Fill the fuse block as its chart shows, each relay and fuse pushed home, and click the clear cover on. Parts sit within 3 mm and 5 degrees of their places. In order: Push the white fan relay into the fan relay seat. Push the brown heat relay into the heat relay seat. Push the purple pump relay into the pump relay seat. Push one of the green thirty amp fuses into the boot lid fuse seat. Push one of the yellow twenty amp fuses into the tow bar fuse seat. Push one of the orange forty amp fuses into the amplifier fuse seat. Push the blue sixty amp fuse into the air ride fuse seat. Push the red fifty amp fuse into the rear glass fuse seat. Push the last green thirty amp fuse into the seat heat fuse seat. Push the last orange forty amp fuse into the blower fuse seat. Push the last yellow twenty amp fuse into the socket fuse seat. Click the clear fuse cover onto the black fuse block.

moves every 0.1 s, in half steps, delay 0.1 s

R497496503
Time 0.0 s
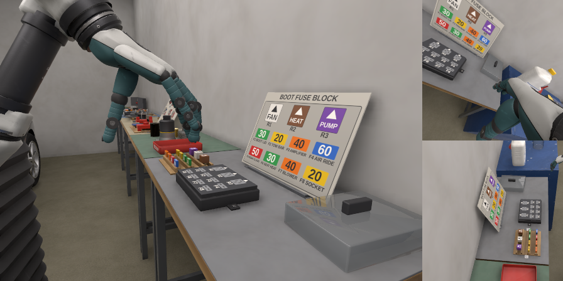C511 R478514339500600500598500521096t515488623i521606624m504606625r487607622l472604602e408529327

B499502504
B498508514
B495517529
B492525543
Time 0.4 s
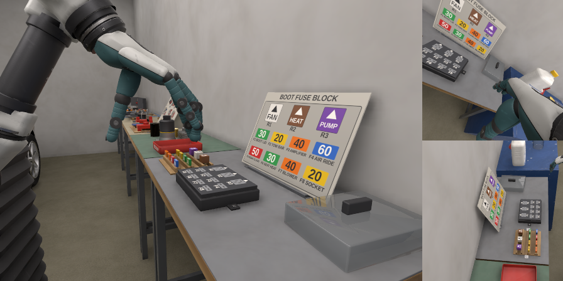C511 R478514346500600501597500525096t515488623i521606624m504606625r487607622l472604602e409529333

B490532555
B488537564
B486541571
B485543575
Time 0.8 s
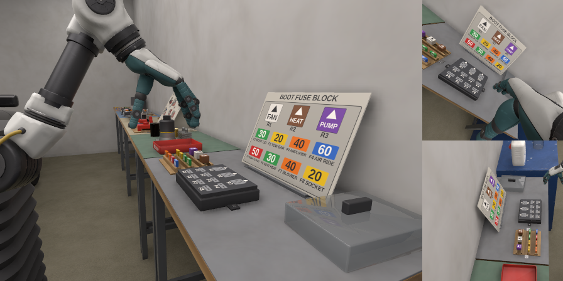C511 R473513385500600500591500542096t515488623i521606624m504606625r487607622l472604602e408529359

B485544577
B486542575
B487539570
B488535561
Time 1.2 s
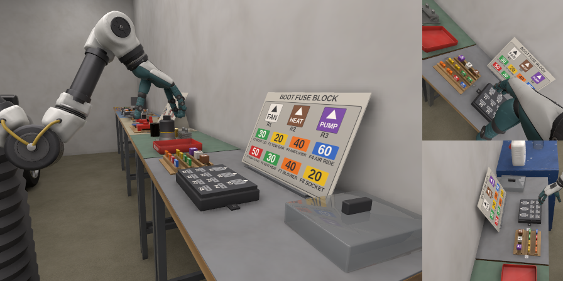C511 R459513429500600500580500561096t515488623i521606624m504606625r487607622l472604602e402529388

B490529551
B493522538
R500498497 B496514524
hold
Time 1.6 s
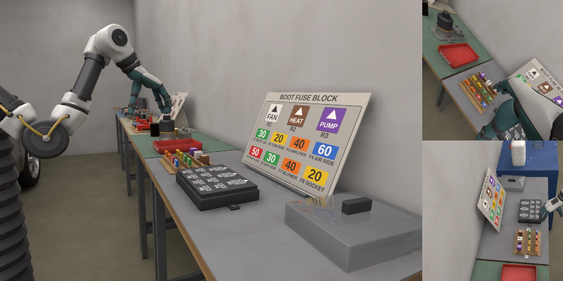C511 R447513450500600500572500569096t515488623i521606624m504606625r487607622l472604602e395529403

hold
hold
hold
hold
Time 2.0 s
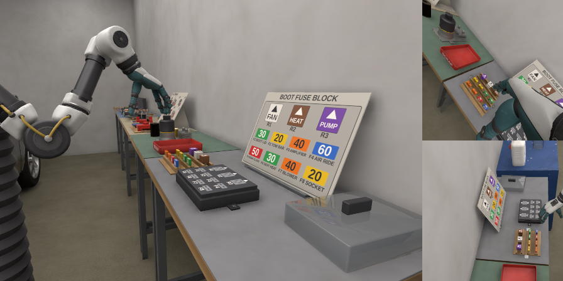C511 R449514450500600500572500569096t515488623i521606624m504606625r487607622l472604602e395529403

hold
hold
hold
hold
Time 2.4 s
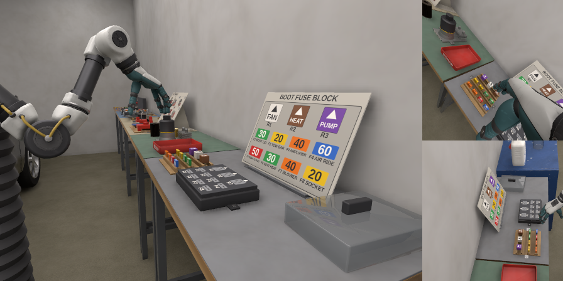C511 R448514451500600500572500570096t515488623i521606624m504606625r487607622l472604602e395529404

R497496500
R496496502r500498500
Ri501500500m501500500r500475500l501490505
Ri502500500m502500500r501445484l504460505
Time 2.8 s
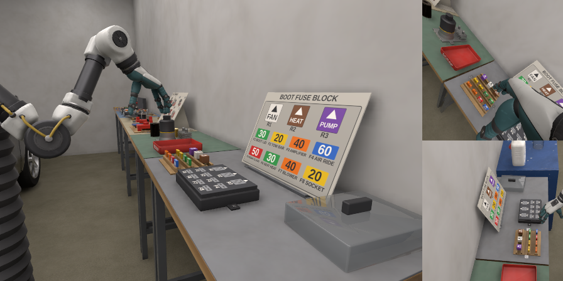C511 R448514451500600500572500570096t515488623i522605624m505606625r487590622l472598606e395529404

Ri502500500r502441459l507438483
Rr502463446l506449456
Rr501488463l503476456
Rl500498474
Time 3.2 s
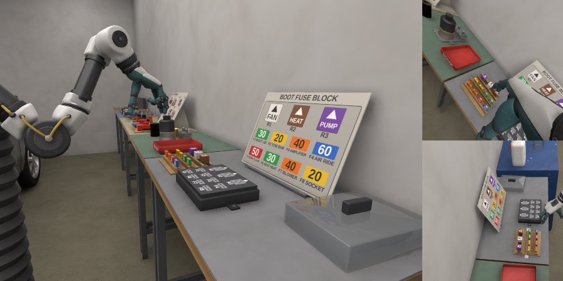C511 R448514451500600500572500570096t515488623i523606624m506606625r489540569l479538565e395529404

Rr501500496l500500494
R500498503t500506501i501491501m500493500l500501497
R516508515t500512501i500485501m500488500
R537520528500502500500t500514501i500486500m500488500
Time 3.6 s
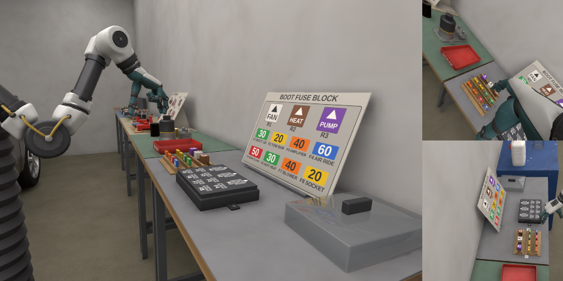C511 R449514451500600500572500570089t515494624i524596626m506600625r490540566l478539561e395529405

R559534542500508500500t500513500i500489500m500488500
R572540552501516499500t500513500i500488500m500488500
R579546556501524499500t500513500i500487500m500488500
R581546557500528497500t500513500i500489500m500488500
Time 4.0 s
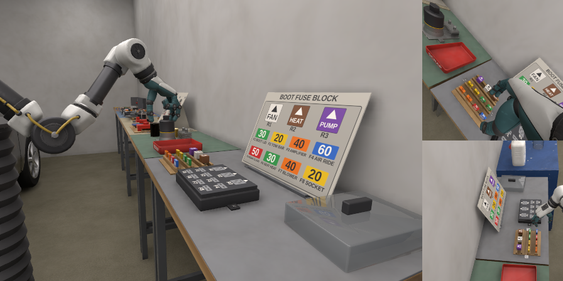C511 R463522461499600500578501563057t515511624i523580625m506584625r490540566l478539560e395526412

R579546556500530497500t500509500i500495500m501490500
R579546556500530497500t500502500i500497500m501495500
R578546554500528497500t500502500m500497500
R573550553500524497500t500503499i500497499m500498499r500500499l501500499
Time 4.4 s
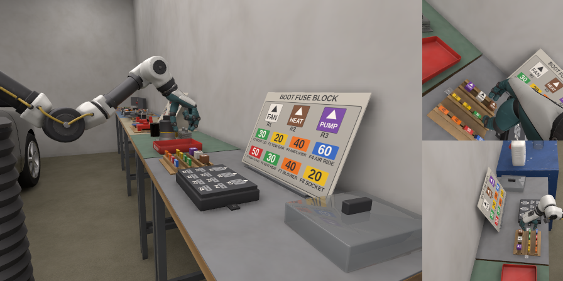C511 R479532471499600500589501546042t515518624i523574625m507575625r490540566l478539560e397519423

R556558543500516497500t501514498i500492499m500493498r500500497l501500497
R535564527501510499500t500504500i500498500m500497500r499500500l500500499
R515554511t500497501i500503501m500501501
R503538503r500500502l500500501
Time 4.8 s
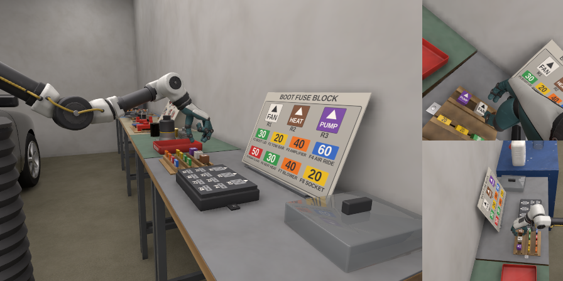C511 R488545477499600500592501539035t515523624i523572625m506572625r490540566l478539559e399513427

R497518500
R497506500
hold
hold
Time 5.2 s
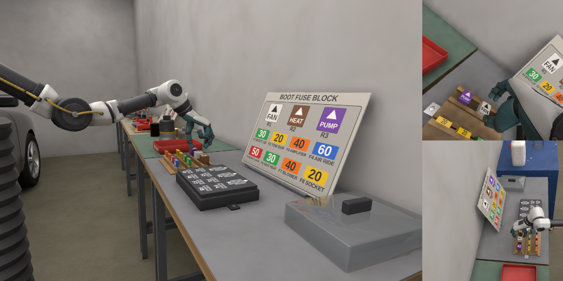C511 R488547477499600500592500539039t515520625i523574626m507573625r490540566l479539559e398514427

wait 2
R496494499
R496492499
R494492500
hold
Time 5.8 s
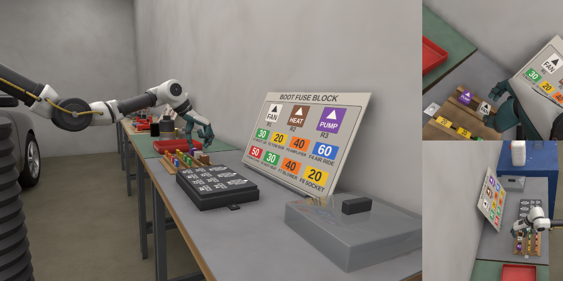C511 R488547477500600500592500539039t515520625i523574626m507573625r490540566l479539559e398514427

hold
hold
R496512499
R497526500
R497534500
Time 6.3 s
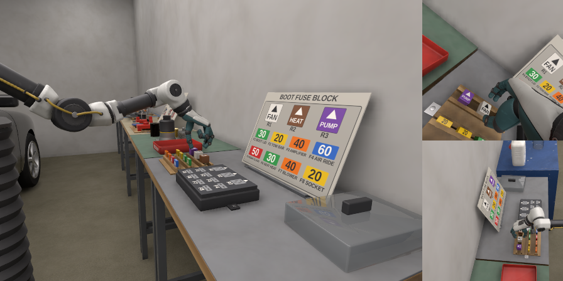C511 R487550477499600500592501539039t515520625i523574626m507573625r490540566l479539559e398515427

R497526500
R496514499
hold
R497496500
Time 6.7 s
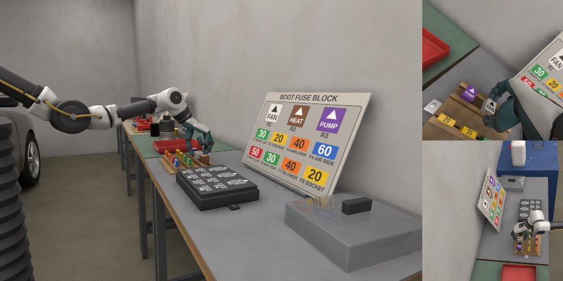C511 R487554477499600500592500539039t515520625i523574626m507573625r490540566l479539559e397516426

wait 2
Rt500507500i500494500m500495500
hold
Rt500506500i500494500m500495500
Rt500505500i500494500m500495500
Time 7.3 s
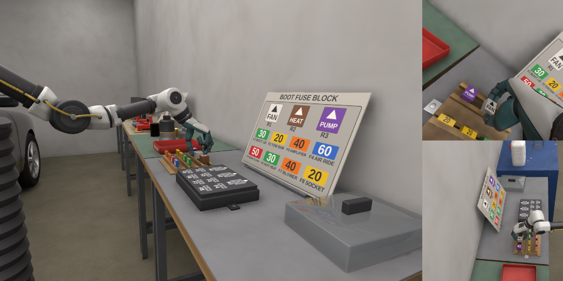C511 R487554477499600500592500539028t515526625i523569626m506569625r490540566l479539559e397516426

Rt500505500i500494500m500495500
Rt500501499i500498499m500499499
Rt500508497i499496498m500497498r500500499
Rt501516495i499493497m499494497r500500497l500500497
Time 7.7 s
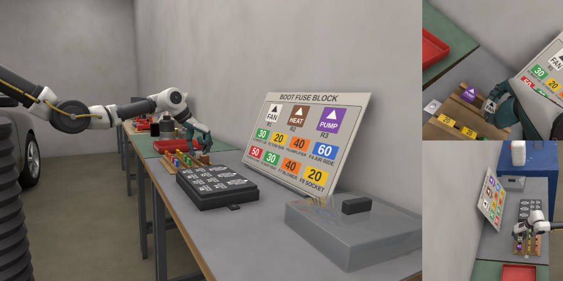C511 R487554477500600500592500539025t515526625i524566626m507567625r490540566l479539559e397516426

Rt502520494i499491497m499492497l501500497
Rr500500497
R497486500t502518495m500492497r500500497l501501498
R497468500i499490498l500500498
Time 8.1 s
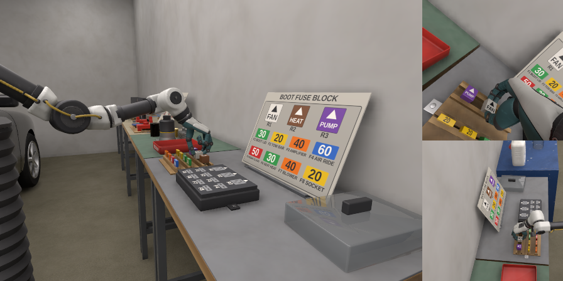C511 R487554477499600500592500539023t515528624i524566625m506567625r490540563l479539556e397516426

R499442499r500500497l500500498
R498420496r500500497l500500498
R505418480
R513438455499498499500r500501497l500501498
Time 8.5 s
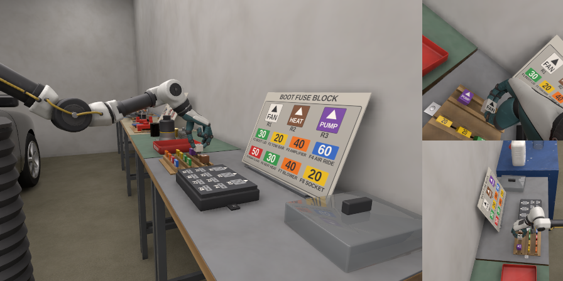C511 R488542477500600500592500539023t515528624i524566626m506567625r491540559l479540554e399513427

R525462428
R532480408
R537490396r499501499l500501499
R537494393
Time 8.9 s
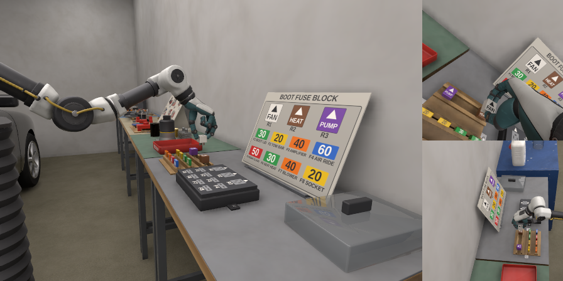C511 R494536459500600500592500540023t515528624i524566626m506567625r490541557l479541552e405515415

R536494395
R536494395r500502499
R535496399
R531500409
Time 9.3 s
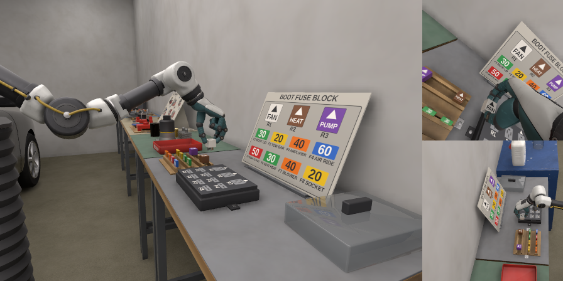C511 R501536441500600500592500540023t515528624i524566626m506567625r490543556l478542551e410515399

R522512431
R512530460
R503540481
R498538496
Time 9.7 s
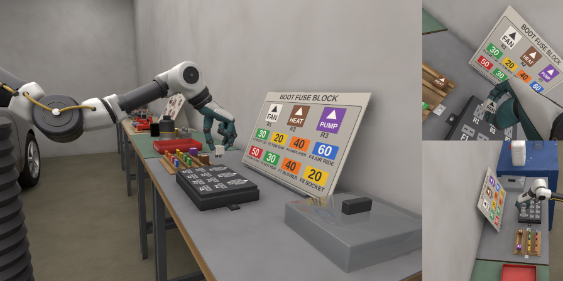C511 R505542429500600500592500540023t515528624i524566626m506567625r490543556l478542551e411515392

R497520500
R497508500
hold
hold
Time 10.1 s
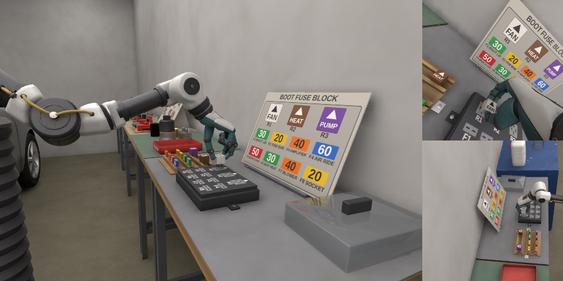C511 R505545429500600500592500540023t515528624i524566626m506567625r490543556l478542551e410516391

hold
R496498502501506501500
R496500502503508503500
R496502502
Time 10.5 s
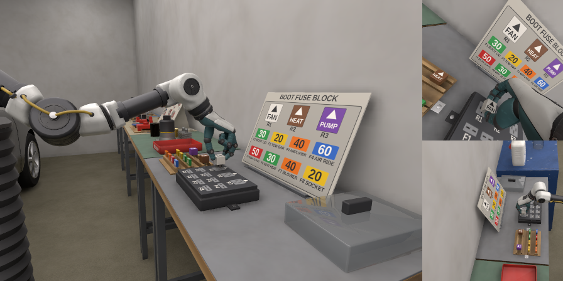C511 R505545429499600501593501537023t515528624i524566626m506567625r490543556l478542551e410516392

R496502499t503518495i498490497
R494504500500502500500
R497504500
R497504500
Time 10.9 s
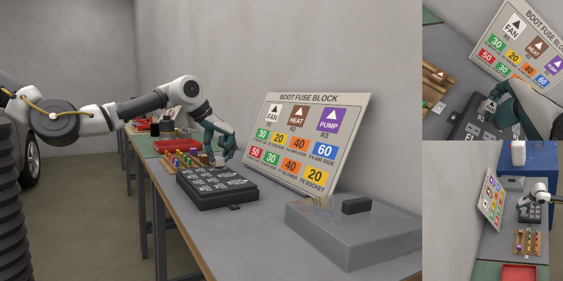C511 R505547429499600501593501536023t516528624i523566626m506566625r490543556l478542551e410516392

R497504500
hold
hold
R496510499t504529489i498484495m499487495r500500501
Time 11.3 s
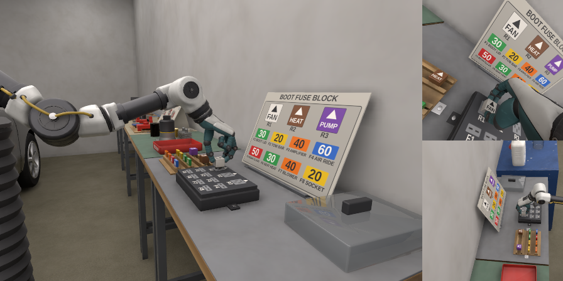C511 R505547429499600501593500536023t516528624i523566625m506566625r490543556l478542551e410516392

R496518499t506542479i497477491m499480491
R496526499t506543478i497476490
R496532499t506543478m499479491r500500499
R497536500
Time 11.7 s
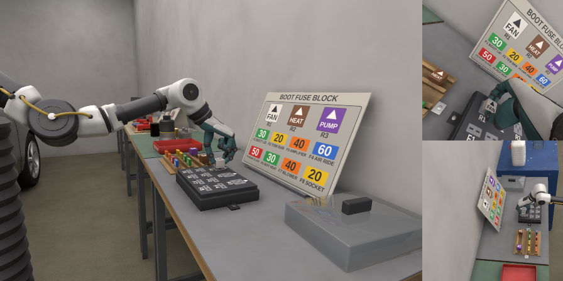C511 R505548429500600502593499536021t515529624i523565625m507566624r490543557l478542551e410517392

R497540500t506543477m498479490
R497542500
R497544500
hold
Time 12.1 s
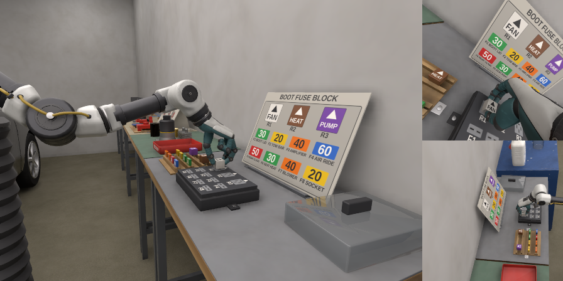C511 R505550429501600502593499536021t514528624i522564625m504565624r490543556l478542551e410517393

R496532499
R496516499
R496502499
R497498497
hold
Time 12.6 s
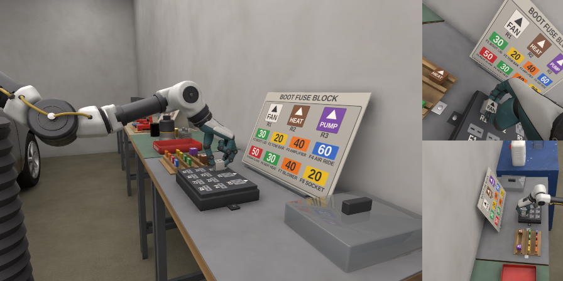C511 R505550429499600502593500536021t514528624i522565625m504565624r490543556l478542551e410517392

hold
R496496499t504535485i499483494m501485494
R496490499t501513497i500494499m500494499
R497472500t500499500i500501500m500501500
R495450506t500497500i499503500m499502500
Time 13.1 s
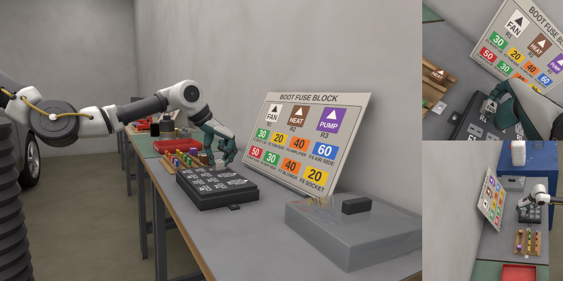C511 R505549429498600501593501536024t514527624i523566625m505567625r490543556l478542551e410517392

R487436526t500495499i499504499m499504499
R477446549499498499500t500491500i500507500m500507500r500498503l500499501
R470472578499496499500t500494500i501505500m501505500r500498506l500498505
R466490597499496499500t501497501m502503501r500499504l500499504
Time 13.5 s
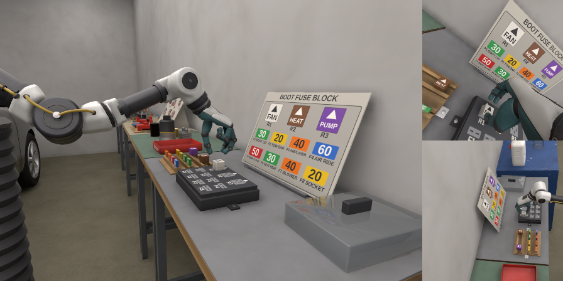C511 R503540435499600501593500536036t514521624i522571625m504572624r490542558l478541552e410515399

R461502605499496499500r500499503l500499503
R463504604499496499500i501501501r500500502l500500502
R466512588
R471524574500498500500r500500502l501500502
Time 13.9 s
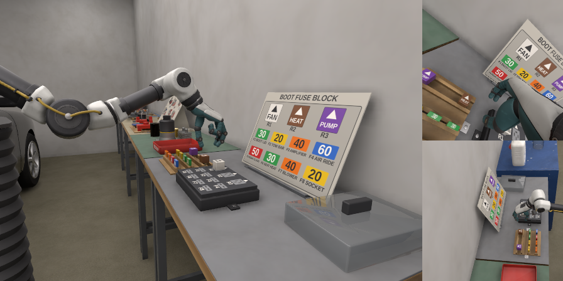C511 R496541457500600500592500539039t515520624i524574626m506573625r490541562l478540557e405516414

R481532545r500500502
R490530520r500500502l501500502
R496518504r500500502
hold
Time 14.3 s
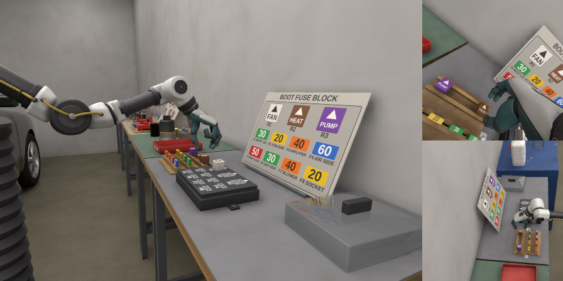C511 R494547463500600500592500539039t515520624i524574626m506573625r490541564l479540558e402516417

R497496500r500499501l500500501
hold
hold
hold
R497512500
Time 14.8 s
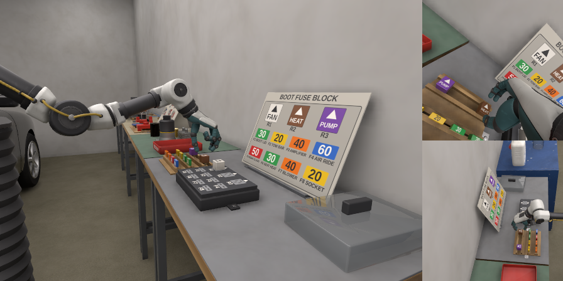C511 R494547464500600500592500539039t515520624i524574626m506573625r490540566l479540560e402516418

R499526499
R496534499
R497528500
R496518499
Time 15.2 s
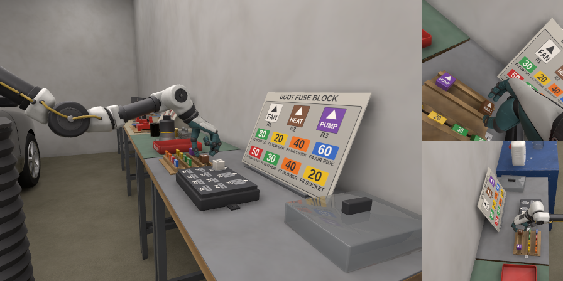C511 R494553464500600500592500539039t515520624i524574626m506573625r490540566l479540560e401518417

hold
hold
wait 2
Rt500505500i500493500m500495500
hold
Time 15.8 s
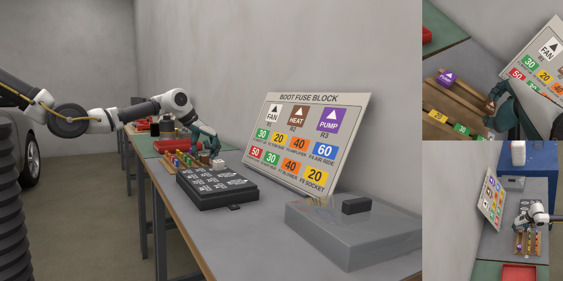C511 R494554463500600500592500539034t515522624i524570626m506571625r490540566l479540560e401518417

Rt500505500i500493499m500495500
Rt500505500i500493499m500495500
Rt500504500i500494500m500495500
Rt500499500i499500500m500495500
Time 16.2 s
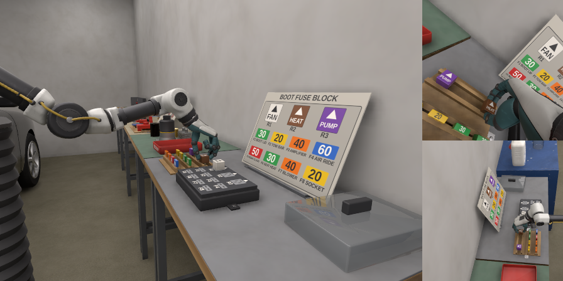C511 R494554463500600500592500539025t515525625i524565626m506566626r490540566l479540560e401518417

Rt500505499i499498499m500498499
Rt501513497i499495498m500496498r500501498l500500498
Rt501520495i499491498m500494497r500500497
Rt501519494i499491497m500492496l501500497
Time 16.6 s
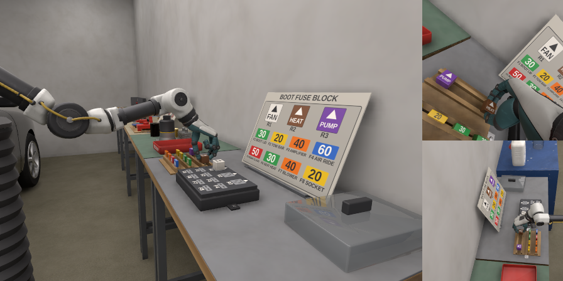C511 R494554463500600500592500539023t515527624i524565625m506566625r490540564l479540558e401518417

R497484500t501519495i499489497m499491497r500500497
R497468500r500500497l501501498
R499442499t502519495r500500497l500500498
R498422496r500500497l500500498
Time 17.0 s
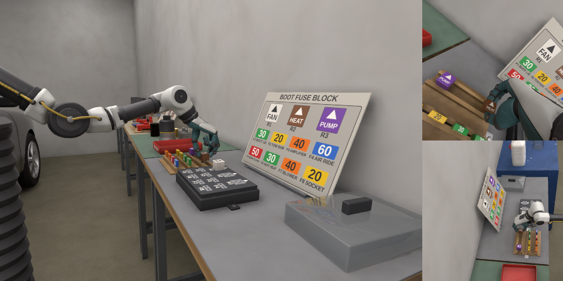C511 R494549463500600500592500539023t515527624i524564625m506565625r491540561l479540555e402517417

R503418481
R512434457r500501497l500501498
R525462428500500500500
R534482406
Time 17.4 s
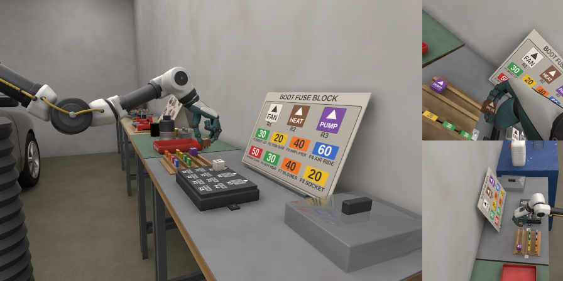C511 R496537456500600500592500539023t515527624i524564625m506565625r491541558l479541553e406515413

R537492396r499501499l500501498
R536494392
R534494394
R536494395r500501499
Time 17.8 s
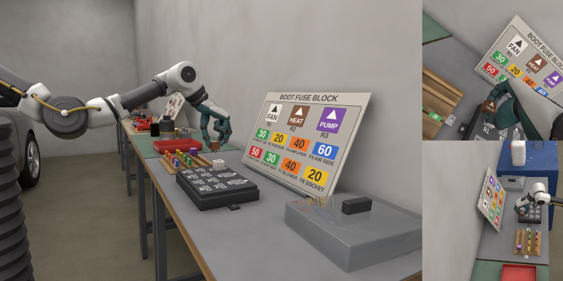C511 R504537435500600500592500539023t515527624i524564625m506565625r490542557l478542551e411514397

R535496402
R531500409
R521512432
R511530458
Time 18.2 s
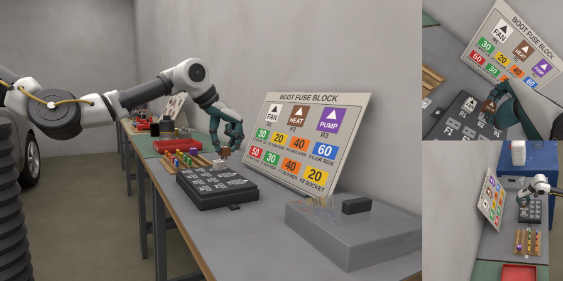C511 R511538417500600500592500539023t515527624i524564625m506565625r490542556l478542551e415510385

R502540483
R500534494
R497522500
hold
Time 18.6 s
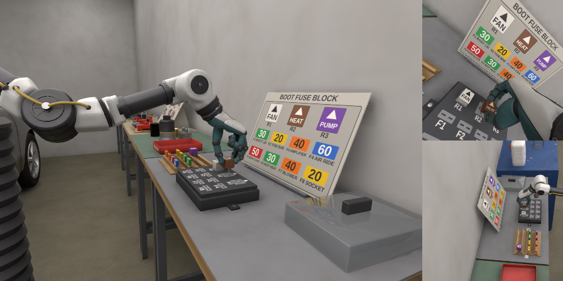C511 R512545415500600500592500539023t515527624i524564625m506565625r490542556l478542551e414512384

hold
hold
R497496500500504500500
R497498500500508500500
R496500502
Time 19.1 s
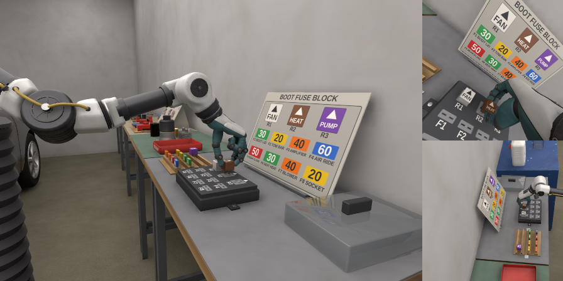C511 R511546415500600500593500538023t515527624i524564625m506565625r490542556l478542551e413512384

R496500502
R497502500
R497504500
R496504499
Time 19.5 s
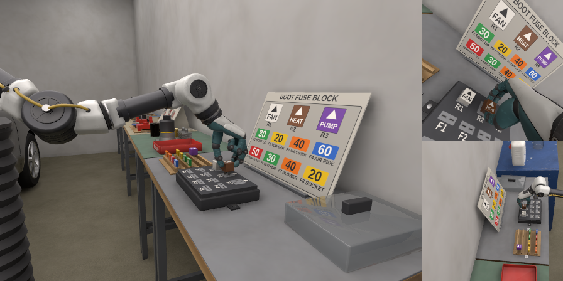C511 R511547415500600500593500536023t515527624i524564625m506565625r490542556l478542551e413513384

R494502500
hold
R497500500
hold
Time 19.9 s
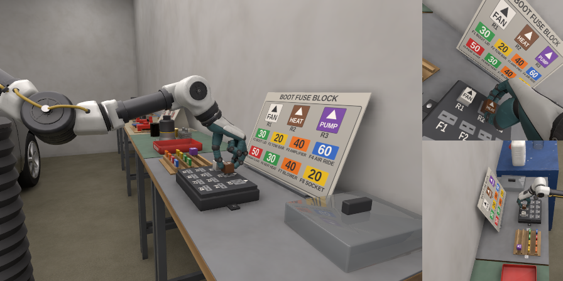C511 R511547415500600500593500536023t515527624i524564625m506565625r490542556l478542551e413513384

hold
hold
R497508500t504530488i497484494m500485493r500501500l500500501
R497516500t506544478i496476490m499478489
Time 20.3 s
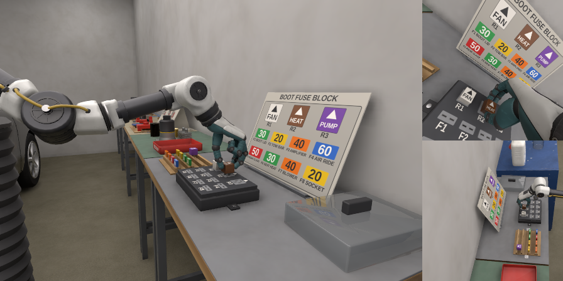C511 R512548415500600500593500536022t515527624i524564625m506565625r490542556l478542551e413513384

R494522500t506544477
R494528500i497476490
R496534499l500500499
R497540497t507544478
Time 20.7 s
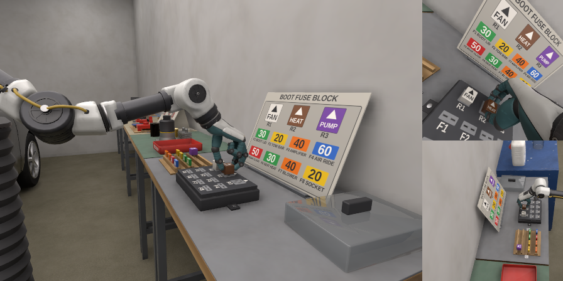C511 R511549416502600501593498536021t513528624i521564625m502564624r490543556l478542552e413513385

R497540497
R497542497499502504500
hold
R497532497
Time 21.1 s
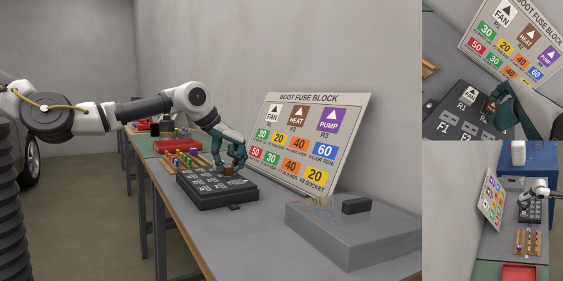C511 R511550416502600501593498536021t513528624i520564625m501564624r490543556l478542551e413513385

R497516497
R497500497
R498498496
hold
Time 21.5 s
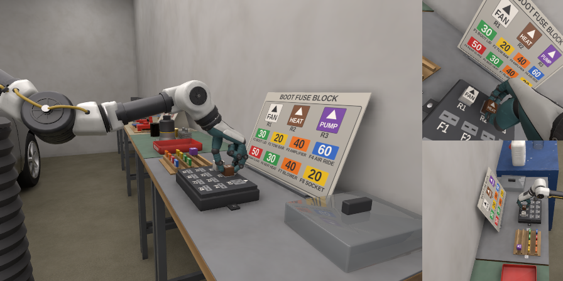C511 R511550416500600501593500536021t513527624i520564625m501564624r490543556l478542551e413513385

R496498496
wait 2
R497496497t503525492i500488497m503489496
R497492497t501500500i500499500m500499500
R497472497t500498500i500502500m499502500
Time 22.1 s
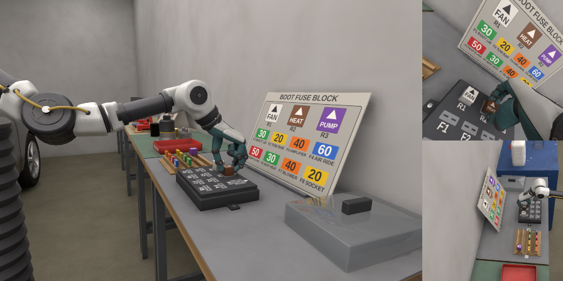C511 R511550416500600500593500536022t513527624i521564625m503565625r490543556l478542551e413513385

R494450503t500496500i499504500m499504500
R486436525t500491500i500508500m500508500r500499502l500499501
R476446551t501493500i502508500m502508500r500500504l501497503
R466468580t501496500i503504500m503504500r500499505l500499504
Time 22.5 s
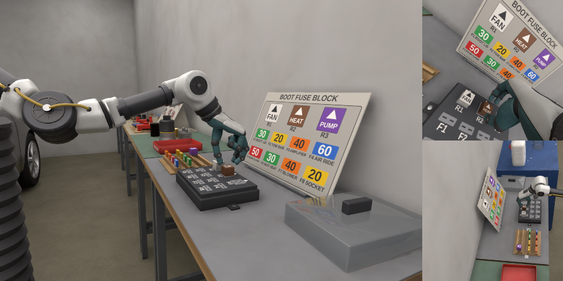C511 R510542418500600500593500536036t514520624i520571626m502571625r490543557l478541551e413513386

R459486595500498500500t501500500i502501500m504501500r500499503l501499503
R456498606t501501500i501500500r500497504l500501504
R456500606500498500500l501499504
R457498604500498500500r500499503l501499504
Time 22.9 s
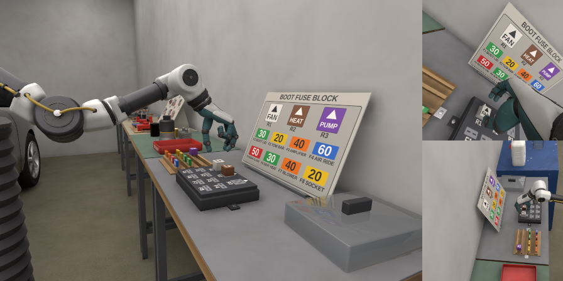C511 R502540439500600500593500537039t515519624i523574625m506574625r490540563l478540557e409516400

R455498603r500500502
R455498603500498500500r500500502
R457498604500498500500
R456498606
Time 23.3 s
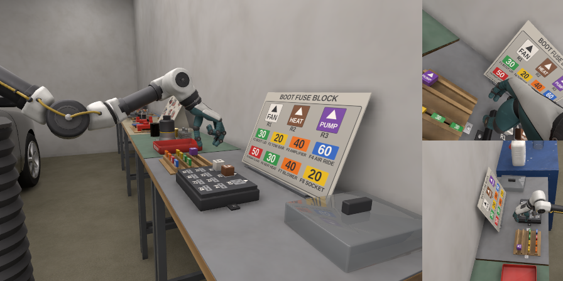C511 R495540457500600500593500538039t515519624i523574625m506574625r490540565l479539559e404516415

R457500604499498499500
R455500603
R457500601501498499500r500501500
R461510591
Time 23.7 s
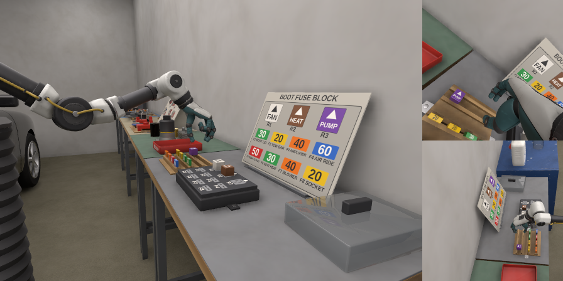C511 R486540480500600500592500539039t515519624i523574625m506574625r490540566l479539559e398512430

R468520574
R481528545500500500500
R490530520
R495520506
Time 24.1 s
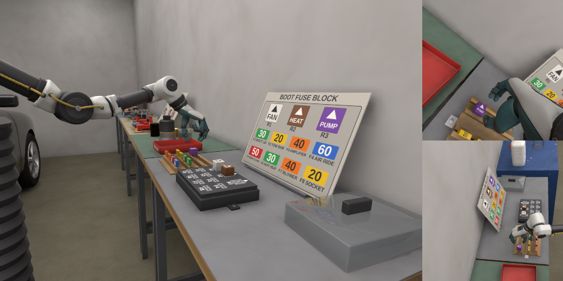C511 R482546491500600500592500539039t515519624i523574625m506574625r490540566l479539559e395510436

hold
hold
hold
R496512499
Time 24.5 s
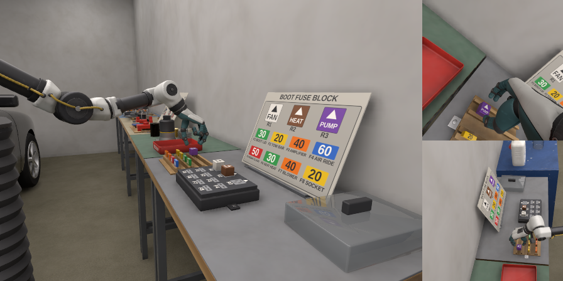C511 R482547491500600500592500539039t515519624i523574625m506574625r490540566l479539559e395510436

R497526497
R497534497
R499528499
R497516500
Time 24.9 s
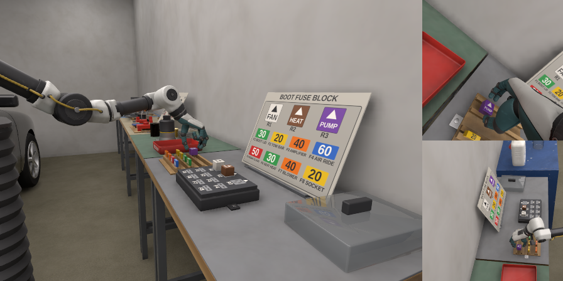C511 R482553491500600500592500539039t515519624i523574625m506574625r490540566l479539559e394511435

hold
hold
Rt500505500i501495500m500495500
hold
Ri500495500m500495500
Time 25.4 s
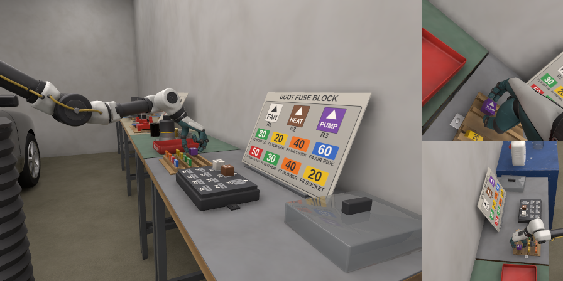C511 R482554491500600500592500539034t515522624i524571626m506571625r490540566l479539559e394511435

Rt500503500i500494500m500495500
Rt500503500i500495500m500495500
Rt500503500i500494500m500495500
Rt500499500i500499500m501500500
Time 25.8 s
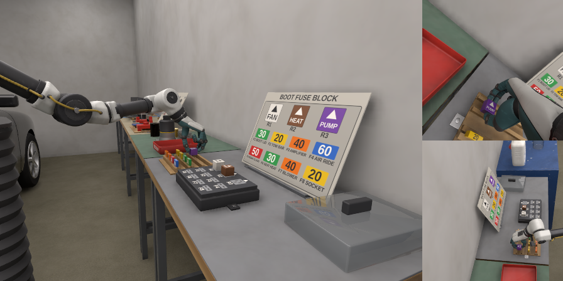C511 R482554491500600500592500539026t515525624i524565626m506566625r490540566l479539559e394511435

Rt500507499i499496499m500497499
Rt501514496i499493497m500494497r500500497l500500498
Rt502519495i499491497m499492497l501500497
R496492499r500500497
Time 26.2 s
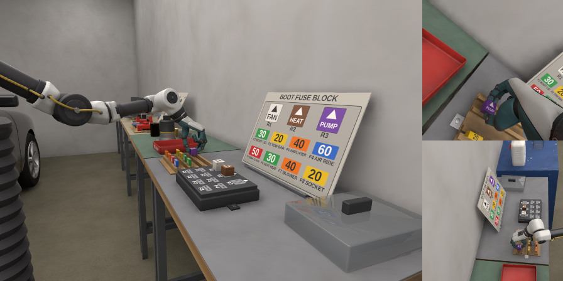C511 R482554491500600500592500539023t515526624i524564625m506565625r490540564l479539558e394511435

R497476500t502518495i498490497m500491497r500500497l501501497
R497456500m500491497
R497430497r500500497l500500498
R499418489r499500497l500500498
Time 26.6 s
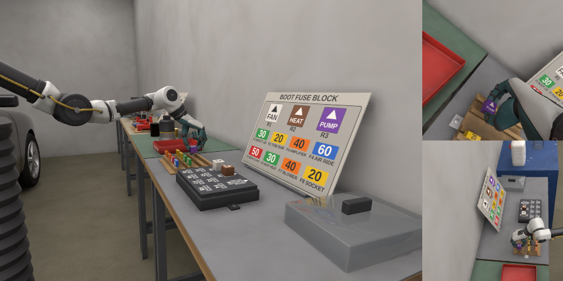C511 R482549491500600500592500539023t515526624i523564625m506564625r491540561l479540555e394511435

R511428467
R521452441r500501498l500501498
R531474415
R536488401
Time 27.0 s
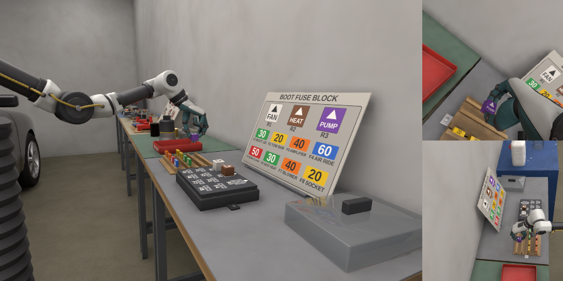C511 R486537481500600500592500539023t515526624i523564625m506564625r490541558l479540552e398511430

R539494395r499501499l500501499
R539496395
R540494396
R539496395r500501499l500501499
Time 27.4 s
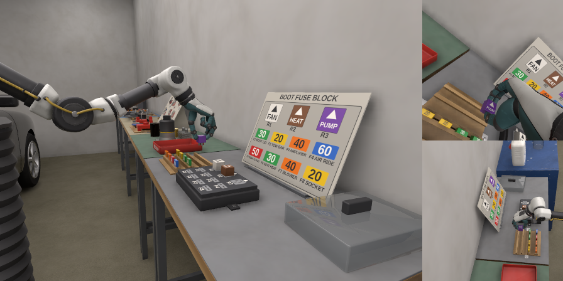C511 R494537460500600500592500539023t515526624i523564625m506564625r490542557l478541552e405515416

R539494395
R539494395
R539494395
R540494396
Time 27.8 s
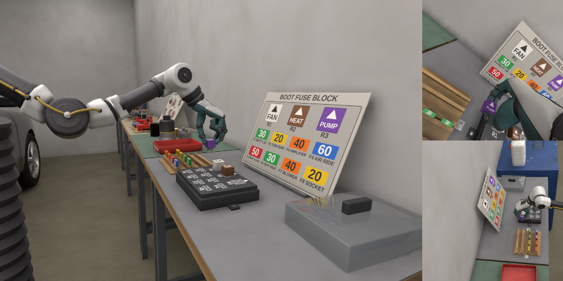C511 R502537440500600500592500539023t515526624i523564625m506564625r490542556l478542551e410515400

R539494395
R539494395
R539494395
R539494398
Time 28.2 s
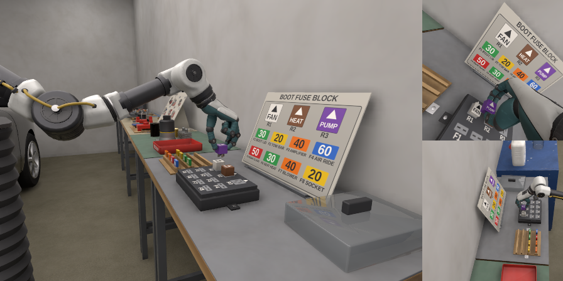C511 R510537421500600500592500539023t515526624i523564625m506564625r490542556l478542551e415510386

R534500406
R529506421
R517522448
R507534471
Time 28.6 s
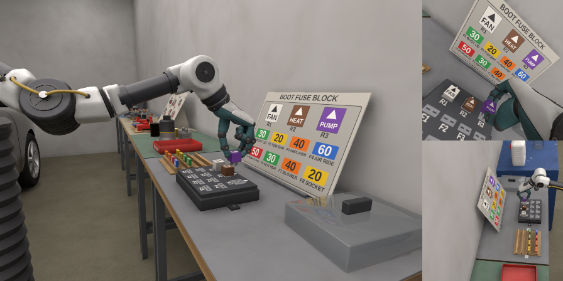C511 R517539403500600501592500539023t515526624i523564625m506564625r490542556l478542551e417505378

R499538489
R497530497
R496514502
hold
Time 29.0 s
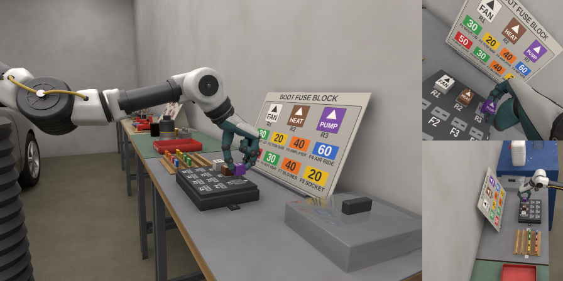C511 R517545401500600500592500539023t515526624i523564625m506564625r490542556l478542551e417506378

hold
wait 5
R496498502i499491498r500501500
R494500503497500500500
hold
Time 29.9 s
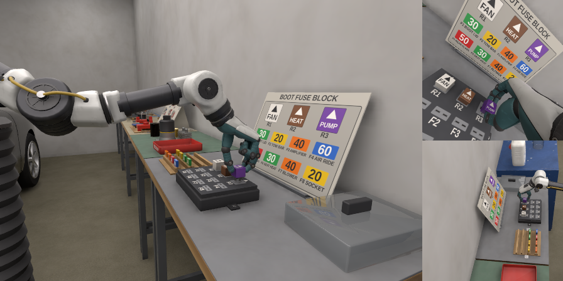C511 R517546402500600500592500539023t515526624i524564625m506564625r490543556l478542551e417507379

R496500502
R497502500
R497504500
R497504500
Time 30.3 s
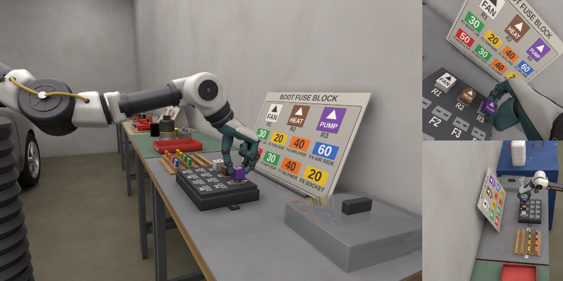C511 R517547402500600499592500539023t515526624i524564626m506564625r490543556l478542551e417507380

R496502499
R494502500
hold
hold
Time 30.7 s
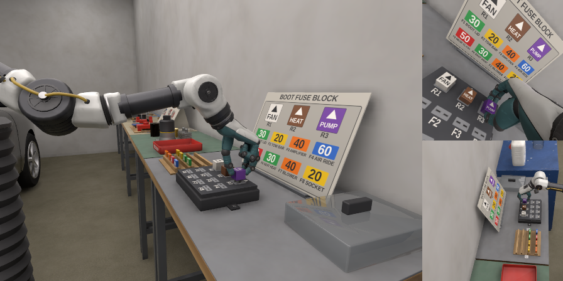C511 R517547402500600499592500539023t515526624i524564626m506564625r490543556l478542551e416507380

R496508499t503529490i498485495m499486494l500500501
R496516499t505543479i497478491m499479489
R494524500t505543479i497477491m499478489
R494530500t505544478m498478489l501500500
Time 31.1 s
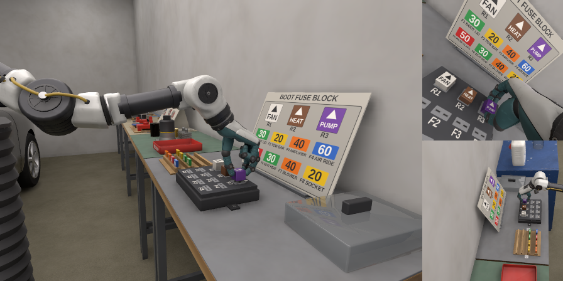C511 R518548402501600499592500539021t515527624i524563625m508564625r490543556l478542551e416507380

R494536500t505544478
R494540503500500503500i494477490m495479490
R494542503
R494544503
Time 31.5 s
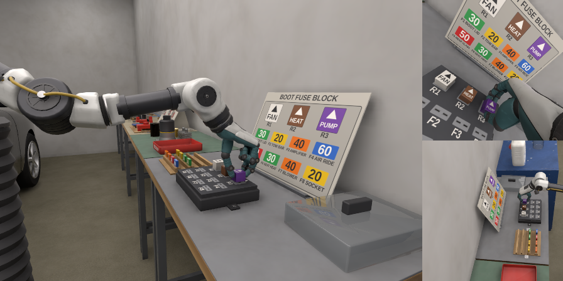C511 R517550401502600499592499538021t516527624i526563625m509564624r490543556l478542551e417507381

hold
R493532502
R494518503
R494502503
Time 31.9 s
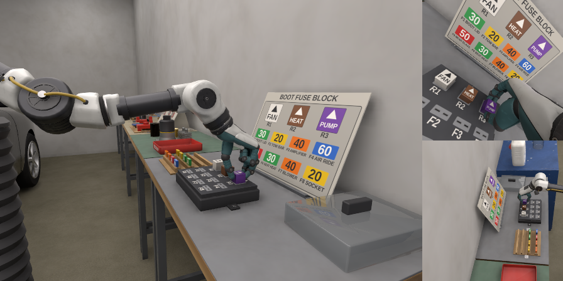C511 R518550401502600500592499538021t516527624i525563625m509563624r490543556l478542551e417507381

R494498503
hold
hold
R493498502t503535486i496483494m497484493
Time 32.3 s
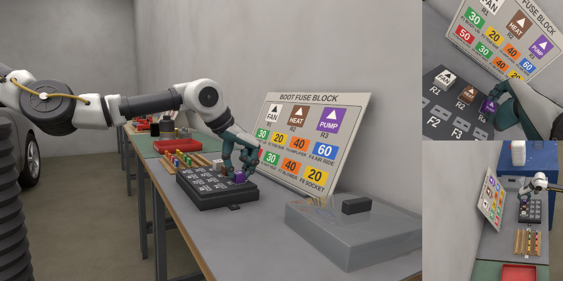C511 R518550401500600499592500539021t516527624i525563625m509563625r490543556l478542551e416507380

R493492502t501513497i499494498m498494498
R492472503t500499500i500501500m500501500
R490452508t500497500i501503500m501503500
R480436522t500495499i500504499m501504499
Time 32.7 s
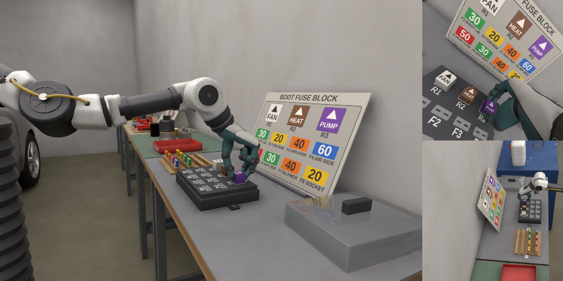C511 R517546402500600499592500539025t515525624i525565625m509566625r490543556l478542551e416507379

R467444540t500495500i499507500m499506500r500498503l501498502
R452468562t500497500i499505500m498505500r500499503l500499502
R444488576t500500501m498502501r500498506l500498505
R438500587m498501500r500499504l500500504
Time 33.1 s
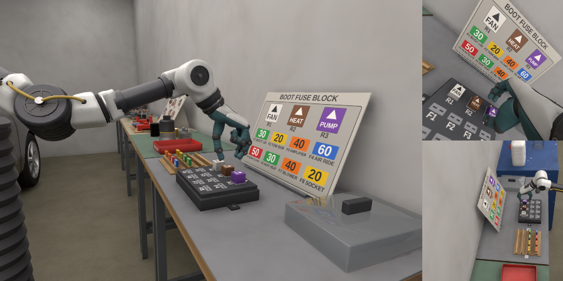C511 R509539413500600499592500539035t515521624i524571625m508571625r490542560l478540554e413512380

R436500588l500499502
R435498590m499500500r500500502l500500502
R436498588i499500500r500500502
R436498588r500500502
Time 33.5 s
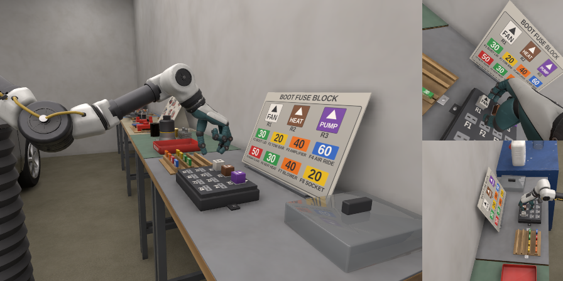C511 R498540430500600499592500539035t515522625i524571625m506572625r490541564l478540557e408519388

R436500588r500500502l501500502
R436500588
R439502585503500500500r500499501
R447514573l500499501
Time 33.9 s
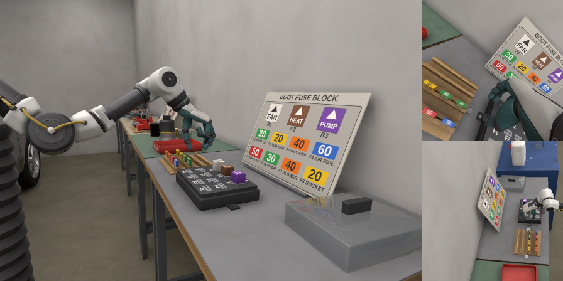C511 R486540448500600500592500539034t515522625i523571625m506571625r490541566l479540559e400525402

R457528556
R473534532
R488530513
R496518502
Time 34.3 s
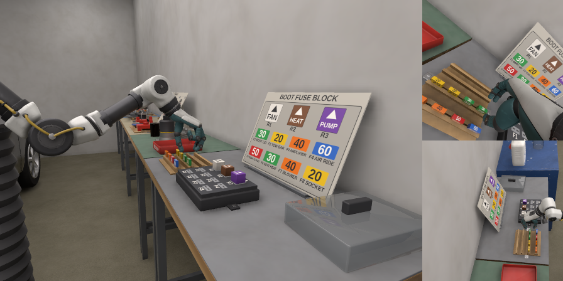C511 R480547455500600500592500539034t515522625i523571625m506571625r490540566l479539560e394528407

hold
hold
hold
R497510500
R497526500500498500500
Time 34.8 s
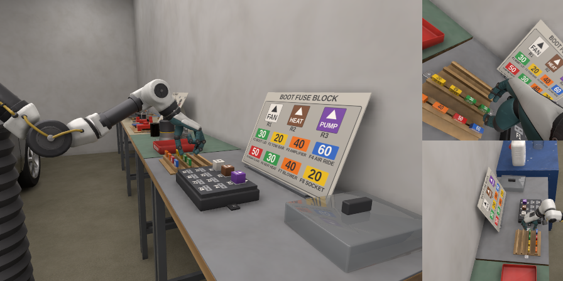C511 R480548455500600500592500539034t515522625i523571625m506571625r490540566l479539560e394529407

R497534500
R499528499
R499516499
hold
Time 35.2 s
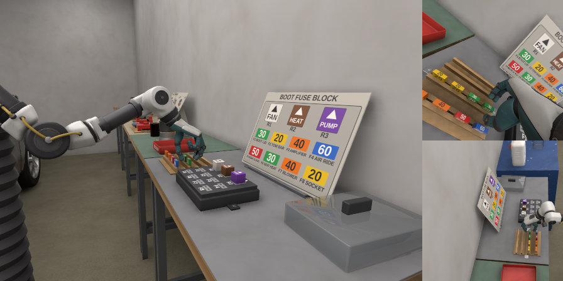C511 R481555455500600500592500540034t515522625i523571625m506571625r490540566l479539560e393530406

hold
hold
R497496500t500506500i500496500m500495500
hold
Rt500506500i500496500m500495500
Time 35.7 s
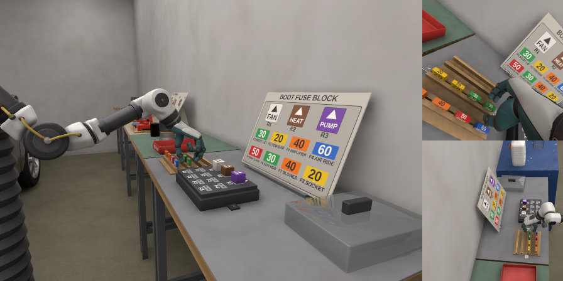C511 R481555455500600500592500539026t515527625i523568625m506567625r490540566l479539560e393530406

Rt500505500i500496500m500495500
Rt500505500i500496500m500495500
Rt500505500i500496500m500495500
Rt499505500i500496500m500495500
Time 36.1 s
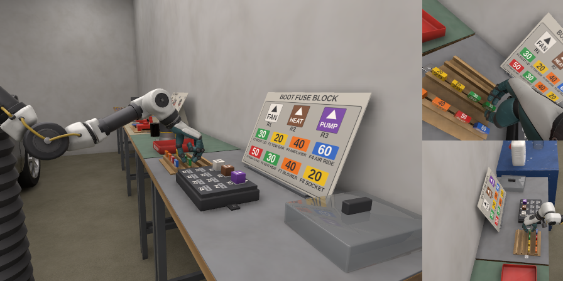C511 R481555455500600500592500539016t516532625i523564625m506562625r490540566l479539560e393530406

Rt499505500i500496500m500495500
Rt500505500i500495500m500495500
Rt500505500i500495500m500495500
Rt500501500i500495500m500499500
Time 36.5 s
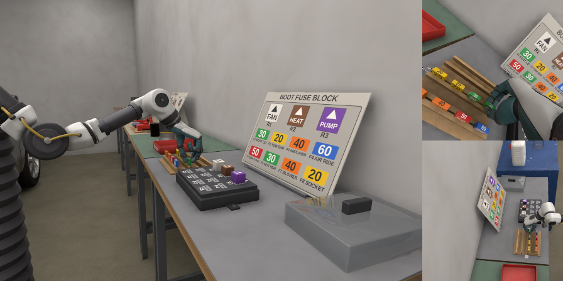C511 R481555455500600500592500539006t515536625i524558626m506557626r490540566l479539560e393530406

Rt500503499i500499500m500498499
Rt501511496i499497498m500495497r500501499l500501499
Rt502518493i499495497m499492496r500500497l501500497
Rt502521492i499492497m499490495l501500497
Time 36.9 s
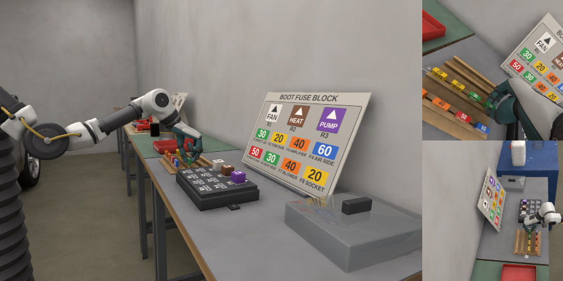C511 R481555455500600500592500539004t515538624i523558625m507557626r490540565l479539559e393530406

Rt502519493i499491497r500500497l501501497
R497486500r500500497l501501497
R497466500r500500497
R499440499r500500497l500500498
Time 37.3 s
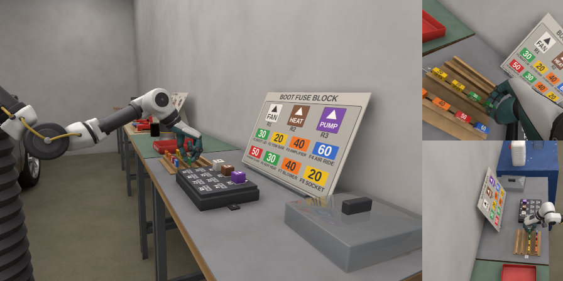C511 R481553455500600500592500539004t515538624i524557625m506556626r490540561l479540555e393530406

R500418497
R506418478r500501497l500500498
R518434454
R529464424499500501500
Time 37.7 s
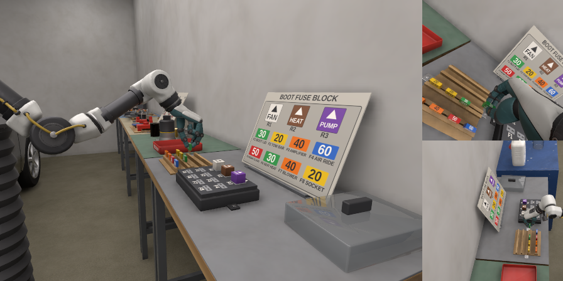C511 R482539451500600500592499539004t515538624i524557625m506556626r491541558l479540553e398526404

R538480405r499501499l500501499
R540492399
R539498406
R529510426r500501499l500501499
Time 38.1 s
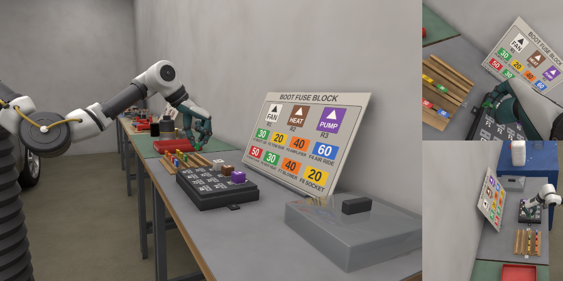C511 R491537430500600500592500540004t515538624i524557625m506556626r490541557l478541552e405522387

R516528455
R505540480
R500538494
R499524499
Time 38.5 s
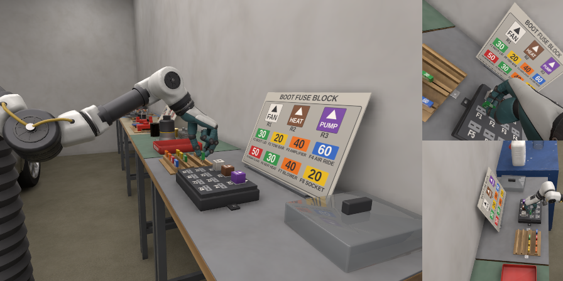C511 R493544426500600500592500539004t515538624i524557625m506556626r490542556l478542551e405522380

hold
R497500500
hold
hold
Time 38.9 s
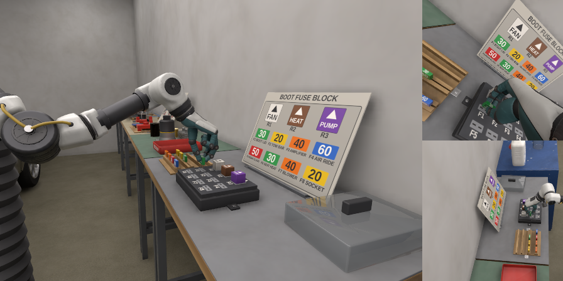C511 R493546426500600500592500539004t515538624i524557625m506556626r490542556l478542551e404523380

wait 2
R496496499501494496500
R497498497501490493500
R497500497500490494500
R497500500
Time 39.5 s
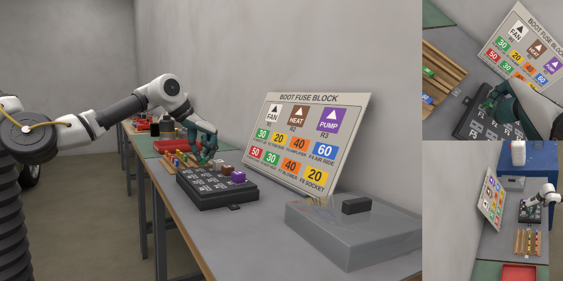C511 R493546426503600500590497544004t515538624i524557625m506556626r490542556l478542551e403523378

R497502500
R497504500
R497506500
R497504500
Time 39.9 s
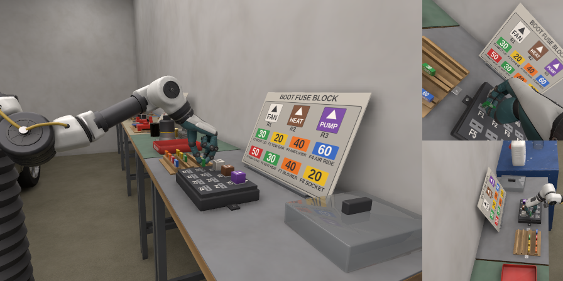C511 R493547426503600500590497544004t515538624i524557625m506556626r490542556l478542551e403524378

hold
hold
R497508500t504530486i497485494m499484492r500501501
R497516500t507543473i495478489m498477486
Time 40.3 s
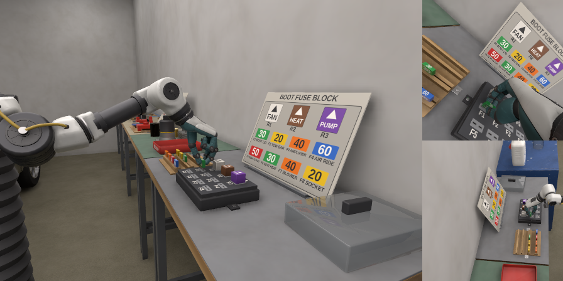C511 R493548426503600500590497544003t515538624i524557625m508556625r490542556l478542551e403524378

R497524500t507546470i495477488m497476485r500501500
R497528500i494477488
R496534499m497476485
R499538499
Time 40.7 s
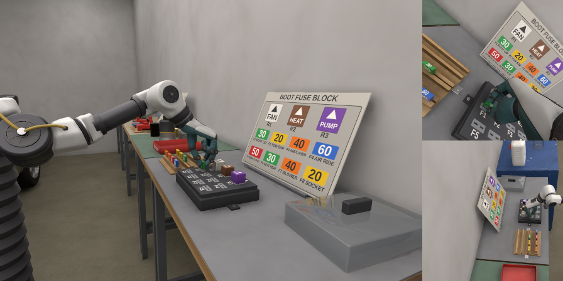C511 R493550426504600501590496544002t515539624i524557625m506556625r490543556l478542551e402525378

R499534499
R497534500
R497536500
R497532500
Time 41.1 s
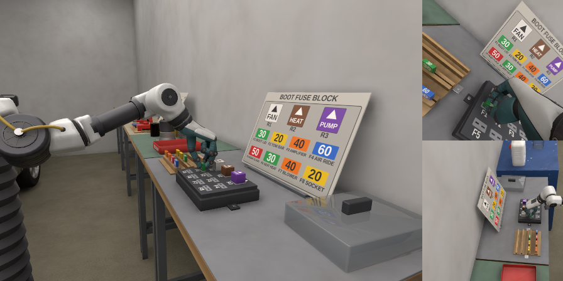C511 R493551426505600501589495544002t515539624i524556625m507555625r490543556l478542551e402525378

R497516500
R497502500
R497498500
hold
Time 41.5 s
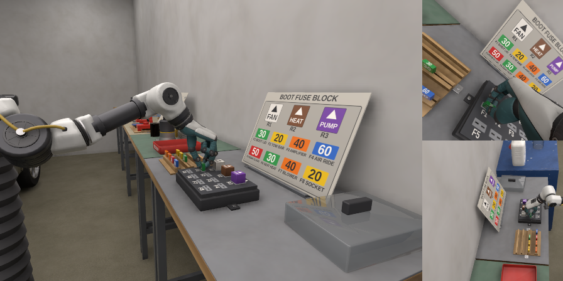C511 R493550426503600501590497544002t515539624i524556625m507555625r490543556l478542551e402525378

Rt507546469i495478489
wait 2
R499498499t503526488i498488495m499487493
R499492499t501500500i501500500m500499500
R499472501t500498500i501502500m500502500
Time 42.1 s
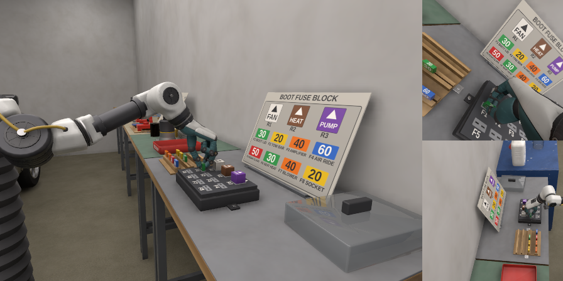C511 R493550426503600500590497544003t515539624i523557625m508556625r490543556l478542551e402524378

R496450504t500496500i501504500m500504500
R488436522t500491500i500508500m500508499r500499502l500499501
R478444542500502500500t500492500i500506500m499507500r500500504l500499503
R467466572t500495500i500503500r500499504l500499503
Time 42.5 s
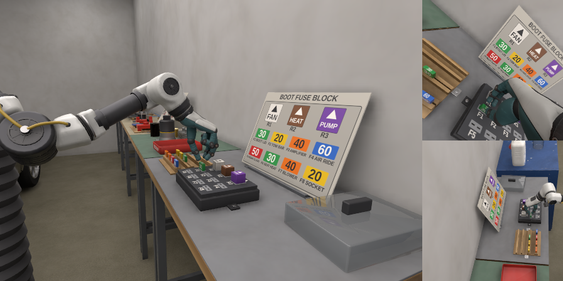C511 R492542428503600500590497544016t515532624i524563625m507562625r490542557l478541552e404523381

R460486588500504503500l501499506
R455498600500504503500r500497504l501499505
R455500600499504501500r500498504
R452500600499504501500
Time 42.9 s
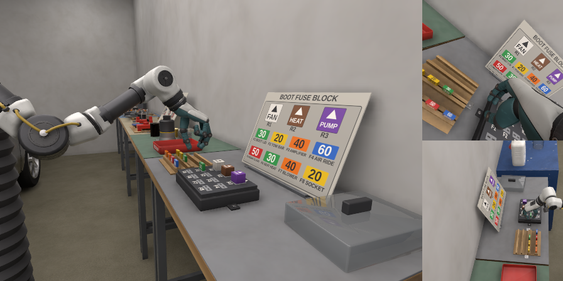C511 R484540448501600500591499542021t515529624i524565625m506565625r490540563l479540558e399526401

R454500599499504501500r500500502l500500501
R455500597499504501500r500500502
R457502596l500499501
R462514584500502500500
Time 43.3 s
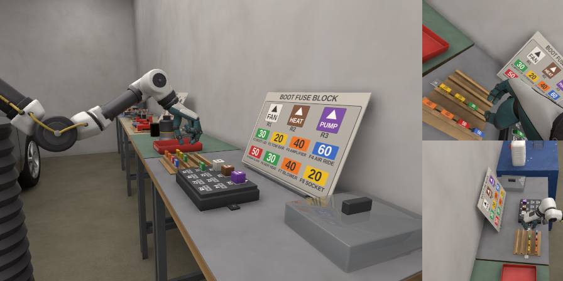C511 R476540465500600499592500539021t515529624i524565625m506565625r490540566l479540559e392525419

R469528564
R482534538
R490532518
R496520504
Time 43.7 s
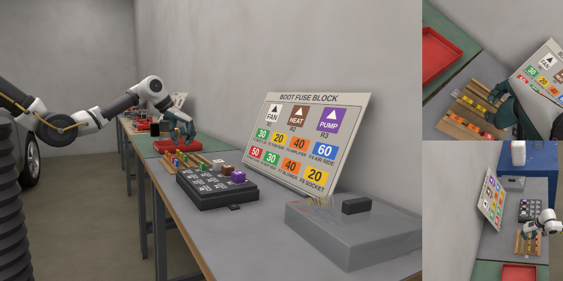C511 R472547477500600499592500539021t515529624i524565625m506565625r490540566l478539560e387525425

hold
hold
hold
R497510500
R499524499
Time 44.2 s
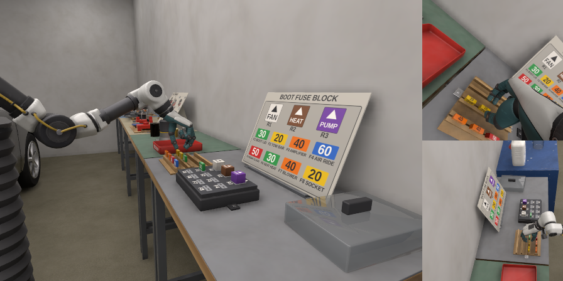C511 R471548477500600499592500539021t515529624i524565625m506565625r490540566l478539560e386526425

R497532497
R499526499
R496516499
R497504500
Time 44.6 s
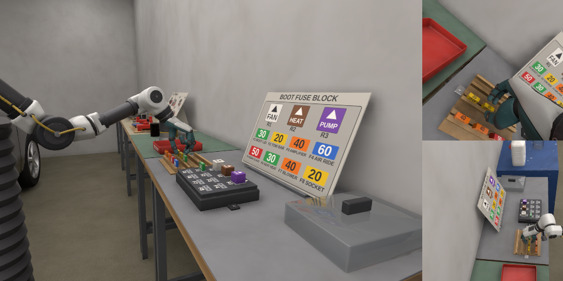C511 R472554477500600499592500539021t515529624i524565625m506565625r490540566l478539560e385527424

hold
hold
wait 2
R500496500
hold
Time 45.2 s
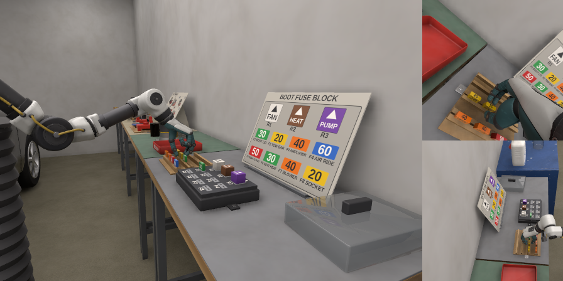C511 R472555477500600500592500539021t515529624i524565625m506565625r490540566l478539560e385527424

hold
hold
Rt500505500i500497500m500495500
hold
Ri500496500m500495500
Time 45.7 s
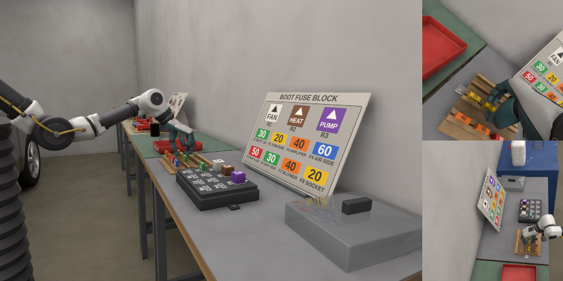C511 R472555477500600500592500539015t515532624i524563625m506561625r490540566l478539560e385527424

Rt500504500i500496500m500495500
Rt500504500i500496500m500495500
Rt500504500i500496500m500495500
Rt500499500i500496500m500499500
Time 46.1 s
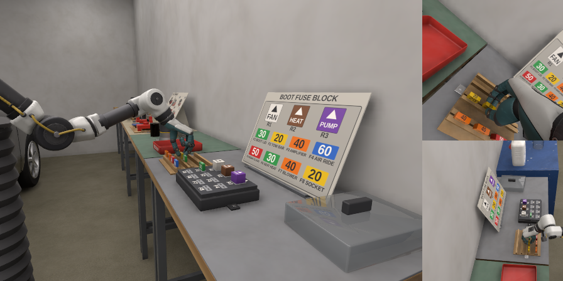C511 R472555477500600500592500539007t516535625i524558625m506557626r490540566l478539560e385527424

Ri500496500
Rt500503499i499500500m500498499
Rt500511497i499499499m500495498r500500499l501501499
Rt501518494i499496498m499492496r500500497l501500497
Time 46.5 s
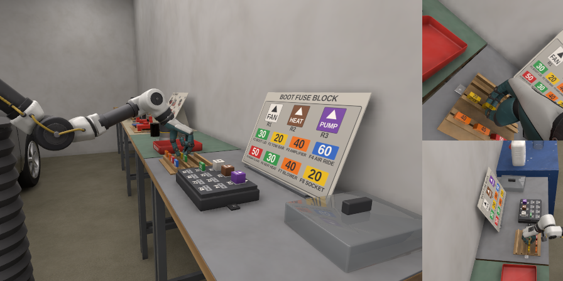C511 R472555477500600500592500539006t515535624i523557625m506556625r490540566l479539560e385527424

Rt502520493i499492497m499490496l501500497
R497492500r500500497l501500497
R497476500t502517494m500490495r500500497l501500497
R497454500i498492497r500500497
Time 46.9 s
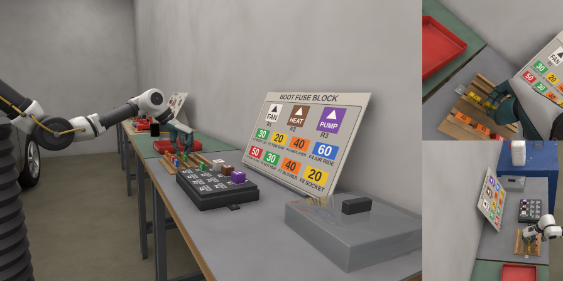C511 R472552477500600499592500539004t516537624i524557625m507555626r491540561l480539555e386527424

R498428496r500500497l500500498
R501416490
R512426465r500501497l500500498
R524450438
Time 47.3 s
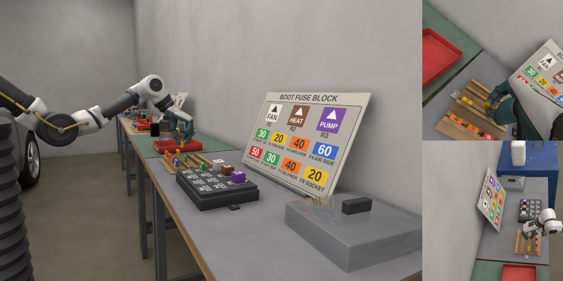C511 R474539472501600500592500539004t516537624i523557625m507555625r491540558l479539553e389524425

R535476413
R542488400501498501500t500518494r499501499l500501499
R543494393
R544494392
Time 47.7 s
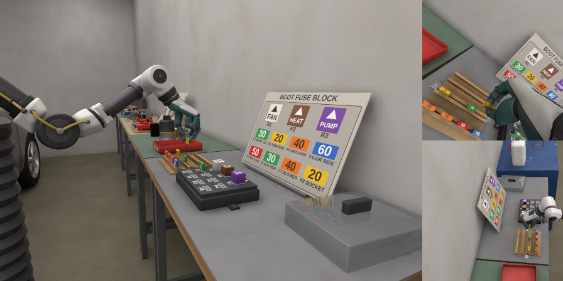C511 R482537453500600500592500540004t516537624i523557625m507555625r490541557l479540552e398525409

R541496392r500501499l500501499
R543494393
R543494393
R544494394r500502499l500501500
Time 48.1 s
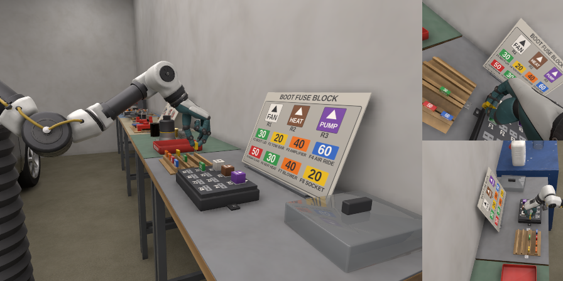C511 R491537432500600500592500540004t516537624i523557625m507555625r490542556l478541551e405522388

R539498400
R535504413
R523522439
R511536467
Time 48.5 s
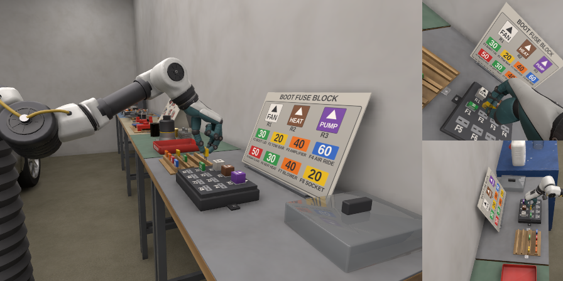C511 R497539417500600500592500540004t516537624i523557625m507555625r490543556l478542551e408517372

R502540489
R499532499
R496516502
hold
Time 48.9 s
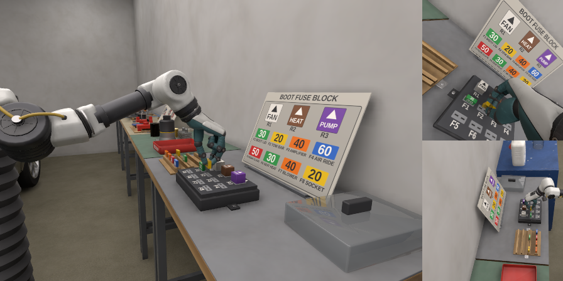C511 R498546416500600500592500540004t516537624i523557625m507555625r490543556l478542551e406519371

hold
hold
R497498500500492497500
R499500499500484494500
R499500499501486496500
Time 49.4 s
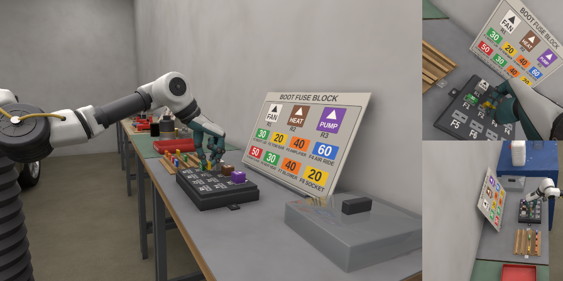C511 R498546416501600500590499543004t516537624i523557625m507555625r490543556l478542551e406519370

R497500500
R497502500
R497504500
R497504500
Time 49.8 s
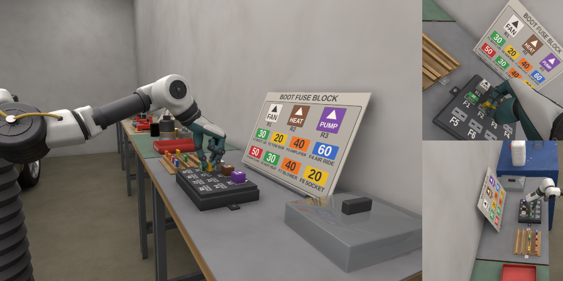C511 R498547415502600501588498547004t516537624i523557625m507555625r490543556l478542551e406519369

R496504502
hold
R497504500
hold
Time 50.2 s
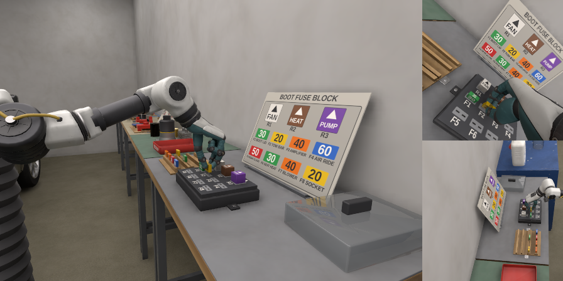C511 R498548416502600501588498547004t516537624i523557625m507555625r490543556l478542551e406519369

hold
hold
R497508500t502529486i498487494m498485491r500499501
R497516500t505543474i496479490m497478486
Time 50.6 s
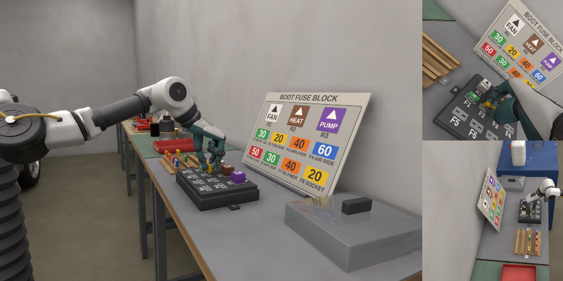C511 R498548415502600501588498547003t516537624i523556625m507555625r490543556l478542551e405519369

R497524500t506545471i496478489m497476485
R497528500m497476485r499501500
R497534500i495477489
R499538499i496477488
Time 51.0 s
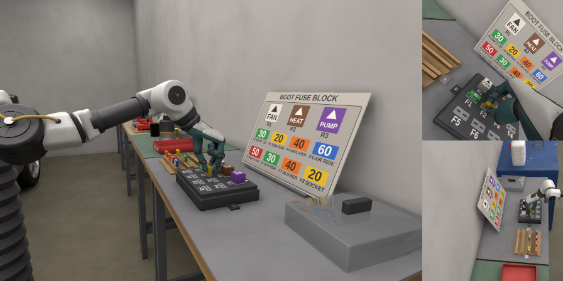C511 R498550416503600501588497547002t515538624i523556625m506555625r490543556l478542551e405520369

R499534499t507545470
R499536499
R499538501
R497534500
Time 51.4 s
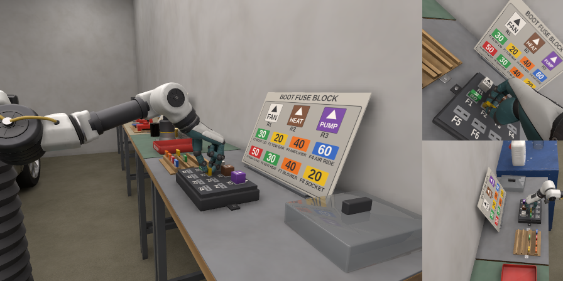C511 R498551415504600501588496547002t516538624i525555624m506554625r490543556l478542551e405520370

R497518500
R497502500
R497500500
R497500500
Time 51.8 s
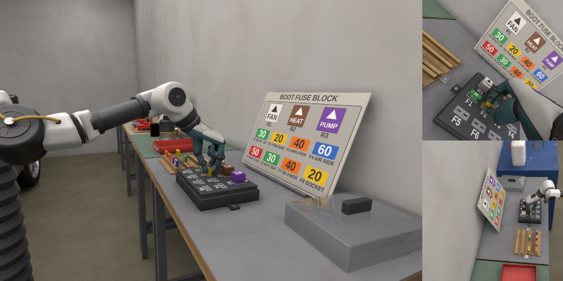C511 R498550415502600501588498547002t516538624i525555624m506554625r490543556l478542551e405520369

hold
hold
R497498500t502526489i497488496m499488494
R497492500t500499500i500499500m500499500
R496472502t500498500i500502500m500502500
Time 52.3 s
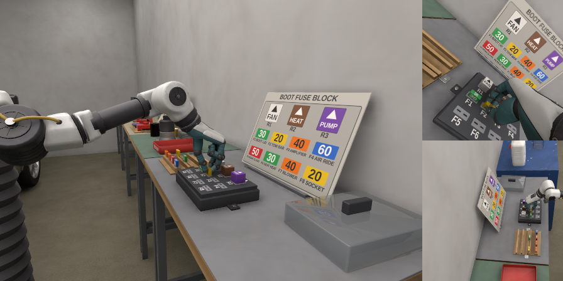C511 R498550415502600501588498547003t517537624i525556625m507555625r490543556l478542551e405520369

R495452506t500497499i500504499m500504499
R484436521t500493499i500509499m500509499r500499502l500499501
R469446540t499493500i499507500r500498505l500500503
R454466566500502500500t499495501i499504501m499506501r500499504l500499504
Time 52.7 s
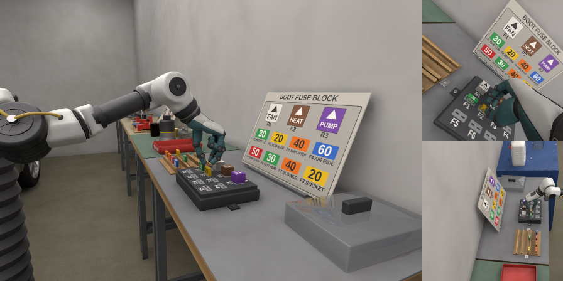C511 R495541419502600501588498547018t516530624i525564624m507563625r490542558l478541552e406519370

R445486585499504501500r501497504
R439498594499506501500r501498504l501497504
R438498595499506501500l501498503
R435500592500506503500r500500502l501499503
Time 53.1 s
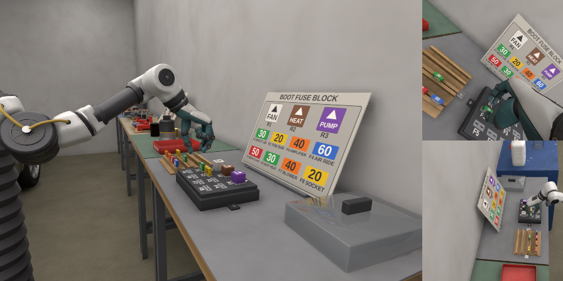C511 R486540434502600500590498544022t516528624i524564625m506565625r491539563l478539557e401526387

R436498591r499500502
R436500591500504500500
R438500592500504500500r500501501l500500501
R437500594499506501500
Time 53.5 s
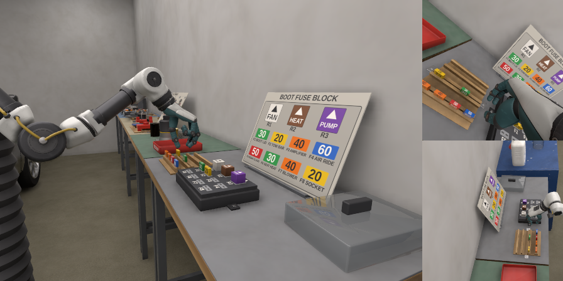C511 R474540452501600500591499541022t516528624i524564625m506565625r490539565l479539559e392531406

R439502591
R447512579
R459528560
R473534535
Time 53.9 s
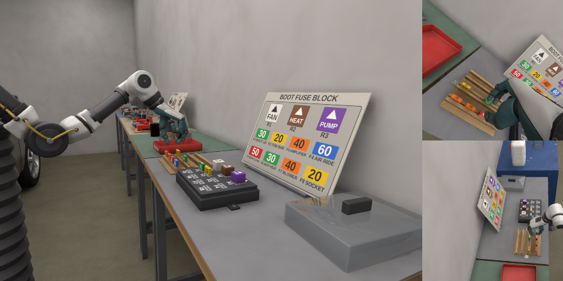C511 R463542469500600500592500539022t516528624i524564625m506565625r490540566l479539559e381531421

R487532515
R496520502
R497506500
hold
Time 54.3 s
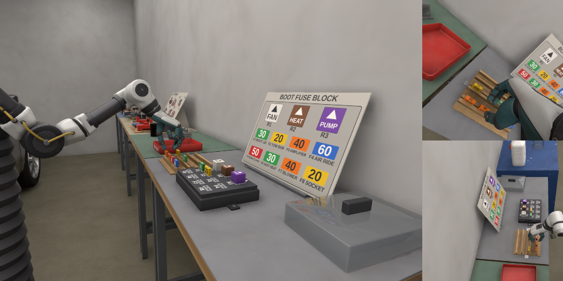C511 R461548472500600500592500539022t516528624i524564625m506565625r490540566l479539559e379532422

hold
hold
R497510500
R497524500
R497534500
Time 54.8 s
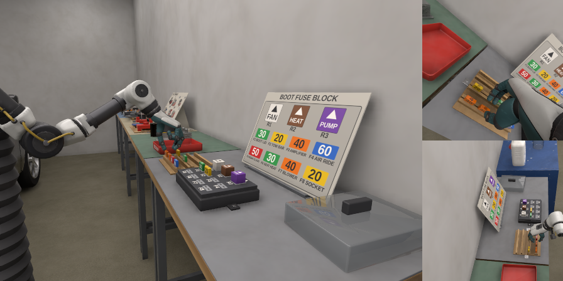C511 R461550472500600500592500539022t516528624i524564625m506565625r490540566l479539559e378533421

R497528500
R497516500
R497504500
hold
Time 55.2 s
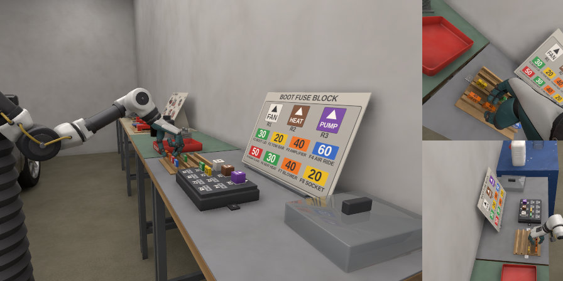C511 R461555472500600500592500539022t516528624i524564625m506565625r490540566l479539559e377534420

hold
hold
Rt499505500i500495500m500495500
hold
Rt500505500i500495500m500495500
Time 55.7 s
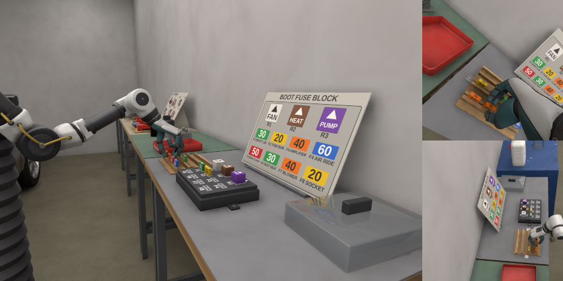C511 R461555472500600500592500539015t515532625i524561625m506562626r490540566l479539559e377534420

Rt500505500i500495500m500495500
Rt500505500i500495500m500495500
Rt500505500i500495500m500495500
Rt500501499i499499499m500499499
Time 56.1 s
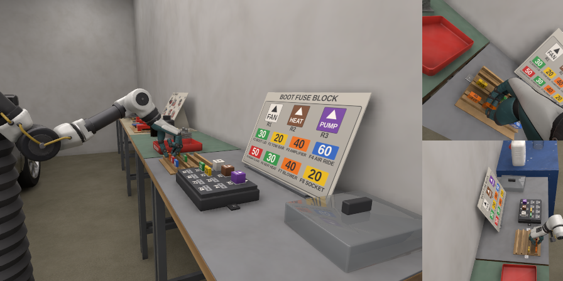C511 R461555472500600500592500539006t515535625i524556626m506557626r490540566l479539559e377534420

Rt501508497i499497498m500497498r500500499l500500499
Rt502516494i498494497m500494496r500500497l501500497
Rt502520493i498491497m499491496
R497486500t502518493r500500497l501501497
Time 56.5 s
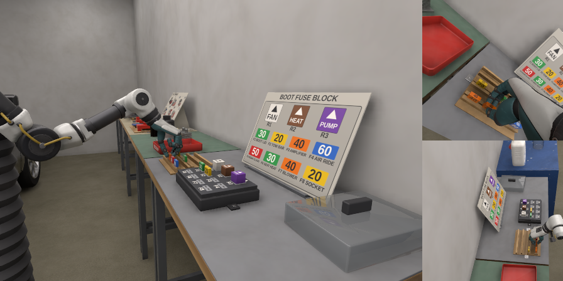C511 R461555472500600500592500539004t515537624i524556625m506556625r490540563l479539557e377534420

R497466500t502517494r500500497l501500497
R499440499l500500498
R501418496r500500497l500500498
R512418478
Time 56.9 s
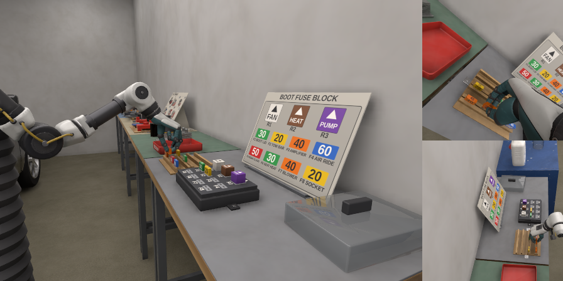C511 R461545472500600500592500539004t515537624i524556625m505556625r491540560l479539554e379531422

R526438453m500492496r499501497l500501498
R542466427
R552484410
R557492401r500501499l500501499
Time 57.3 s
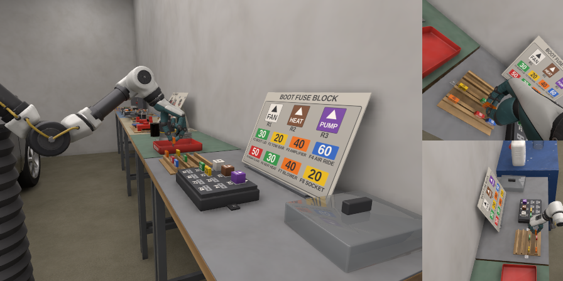C511 R469537460500600500592500539004t515537624i524556625m506556625r490541558l479540552e389530413

R559496399
R559496399
R560494401t501517494r500501499l500501499
R559494399
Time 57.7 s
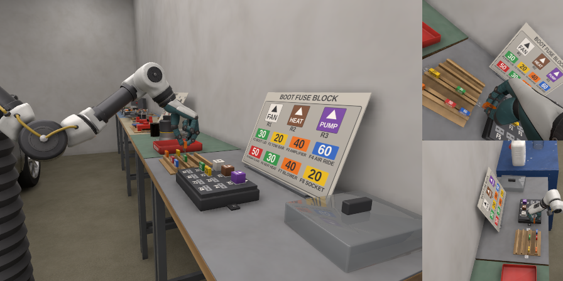C511 R483537437500600500592500539004t515537624i524556625m506556625r490542557l478542551e400527392

R557494401
R559496399
R559494402
R556496405
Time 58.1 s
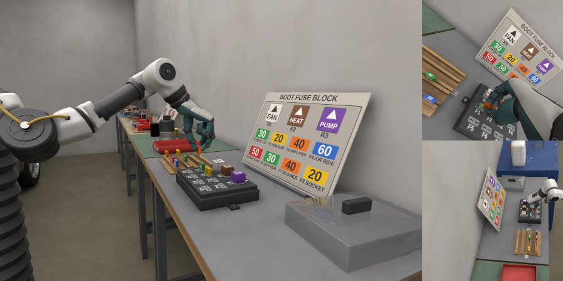C511 R493537420500600500592500539004t515537624i524556625m506556625r490542556l478542551e407519373

R551500411
R539512430
R523530456
R509540481
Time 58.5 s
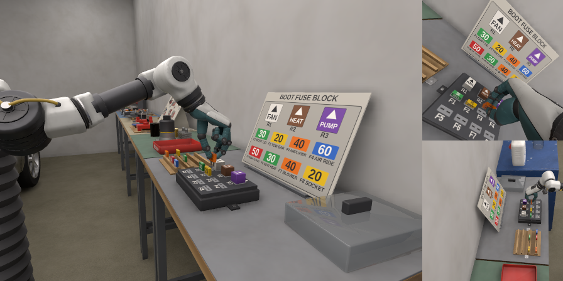C511 R502540406500600500592500539004t515537624i524556625m506556625r490542556l478542551e409513364

R501538496
R499524501
hold
hold
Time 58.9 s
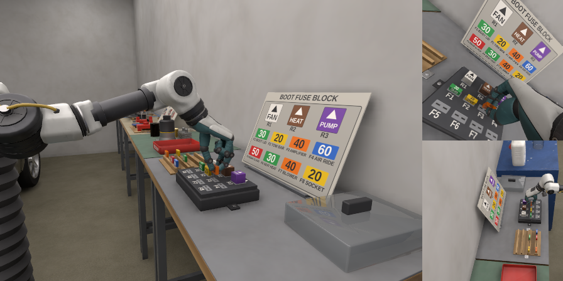C511 R502546405500600500592500539004t515537624i524556625m506556625r490542556l478542551e408515364

hold
R496498499503500497500
R494498500504500496500
R494500500
R496498502
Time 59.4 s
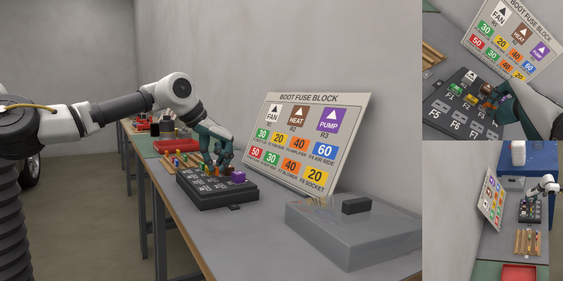C511 R502546405502600502592498539004t515537624i524556625m506556625r490542556l478542551e407515362

R497502500
R497506500
R497506500
R497504500
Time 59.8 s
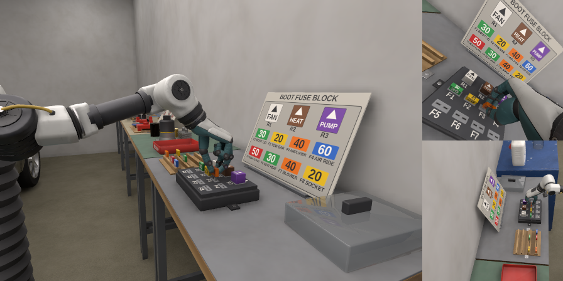C511 R502548405502600502592498539004t515537624i524556625m506556625r490542556l478542551e407515362

hold
hold
hold
R497510500t503529487i497485494m499487493l501499501
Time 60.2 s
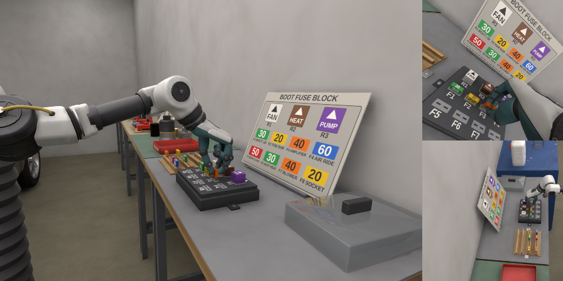C511 R502548405502600502592497539004t515537624i524556625m506556625r490542556l478542551e406515363

R497518500t506542474i495478488m499479487
R497526500t507544472i495477488m499478487
R497530500t507544471i494476487m499478486r500501500l500501500
R496536499t507544472i494476488m499478487
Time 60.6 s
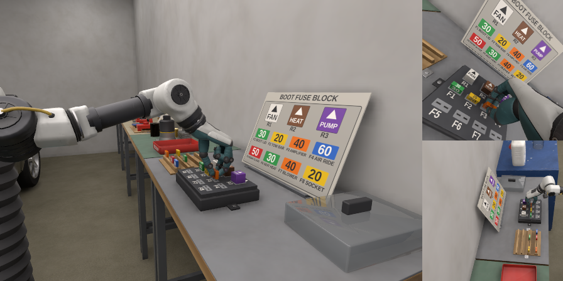C511 R502549405503600502592496539002t515538623i524555625m506556625r490542556l478541552e406516363

R497540500500500503500t508544471
R497542500
R497536500
R497538500
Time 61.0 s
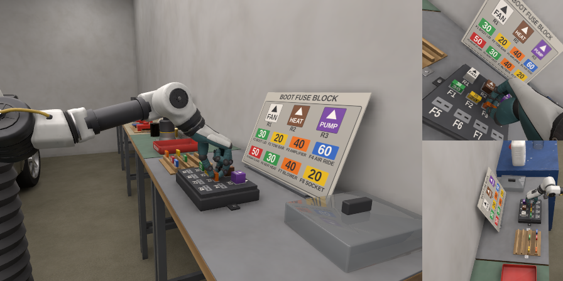C511 R502551405504600503592495539002t515538623i524555625m506555624r490543556l478542551e406517363

R499534501
R499518501
R497504500
R497500500
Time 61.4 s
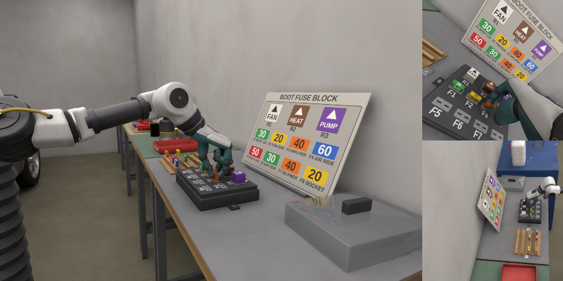C511 R502550405503600502592496539002t515538623i524555625m506555624r490543556l478542551e406516363

hold
hold
R497500503t505536481i496482491m499483490
R497494503t501513495i498493497m499494497
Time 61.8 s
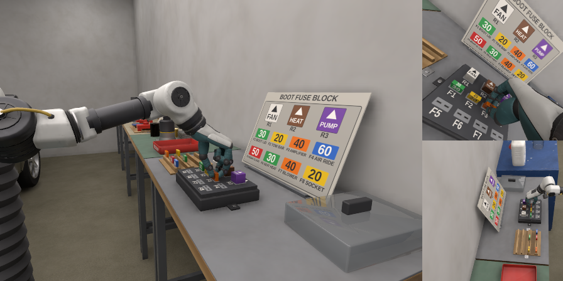C511 R502550405502600502592497539003t514538624i522555625m505556625r490543556l478542551e406516363

R497474500t500499500i501501500m501501500
R494452503t501497500i502503500m502503500
R485434519t501496500i501504500m501504500
R469440540t501492500i500508500m500508500r500499502l500498503
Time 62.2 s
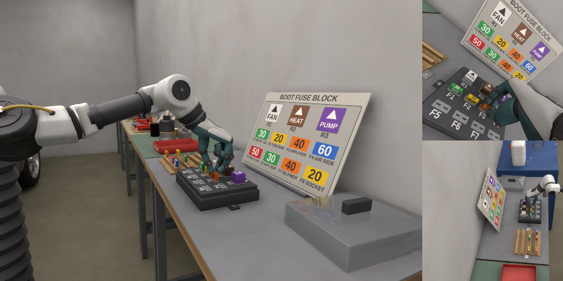C511 R501544406502600502592497539008t515535624i524558625m506559625r490543556l478542551e407514362

R454466563499500501500m500506500r500497504l500499503
R442486579t500496500r500498506l501498505
R436498591r500499503l500500503
R435500592499500501500r500500502
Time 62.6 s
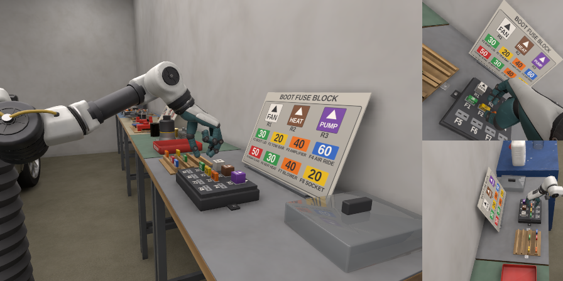C511 R491540420502600502592498539021t515529624i524565625m506564625r490541562l478540556e404520370

R434500591r500500502l500500502
R434500591499500501500
R435500590499500501500r500500502
R438502587r500500502l500500501
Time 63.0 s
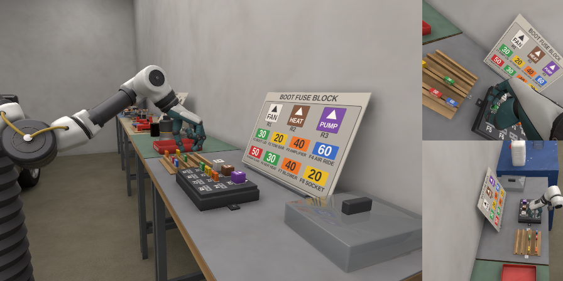C511 R478540440500600501592499539021t515529624i524565625m506565625r490541564l478540558e398529389

R446512575r500500502
R455526559l501499501
R472536534l501499501
R487532515
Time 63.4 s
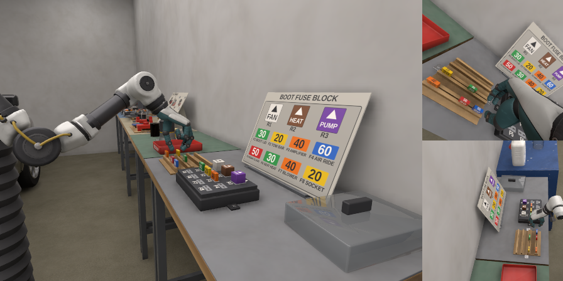C511 R470546451500600500592500539021t515529624i524565625m506565625r490540566l479539559e389534401

R494520503
hold
R497498500
hold
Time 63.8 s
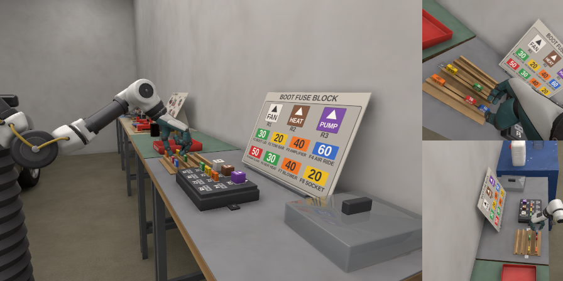C511 R470548451500600500592500539021t515529624i524565625m506565625r490540566l479539560e388534401

hold
R497510500
R497524500500498500500
R497532500
R497528500
R497516500
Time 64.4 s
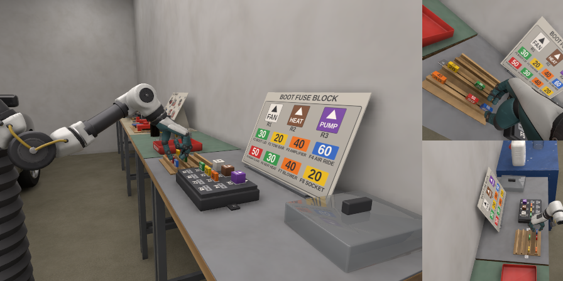C511 R470553451500600500592500540021t515529624i524565625m506565625r490540566l479539560e386536400

R497504500
hold
hold
Rt500503500i500495500m500496500
hold
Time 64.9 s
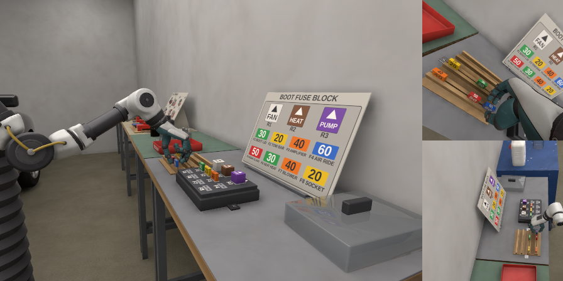C511 R470555451500600500592500540020t515529624i524564625m506564625r490540566l479539560e386536400

Rt500503501i500495500m500496501
Rt500503501i500495500m500496501
Rt500503500i500495500m500495500
Rt500505500i500495500m500494500
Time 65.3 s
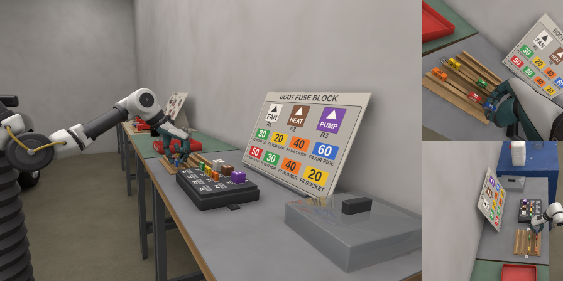C511 R470555451500600500592500540010t515533625i524557626m506558626r490540566l479539560e386536400

Rt500505500i500494500m500494500
Rt499500500i500499500m500497500
Rt500507497i499496498m500497497l500500499
Rt501515495i498494497m499494496r500500497l500500497
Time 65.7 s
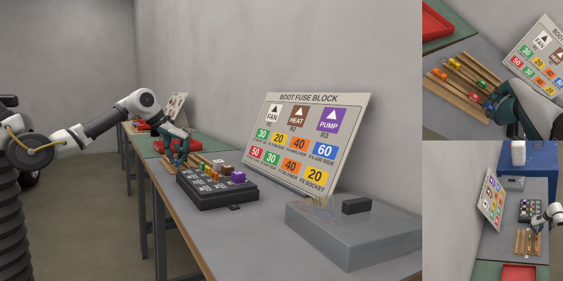C511 R470555451500600501592500540006t515533625i524555626m506555626r490540566l479539559e386536400

Rt502520492i498492496m499492495
Rt502519493r500500497
R497486500i498491497m500491496r500500497l501501498
R497466500i498490497l501501498
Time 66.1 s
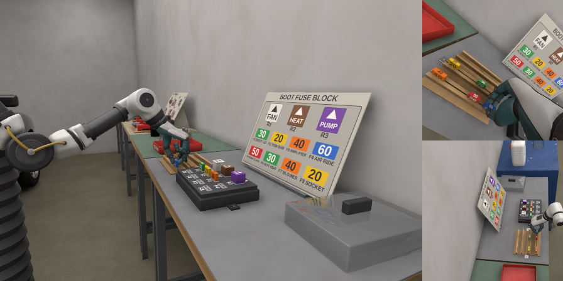C511 R470554451500600500592500540004t515536624i524555625m506555625r490540562l479539556e386536400

R499440499r500500497l501501498
R501418496r500500497l500500498
R512418478
R528436455r500501497l500500498
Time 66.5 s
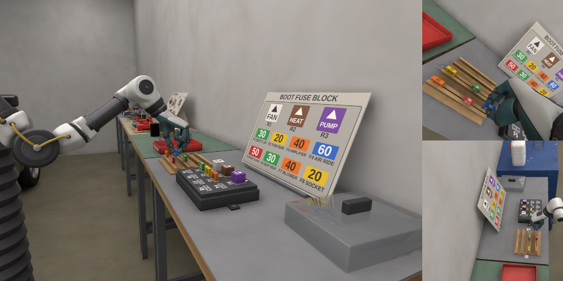C511 R472540448500600500592499540004t515536624i524554626m507555625r491540559l479540553e391532401

R543466429499500501500
R555484412
R560492404r499501499l500501499
R560494401
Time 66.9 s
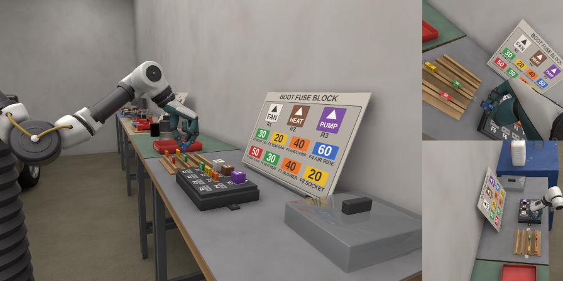C511 R482537434499600500592501540004t515536624i524554626m507555625r490541557l479541552e401526384

R560494401
R562494402r500501499l500501499
R562494402
R562494402
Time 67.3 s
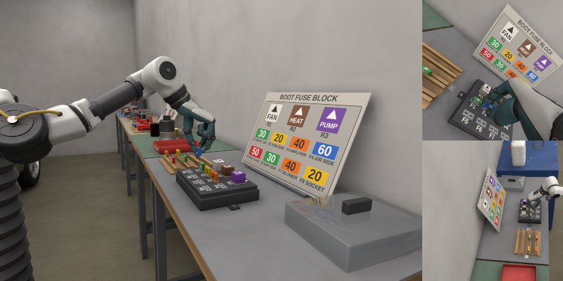C511 R494537414499600500592501540004t515536624i524554626m507555625r490542556l478542551e407516366

R559496405
R555500412
R541512431
R525530458
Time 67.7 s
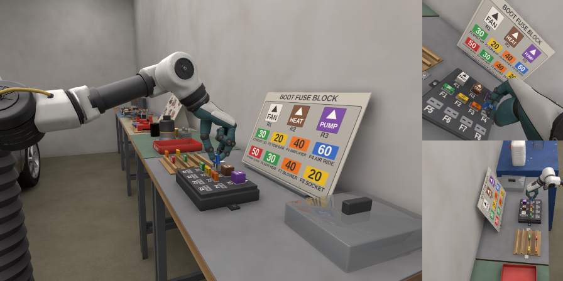C511 R505538397499600500592500540004t515536624i524554626m507555625r490543556l478542551e410508358

R509540481
R501536496
R497524500
hold
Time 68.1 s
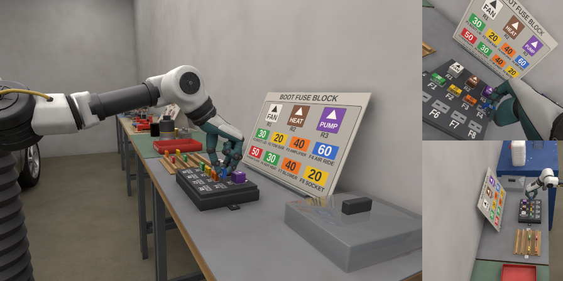C511 R507545395499600500592500540004t515536624i524554626m507555625r490543556l478542551e409509359

Rt503518494i497490496
hold
hold
R497498500501504496500
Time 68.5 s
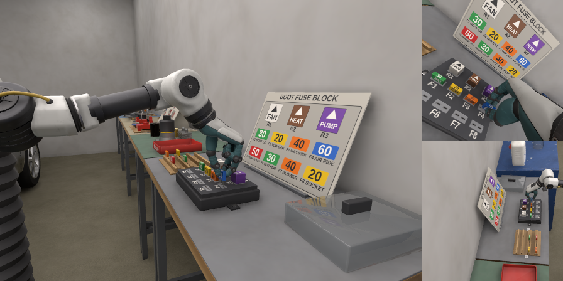C511 R507546394500600500592500540004t516536624i524554626m507555625r490543556l478542551e409510359

R497500500505508494500
R497500500504506496500
R497500500
R497502500
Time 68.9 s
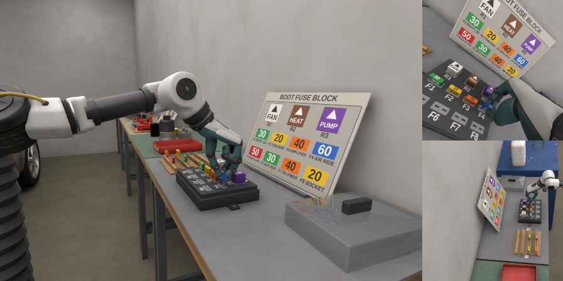C511 R507547395502600502593497536004t516536624i524554626m507555625r490543556l478542551e408510357

R497504500
R497504500
R497504500
hold
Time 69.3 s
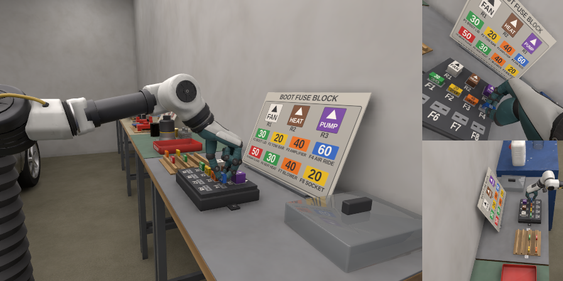C511 R507548395503600502593497536004t516536624i524554626m507555625r490543556l478542551e408511357

hold
hold
R497510500t504529487i496485493m498485492r500500501l500499501
R496518502t507543474i494477488m497478486
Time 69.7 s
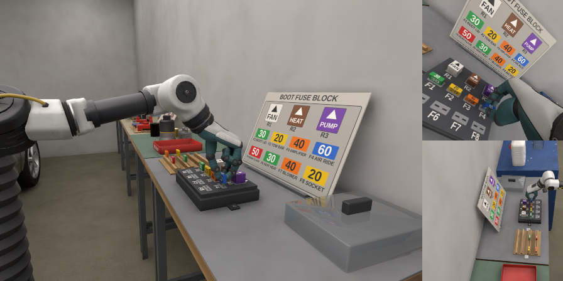C511 R507548394503600502593497536003t516536624i523554626m508555625r490543556l478542551e408511358

R496526502t508545472i495476487m496477485
R496530502t508546471i495475486m496476484r500501500
R497534500l501501499
R497540500t507545471i494475487m497476485r500501499
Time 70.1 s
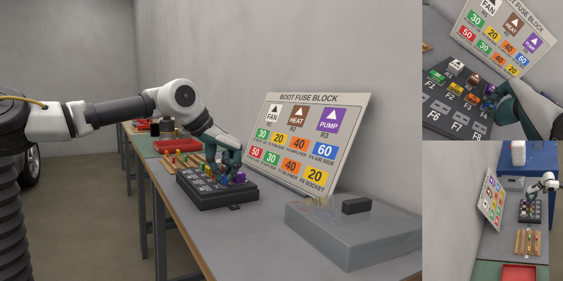C511 R507549395504600502593495537002t515537624i523554625m506554625r490543557l478541551e408512359

R497542500
R497536500
R497538500
R497534500
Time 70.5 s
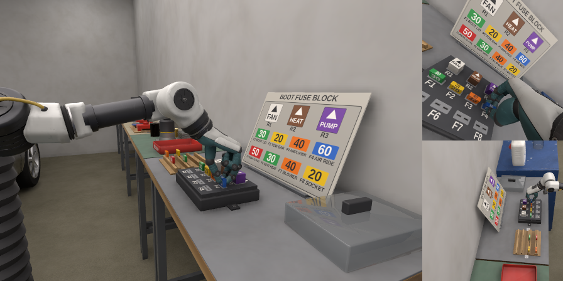C511 R507551395504600503593495537002t515537624i524553625m507554625r490543556l478542551e407512359

R497518500
R497504500
R497500500
hold
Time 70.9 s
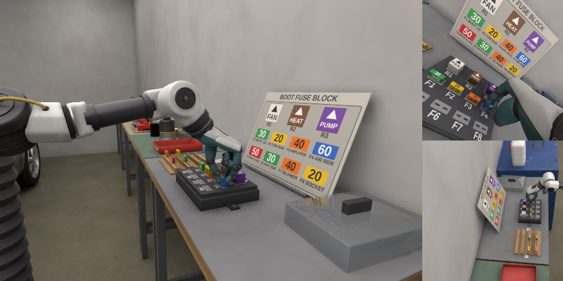C511 R507550395503600502593497536002t515536624i524553625m507554625r490543556l478542551e408512359

hold
R496498502t505537481i495482491m498482490
R496492502t501513496i498493498m499493497
R496472502t500499500i500501500m500501500
R495450506t500497500i500503500m501503500
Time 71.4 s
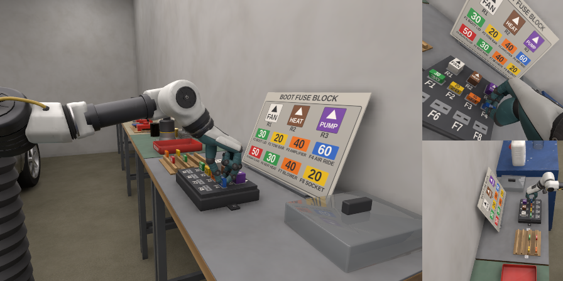C511 R507550394502600502593497536005t515535624i524554626m507555626r490543556l478542551e408511358

R484434523t500496499i500505499m500504499
R470442543t500493500i500511500m500510500r500498503l500498504
R454468566t500495500i500509500m500508500r500499503l500499503
R446488583499498501500m500505500r500498506l501498506
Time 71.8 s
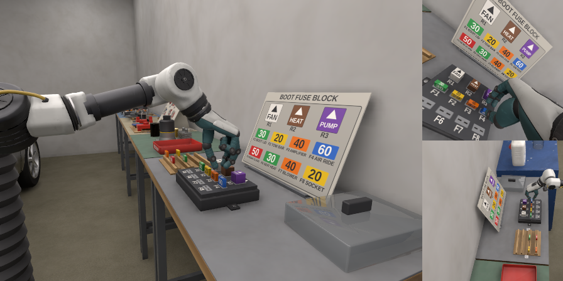C511 R504540400503600502593497536017t515530624i524562625m507562625r490542558l478541553e408511358

R439498594r500499503l500499503
R441498595l500500503
R440500596499498501500i499500500r500500502l500500502
R439500594
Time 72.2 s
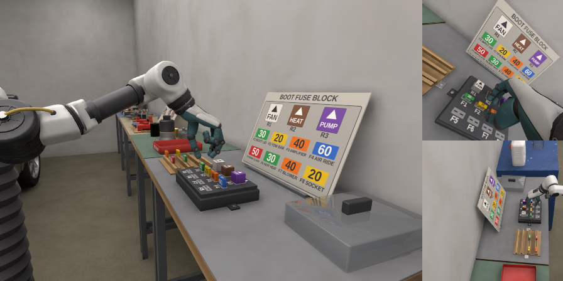C511 R493540418502600501593498537021t515528624i524565625m507565625r490541561l478540557e404521370

R439498594
R439498594499498501500r500500502l500500501
R440498596
R438500595
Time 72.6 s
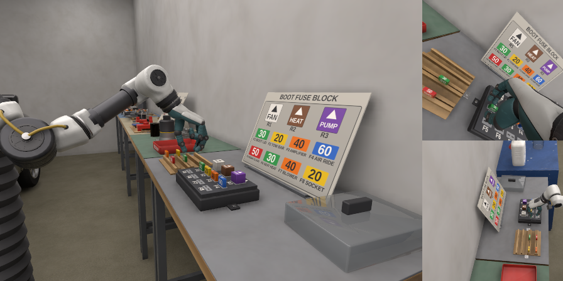C511 R480540439501600500592499538022t515528624i523565625m507565625r490541564l478540559e398529390

R439500594499500501500r500499501l501499501
R441502589
R449514578r500499501
R459526563
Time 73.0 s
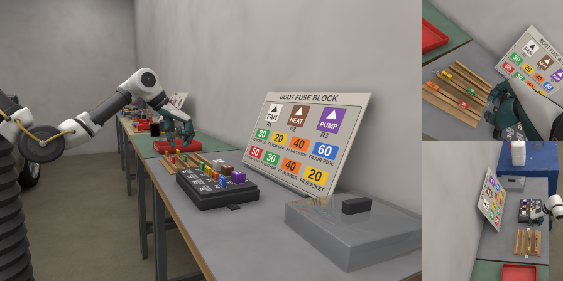C511 R470541455500600500592500538022t515528624i523565625m507565625r490540565l479539560e388532409

R475534537
R488532516
R494520503
hold
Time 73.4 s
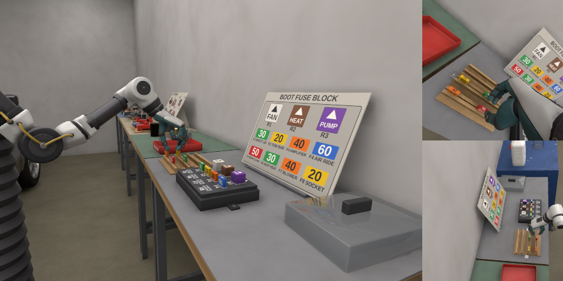C511 R466547461500600500592500538022t515528624i523565625m507565625r491540566l479539560e383534413

hold
hold
R497510500500498500500
R497526500
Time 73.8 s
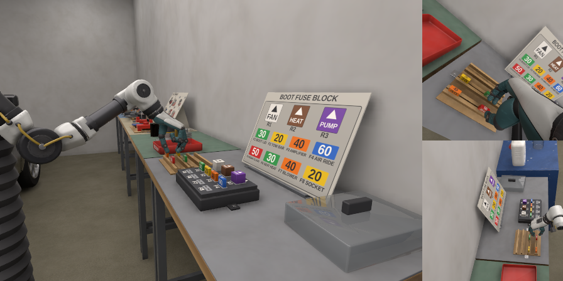C511 R466549462500600500592500539022t515528624i523565625m507565625r491540566l479539560e383534412

R499534499
R497528500
R497514500
hold
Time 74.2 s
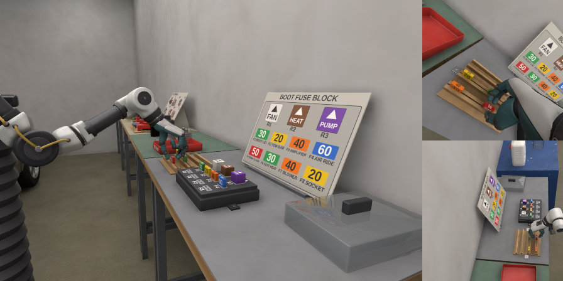C511 R466555462500600500592500539022t515528624i523565625m507565625r491540566l479539560e381535411

hold
Rt500504500i500495500m500495500
hold
Ri500495500m500495500
Rt500503501i500495500m500495500
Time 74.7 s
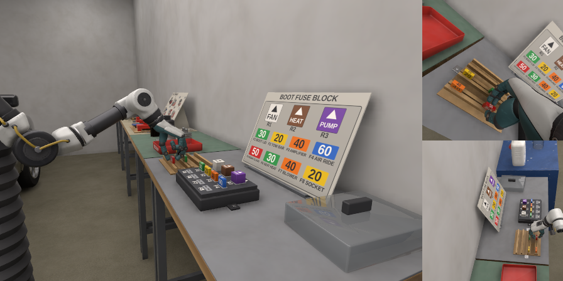C511 R466555461500600500592500539013t515532624i523560626m507560625r491540566l479539560e381535411

Ri500495500m500495500
Rt500504500i500494500m500495500
Rt500506500i500494500m500495500
Rt500502499i500498499m499499499
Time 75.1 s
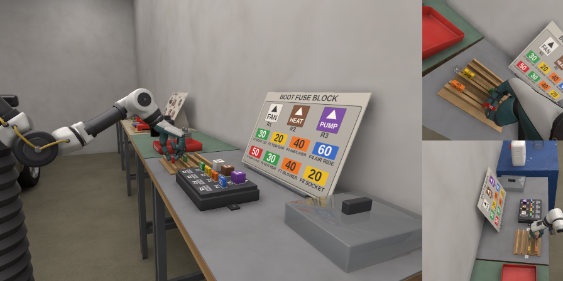C511 R466555462500600500592500539006t515534625i524555626m507555626r491540566l479539560e381535411

Rt500509497i499496498m499496498r500500499l500500499
Rt501516494i498494497m499494496r500500497l500500497
R497494500t502520493i498491497m499491496l501500497
R497478500i498491496r500500497
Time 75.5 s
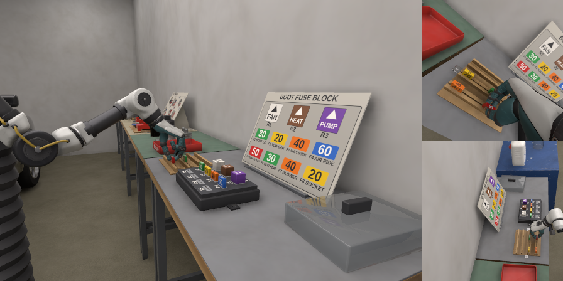C511 R466555461500600500592500539004t515536624i523555626m506555625r491540564l479539558e381535411

R497454500r500500497l501501497
R500428497m500491495
R504414490r499500497l500500498
R515426465r499500497l500500498
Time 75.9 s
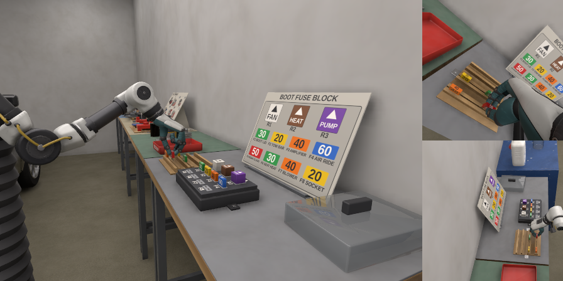C511 R466545461500600500592500539004t515536624i523555625m506555625r491540561l480540555e385533413

R527450438
R537476412
R543488399r500501499l500501498
R547494394
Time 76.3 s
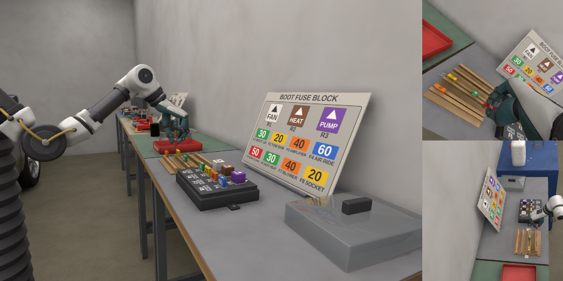C511 R472537448500600500592500539004t515536624i523555625m507555625r490540558l479540553e394531398

R546494396
R541496405r500501499l500501499
R537502417
R525520442
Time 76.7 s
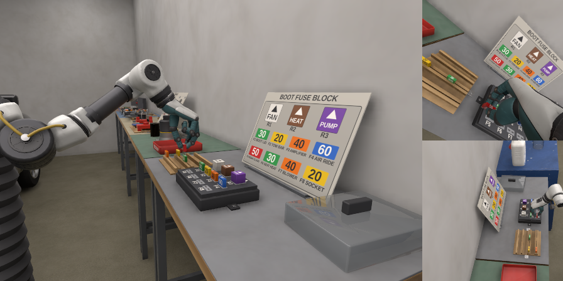C511 R481537428500600500592500539004t515536624i523555625m507555625r490541557l478541551e402524374

R513538468r500502499l500501500
R502542489
R500530497500500500500
R497516500
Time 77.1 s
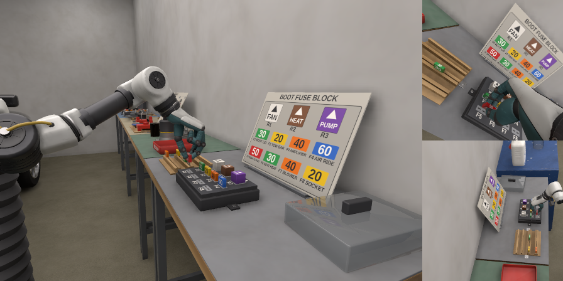C511 R484544422500600500592500539004t515536624i523555625m507555625r490543556l478542551e400524369

hold
hold
hold
R497498503
R499500504499498499500
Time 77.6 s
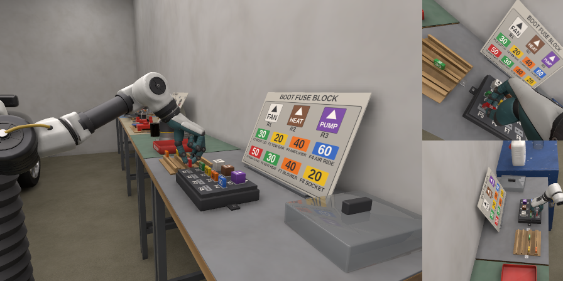C511 R484546422500600500592500539004t515536624i523555625m507555625r490543556l478542551e400525369

hold
R499500501
R497502500
R497506500
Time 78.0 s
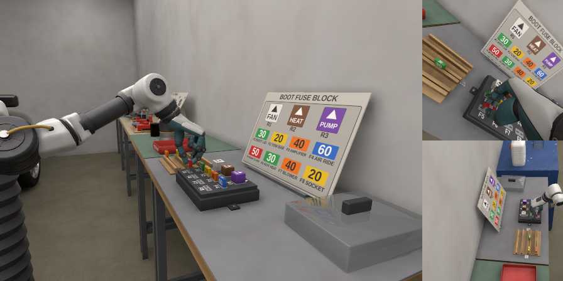C511 R484547423500600499592500540004t515536624i523555625m507555625r490543556l478542551e399525370

R497506500
R497504500
hold
R497502500
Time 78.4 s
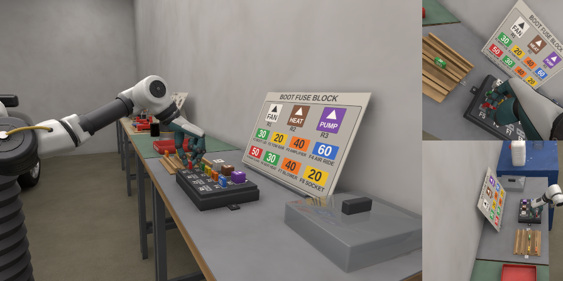C511 R484548422500600499592500540004t515536624i523555625m507554625r490543556l478542551e399526370

hold
hold
R497510500t504530486i497485493m498486492r500500501l501499501
R497518500t507544474i495478489m498479487
R497526500t508546471i495476488m499477486r499500500
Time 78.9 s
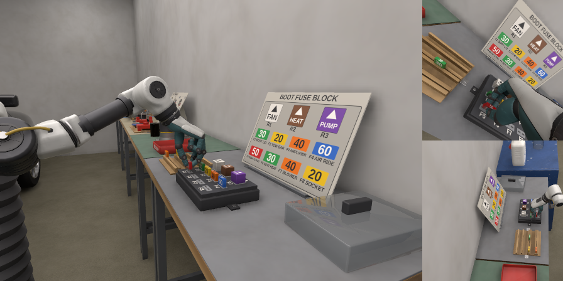C511 R484549423501600500592500540003t514536624i523554625m503554624r490543557l479541552e399526370

R499530499
R497534500i494476487l500501499
R497540500m498478486
R497542500
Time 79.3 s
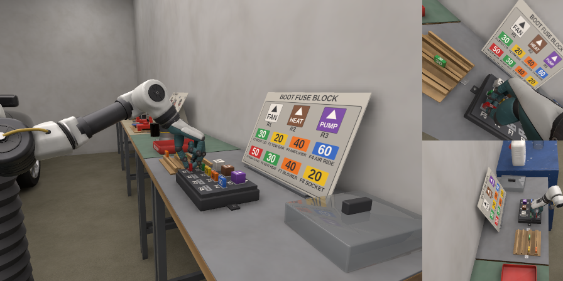C511 R484551422502600500592498540002t515537624i524554625m506554624r489543556l478542551e398527370

R497536500
hold
R497534500
R497518500
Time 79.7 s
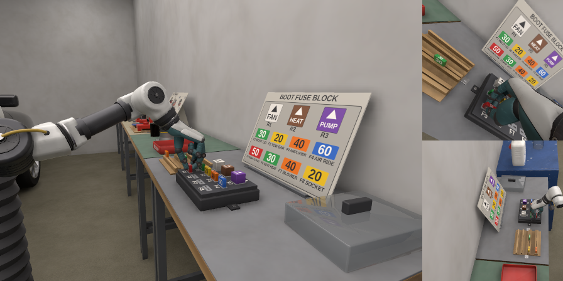C511 R484551422502600500592498540002t515537624i524554625m506554624r489543556l478542551e398527370

R497504500
R497500500
hold
hold
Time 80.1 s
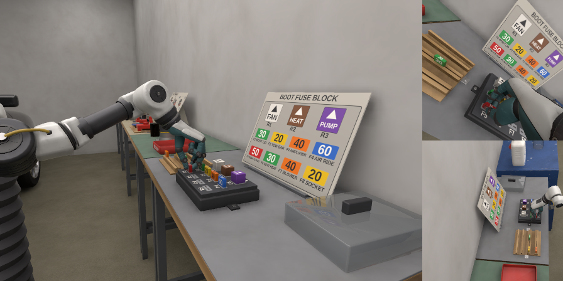C511 R484550422500600500592500540002t516537624i524554625m506554624r489543556l478542551e398526370

R496500502t504536481i496482491m498483490
R496494502t501513495i498494497m499494497
R496474502t500499500i501501500m500501500
R497452506t500497500i502502500m500503500
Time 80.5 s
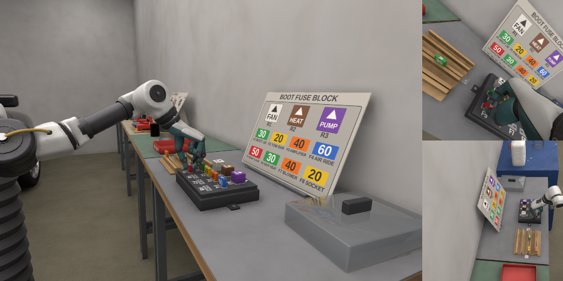C511 R484550422500600499592501540005t515536624i523556625m506556625r489543556l478542551e398526370

R494434524t500495500i501504500m500504499
R487442545t500492500i501509500m500509500r500500502l501498502
R482466573t500494500r500498506l500499503
R481486596t500497500i500505500r500499504l501498506
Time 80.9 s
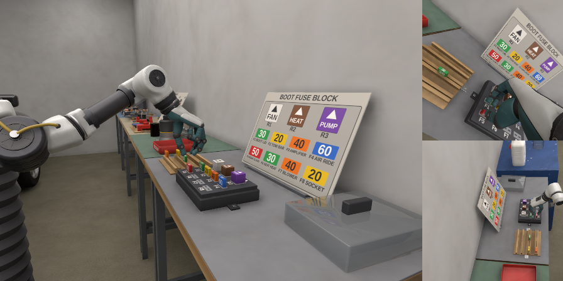C511 R483540430500600500592500540019t515529624i524563625m506563625r490542559l478541553e401526380

R478500607500502500500l500499503
R478502607r501498504l501498503
R477502606l501499503
R477502603
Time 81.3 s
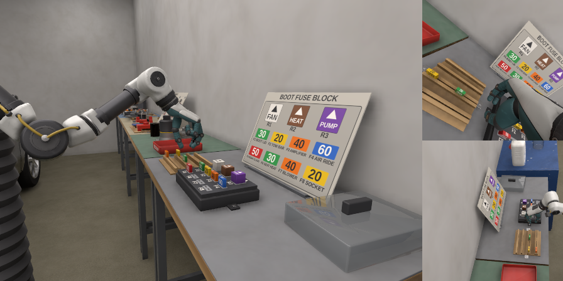C511 R479540451500600500592500539022t515528624i524565625m507565625r490540564l479539557e396528404

R479514589r500500502
R484526569l500500501
R489534539r499501501
R494530516503500500500
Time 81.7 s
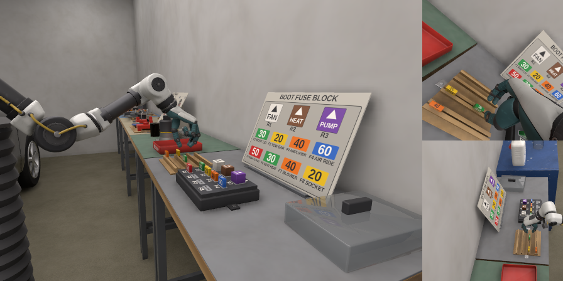C511 R476545466500600499592500539022t515528624i524565625m507565625r490540566l479539559e391527417

R497520503
R497506500
hold
hold
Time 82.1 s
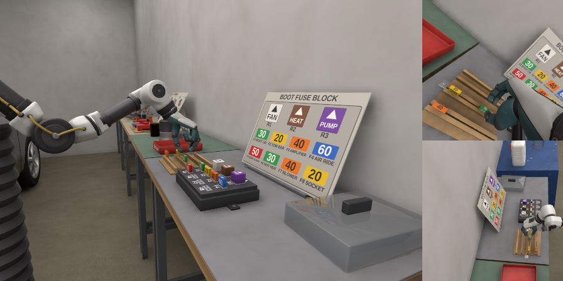C511 R476548466500600501592500539022t515528624i524565625m507565625r490540566l479539559e390528416

hold
R497512500
R497526500
R497532500
R497526500
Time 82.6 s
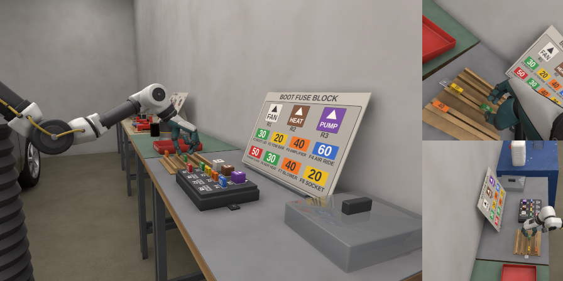C511 R476552466500600500592500539022t515528624i524565625m507565625r490540566l479539559e389529416

R497514500
hold
hold
Rt500504500i500496500m500496500
hold
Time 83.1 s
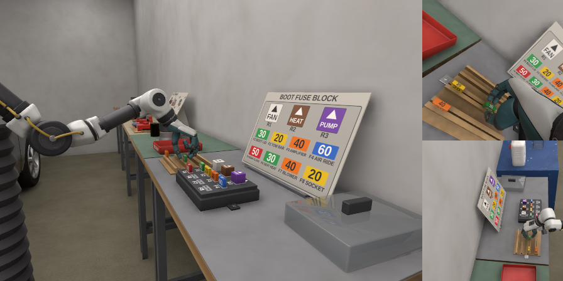C511 R476555466500600501592500539020t515529624i524564625m507564625r490540566l479539559e389529415

Ri500496500m500496500
Rt500503500i500495500m500496500
Rt500503500m500496500
Ri500495500m500496500
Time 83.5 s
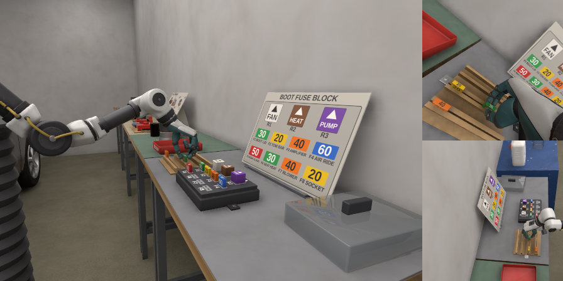C511 R476555466500600501592500539010t515533624i524558625m507559625r490540566l479539559e389529415

Rt500503500i500495500m500496500
Rt500503500i500495500m500496500
Rt499500500i500499500m499500500
Rt500507498i499497498m499498498r500500499l500501499
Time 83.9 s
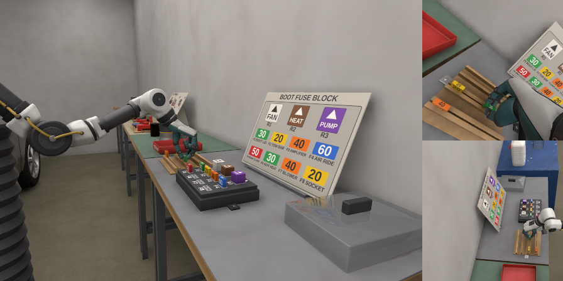C511 R476554466500600501592500539006t515534625i524555626m507556625r490540566l479539559e389529415

Rt501514495i498494497m499495497r500500497l501500498
Rt502519493i498491496m500492496l501500497
R497494500t502517494r500500497l501500497
R497476500r500500497
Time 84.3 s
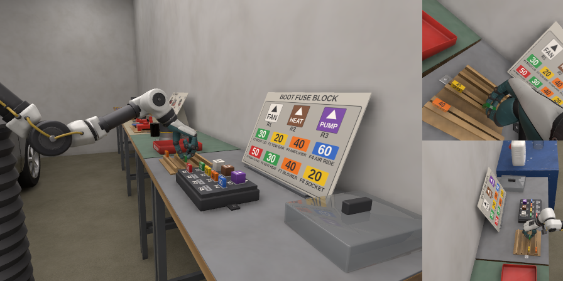C511 R476555466500600501592500539004t515536624i524555625m506556625r490540563l479539557e389529415

R497454500r500500497l500500498
R498428496r500500497l500500498
R499414489r500501497l500501498
R507424463
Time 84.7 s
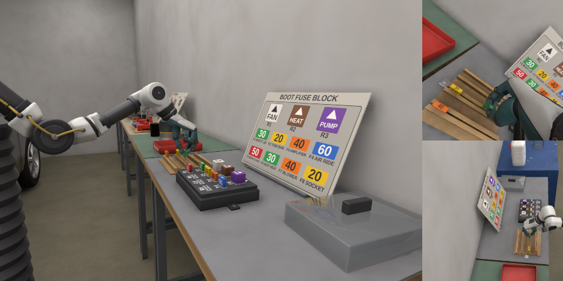C511 R476546466500600501592500539004t515536624i524555625m507555624r490540560l479539554e392527416

R512450433499500501500r500501498l500501498
R521476403
R523488391
R524494384r500501499l500501499
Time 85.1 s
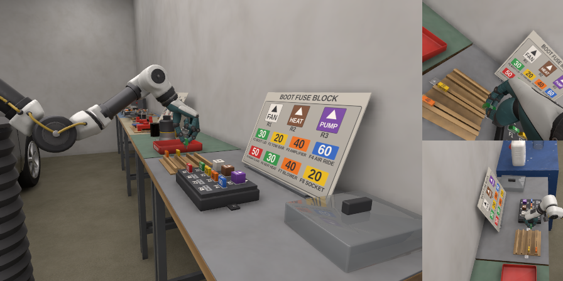C511 R479537452500600500592500539004t515536624i524555625m507555624r490541557l478541552e398527402

R523494386
R524494387
R524496387r500501499
R523496394
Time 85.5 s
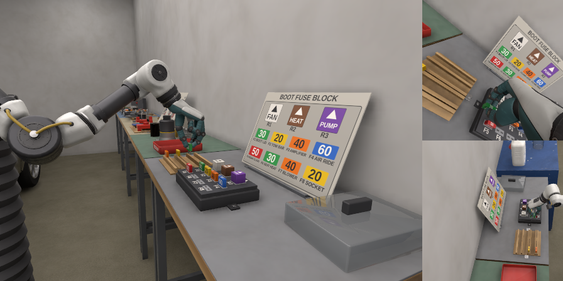C511 R484537429500600500592500539004t515536624i524555625m507555624r490542557l478541551e403523375

R518502406
R512520436
R505536464
R499542489
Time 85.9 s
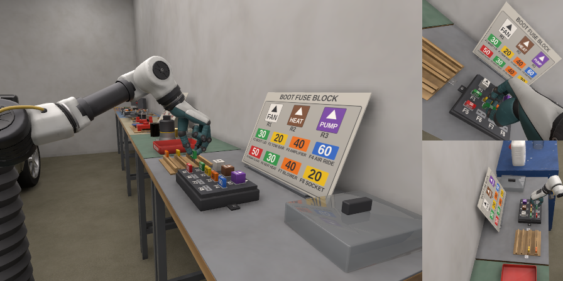C511 R488540413499600500592500539004t515536624i524555625m507555624r490542556l478542551e403516358

R500532497499500499500
R499518501
hold
hold
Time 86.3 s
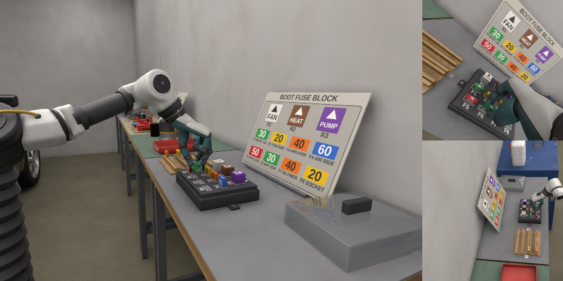C511 R488546412500600500592500539004t515536624i524555625m507555624r490542556l478542551e402518358

hold
R497498503500504500500
R497500503501508499500
R497502503
R499502501500504500500
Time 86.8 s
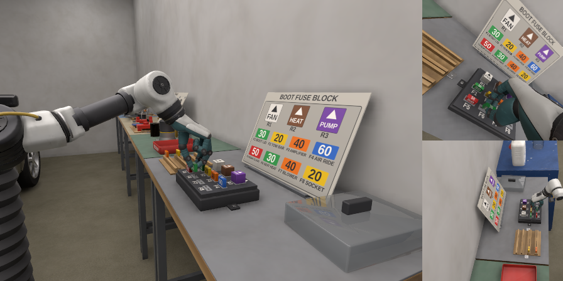C511 R488546412500600500593500536004t515536624i524555625m507555624r490542556l478542551e401519358

R497502500
R497504500
R497504500
R499504501
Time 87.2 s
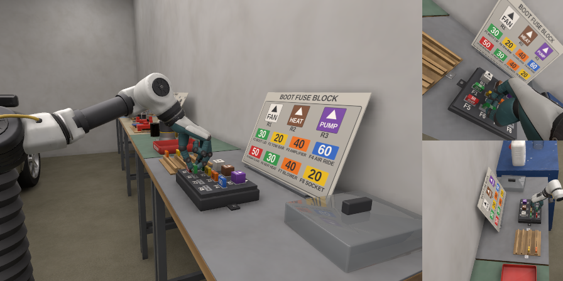C511 R488547412500600500594500535004t515536624i524555625m507555624r490542556l478542551e401520359

R497502500
R497502500t503517494i498491497r499501500
hold
hold
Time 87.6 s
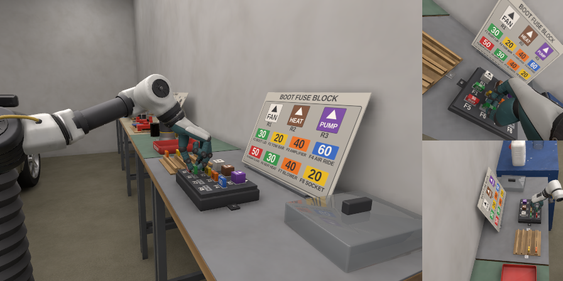C511 R488548412500600500593500535004t515536624i524554625m507555624r490543556l478542551e401520359

R497510500t504528487i496485493m499487493
R497518500t507542475i494477488m498480488
R497526500t507544472i494476487m497479487
R497528500i494475487m497478487
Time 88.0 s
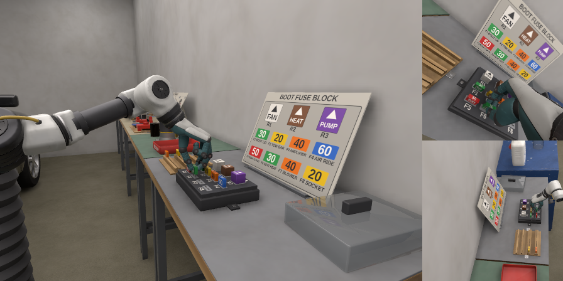C511 R489549412501600500593499536002t516537623i524554625m507555624r490543556l478542551e400521360

R496534499
R496538499i494476487
R499538499
R497536500
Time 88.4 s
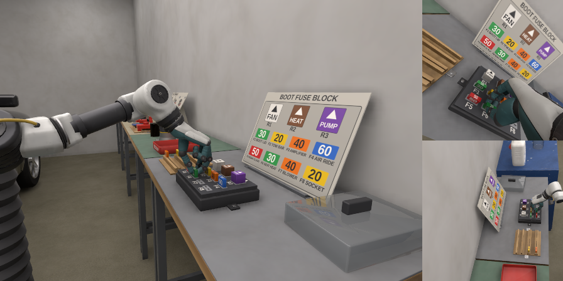C511 R489550412502600501593498536002t515537623i524554625m506555624r490543556l478542551e400521360

hold
R497532500
R497518500
R496504499
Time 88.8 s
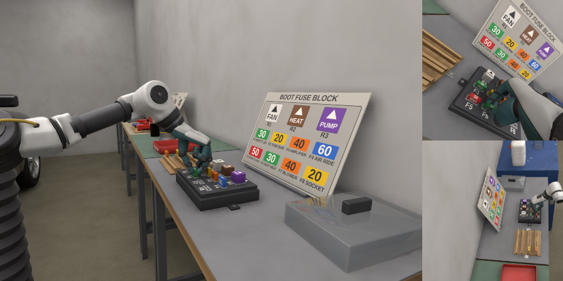C511 R489550412502600501593498536002t515537623i523554625m506555624r490543556l478542551e400521361

R497500500
hold
hold
R496498499t505535482i496482491m499483490
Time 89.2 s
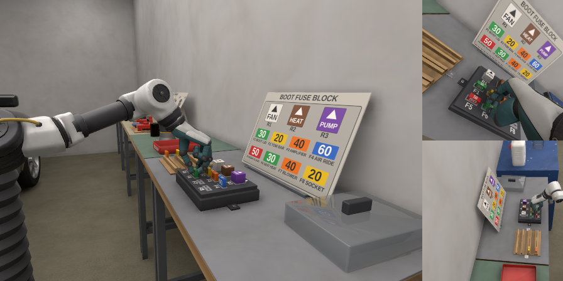C511 R489550412500600500593500536002t515537623i523554625m506555624r490543556l478542551e400521360

R497492500t501513495i499493497m500494497
R496472502t500499500i500501500m500501500
R495450506t500497500i500503500m500503500
R487434523t500495500i500504500m500504500
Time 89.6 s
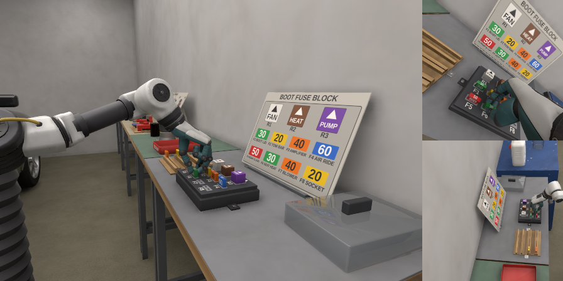C511 R489548412500600500594500535006t515535624i524555625m506556625r490543556l478542551e401520359

R477444544t500493500i500509500m500508500r500498503l500499501
R465468571500498500500t500495501r501497504l501498505
R458488588r500498507l500499504
R452498600i500502500m500502501
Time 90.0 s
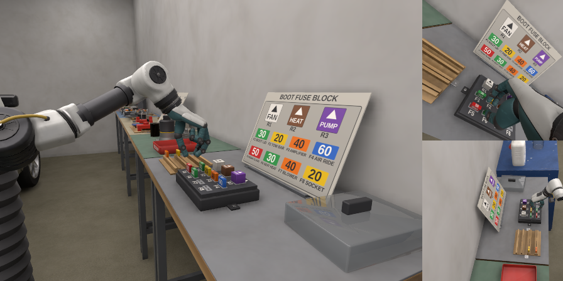C511 R484539422500600500593500536019t515529624i524563625m506564625r490540560l478540554e401524372

R452500600500498500500r500500504l500500502
R452500600
R451500601500496500500r500500502
R452498600l501500502
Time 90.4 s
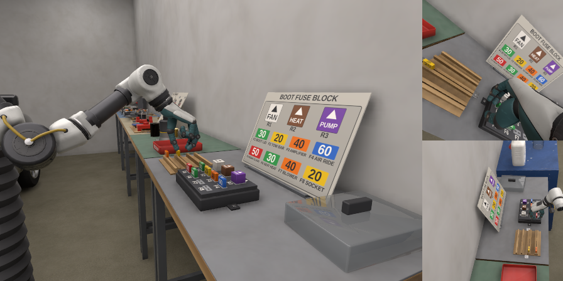C511 R475540442500600501593500537021t515529624i524564625m506565626r490540564l478540557e394531395

R451498601
R451500599499498499500r500500501
R450500600l500500501
R452500597500498500500l500499501
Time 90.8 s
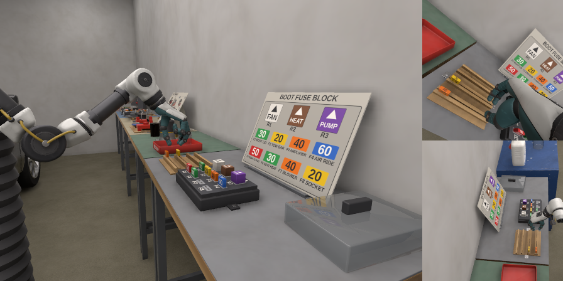C511 R466540461500600500592500539021t515529624i524564625m506565626r490540566l479540559e385531417

R454500596
R460514583
R468526565
R479534538
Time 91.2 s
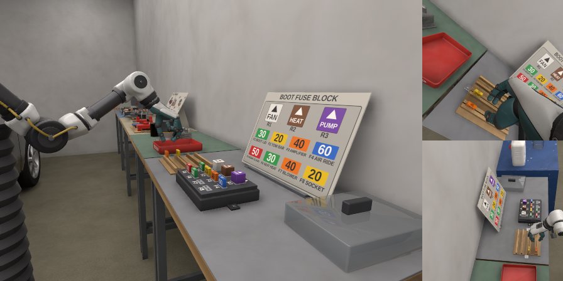C511 R458542479500600500592500539021t515529624i524564625m506565626r490540566l478539559e376529430

R491530516
R494520503
hold
hold
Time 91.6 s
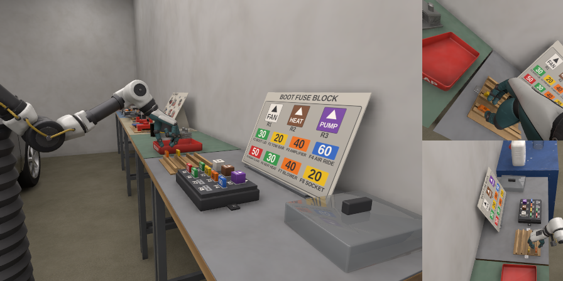C511 R457548483500600500592500539021t515529624i524564625m506565626r490540566l478539559e374529430

hold
hold
R497512500
R500526500
R499534499
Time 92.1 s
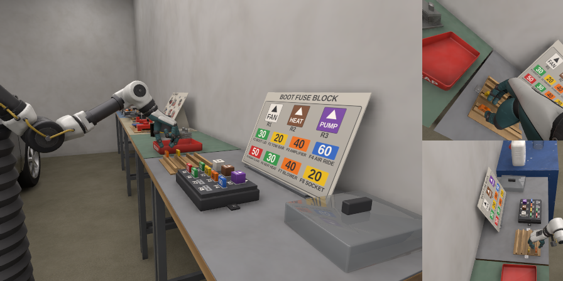C511 R456550483500600500592500539021t515529624i524564625m506565626r490540566l478539559e374530429

R499526499
R497516500
hold
hold
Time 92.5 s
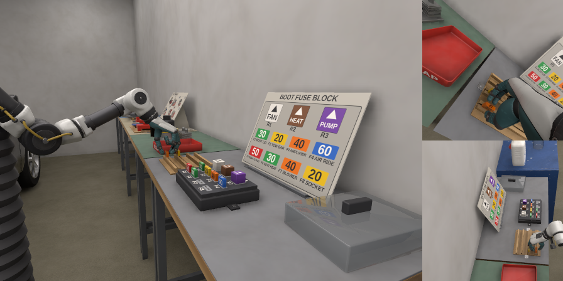C511 R457555483500600500592500539021t515529624i524564625m506565626r490540566l478539559e373531428

hold
Rt500505500i500496500m500495500
hold
Ri500495500m500494500
Rt500504500i500495500m500494500
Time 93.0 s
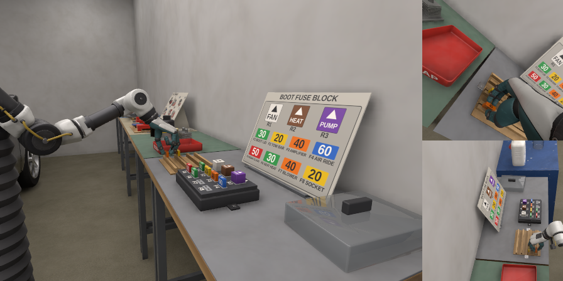C511 R457555483500600500592500539011t515534624i524560625m506559626r490540566l478539559e373531428

Rt500504500i500495500m500494500
Rt500504500i500495500m500494500
Rt500501500i500498500m500499499
Rt501507498i499497499m500496498r500500499
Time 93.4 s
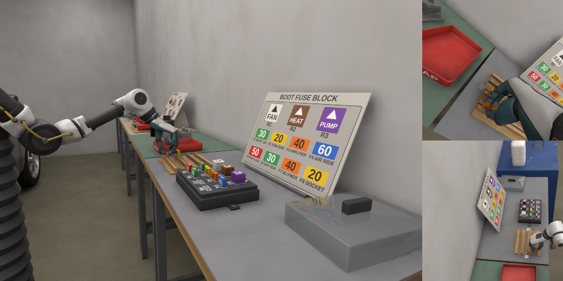C511 R457555483500600500592500539007t515534625i524556626m506556626r490540566l478539559e373531428

Rt502515495i498495498m500493496r500500497l501500497
Rt502520492i498492496m499491495
R497486500t502518493r500500497
R497466500t502518493i499490496m499490495r500500497l501501497
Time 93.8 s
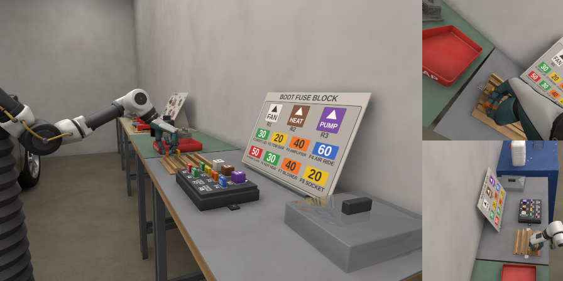C511 R457555483500600500592500539004t515537624i523556625m506555625r490540563l479539557e373531428

R499440499
R498420496r500500497
R506418478i497491497r500500497l500500498
R519438452
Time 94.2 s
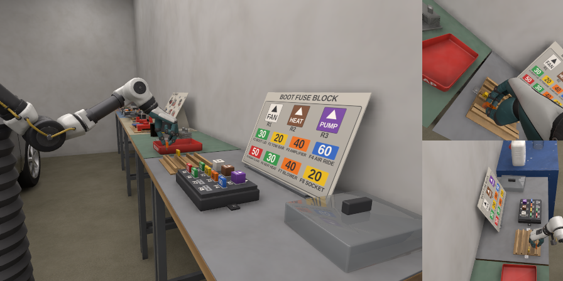C511 R458540480500600500592500539004t515537624i524556625m506555625r490540559l479540553e376528431

R533466425r500501497l500500498
R541484405
R544492394
R546494393r500501499l500501499
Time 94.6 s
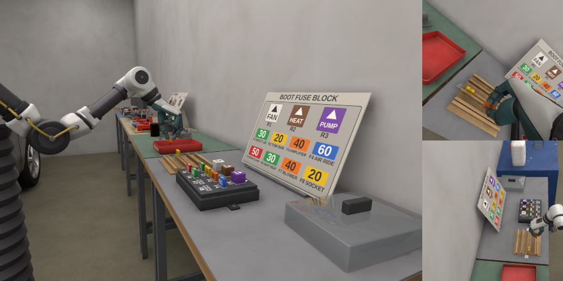C511 R465537464500600500592500539004t515537624i523556625m506555625r490541557l479540552e386530417

R544496394
R544496394
R544494394t501518494r499501499l500501499
R546494393
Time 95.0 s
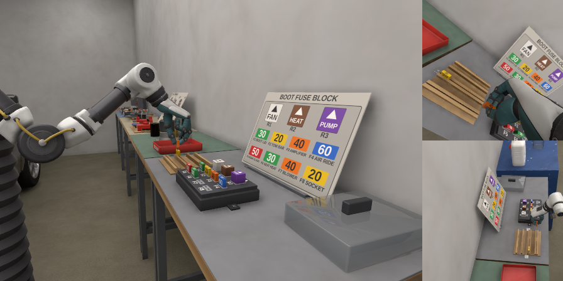C511 R474537443500600500592500539004t515537624i523556625m506555625r490542556l478541551e396530394

R546494393
R546494393
R544494394
R544494394
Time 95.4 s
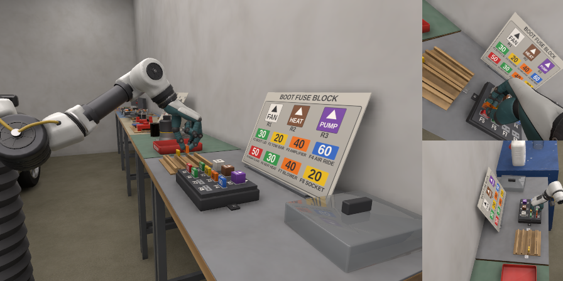C511 R484537422500600500592500539004t515537624i523556625m506555625r490542556l478542550e403521368

R542496400
R541500407
R530512428
R519530455
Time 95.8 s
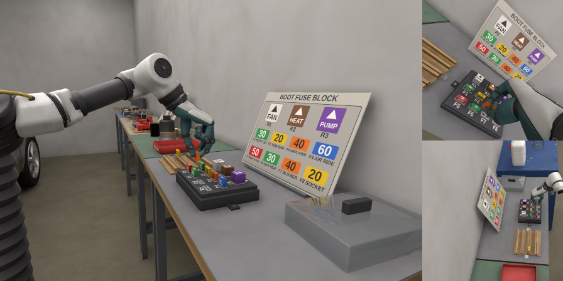C511 R492538404500600500592500539004t515537624i523556625m506555625r490542556l478542550e405508349

R508540480
R501538496
R497524500
R497510500
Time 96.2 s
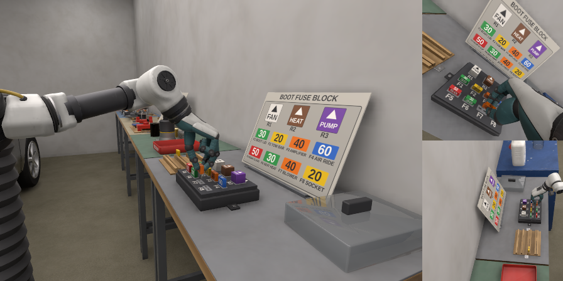C511 R493545401500600500592500539004t515537624i523556625m506555625r490542556l478542550e403510348

hold
hold
hold
R497498503500492500500
R497500503501488499500
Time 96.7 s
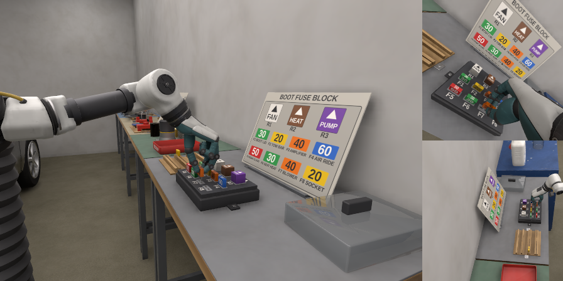C511 R493546401500600500592500539004t515537624i523556625m506555625r490542556l478542550e403510348

R499502501501490499500
R497502500
R497504500
R497504500
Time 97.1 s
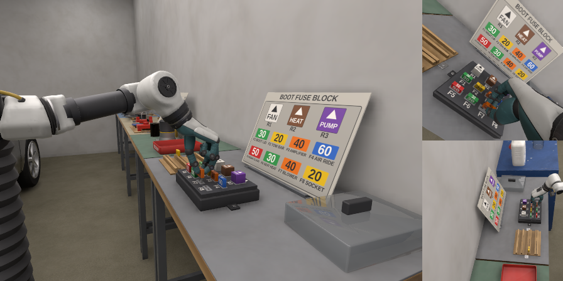C511 R493547401501600501590499545004t515537624i523556625m506555625r490542556l478542550e403509347

R497506500
R497504500
hold
R499502501
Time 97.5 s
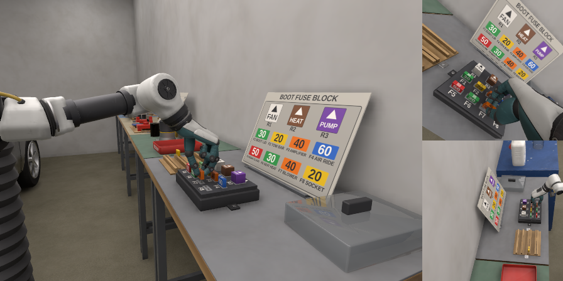C511 R493548401501600501589499545004t515537624i523556625m506555625r490542556l478542550e403510348

hold
hold
Rt501518493i499491497m499491496r500501500
R497506500t503530486i498485494m499485493r500501501l500500501
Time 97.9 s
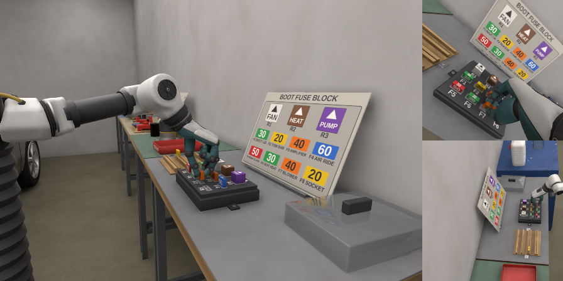C511 R493548401501600501589499545004t515537624i523556625m506555625r490542556l478542550e403510348

R497512500t506543473i496478489m498478487
R497520500t506545471i494476488m498476486
R497526500t506545471m497476485r500500499
R497532500i495475487
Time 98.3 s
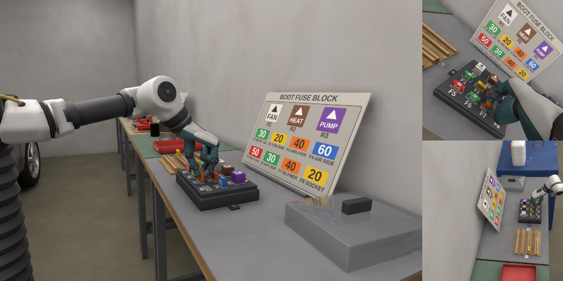C511 R493549401501600501589498545002t515538624i524556625m506555625r490543557l478542551e402511348

R497538500500500503500t507545470m498475484
R499540499
R499540499
R499534499
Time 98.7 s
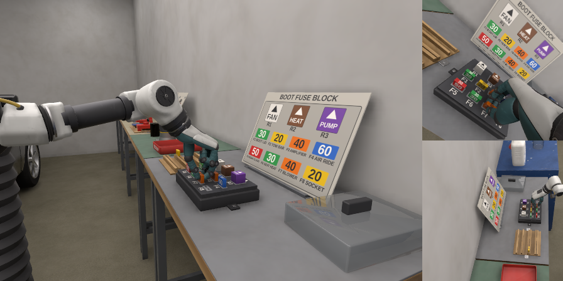C511 R493551401502600502589497545002t515538624i523555625m506554625r490543556l478542551e402512349

hold
R499526499
R497510500
R497502500
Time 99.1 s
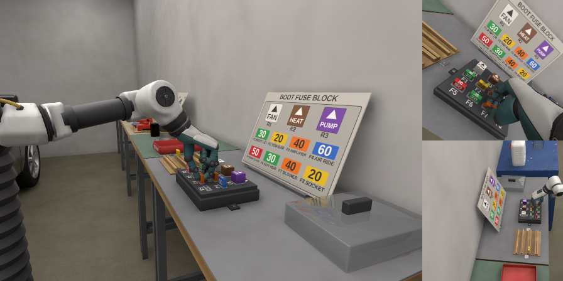C511 R493550401502600502589498545002t515538624i523555625m506555625r490543556l478542551e402512349

R497502500
R497502500
hold
hold
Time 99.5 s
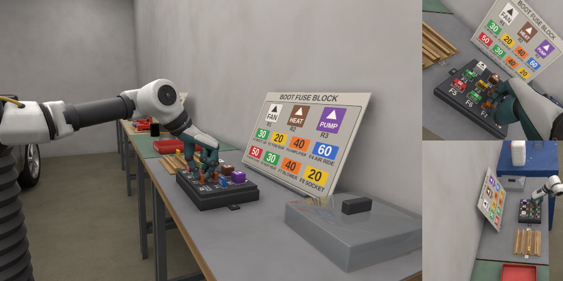C511 R493550401501600502589499545002t515538624i523555625m506555625r490543556l478542551e402511348

R499498501t503526489i498487495m499487494
R499492501t501500500i500499500m500499500
R499472501t500498500i500502500m500502500
R495450506t500496499i500504499m500504499
R490436526t500493499i500509499m500509499r500499502l500500501
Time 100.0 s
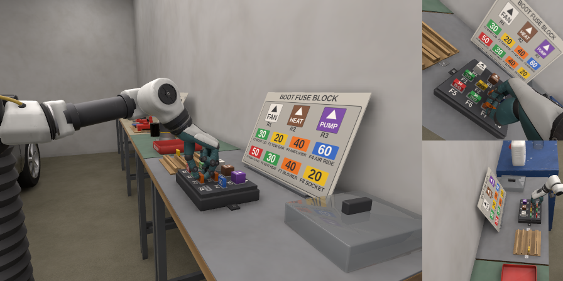C511 R493546401500600501590499545007t515535624i523558625m506557625r490543556l478542551e403509347

R481444548t500493500i500507500r500499504l500500503
R474466576l500499504
R469486596499502501500t500499501r500499506l501498506
R466498609l501498504
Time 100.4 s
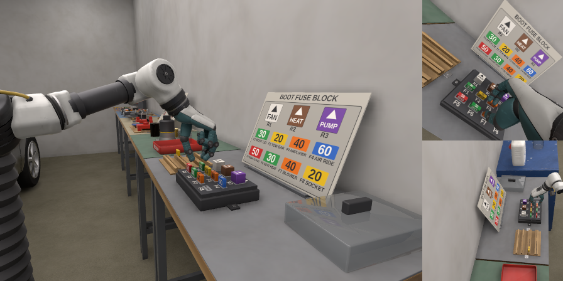C511 R490539412500600501589499545021t515528624i523565625m506565625r490542560l478541555e404516359

R464500611500502500500r500499504l501499503
R466500606499502499500r500500502
R464500605499504499500r500500502l501500501
R464498605
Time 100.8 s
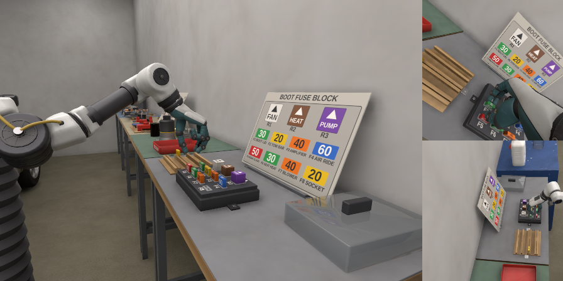C511 R484540433500600501590499543021t515529624i523565625m506565625r490541565l478539559e400527385

R464498605500502500500
R464498605500502500500
R464500605499504499500
R464500605
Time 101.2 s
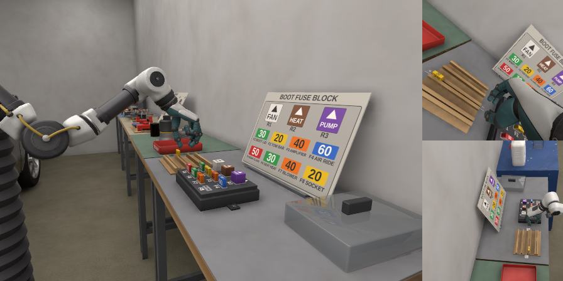C511 R476540456500600500591500541021t515529624i523565625m506565625r490541566l479539559e394528409

R464498605
R464498605500502500500
R465502604
R470514589
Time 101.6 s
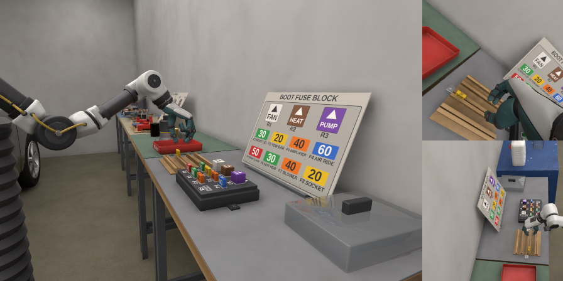C511 R470541477500600500592500539021t515529624i523565625m506565625r490541566l479539559e387524427

R475526569
R484534542
R491532519
R497520503
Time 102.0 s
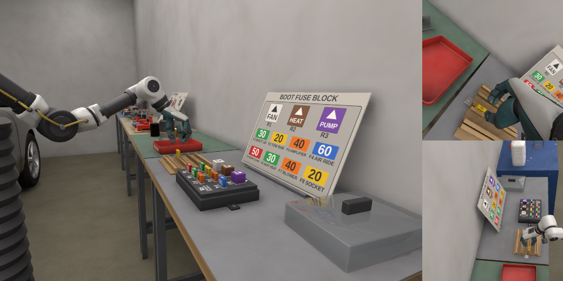C511 R467547487500600500592500539021t515529624i523565625m506565625r490541566l479539559e383523433

hold
hold
hold
R497510500
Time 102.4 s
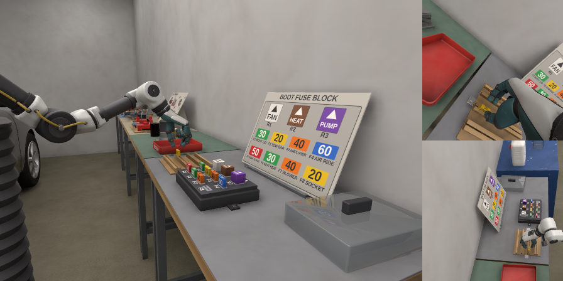C511 R467548487500600500592500539021t515529624i523565625m506565625r490541566l479539559e383523432

R497524500
R497532497
R499526499
R499516499
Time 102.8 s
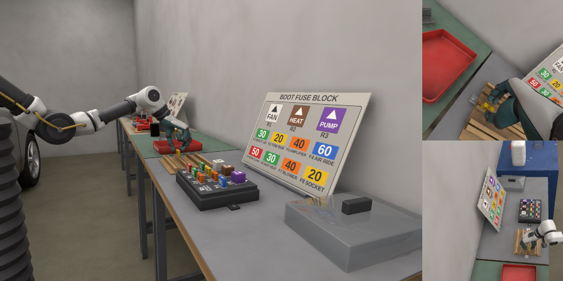C511 R467554487500600500592500539021t515529624i523565625m506565625r490541566l479539559e382524431

hold
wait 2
Rt500505500i501496500m500495500
hold
Rt500505500i500496500
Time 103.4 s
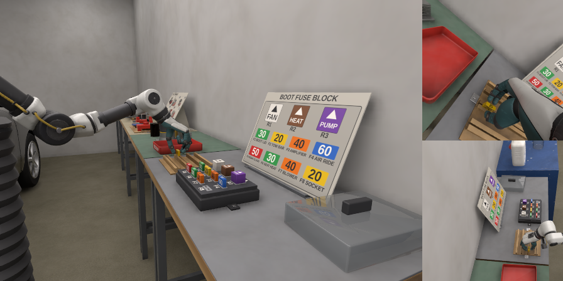C511 R467555487500600500592500539017t515531625i524563625m506563625r490541566l479539559e382524431

Rt500505500i500495500m500495500
Rt500505500i500495500
Rt500505500i500495500m500495500
Rt500501500i500499500m500499500
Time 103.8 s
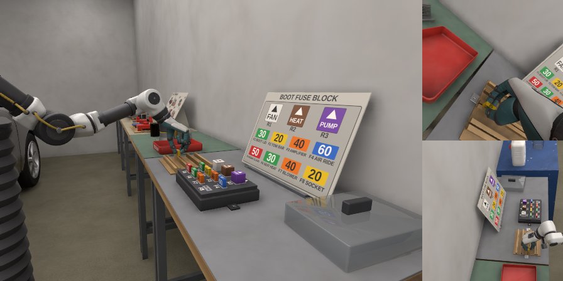C511 R467555487500600500592500539007t515536625i524558626m506558626r490541566l479539559e382524431

Rt501508497i499497499m500497498r500500499
Rt501515494i498494497m500494496r500500497l500500497
Rt502519492i498491496m500492495
R497486500m500492496r500500497
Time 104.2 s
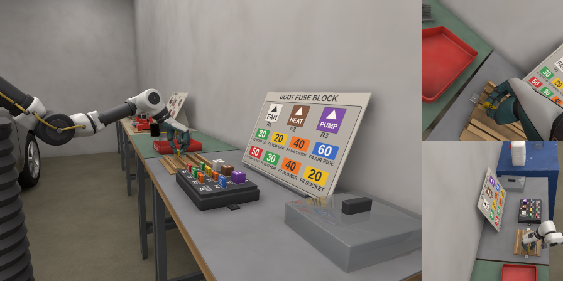C511 R467555487500600500592500539004t515538624i524557625m506557625r490541563l479539557e382524431

R497466500r500500497l501501498
R499440499l501501498
R498420496r500500497l501501498
R505418477t502517494l500500498
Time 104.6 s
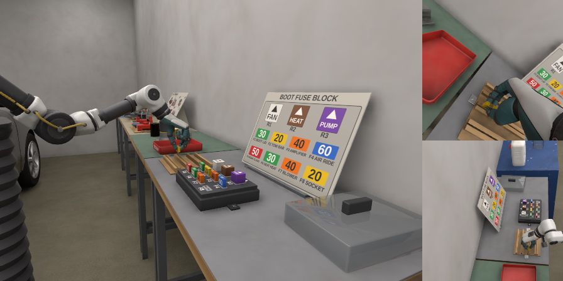C511 R467546487500600500592500539004t515538624i524557625m507557625r490541560l479540554e383522432

R513438450r500501497l500500498
R524466420
R529484399r500501498l500501498
R533492389
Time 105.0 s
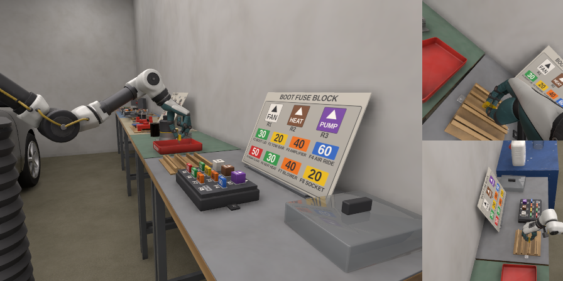C511 R471538476500600500592500539004t515538624i524557625m507557625r490541558l479540553e389524424

R533494387
R533494389r499501499l500501499
R533496389
R533496389
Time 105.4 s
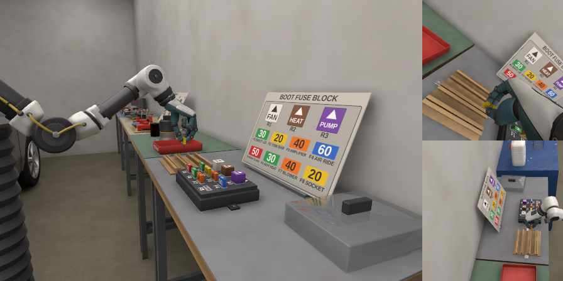C511 R477537454500600500592500540004t515538624i524557625m507557625r490542556l478542551e397527404

R534496388
R533494389
R533494389
R533496389
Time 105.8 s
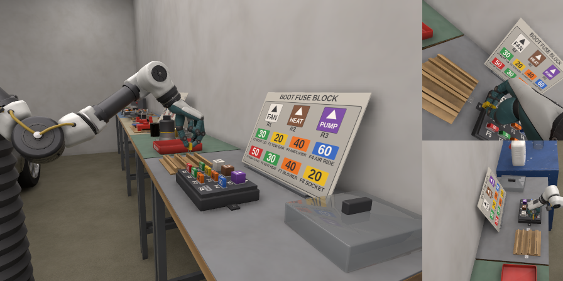C511 R484537432500600500592500539004t515538624i524557625m507557625r490542556l478542551e403524379

R533494389
R533494389
R533494389
R532498394
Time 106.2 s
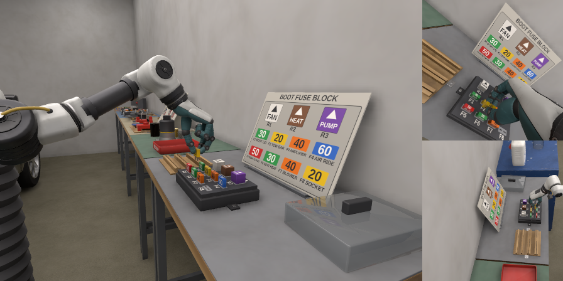C511 R491537410500600500592500540004t515538624i524557625m507557625r490542556l478542551e406511354

R529500402
R522512422
R513528453
R503540479
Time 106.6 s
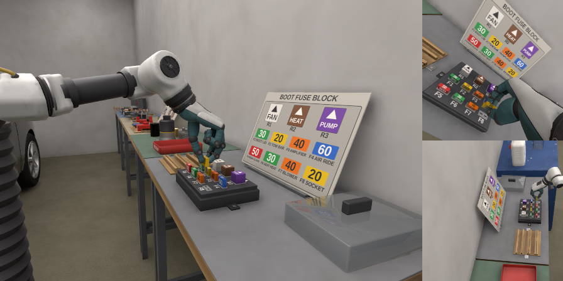C511 R497539392500600500592500540004t515538624i524557625m507557625r490542556l478542551e405499341

R500538494
R499524499
R499510501
hold
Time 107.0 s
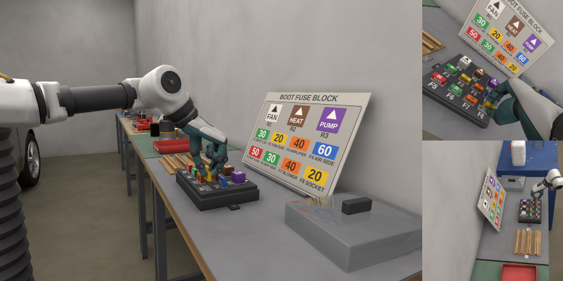C511 R497546391500600500592500540004t515538624i524557625m507557625r490542556l478542551e404502342

hold
hold
R497498500501500499500
R496500499503500497500
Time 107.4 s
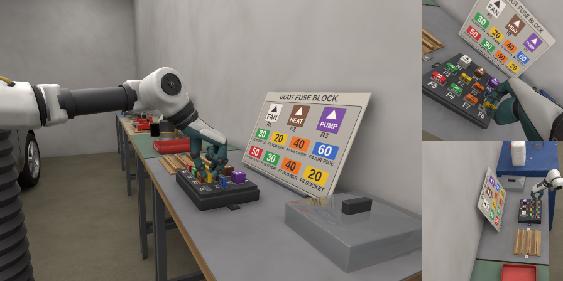C511 R497546391501600501592499539004t515538624i524557625m507557625r490542556l478542551e404503342

R496500499503500497500
R496502499
R496504502
R496506502
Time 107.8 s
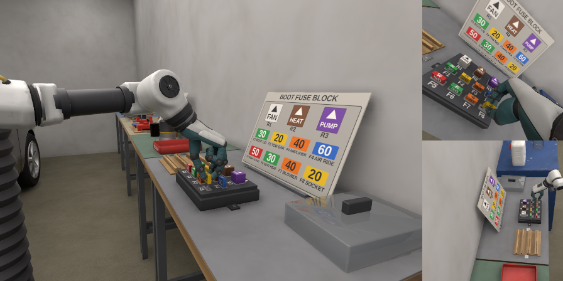C511 R497547390502600502592498539004t515538624i524557625m507557625r490542556l478542551e403502340

R499506501
R499504501
hold
hold
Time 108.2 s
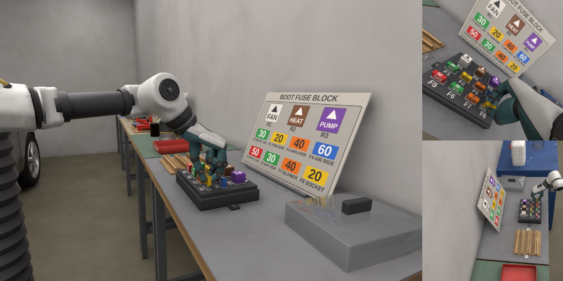C511 R497548391502600502592498539004t515538624i524557625m507557625r490542556l478542551e403503341

hold
R497508500t504529486i497486494m498486493l500499501
R497516500t507542474i495478490m498479488
R497524500t508544472i495477489m498478487
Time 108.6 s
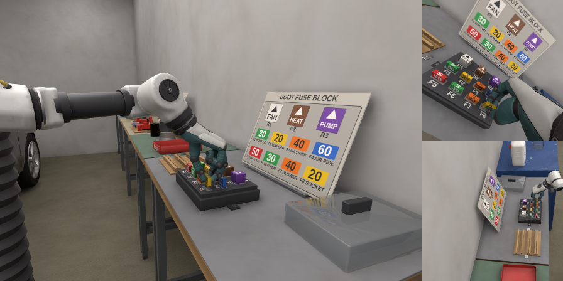C511 R497549391502600502592497540003t515539624i524556625m505556624r489542556l478541551e403504341

R497530500t508544472i495477488l501500500
R497532500m499478487
R497538500t507544471
R497538500
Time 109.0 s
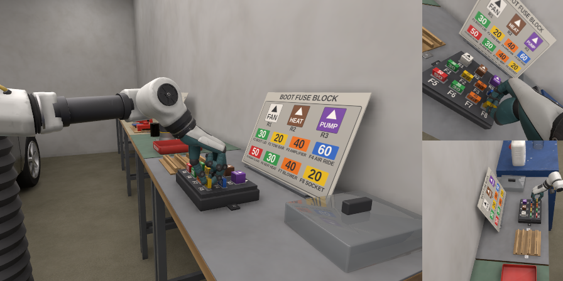C511 R497550391503600502592496540002t515539623i523556625m506556624r489542556l478541551e403506343

R499538499
hold
R499530499
R499516499
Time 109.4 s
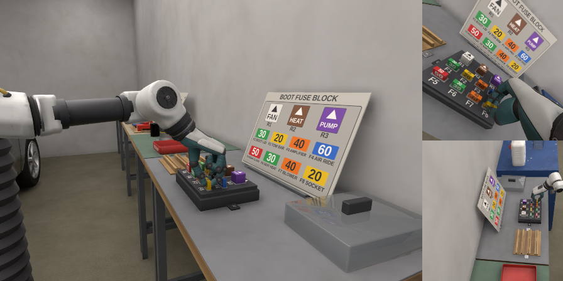C511 R497551391503600502592496540002t515539623i523556625m505556624r489542556l478541551e402506343

R497502500
R497500500
hold
R497500500
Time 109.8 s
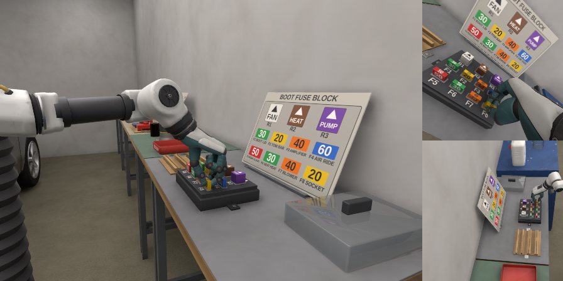C511 R497550391502600502592498540002t515539623i523556625m505556624r489542556l478541551e403505342

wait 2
R499498501t503525489i498488495m500488494
R499492501t500501500i500499500m500499500
R497476500500504500500t500498500i500502500m500502500
R497458500501512499500t500497500i500504500m499504500
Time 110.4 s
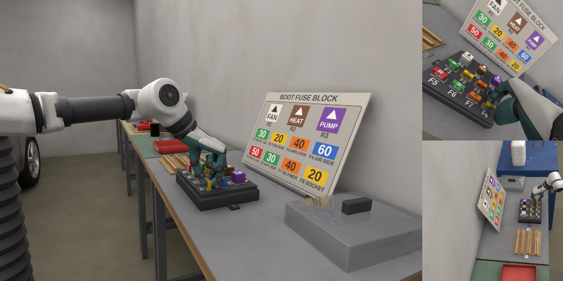C511 R497549390502600502592498538007t515536624i523558625m506558625r489542556l478541551e403504341

R499448501506530497500t500489500i500511500m500510500r500499502l500499502
R500454503508550497500t500489500i500509500r500499504l500499504
R503466508510560495500t500492500m501506500l500499503
R508472512510562495500t500498500i501501500r500499506l501499505
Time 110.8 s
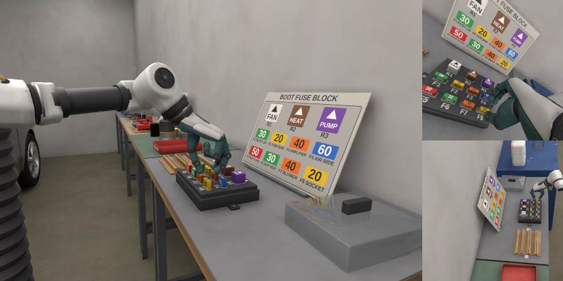C511 R498541391506600506600494506026t515526624i523567625m506567625r490541560l478540555e403504342

R512480514511562497500
R513484515510562498500r500499505l501499504
R514490518510560498500r500500502
R514492518508562497500r500500502
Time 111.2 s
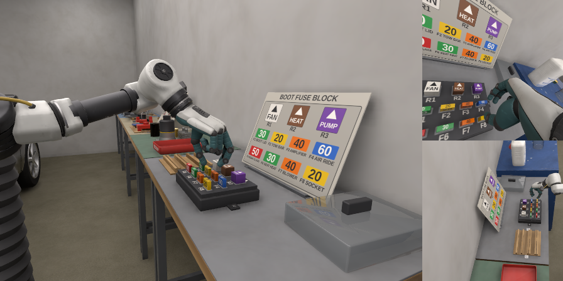C511 R501538394511599510593494465026t515526624i524567625m506567625r490540565l479539559e404515358

R514496518510562495500
R514498518510562495500
R515498519508560497500
R515498519508560497500
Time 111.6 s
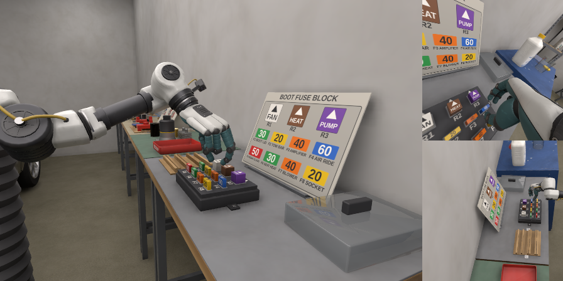C511 R505538397517598511574495433026t515526624i524567625m506567625r490540566l479539559e407519378

R517498520508560497500
R519500520510560495500
R519502520508550497500
R516506518506538497500
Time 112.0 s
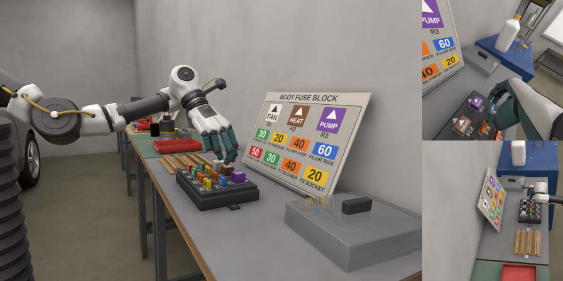C511 R510539402523597509540499408026t515526624i524567625m506567625r490540566l479539559e412513396

R509504511503522497500
hold
hold
hold
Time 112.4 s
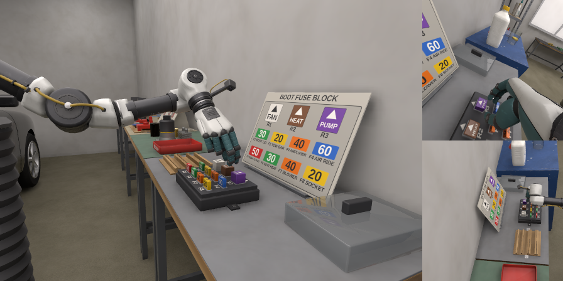C511 R511540403525596508534500406026t515526624i524567625m506567625r490540566l479539559e413510401

hold
hold
B501495500
B503486500
R499498499 B505476500
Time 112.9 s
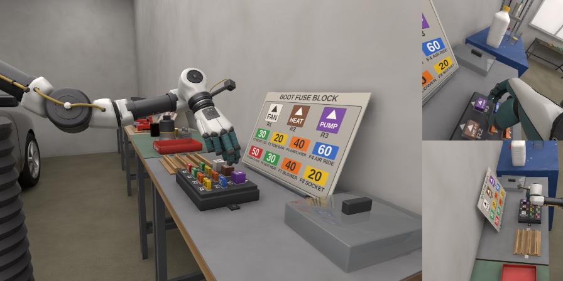C511 R511539402525596508534499406026t515526624i524567625m506567625r490540566l479539559e415510399

B507467499
B508458499
B509451499
B510446499
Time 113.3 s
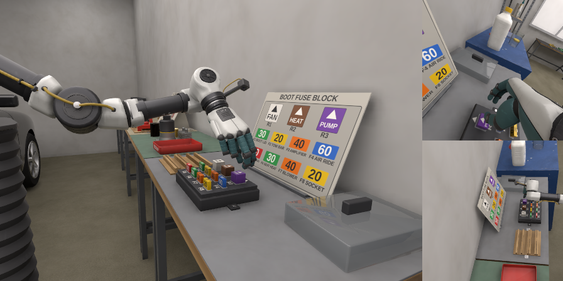C511 R526540391525597508534500406026t515526624i524567625m506567625r490540566l479539559e429510390

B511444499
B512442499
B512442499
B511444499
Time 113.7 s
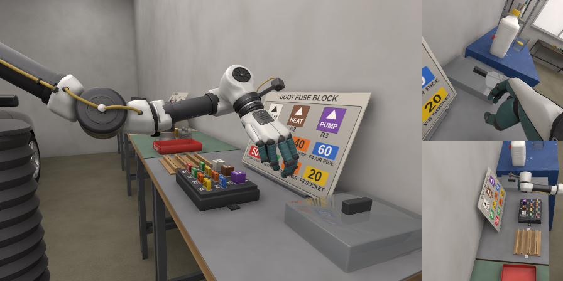C511 R544540379525596508533500406026t515526624i524567625m506567625r490540566l479539559e449510375

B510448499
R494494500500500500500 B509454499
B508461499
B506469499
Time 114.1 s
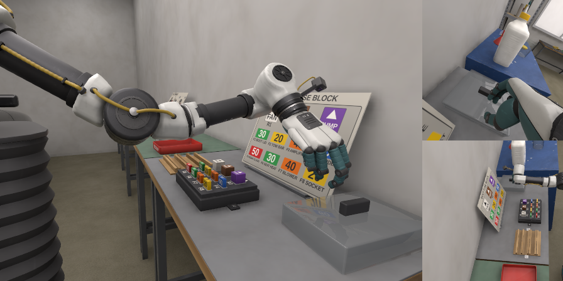C511 R561540365524597508533500406026t515526624i524567625m506567625r490540566l479539559e465510364

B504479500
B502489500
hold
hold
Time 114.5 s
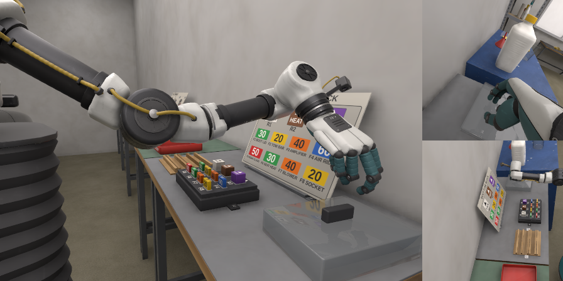C511 R568540361524597508533500406026t515526624i524567625m506567625r490540566l479539559e470510360

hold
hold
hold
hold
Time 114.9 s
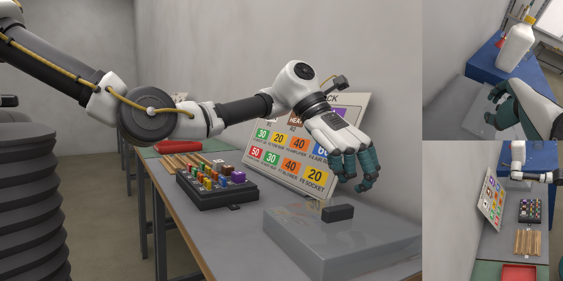C511 R567540361525597508533500406026t515526624i524567625m506567625r490540566l479539559e470510360

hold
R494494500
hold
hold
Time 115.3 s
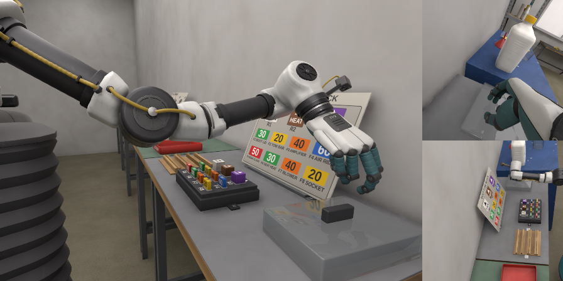C511 R567540361525597508533500406026t515526624i524567625m506567625r490540566l479539559e470510360

R494496497
R482496484
R466496472
R453496460
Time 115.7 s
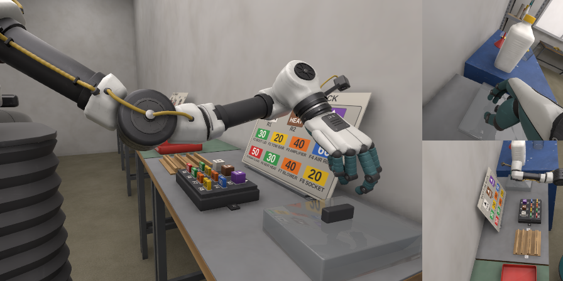C511 R565540359525597508533500406026t515526624i524567625m506567625r490540566l479539559e468513356

R448496456500502500500
R457496461
R468496473
R482496487
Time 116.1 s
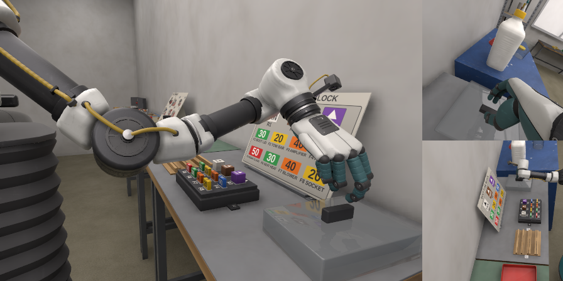C511 R556540351525597508532500405026t515526624i524567625m506567625r490540566l479539559e464519344

hold
hold
hold
R496508499
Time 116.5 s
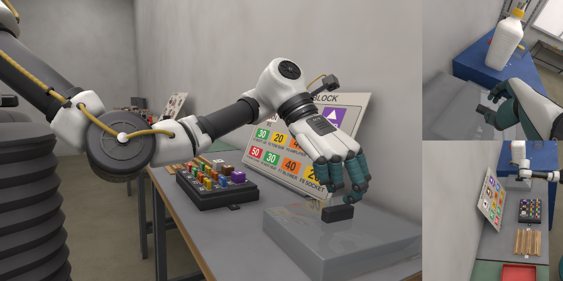C511 R556540351525597508532500405026t515526624i524567625m506567625r490540566l479539559e464520343

R493522499
R493534499
R496532502
R497528500
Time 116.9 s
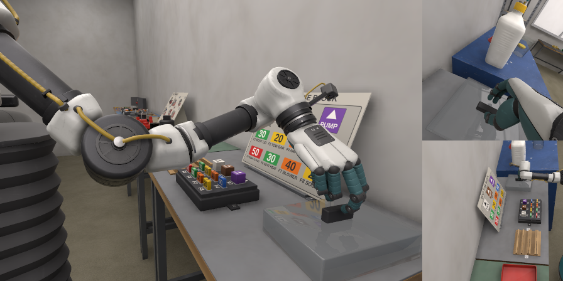C511 R555547351525597508532500405026t515526624i524567625m506567625r490540566l479539559e462522343

R497522500
R496510499
hold
R497496500
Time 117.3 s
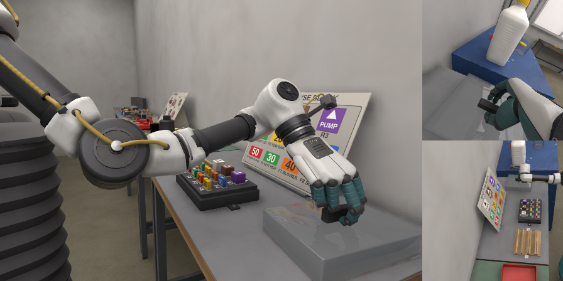C511 R555549350525597508532500405026t515526624i524567625m506567625r490540566l479539559e461523343

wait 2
Rt500505500i500496500m500496500
hold
Ri500496500m500496500
Rt500504500i500496500m500496500
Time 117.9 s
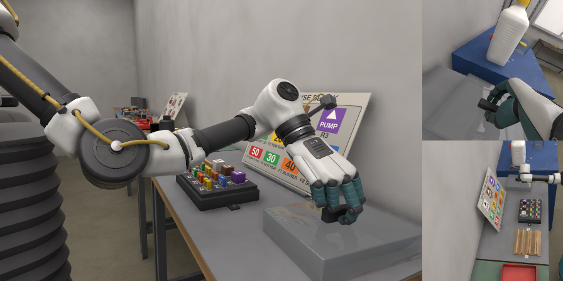C511 R555549350525597508532500405018t515530624i524563625m506564625r490540566l479539559e461523343

Rt500504500i500496500m500496500
Rt500499500i500496500m500496500
Rt500501500i499500500m500501500
Rt501507498i499498499m500498499r500500499l500500499
Rt501515496i499496499m500495498r500500497l501500498
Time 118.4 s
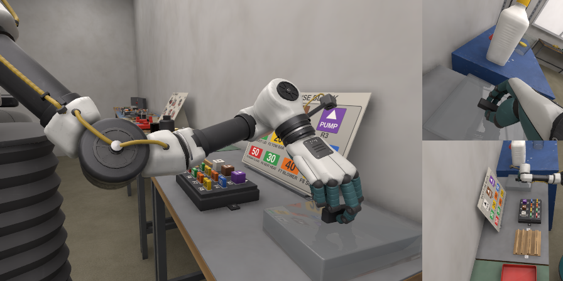C511 R555549350525597508532500405015t515531625i524560625m506561625r490540566l479539559e461523343

Rt502518494i499492497m500493497l501500497
R497488500t501516495m499493497r500500497
R497474500i499491497m499492497r500500497l501501497
R497450500500498500500
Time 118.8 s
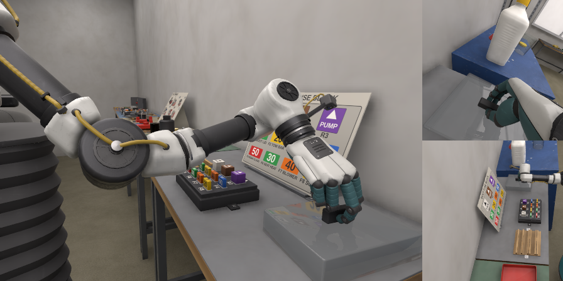C511 R555549350524597508532500405011t515534624i524560625m506560625r490540563l479539557e462522343

R494428500500496500500t502516495r500500497l500500498
R488416508500488500500l500500498
R477418520500478500500r500501497l500500498
R465434536500466500500
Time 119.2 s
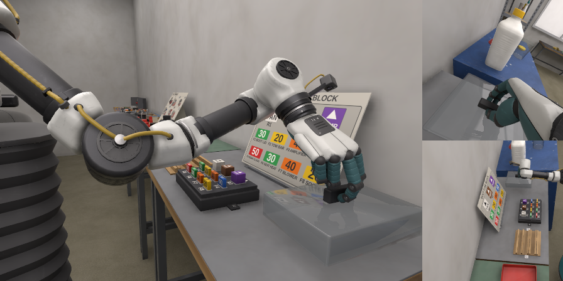C511 R554534352524597510539500408011t515534624i524560625m506560625r490540559l479540553e464520341

R450458552500456500500r500501498l500501498
R443478559500450500500
R441490562500446500500
R443494559500446500500r500501499l500501499
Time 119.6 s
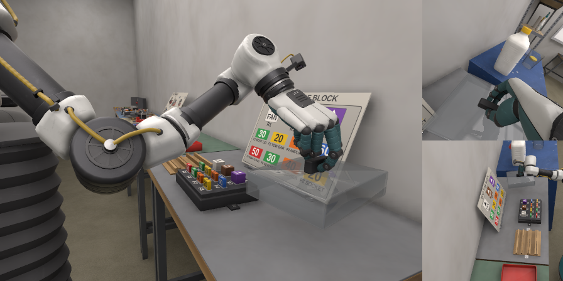C511 R545529362520597516563499422011t515534624i524560625m506560625r490541557l478541552e459524336

R446496556501446501500
R450496555501446501500
R452496553501448501500i498492497m500492496r500501499
R450496555501448499500
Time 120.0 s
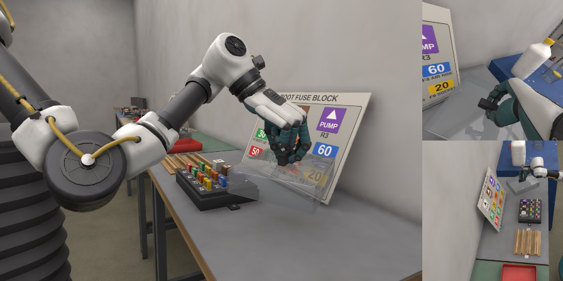C511 R534529374512597523589500454011t515534624i524560625m506560625r490542556l478541551e455527330

R450496555501448499500
R450496558500446500500
R450496558501446501500
R448496561501446501500
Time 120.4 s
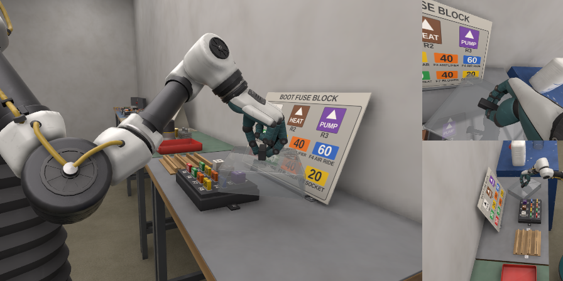C511 R525529384505597525599499484011t515534624i523559625m507560625r490543556l478541551e452528327

R444496562500446500500
R441494568500448500500
R436494574500450500500
R436496574501456501500
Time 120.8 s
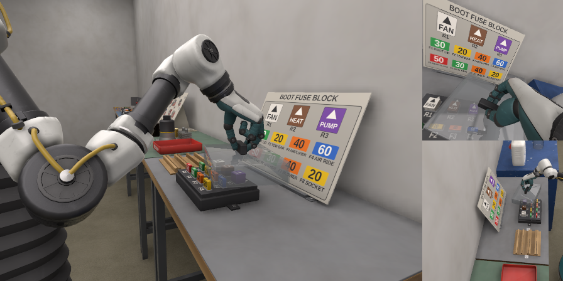C511 R514529396495597525598500520011t515534624i523559625m507560625r490543556l478541551e448532333

R438498571501466501500
R450506555500480500500
R465522539500492500500
R480532519
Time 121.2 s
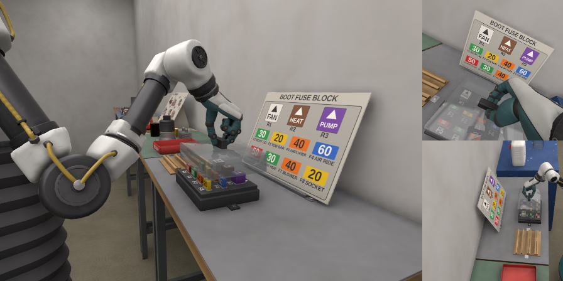C511 R503530409490597524592500539011t515534624i523559625m507560625r490543556l478541551e440538349

R490532508
R496520502
R497508500
hold
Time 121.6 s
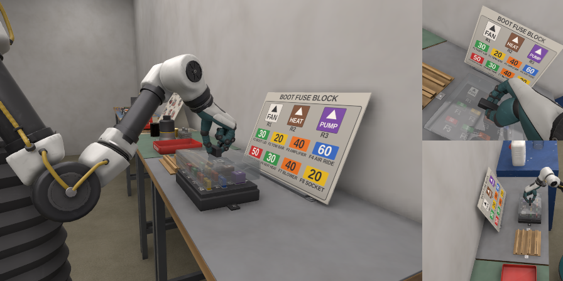C511 R502536410490597524592500539011t515534624i523559625m507560625r490543556l478541551e436540349

hold
hold
R497500503499502501500
R496504504497502503500
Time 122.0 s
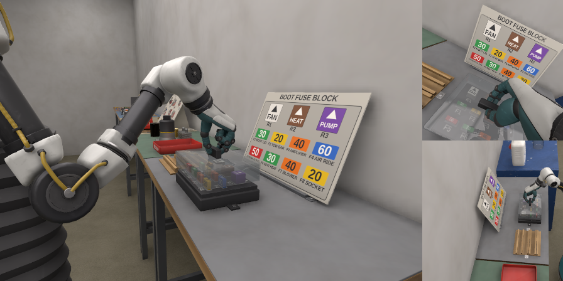C511 R502537411489597524592501539011t515534624i523559625m507560625r490543556l478541551e436540350

R496508504497502503500
R497510503
R497512500
R497512500
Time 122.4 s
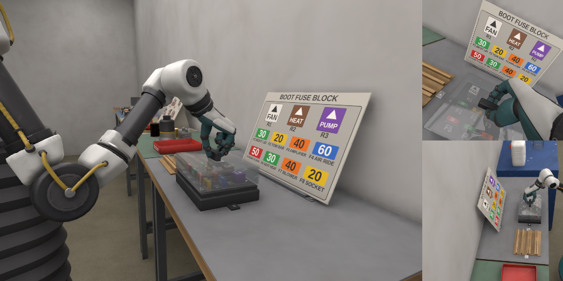C511 R502540411488597523592502538011t515534624i523559625m507560625r490543556l478541551e435541351

R497510500
R497510500
R497514500
R497518500
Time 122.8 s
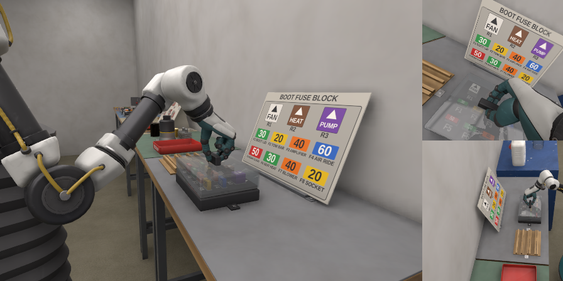C511 R502542411489597523592502538011t515533624i523559625m507560624r490543556l478541551e433541350

R497522500
R497530500
R497534500
R497538500
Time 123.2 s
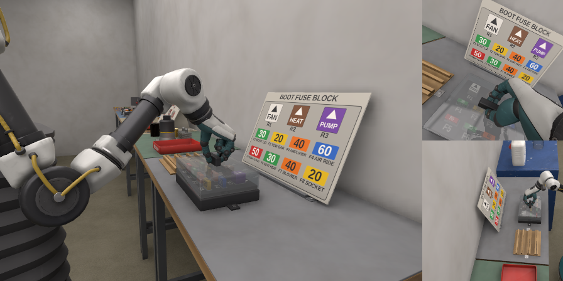C511 R502543411490597524592500538010t515534624i523559624m507559623r490543556l478541551e433542349

R497540500
R497540500
hold
R497536500
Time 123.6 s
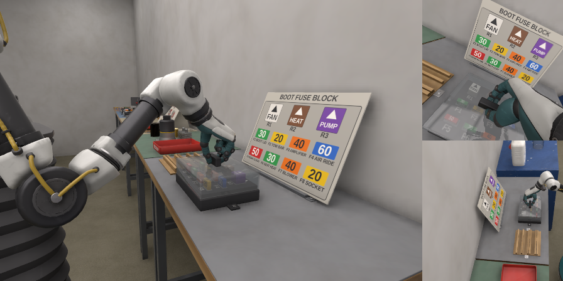C511 R502543411491597524592499538010t515534624i523559624m507559623r490543556l478541551e433542348

R497520500
R497502500
R496494502
R496488502
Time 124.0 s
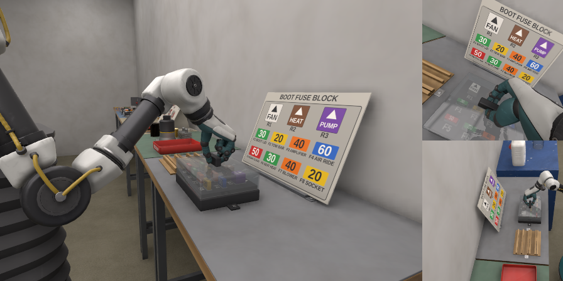C511 R502542411489597523592502538011t515533624i523559625m507559624r490543556l478541551e433541349

R494484500
R494484500
R497484500
hold
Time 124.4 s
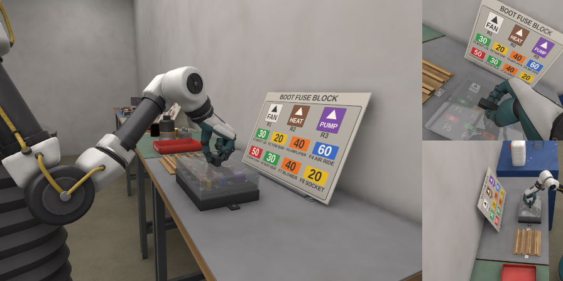C511 R502542411488597522592503538011t515534624i523560625m507560625r490543556l478541551e433541350

hold
R497490500t502513496i499494498m499494498
Rt501504499i500498499m500498499
R496472499t500499500i500501500m500501500
R496448499t500497500i500503500m500503500
R491420498t500495500i500505500m500505500
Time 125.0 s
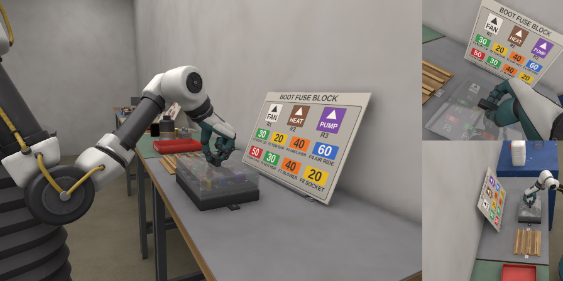C511 R502539411489597523593502538014t515532625i523561625m507562625r490543556l478541551e436540351

R484404494t500488500i500511500m500511500r500500503l500499504
R470402489t500490500m500509500r500499504l500499503
R457414482r500498507l501498505
R458440484r500499504l500500503
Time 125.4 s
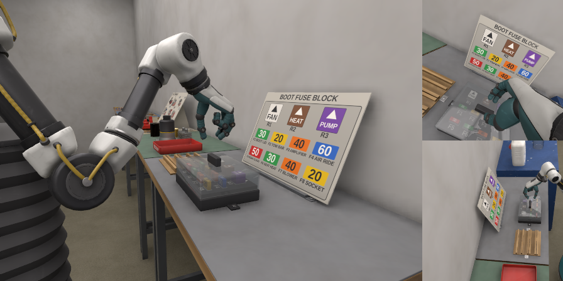C511 R498521409489597523593502538035t514522625i523571625m507572625r490542559l478540554e443536357

R474468490t501500499r499501503l500500503
Rt501500500r500500502l500500503
Rr500500502l501500502
hold
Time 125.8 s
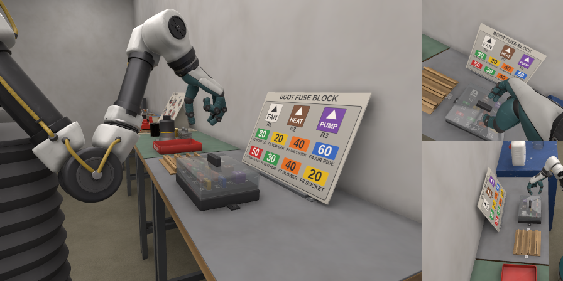C511 R494516407489597523593502538036t515521624i523572625m507572625r490541564l478540558e444535358

Rr500499501l501500501
Rr500499501
Rr500499501l500499501
hold
R496498502
R496498502501500499500
hold
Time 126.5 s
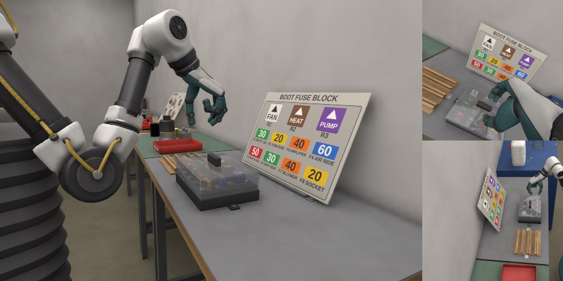C511 R494516407488597523592502538036t515521625i523572625m507572625r490540566l479539560e444535358

hold
hold
hold
hold
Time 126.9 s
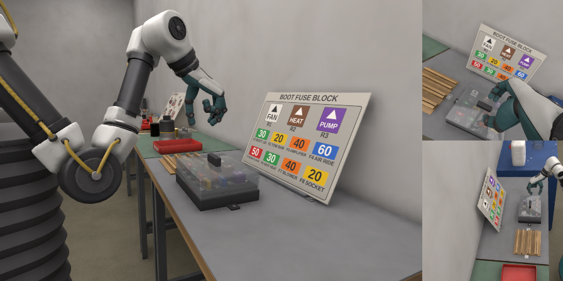C511 R494516407489597523592501538036t515521625i523572625m507572625r490540566l479539560e444535357

hold
hold
hold
hold
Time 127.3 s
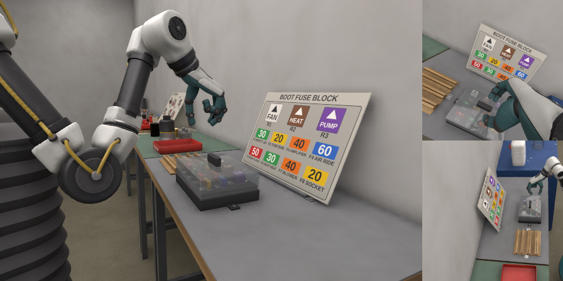C511 R494516407489597523592501538036t515521625i523572625m507572625r490540566l479539560e444535357

hold
hold
hold
hold
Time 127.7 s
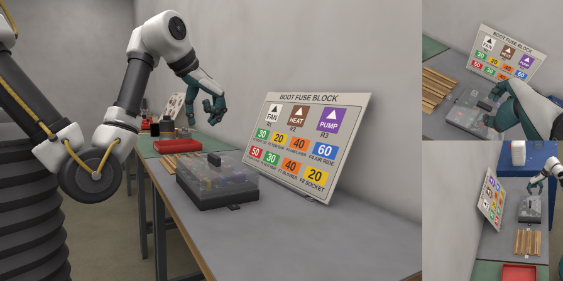C511 R494516407489597523592501538036t515521625i523572625m507572625r490540566l479539560e444535357

done
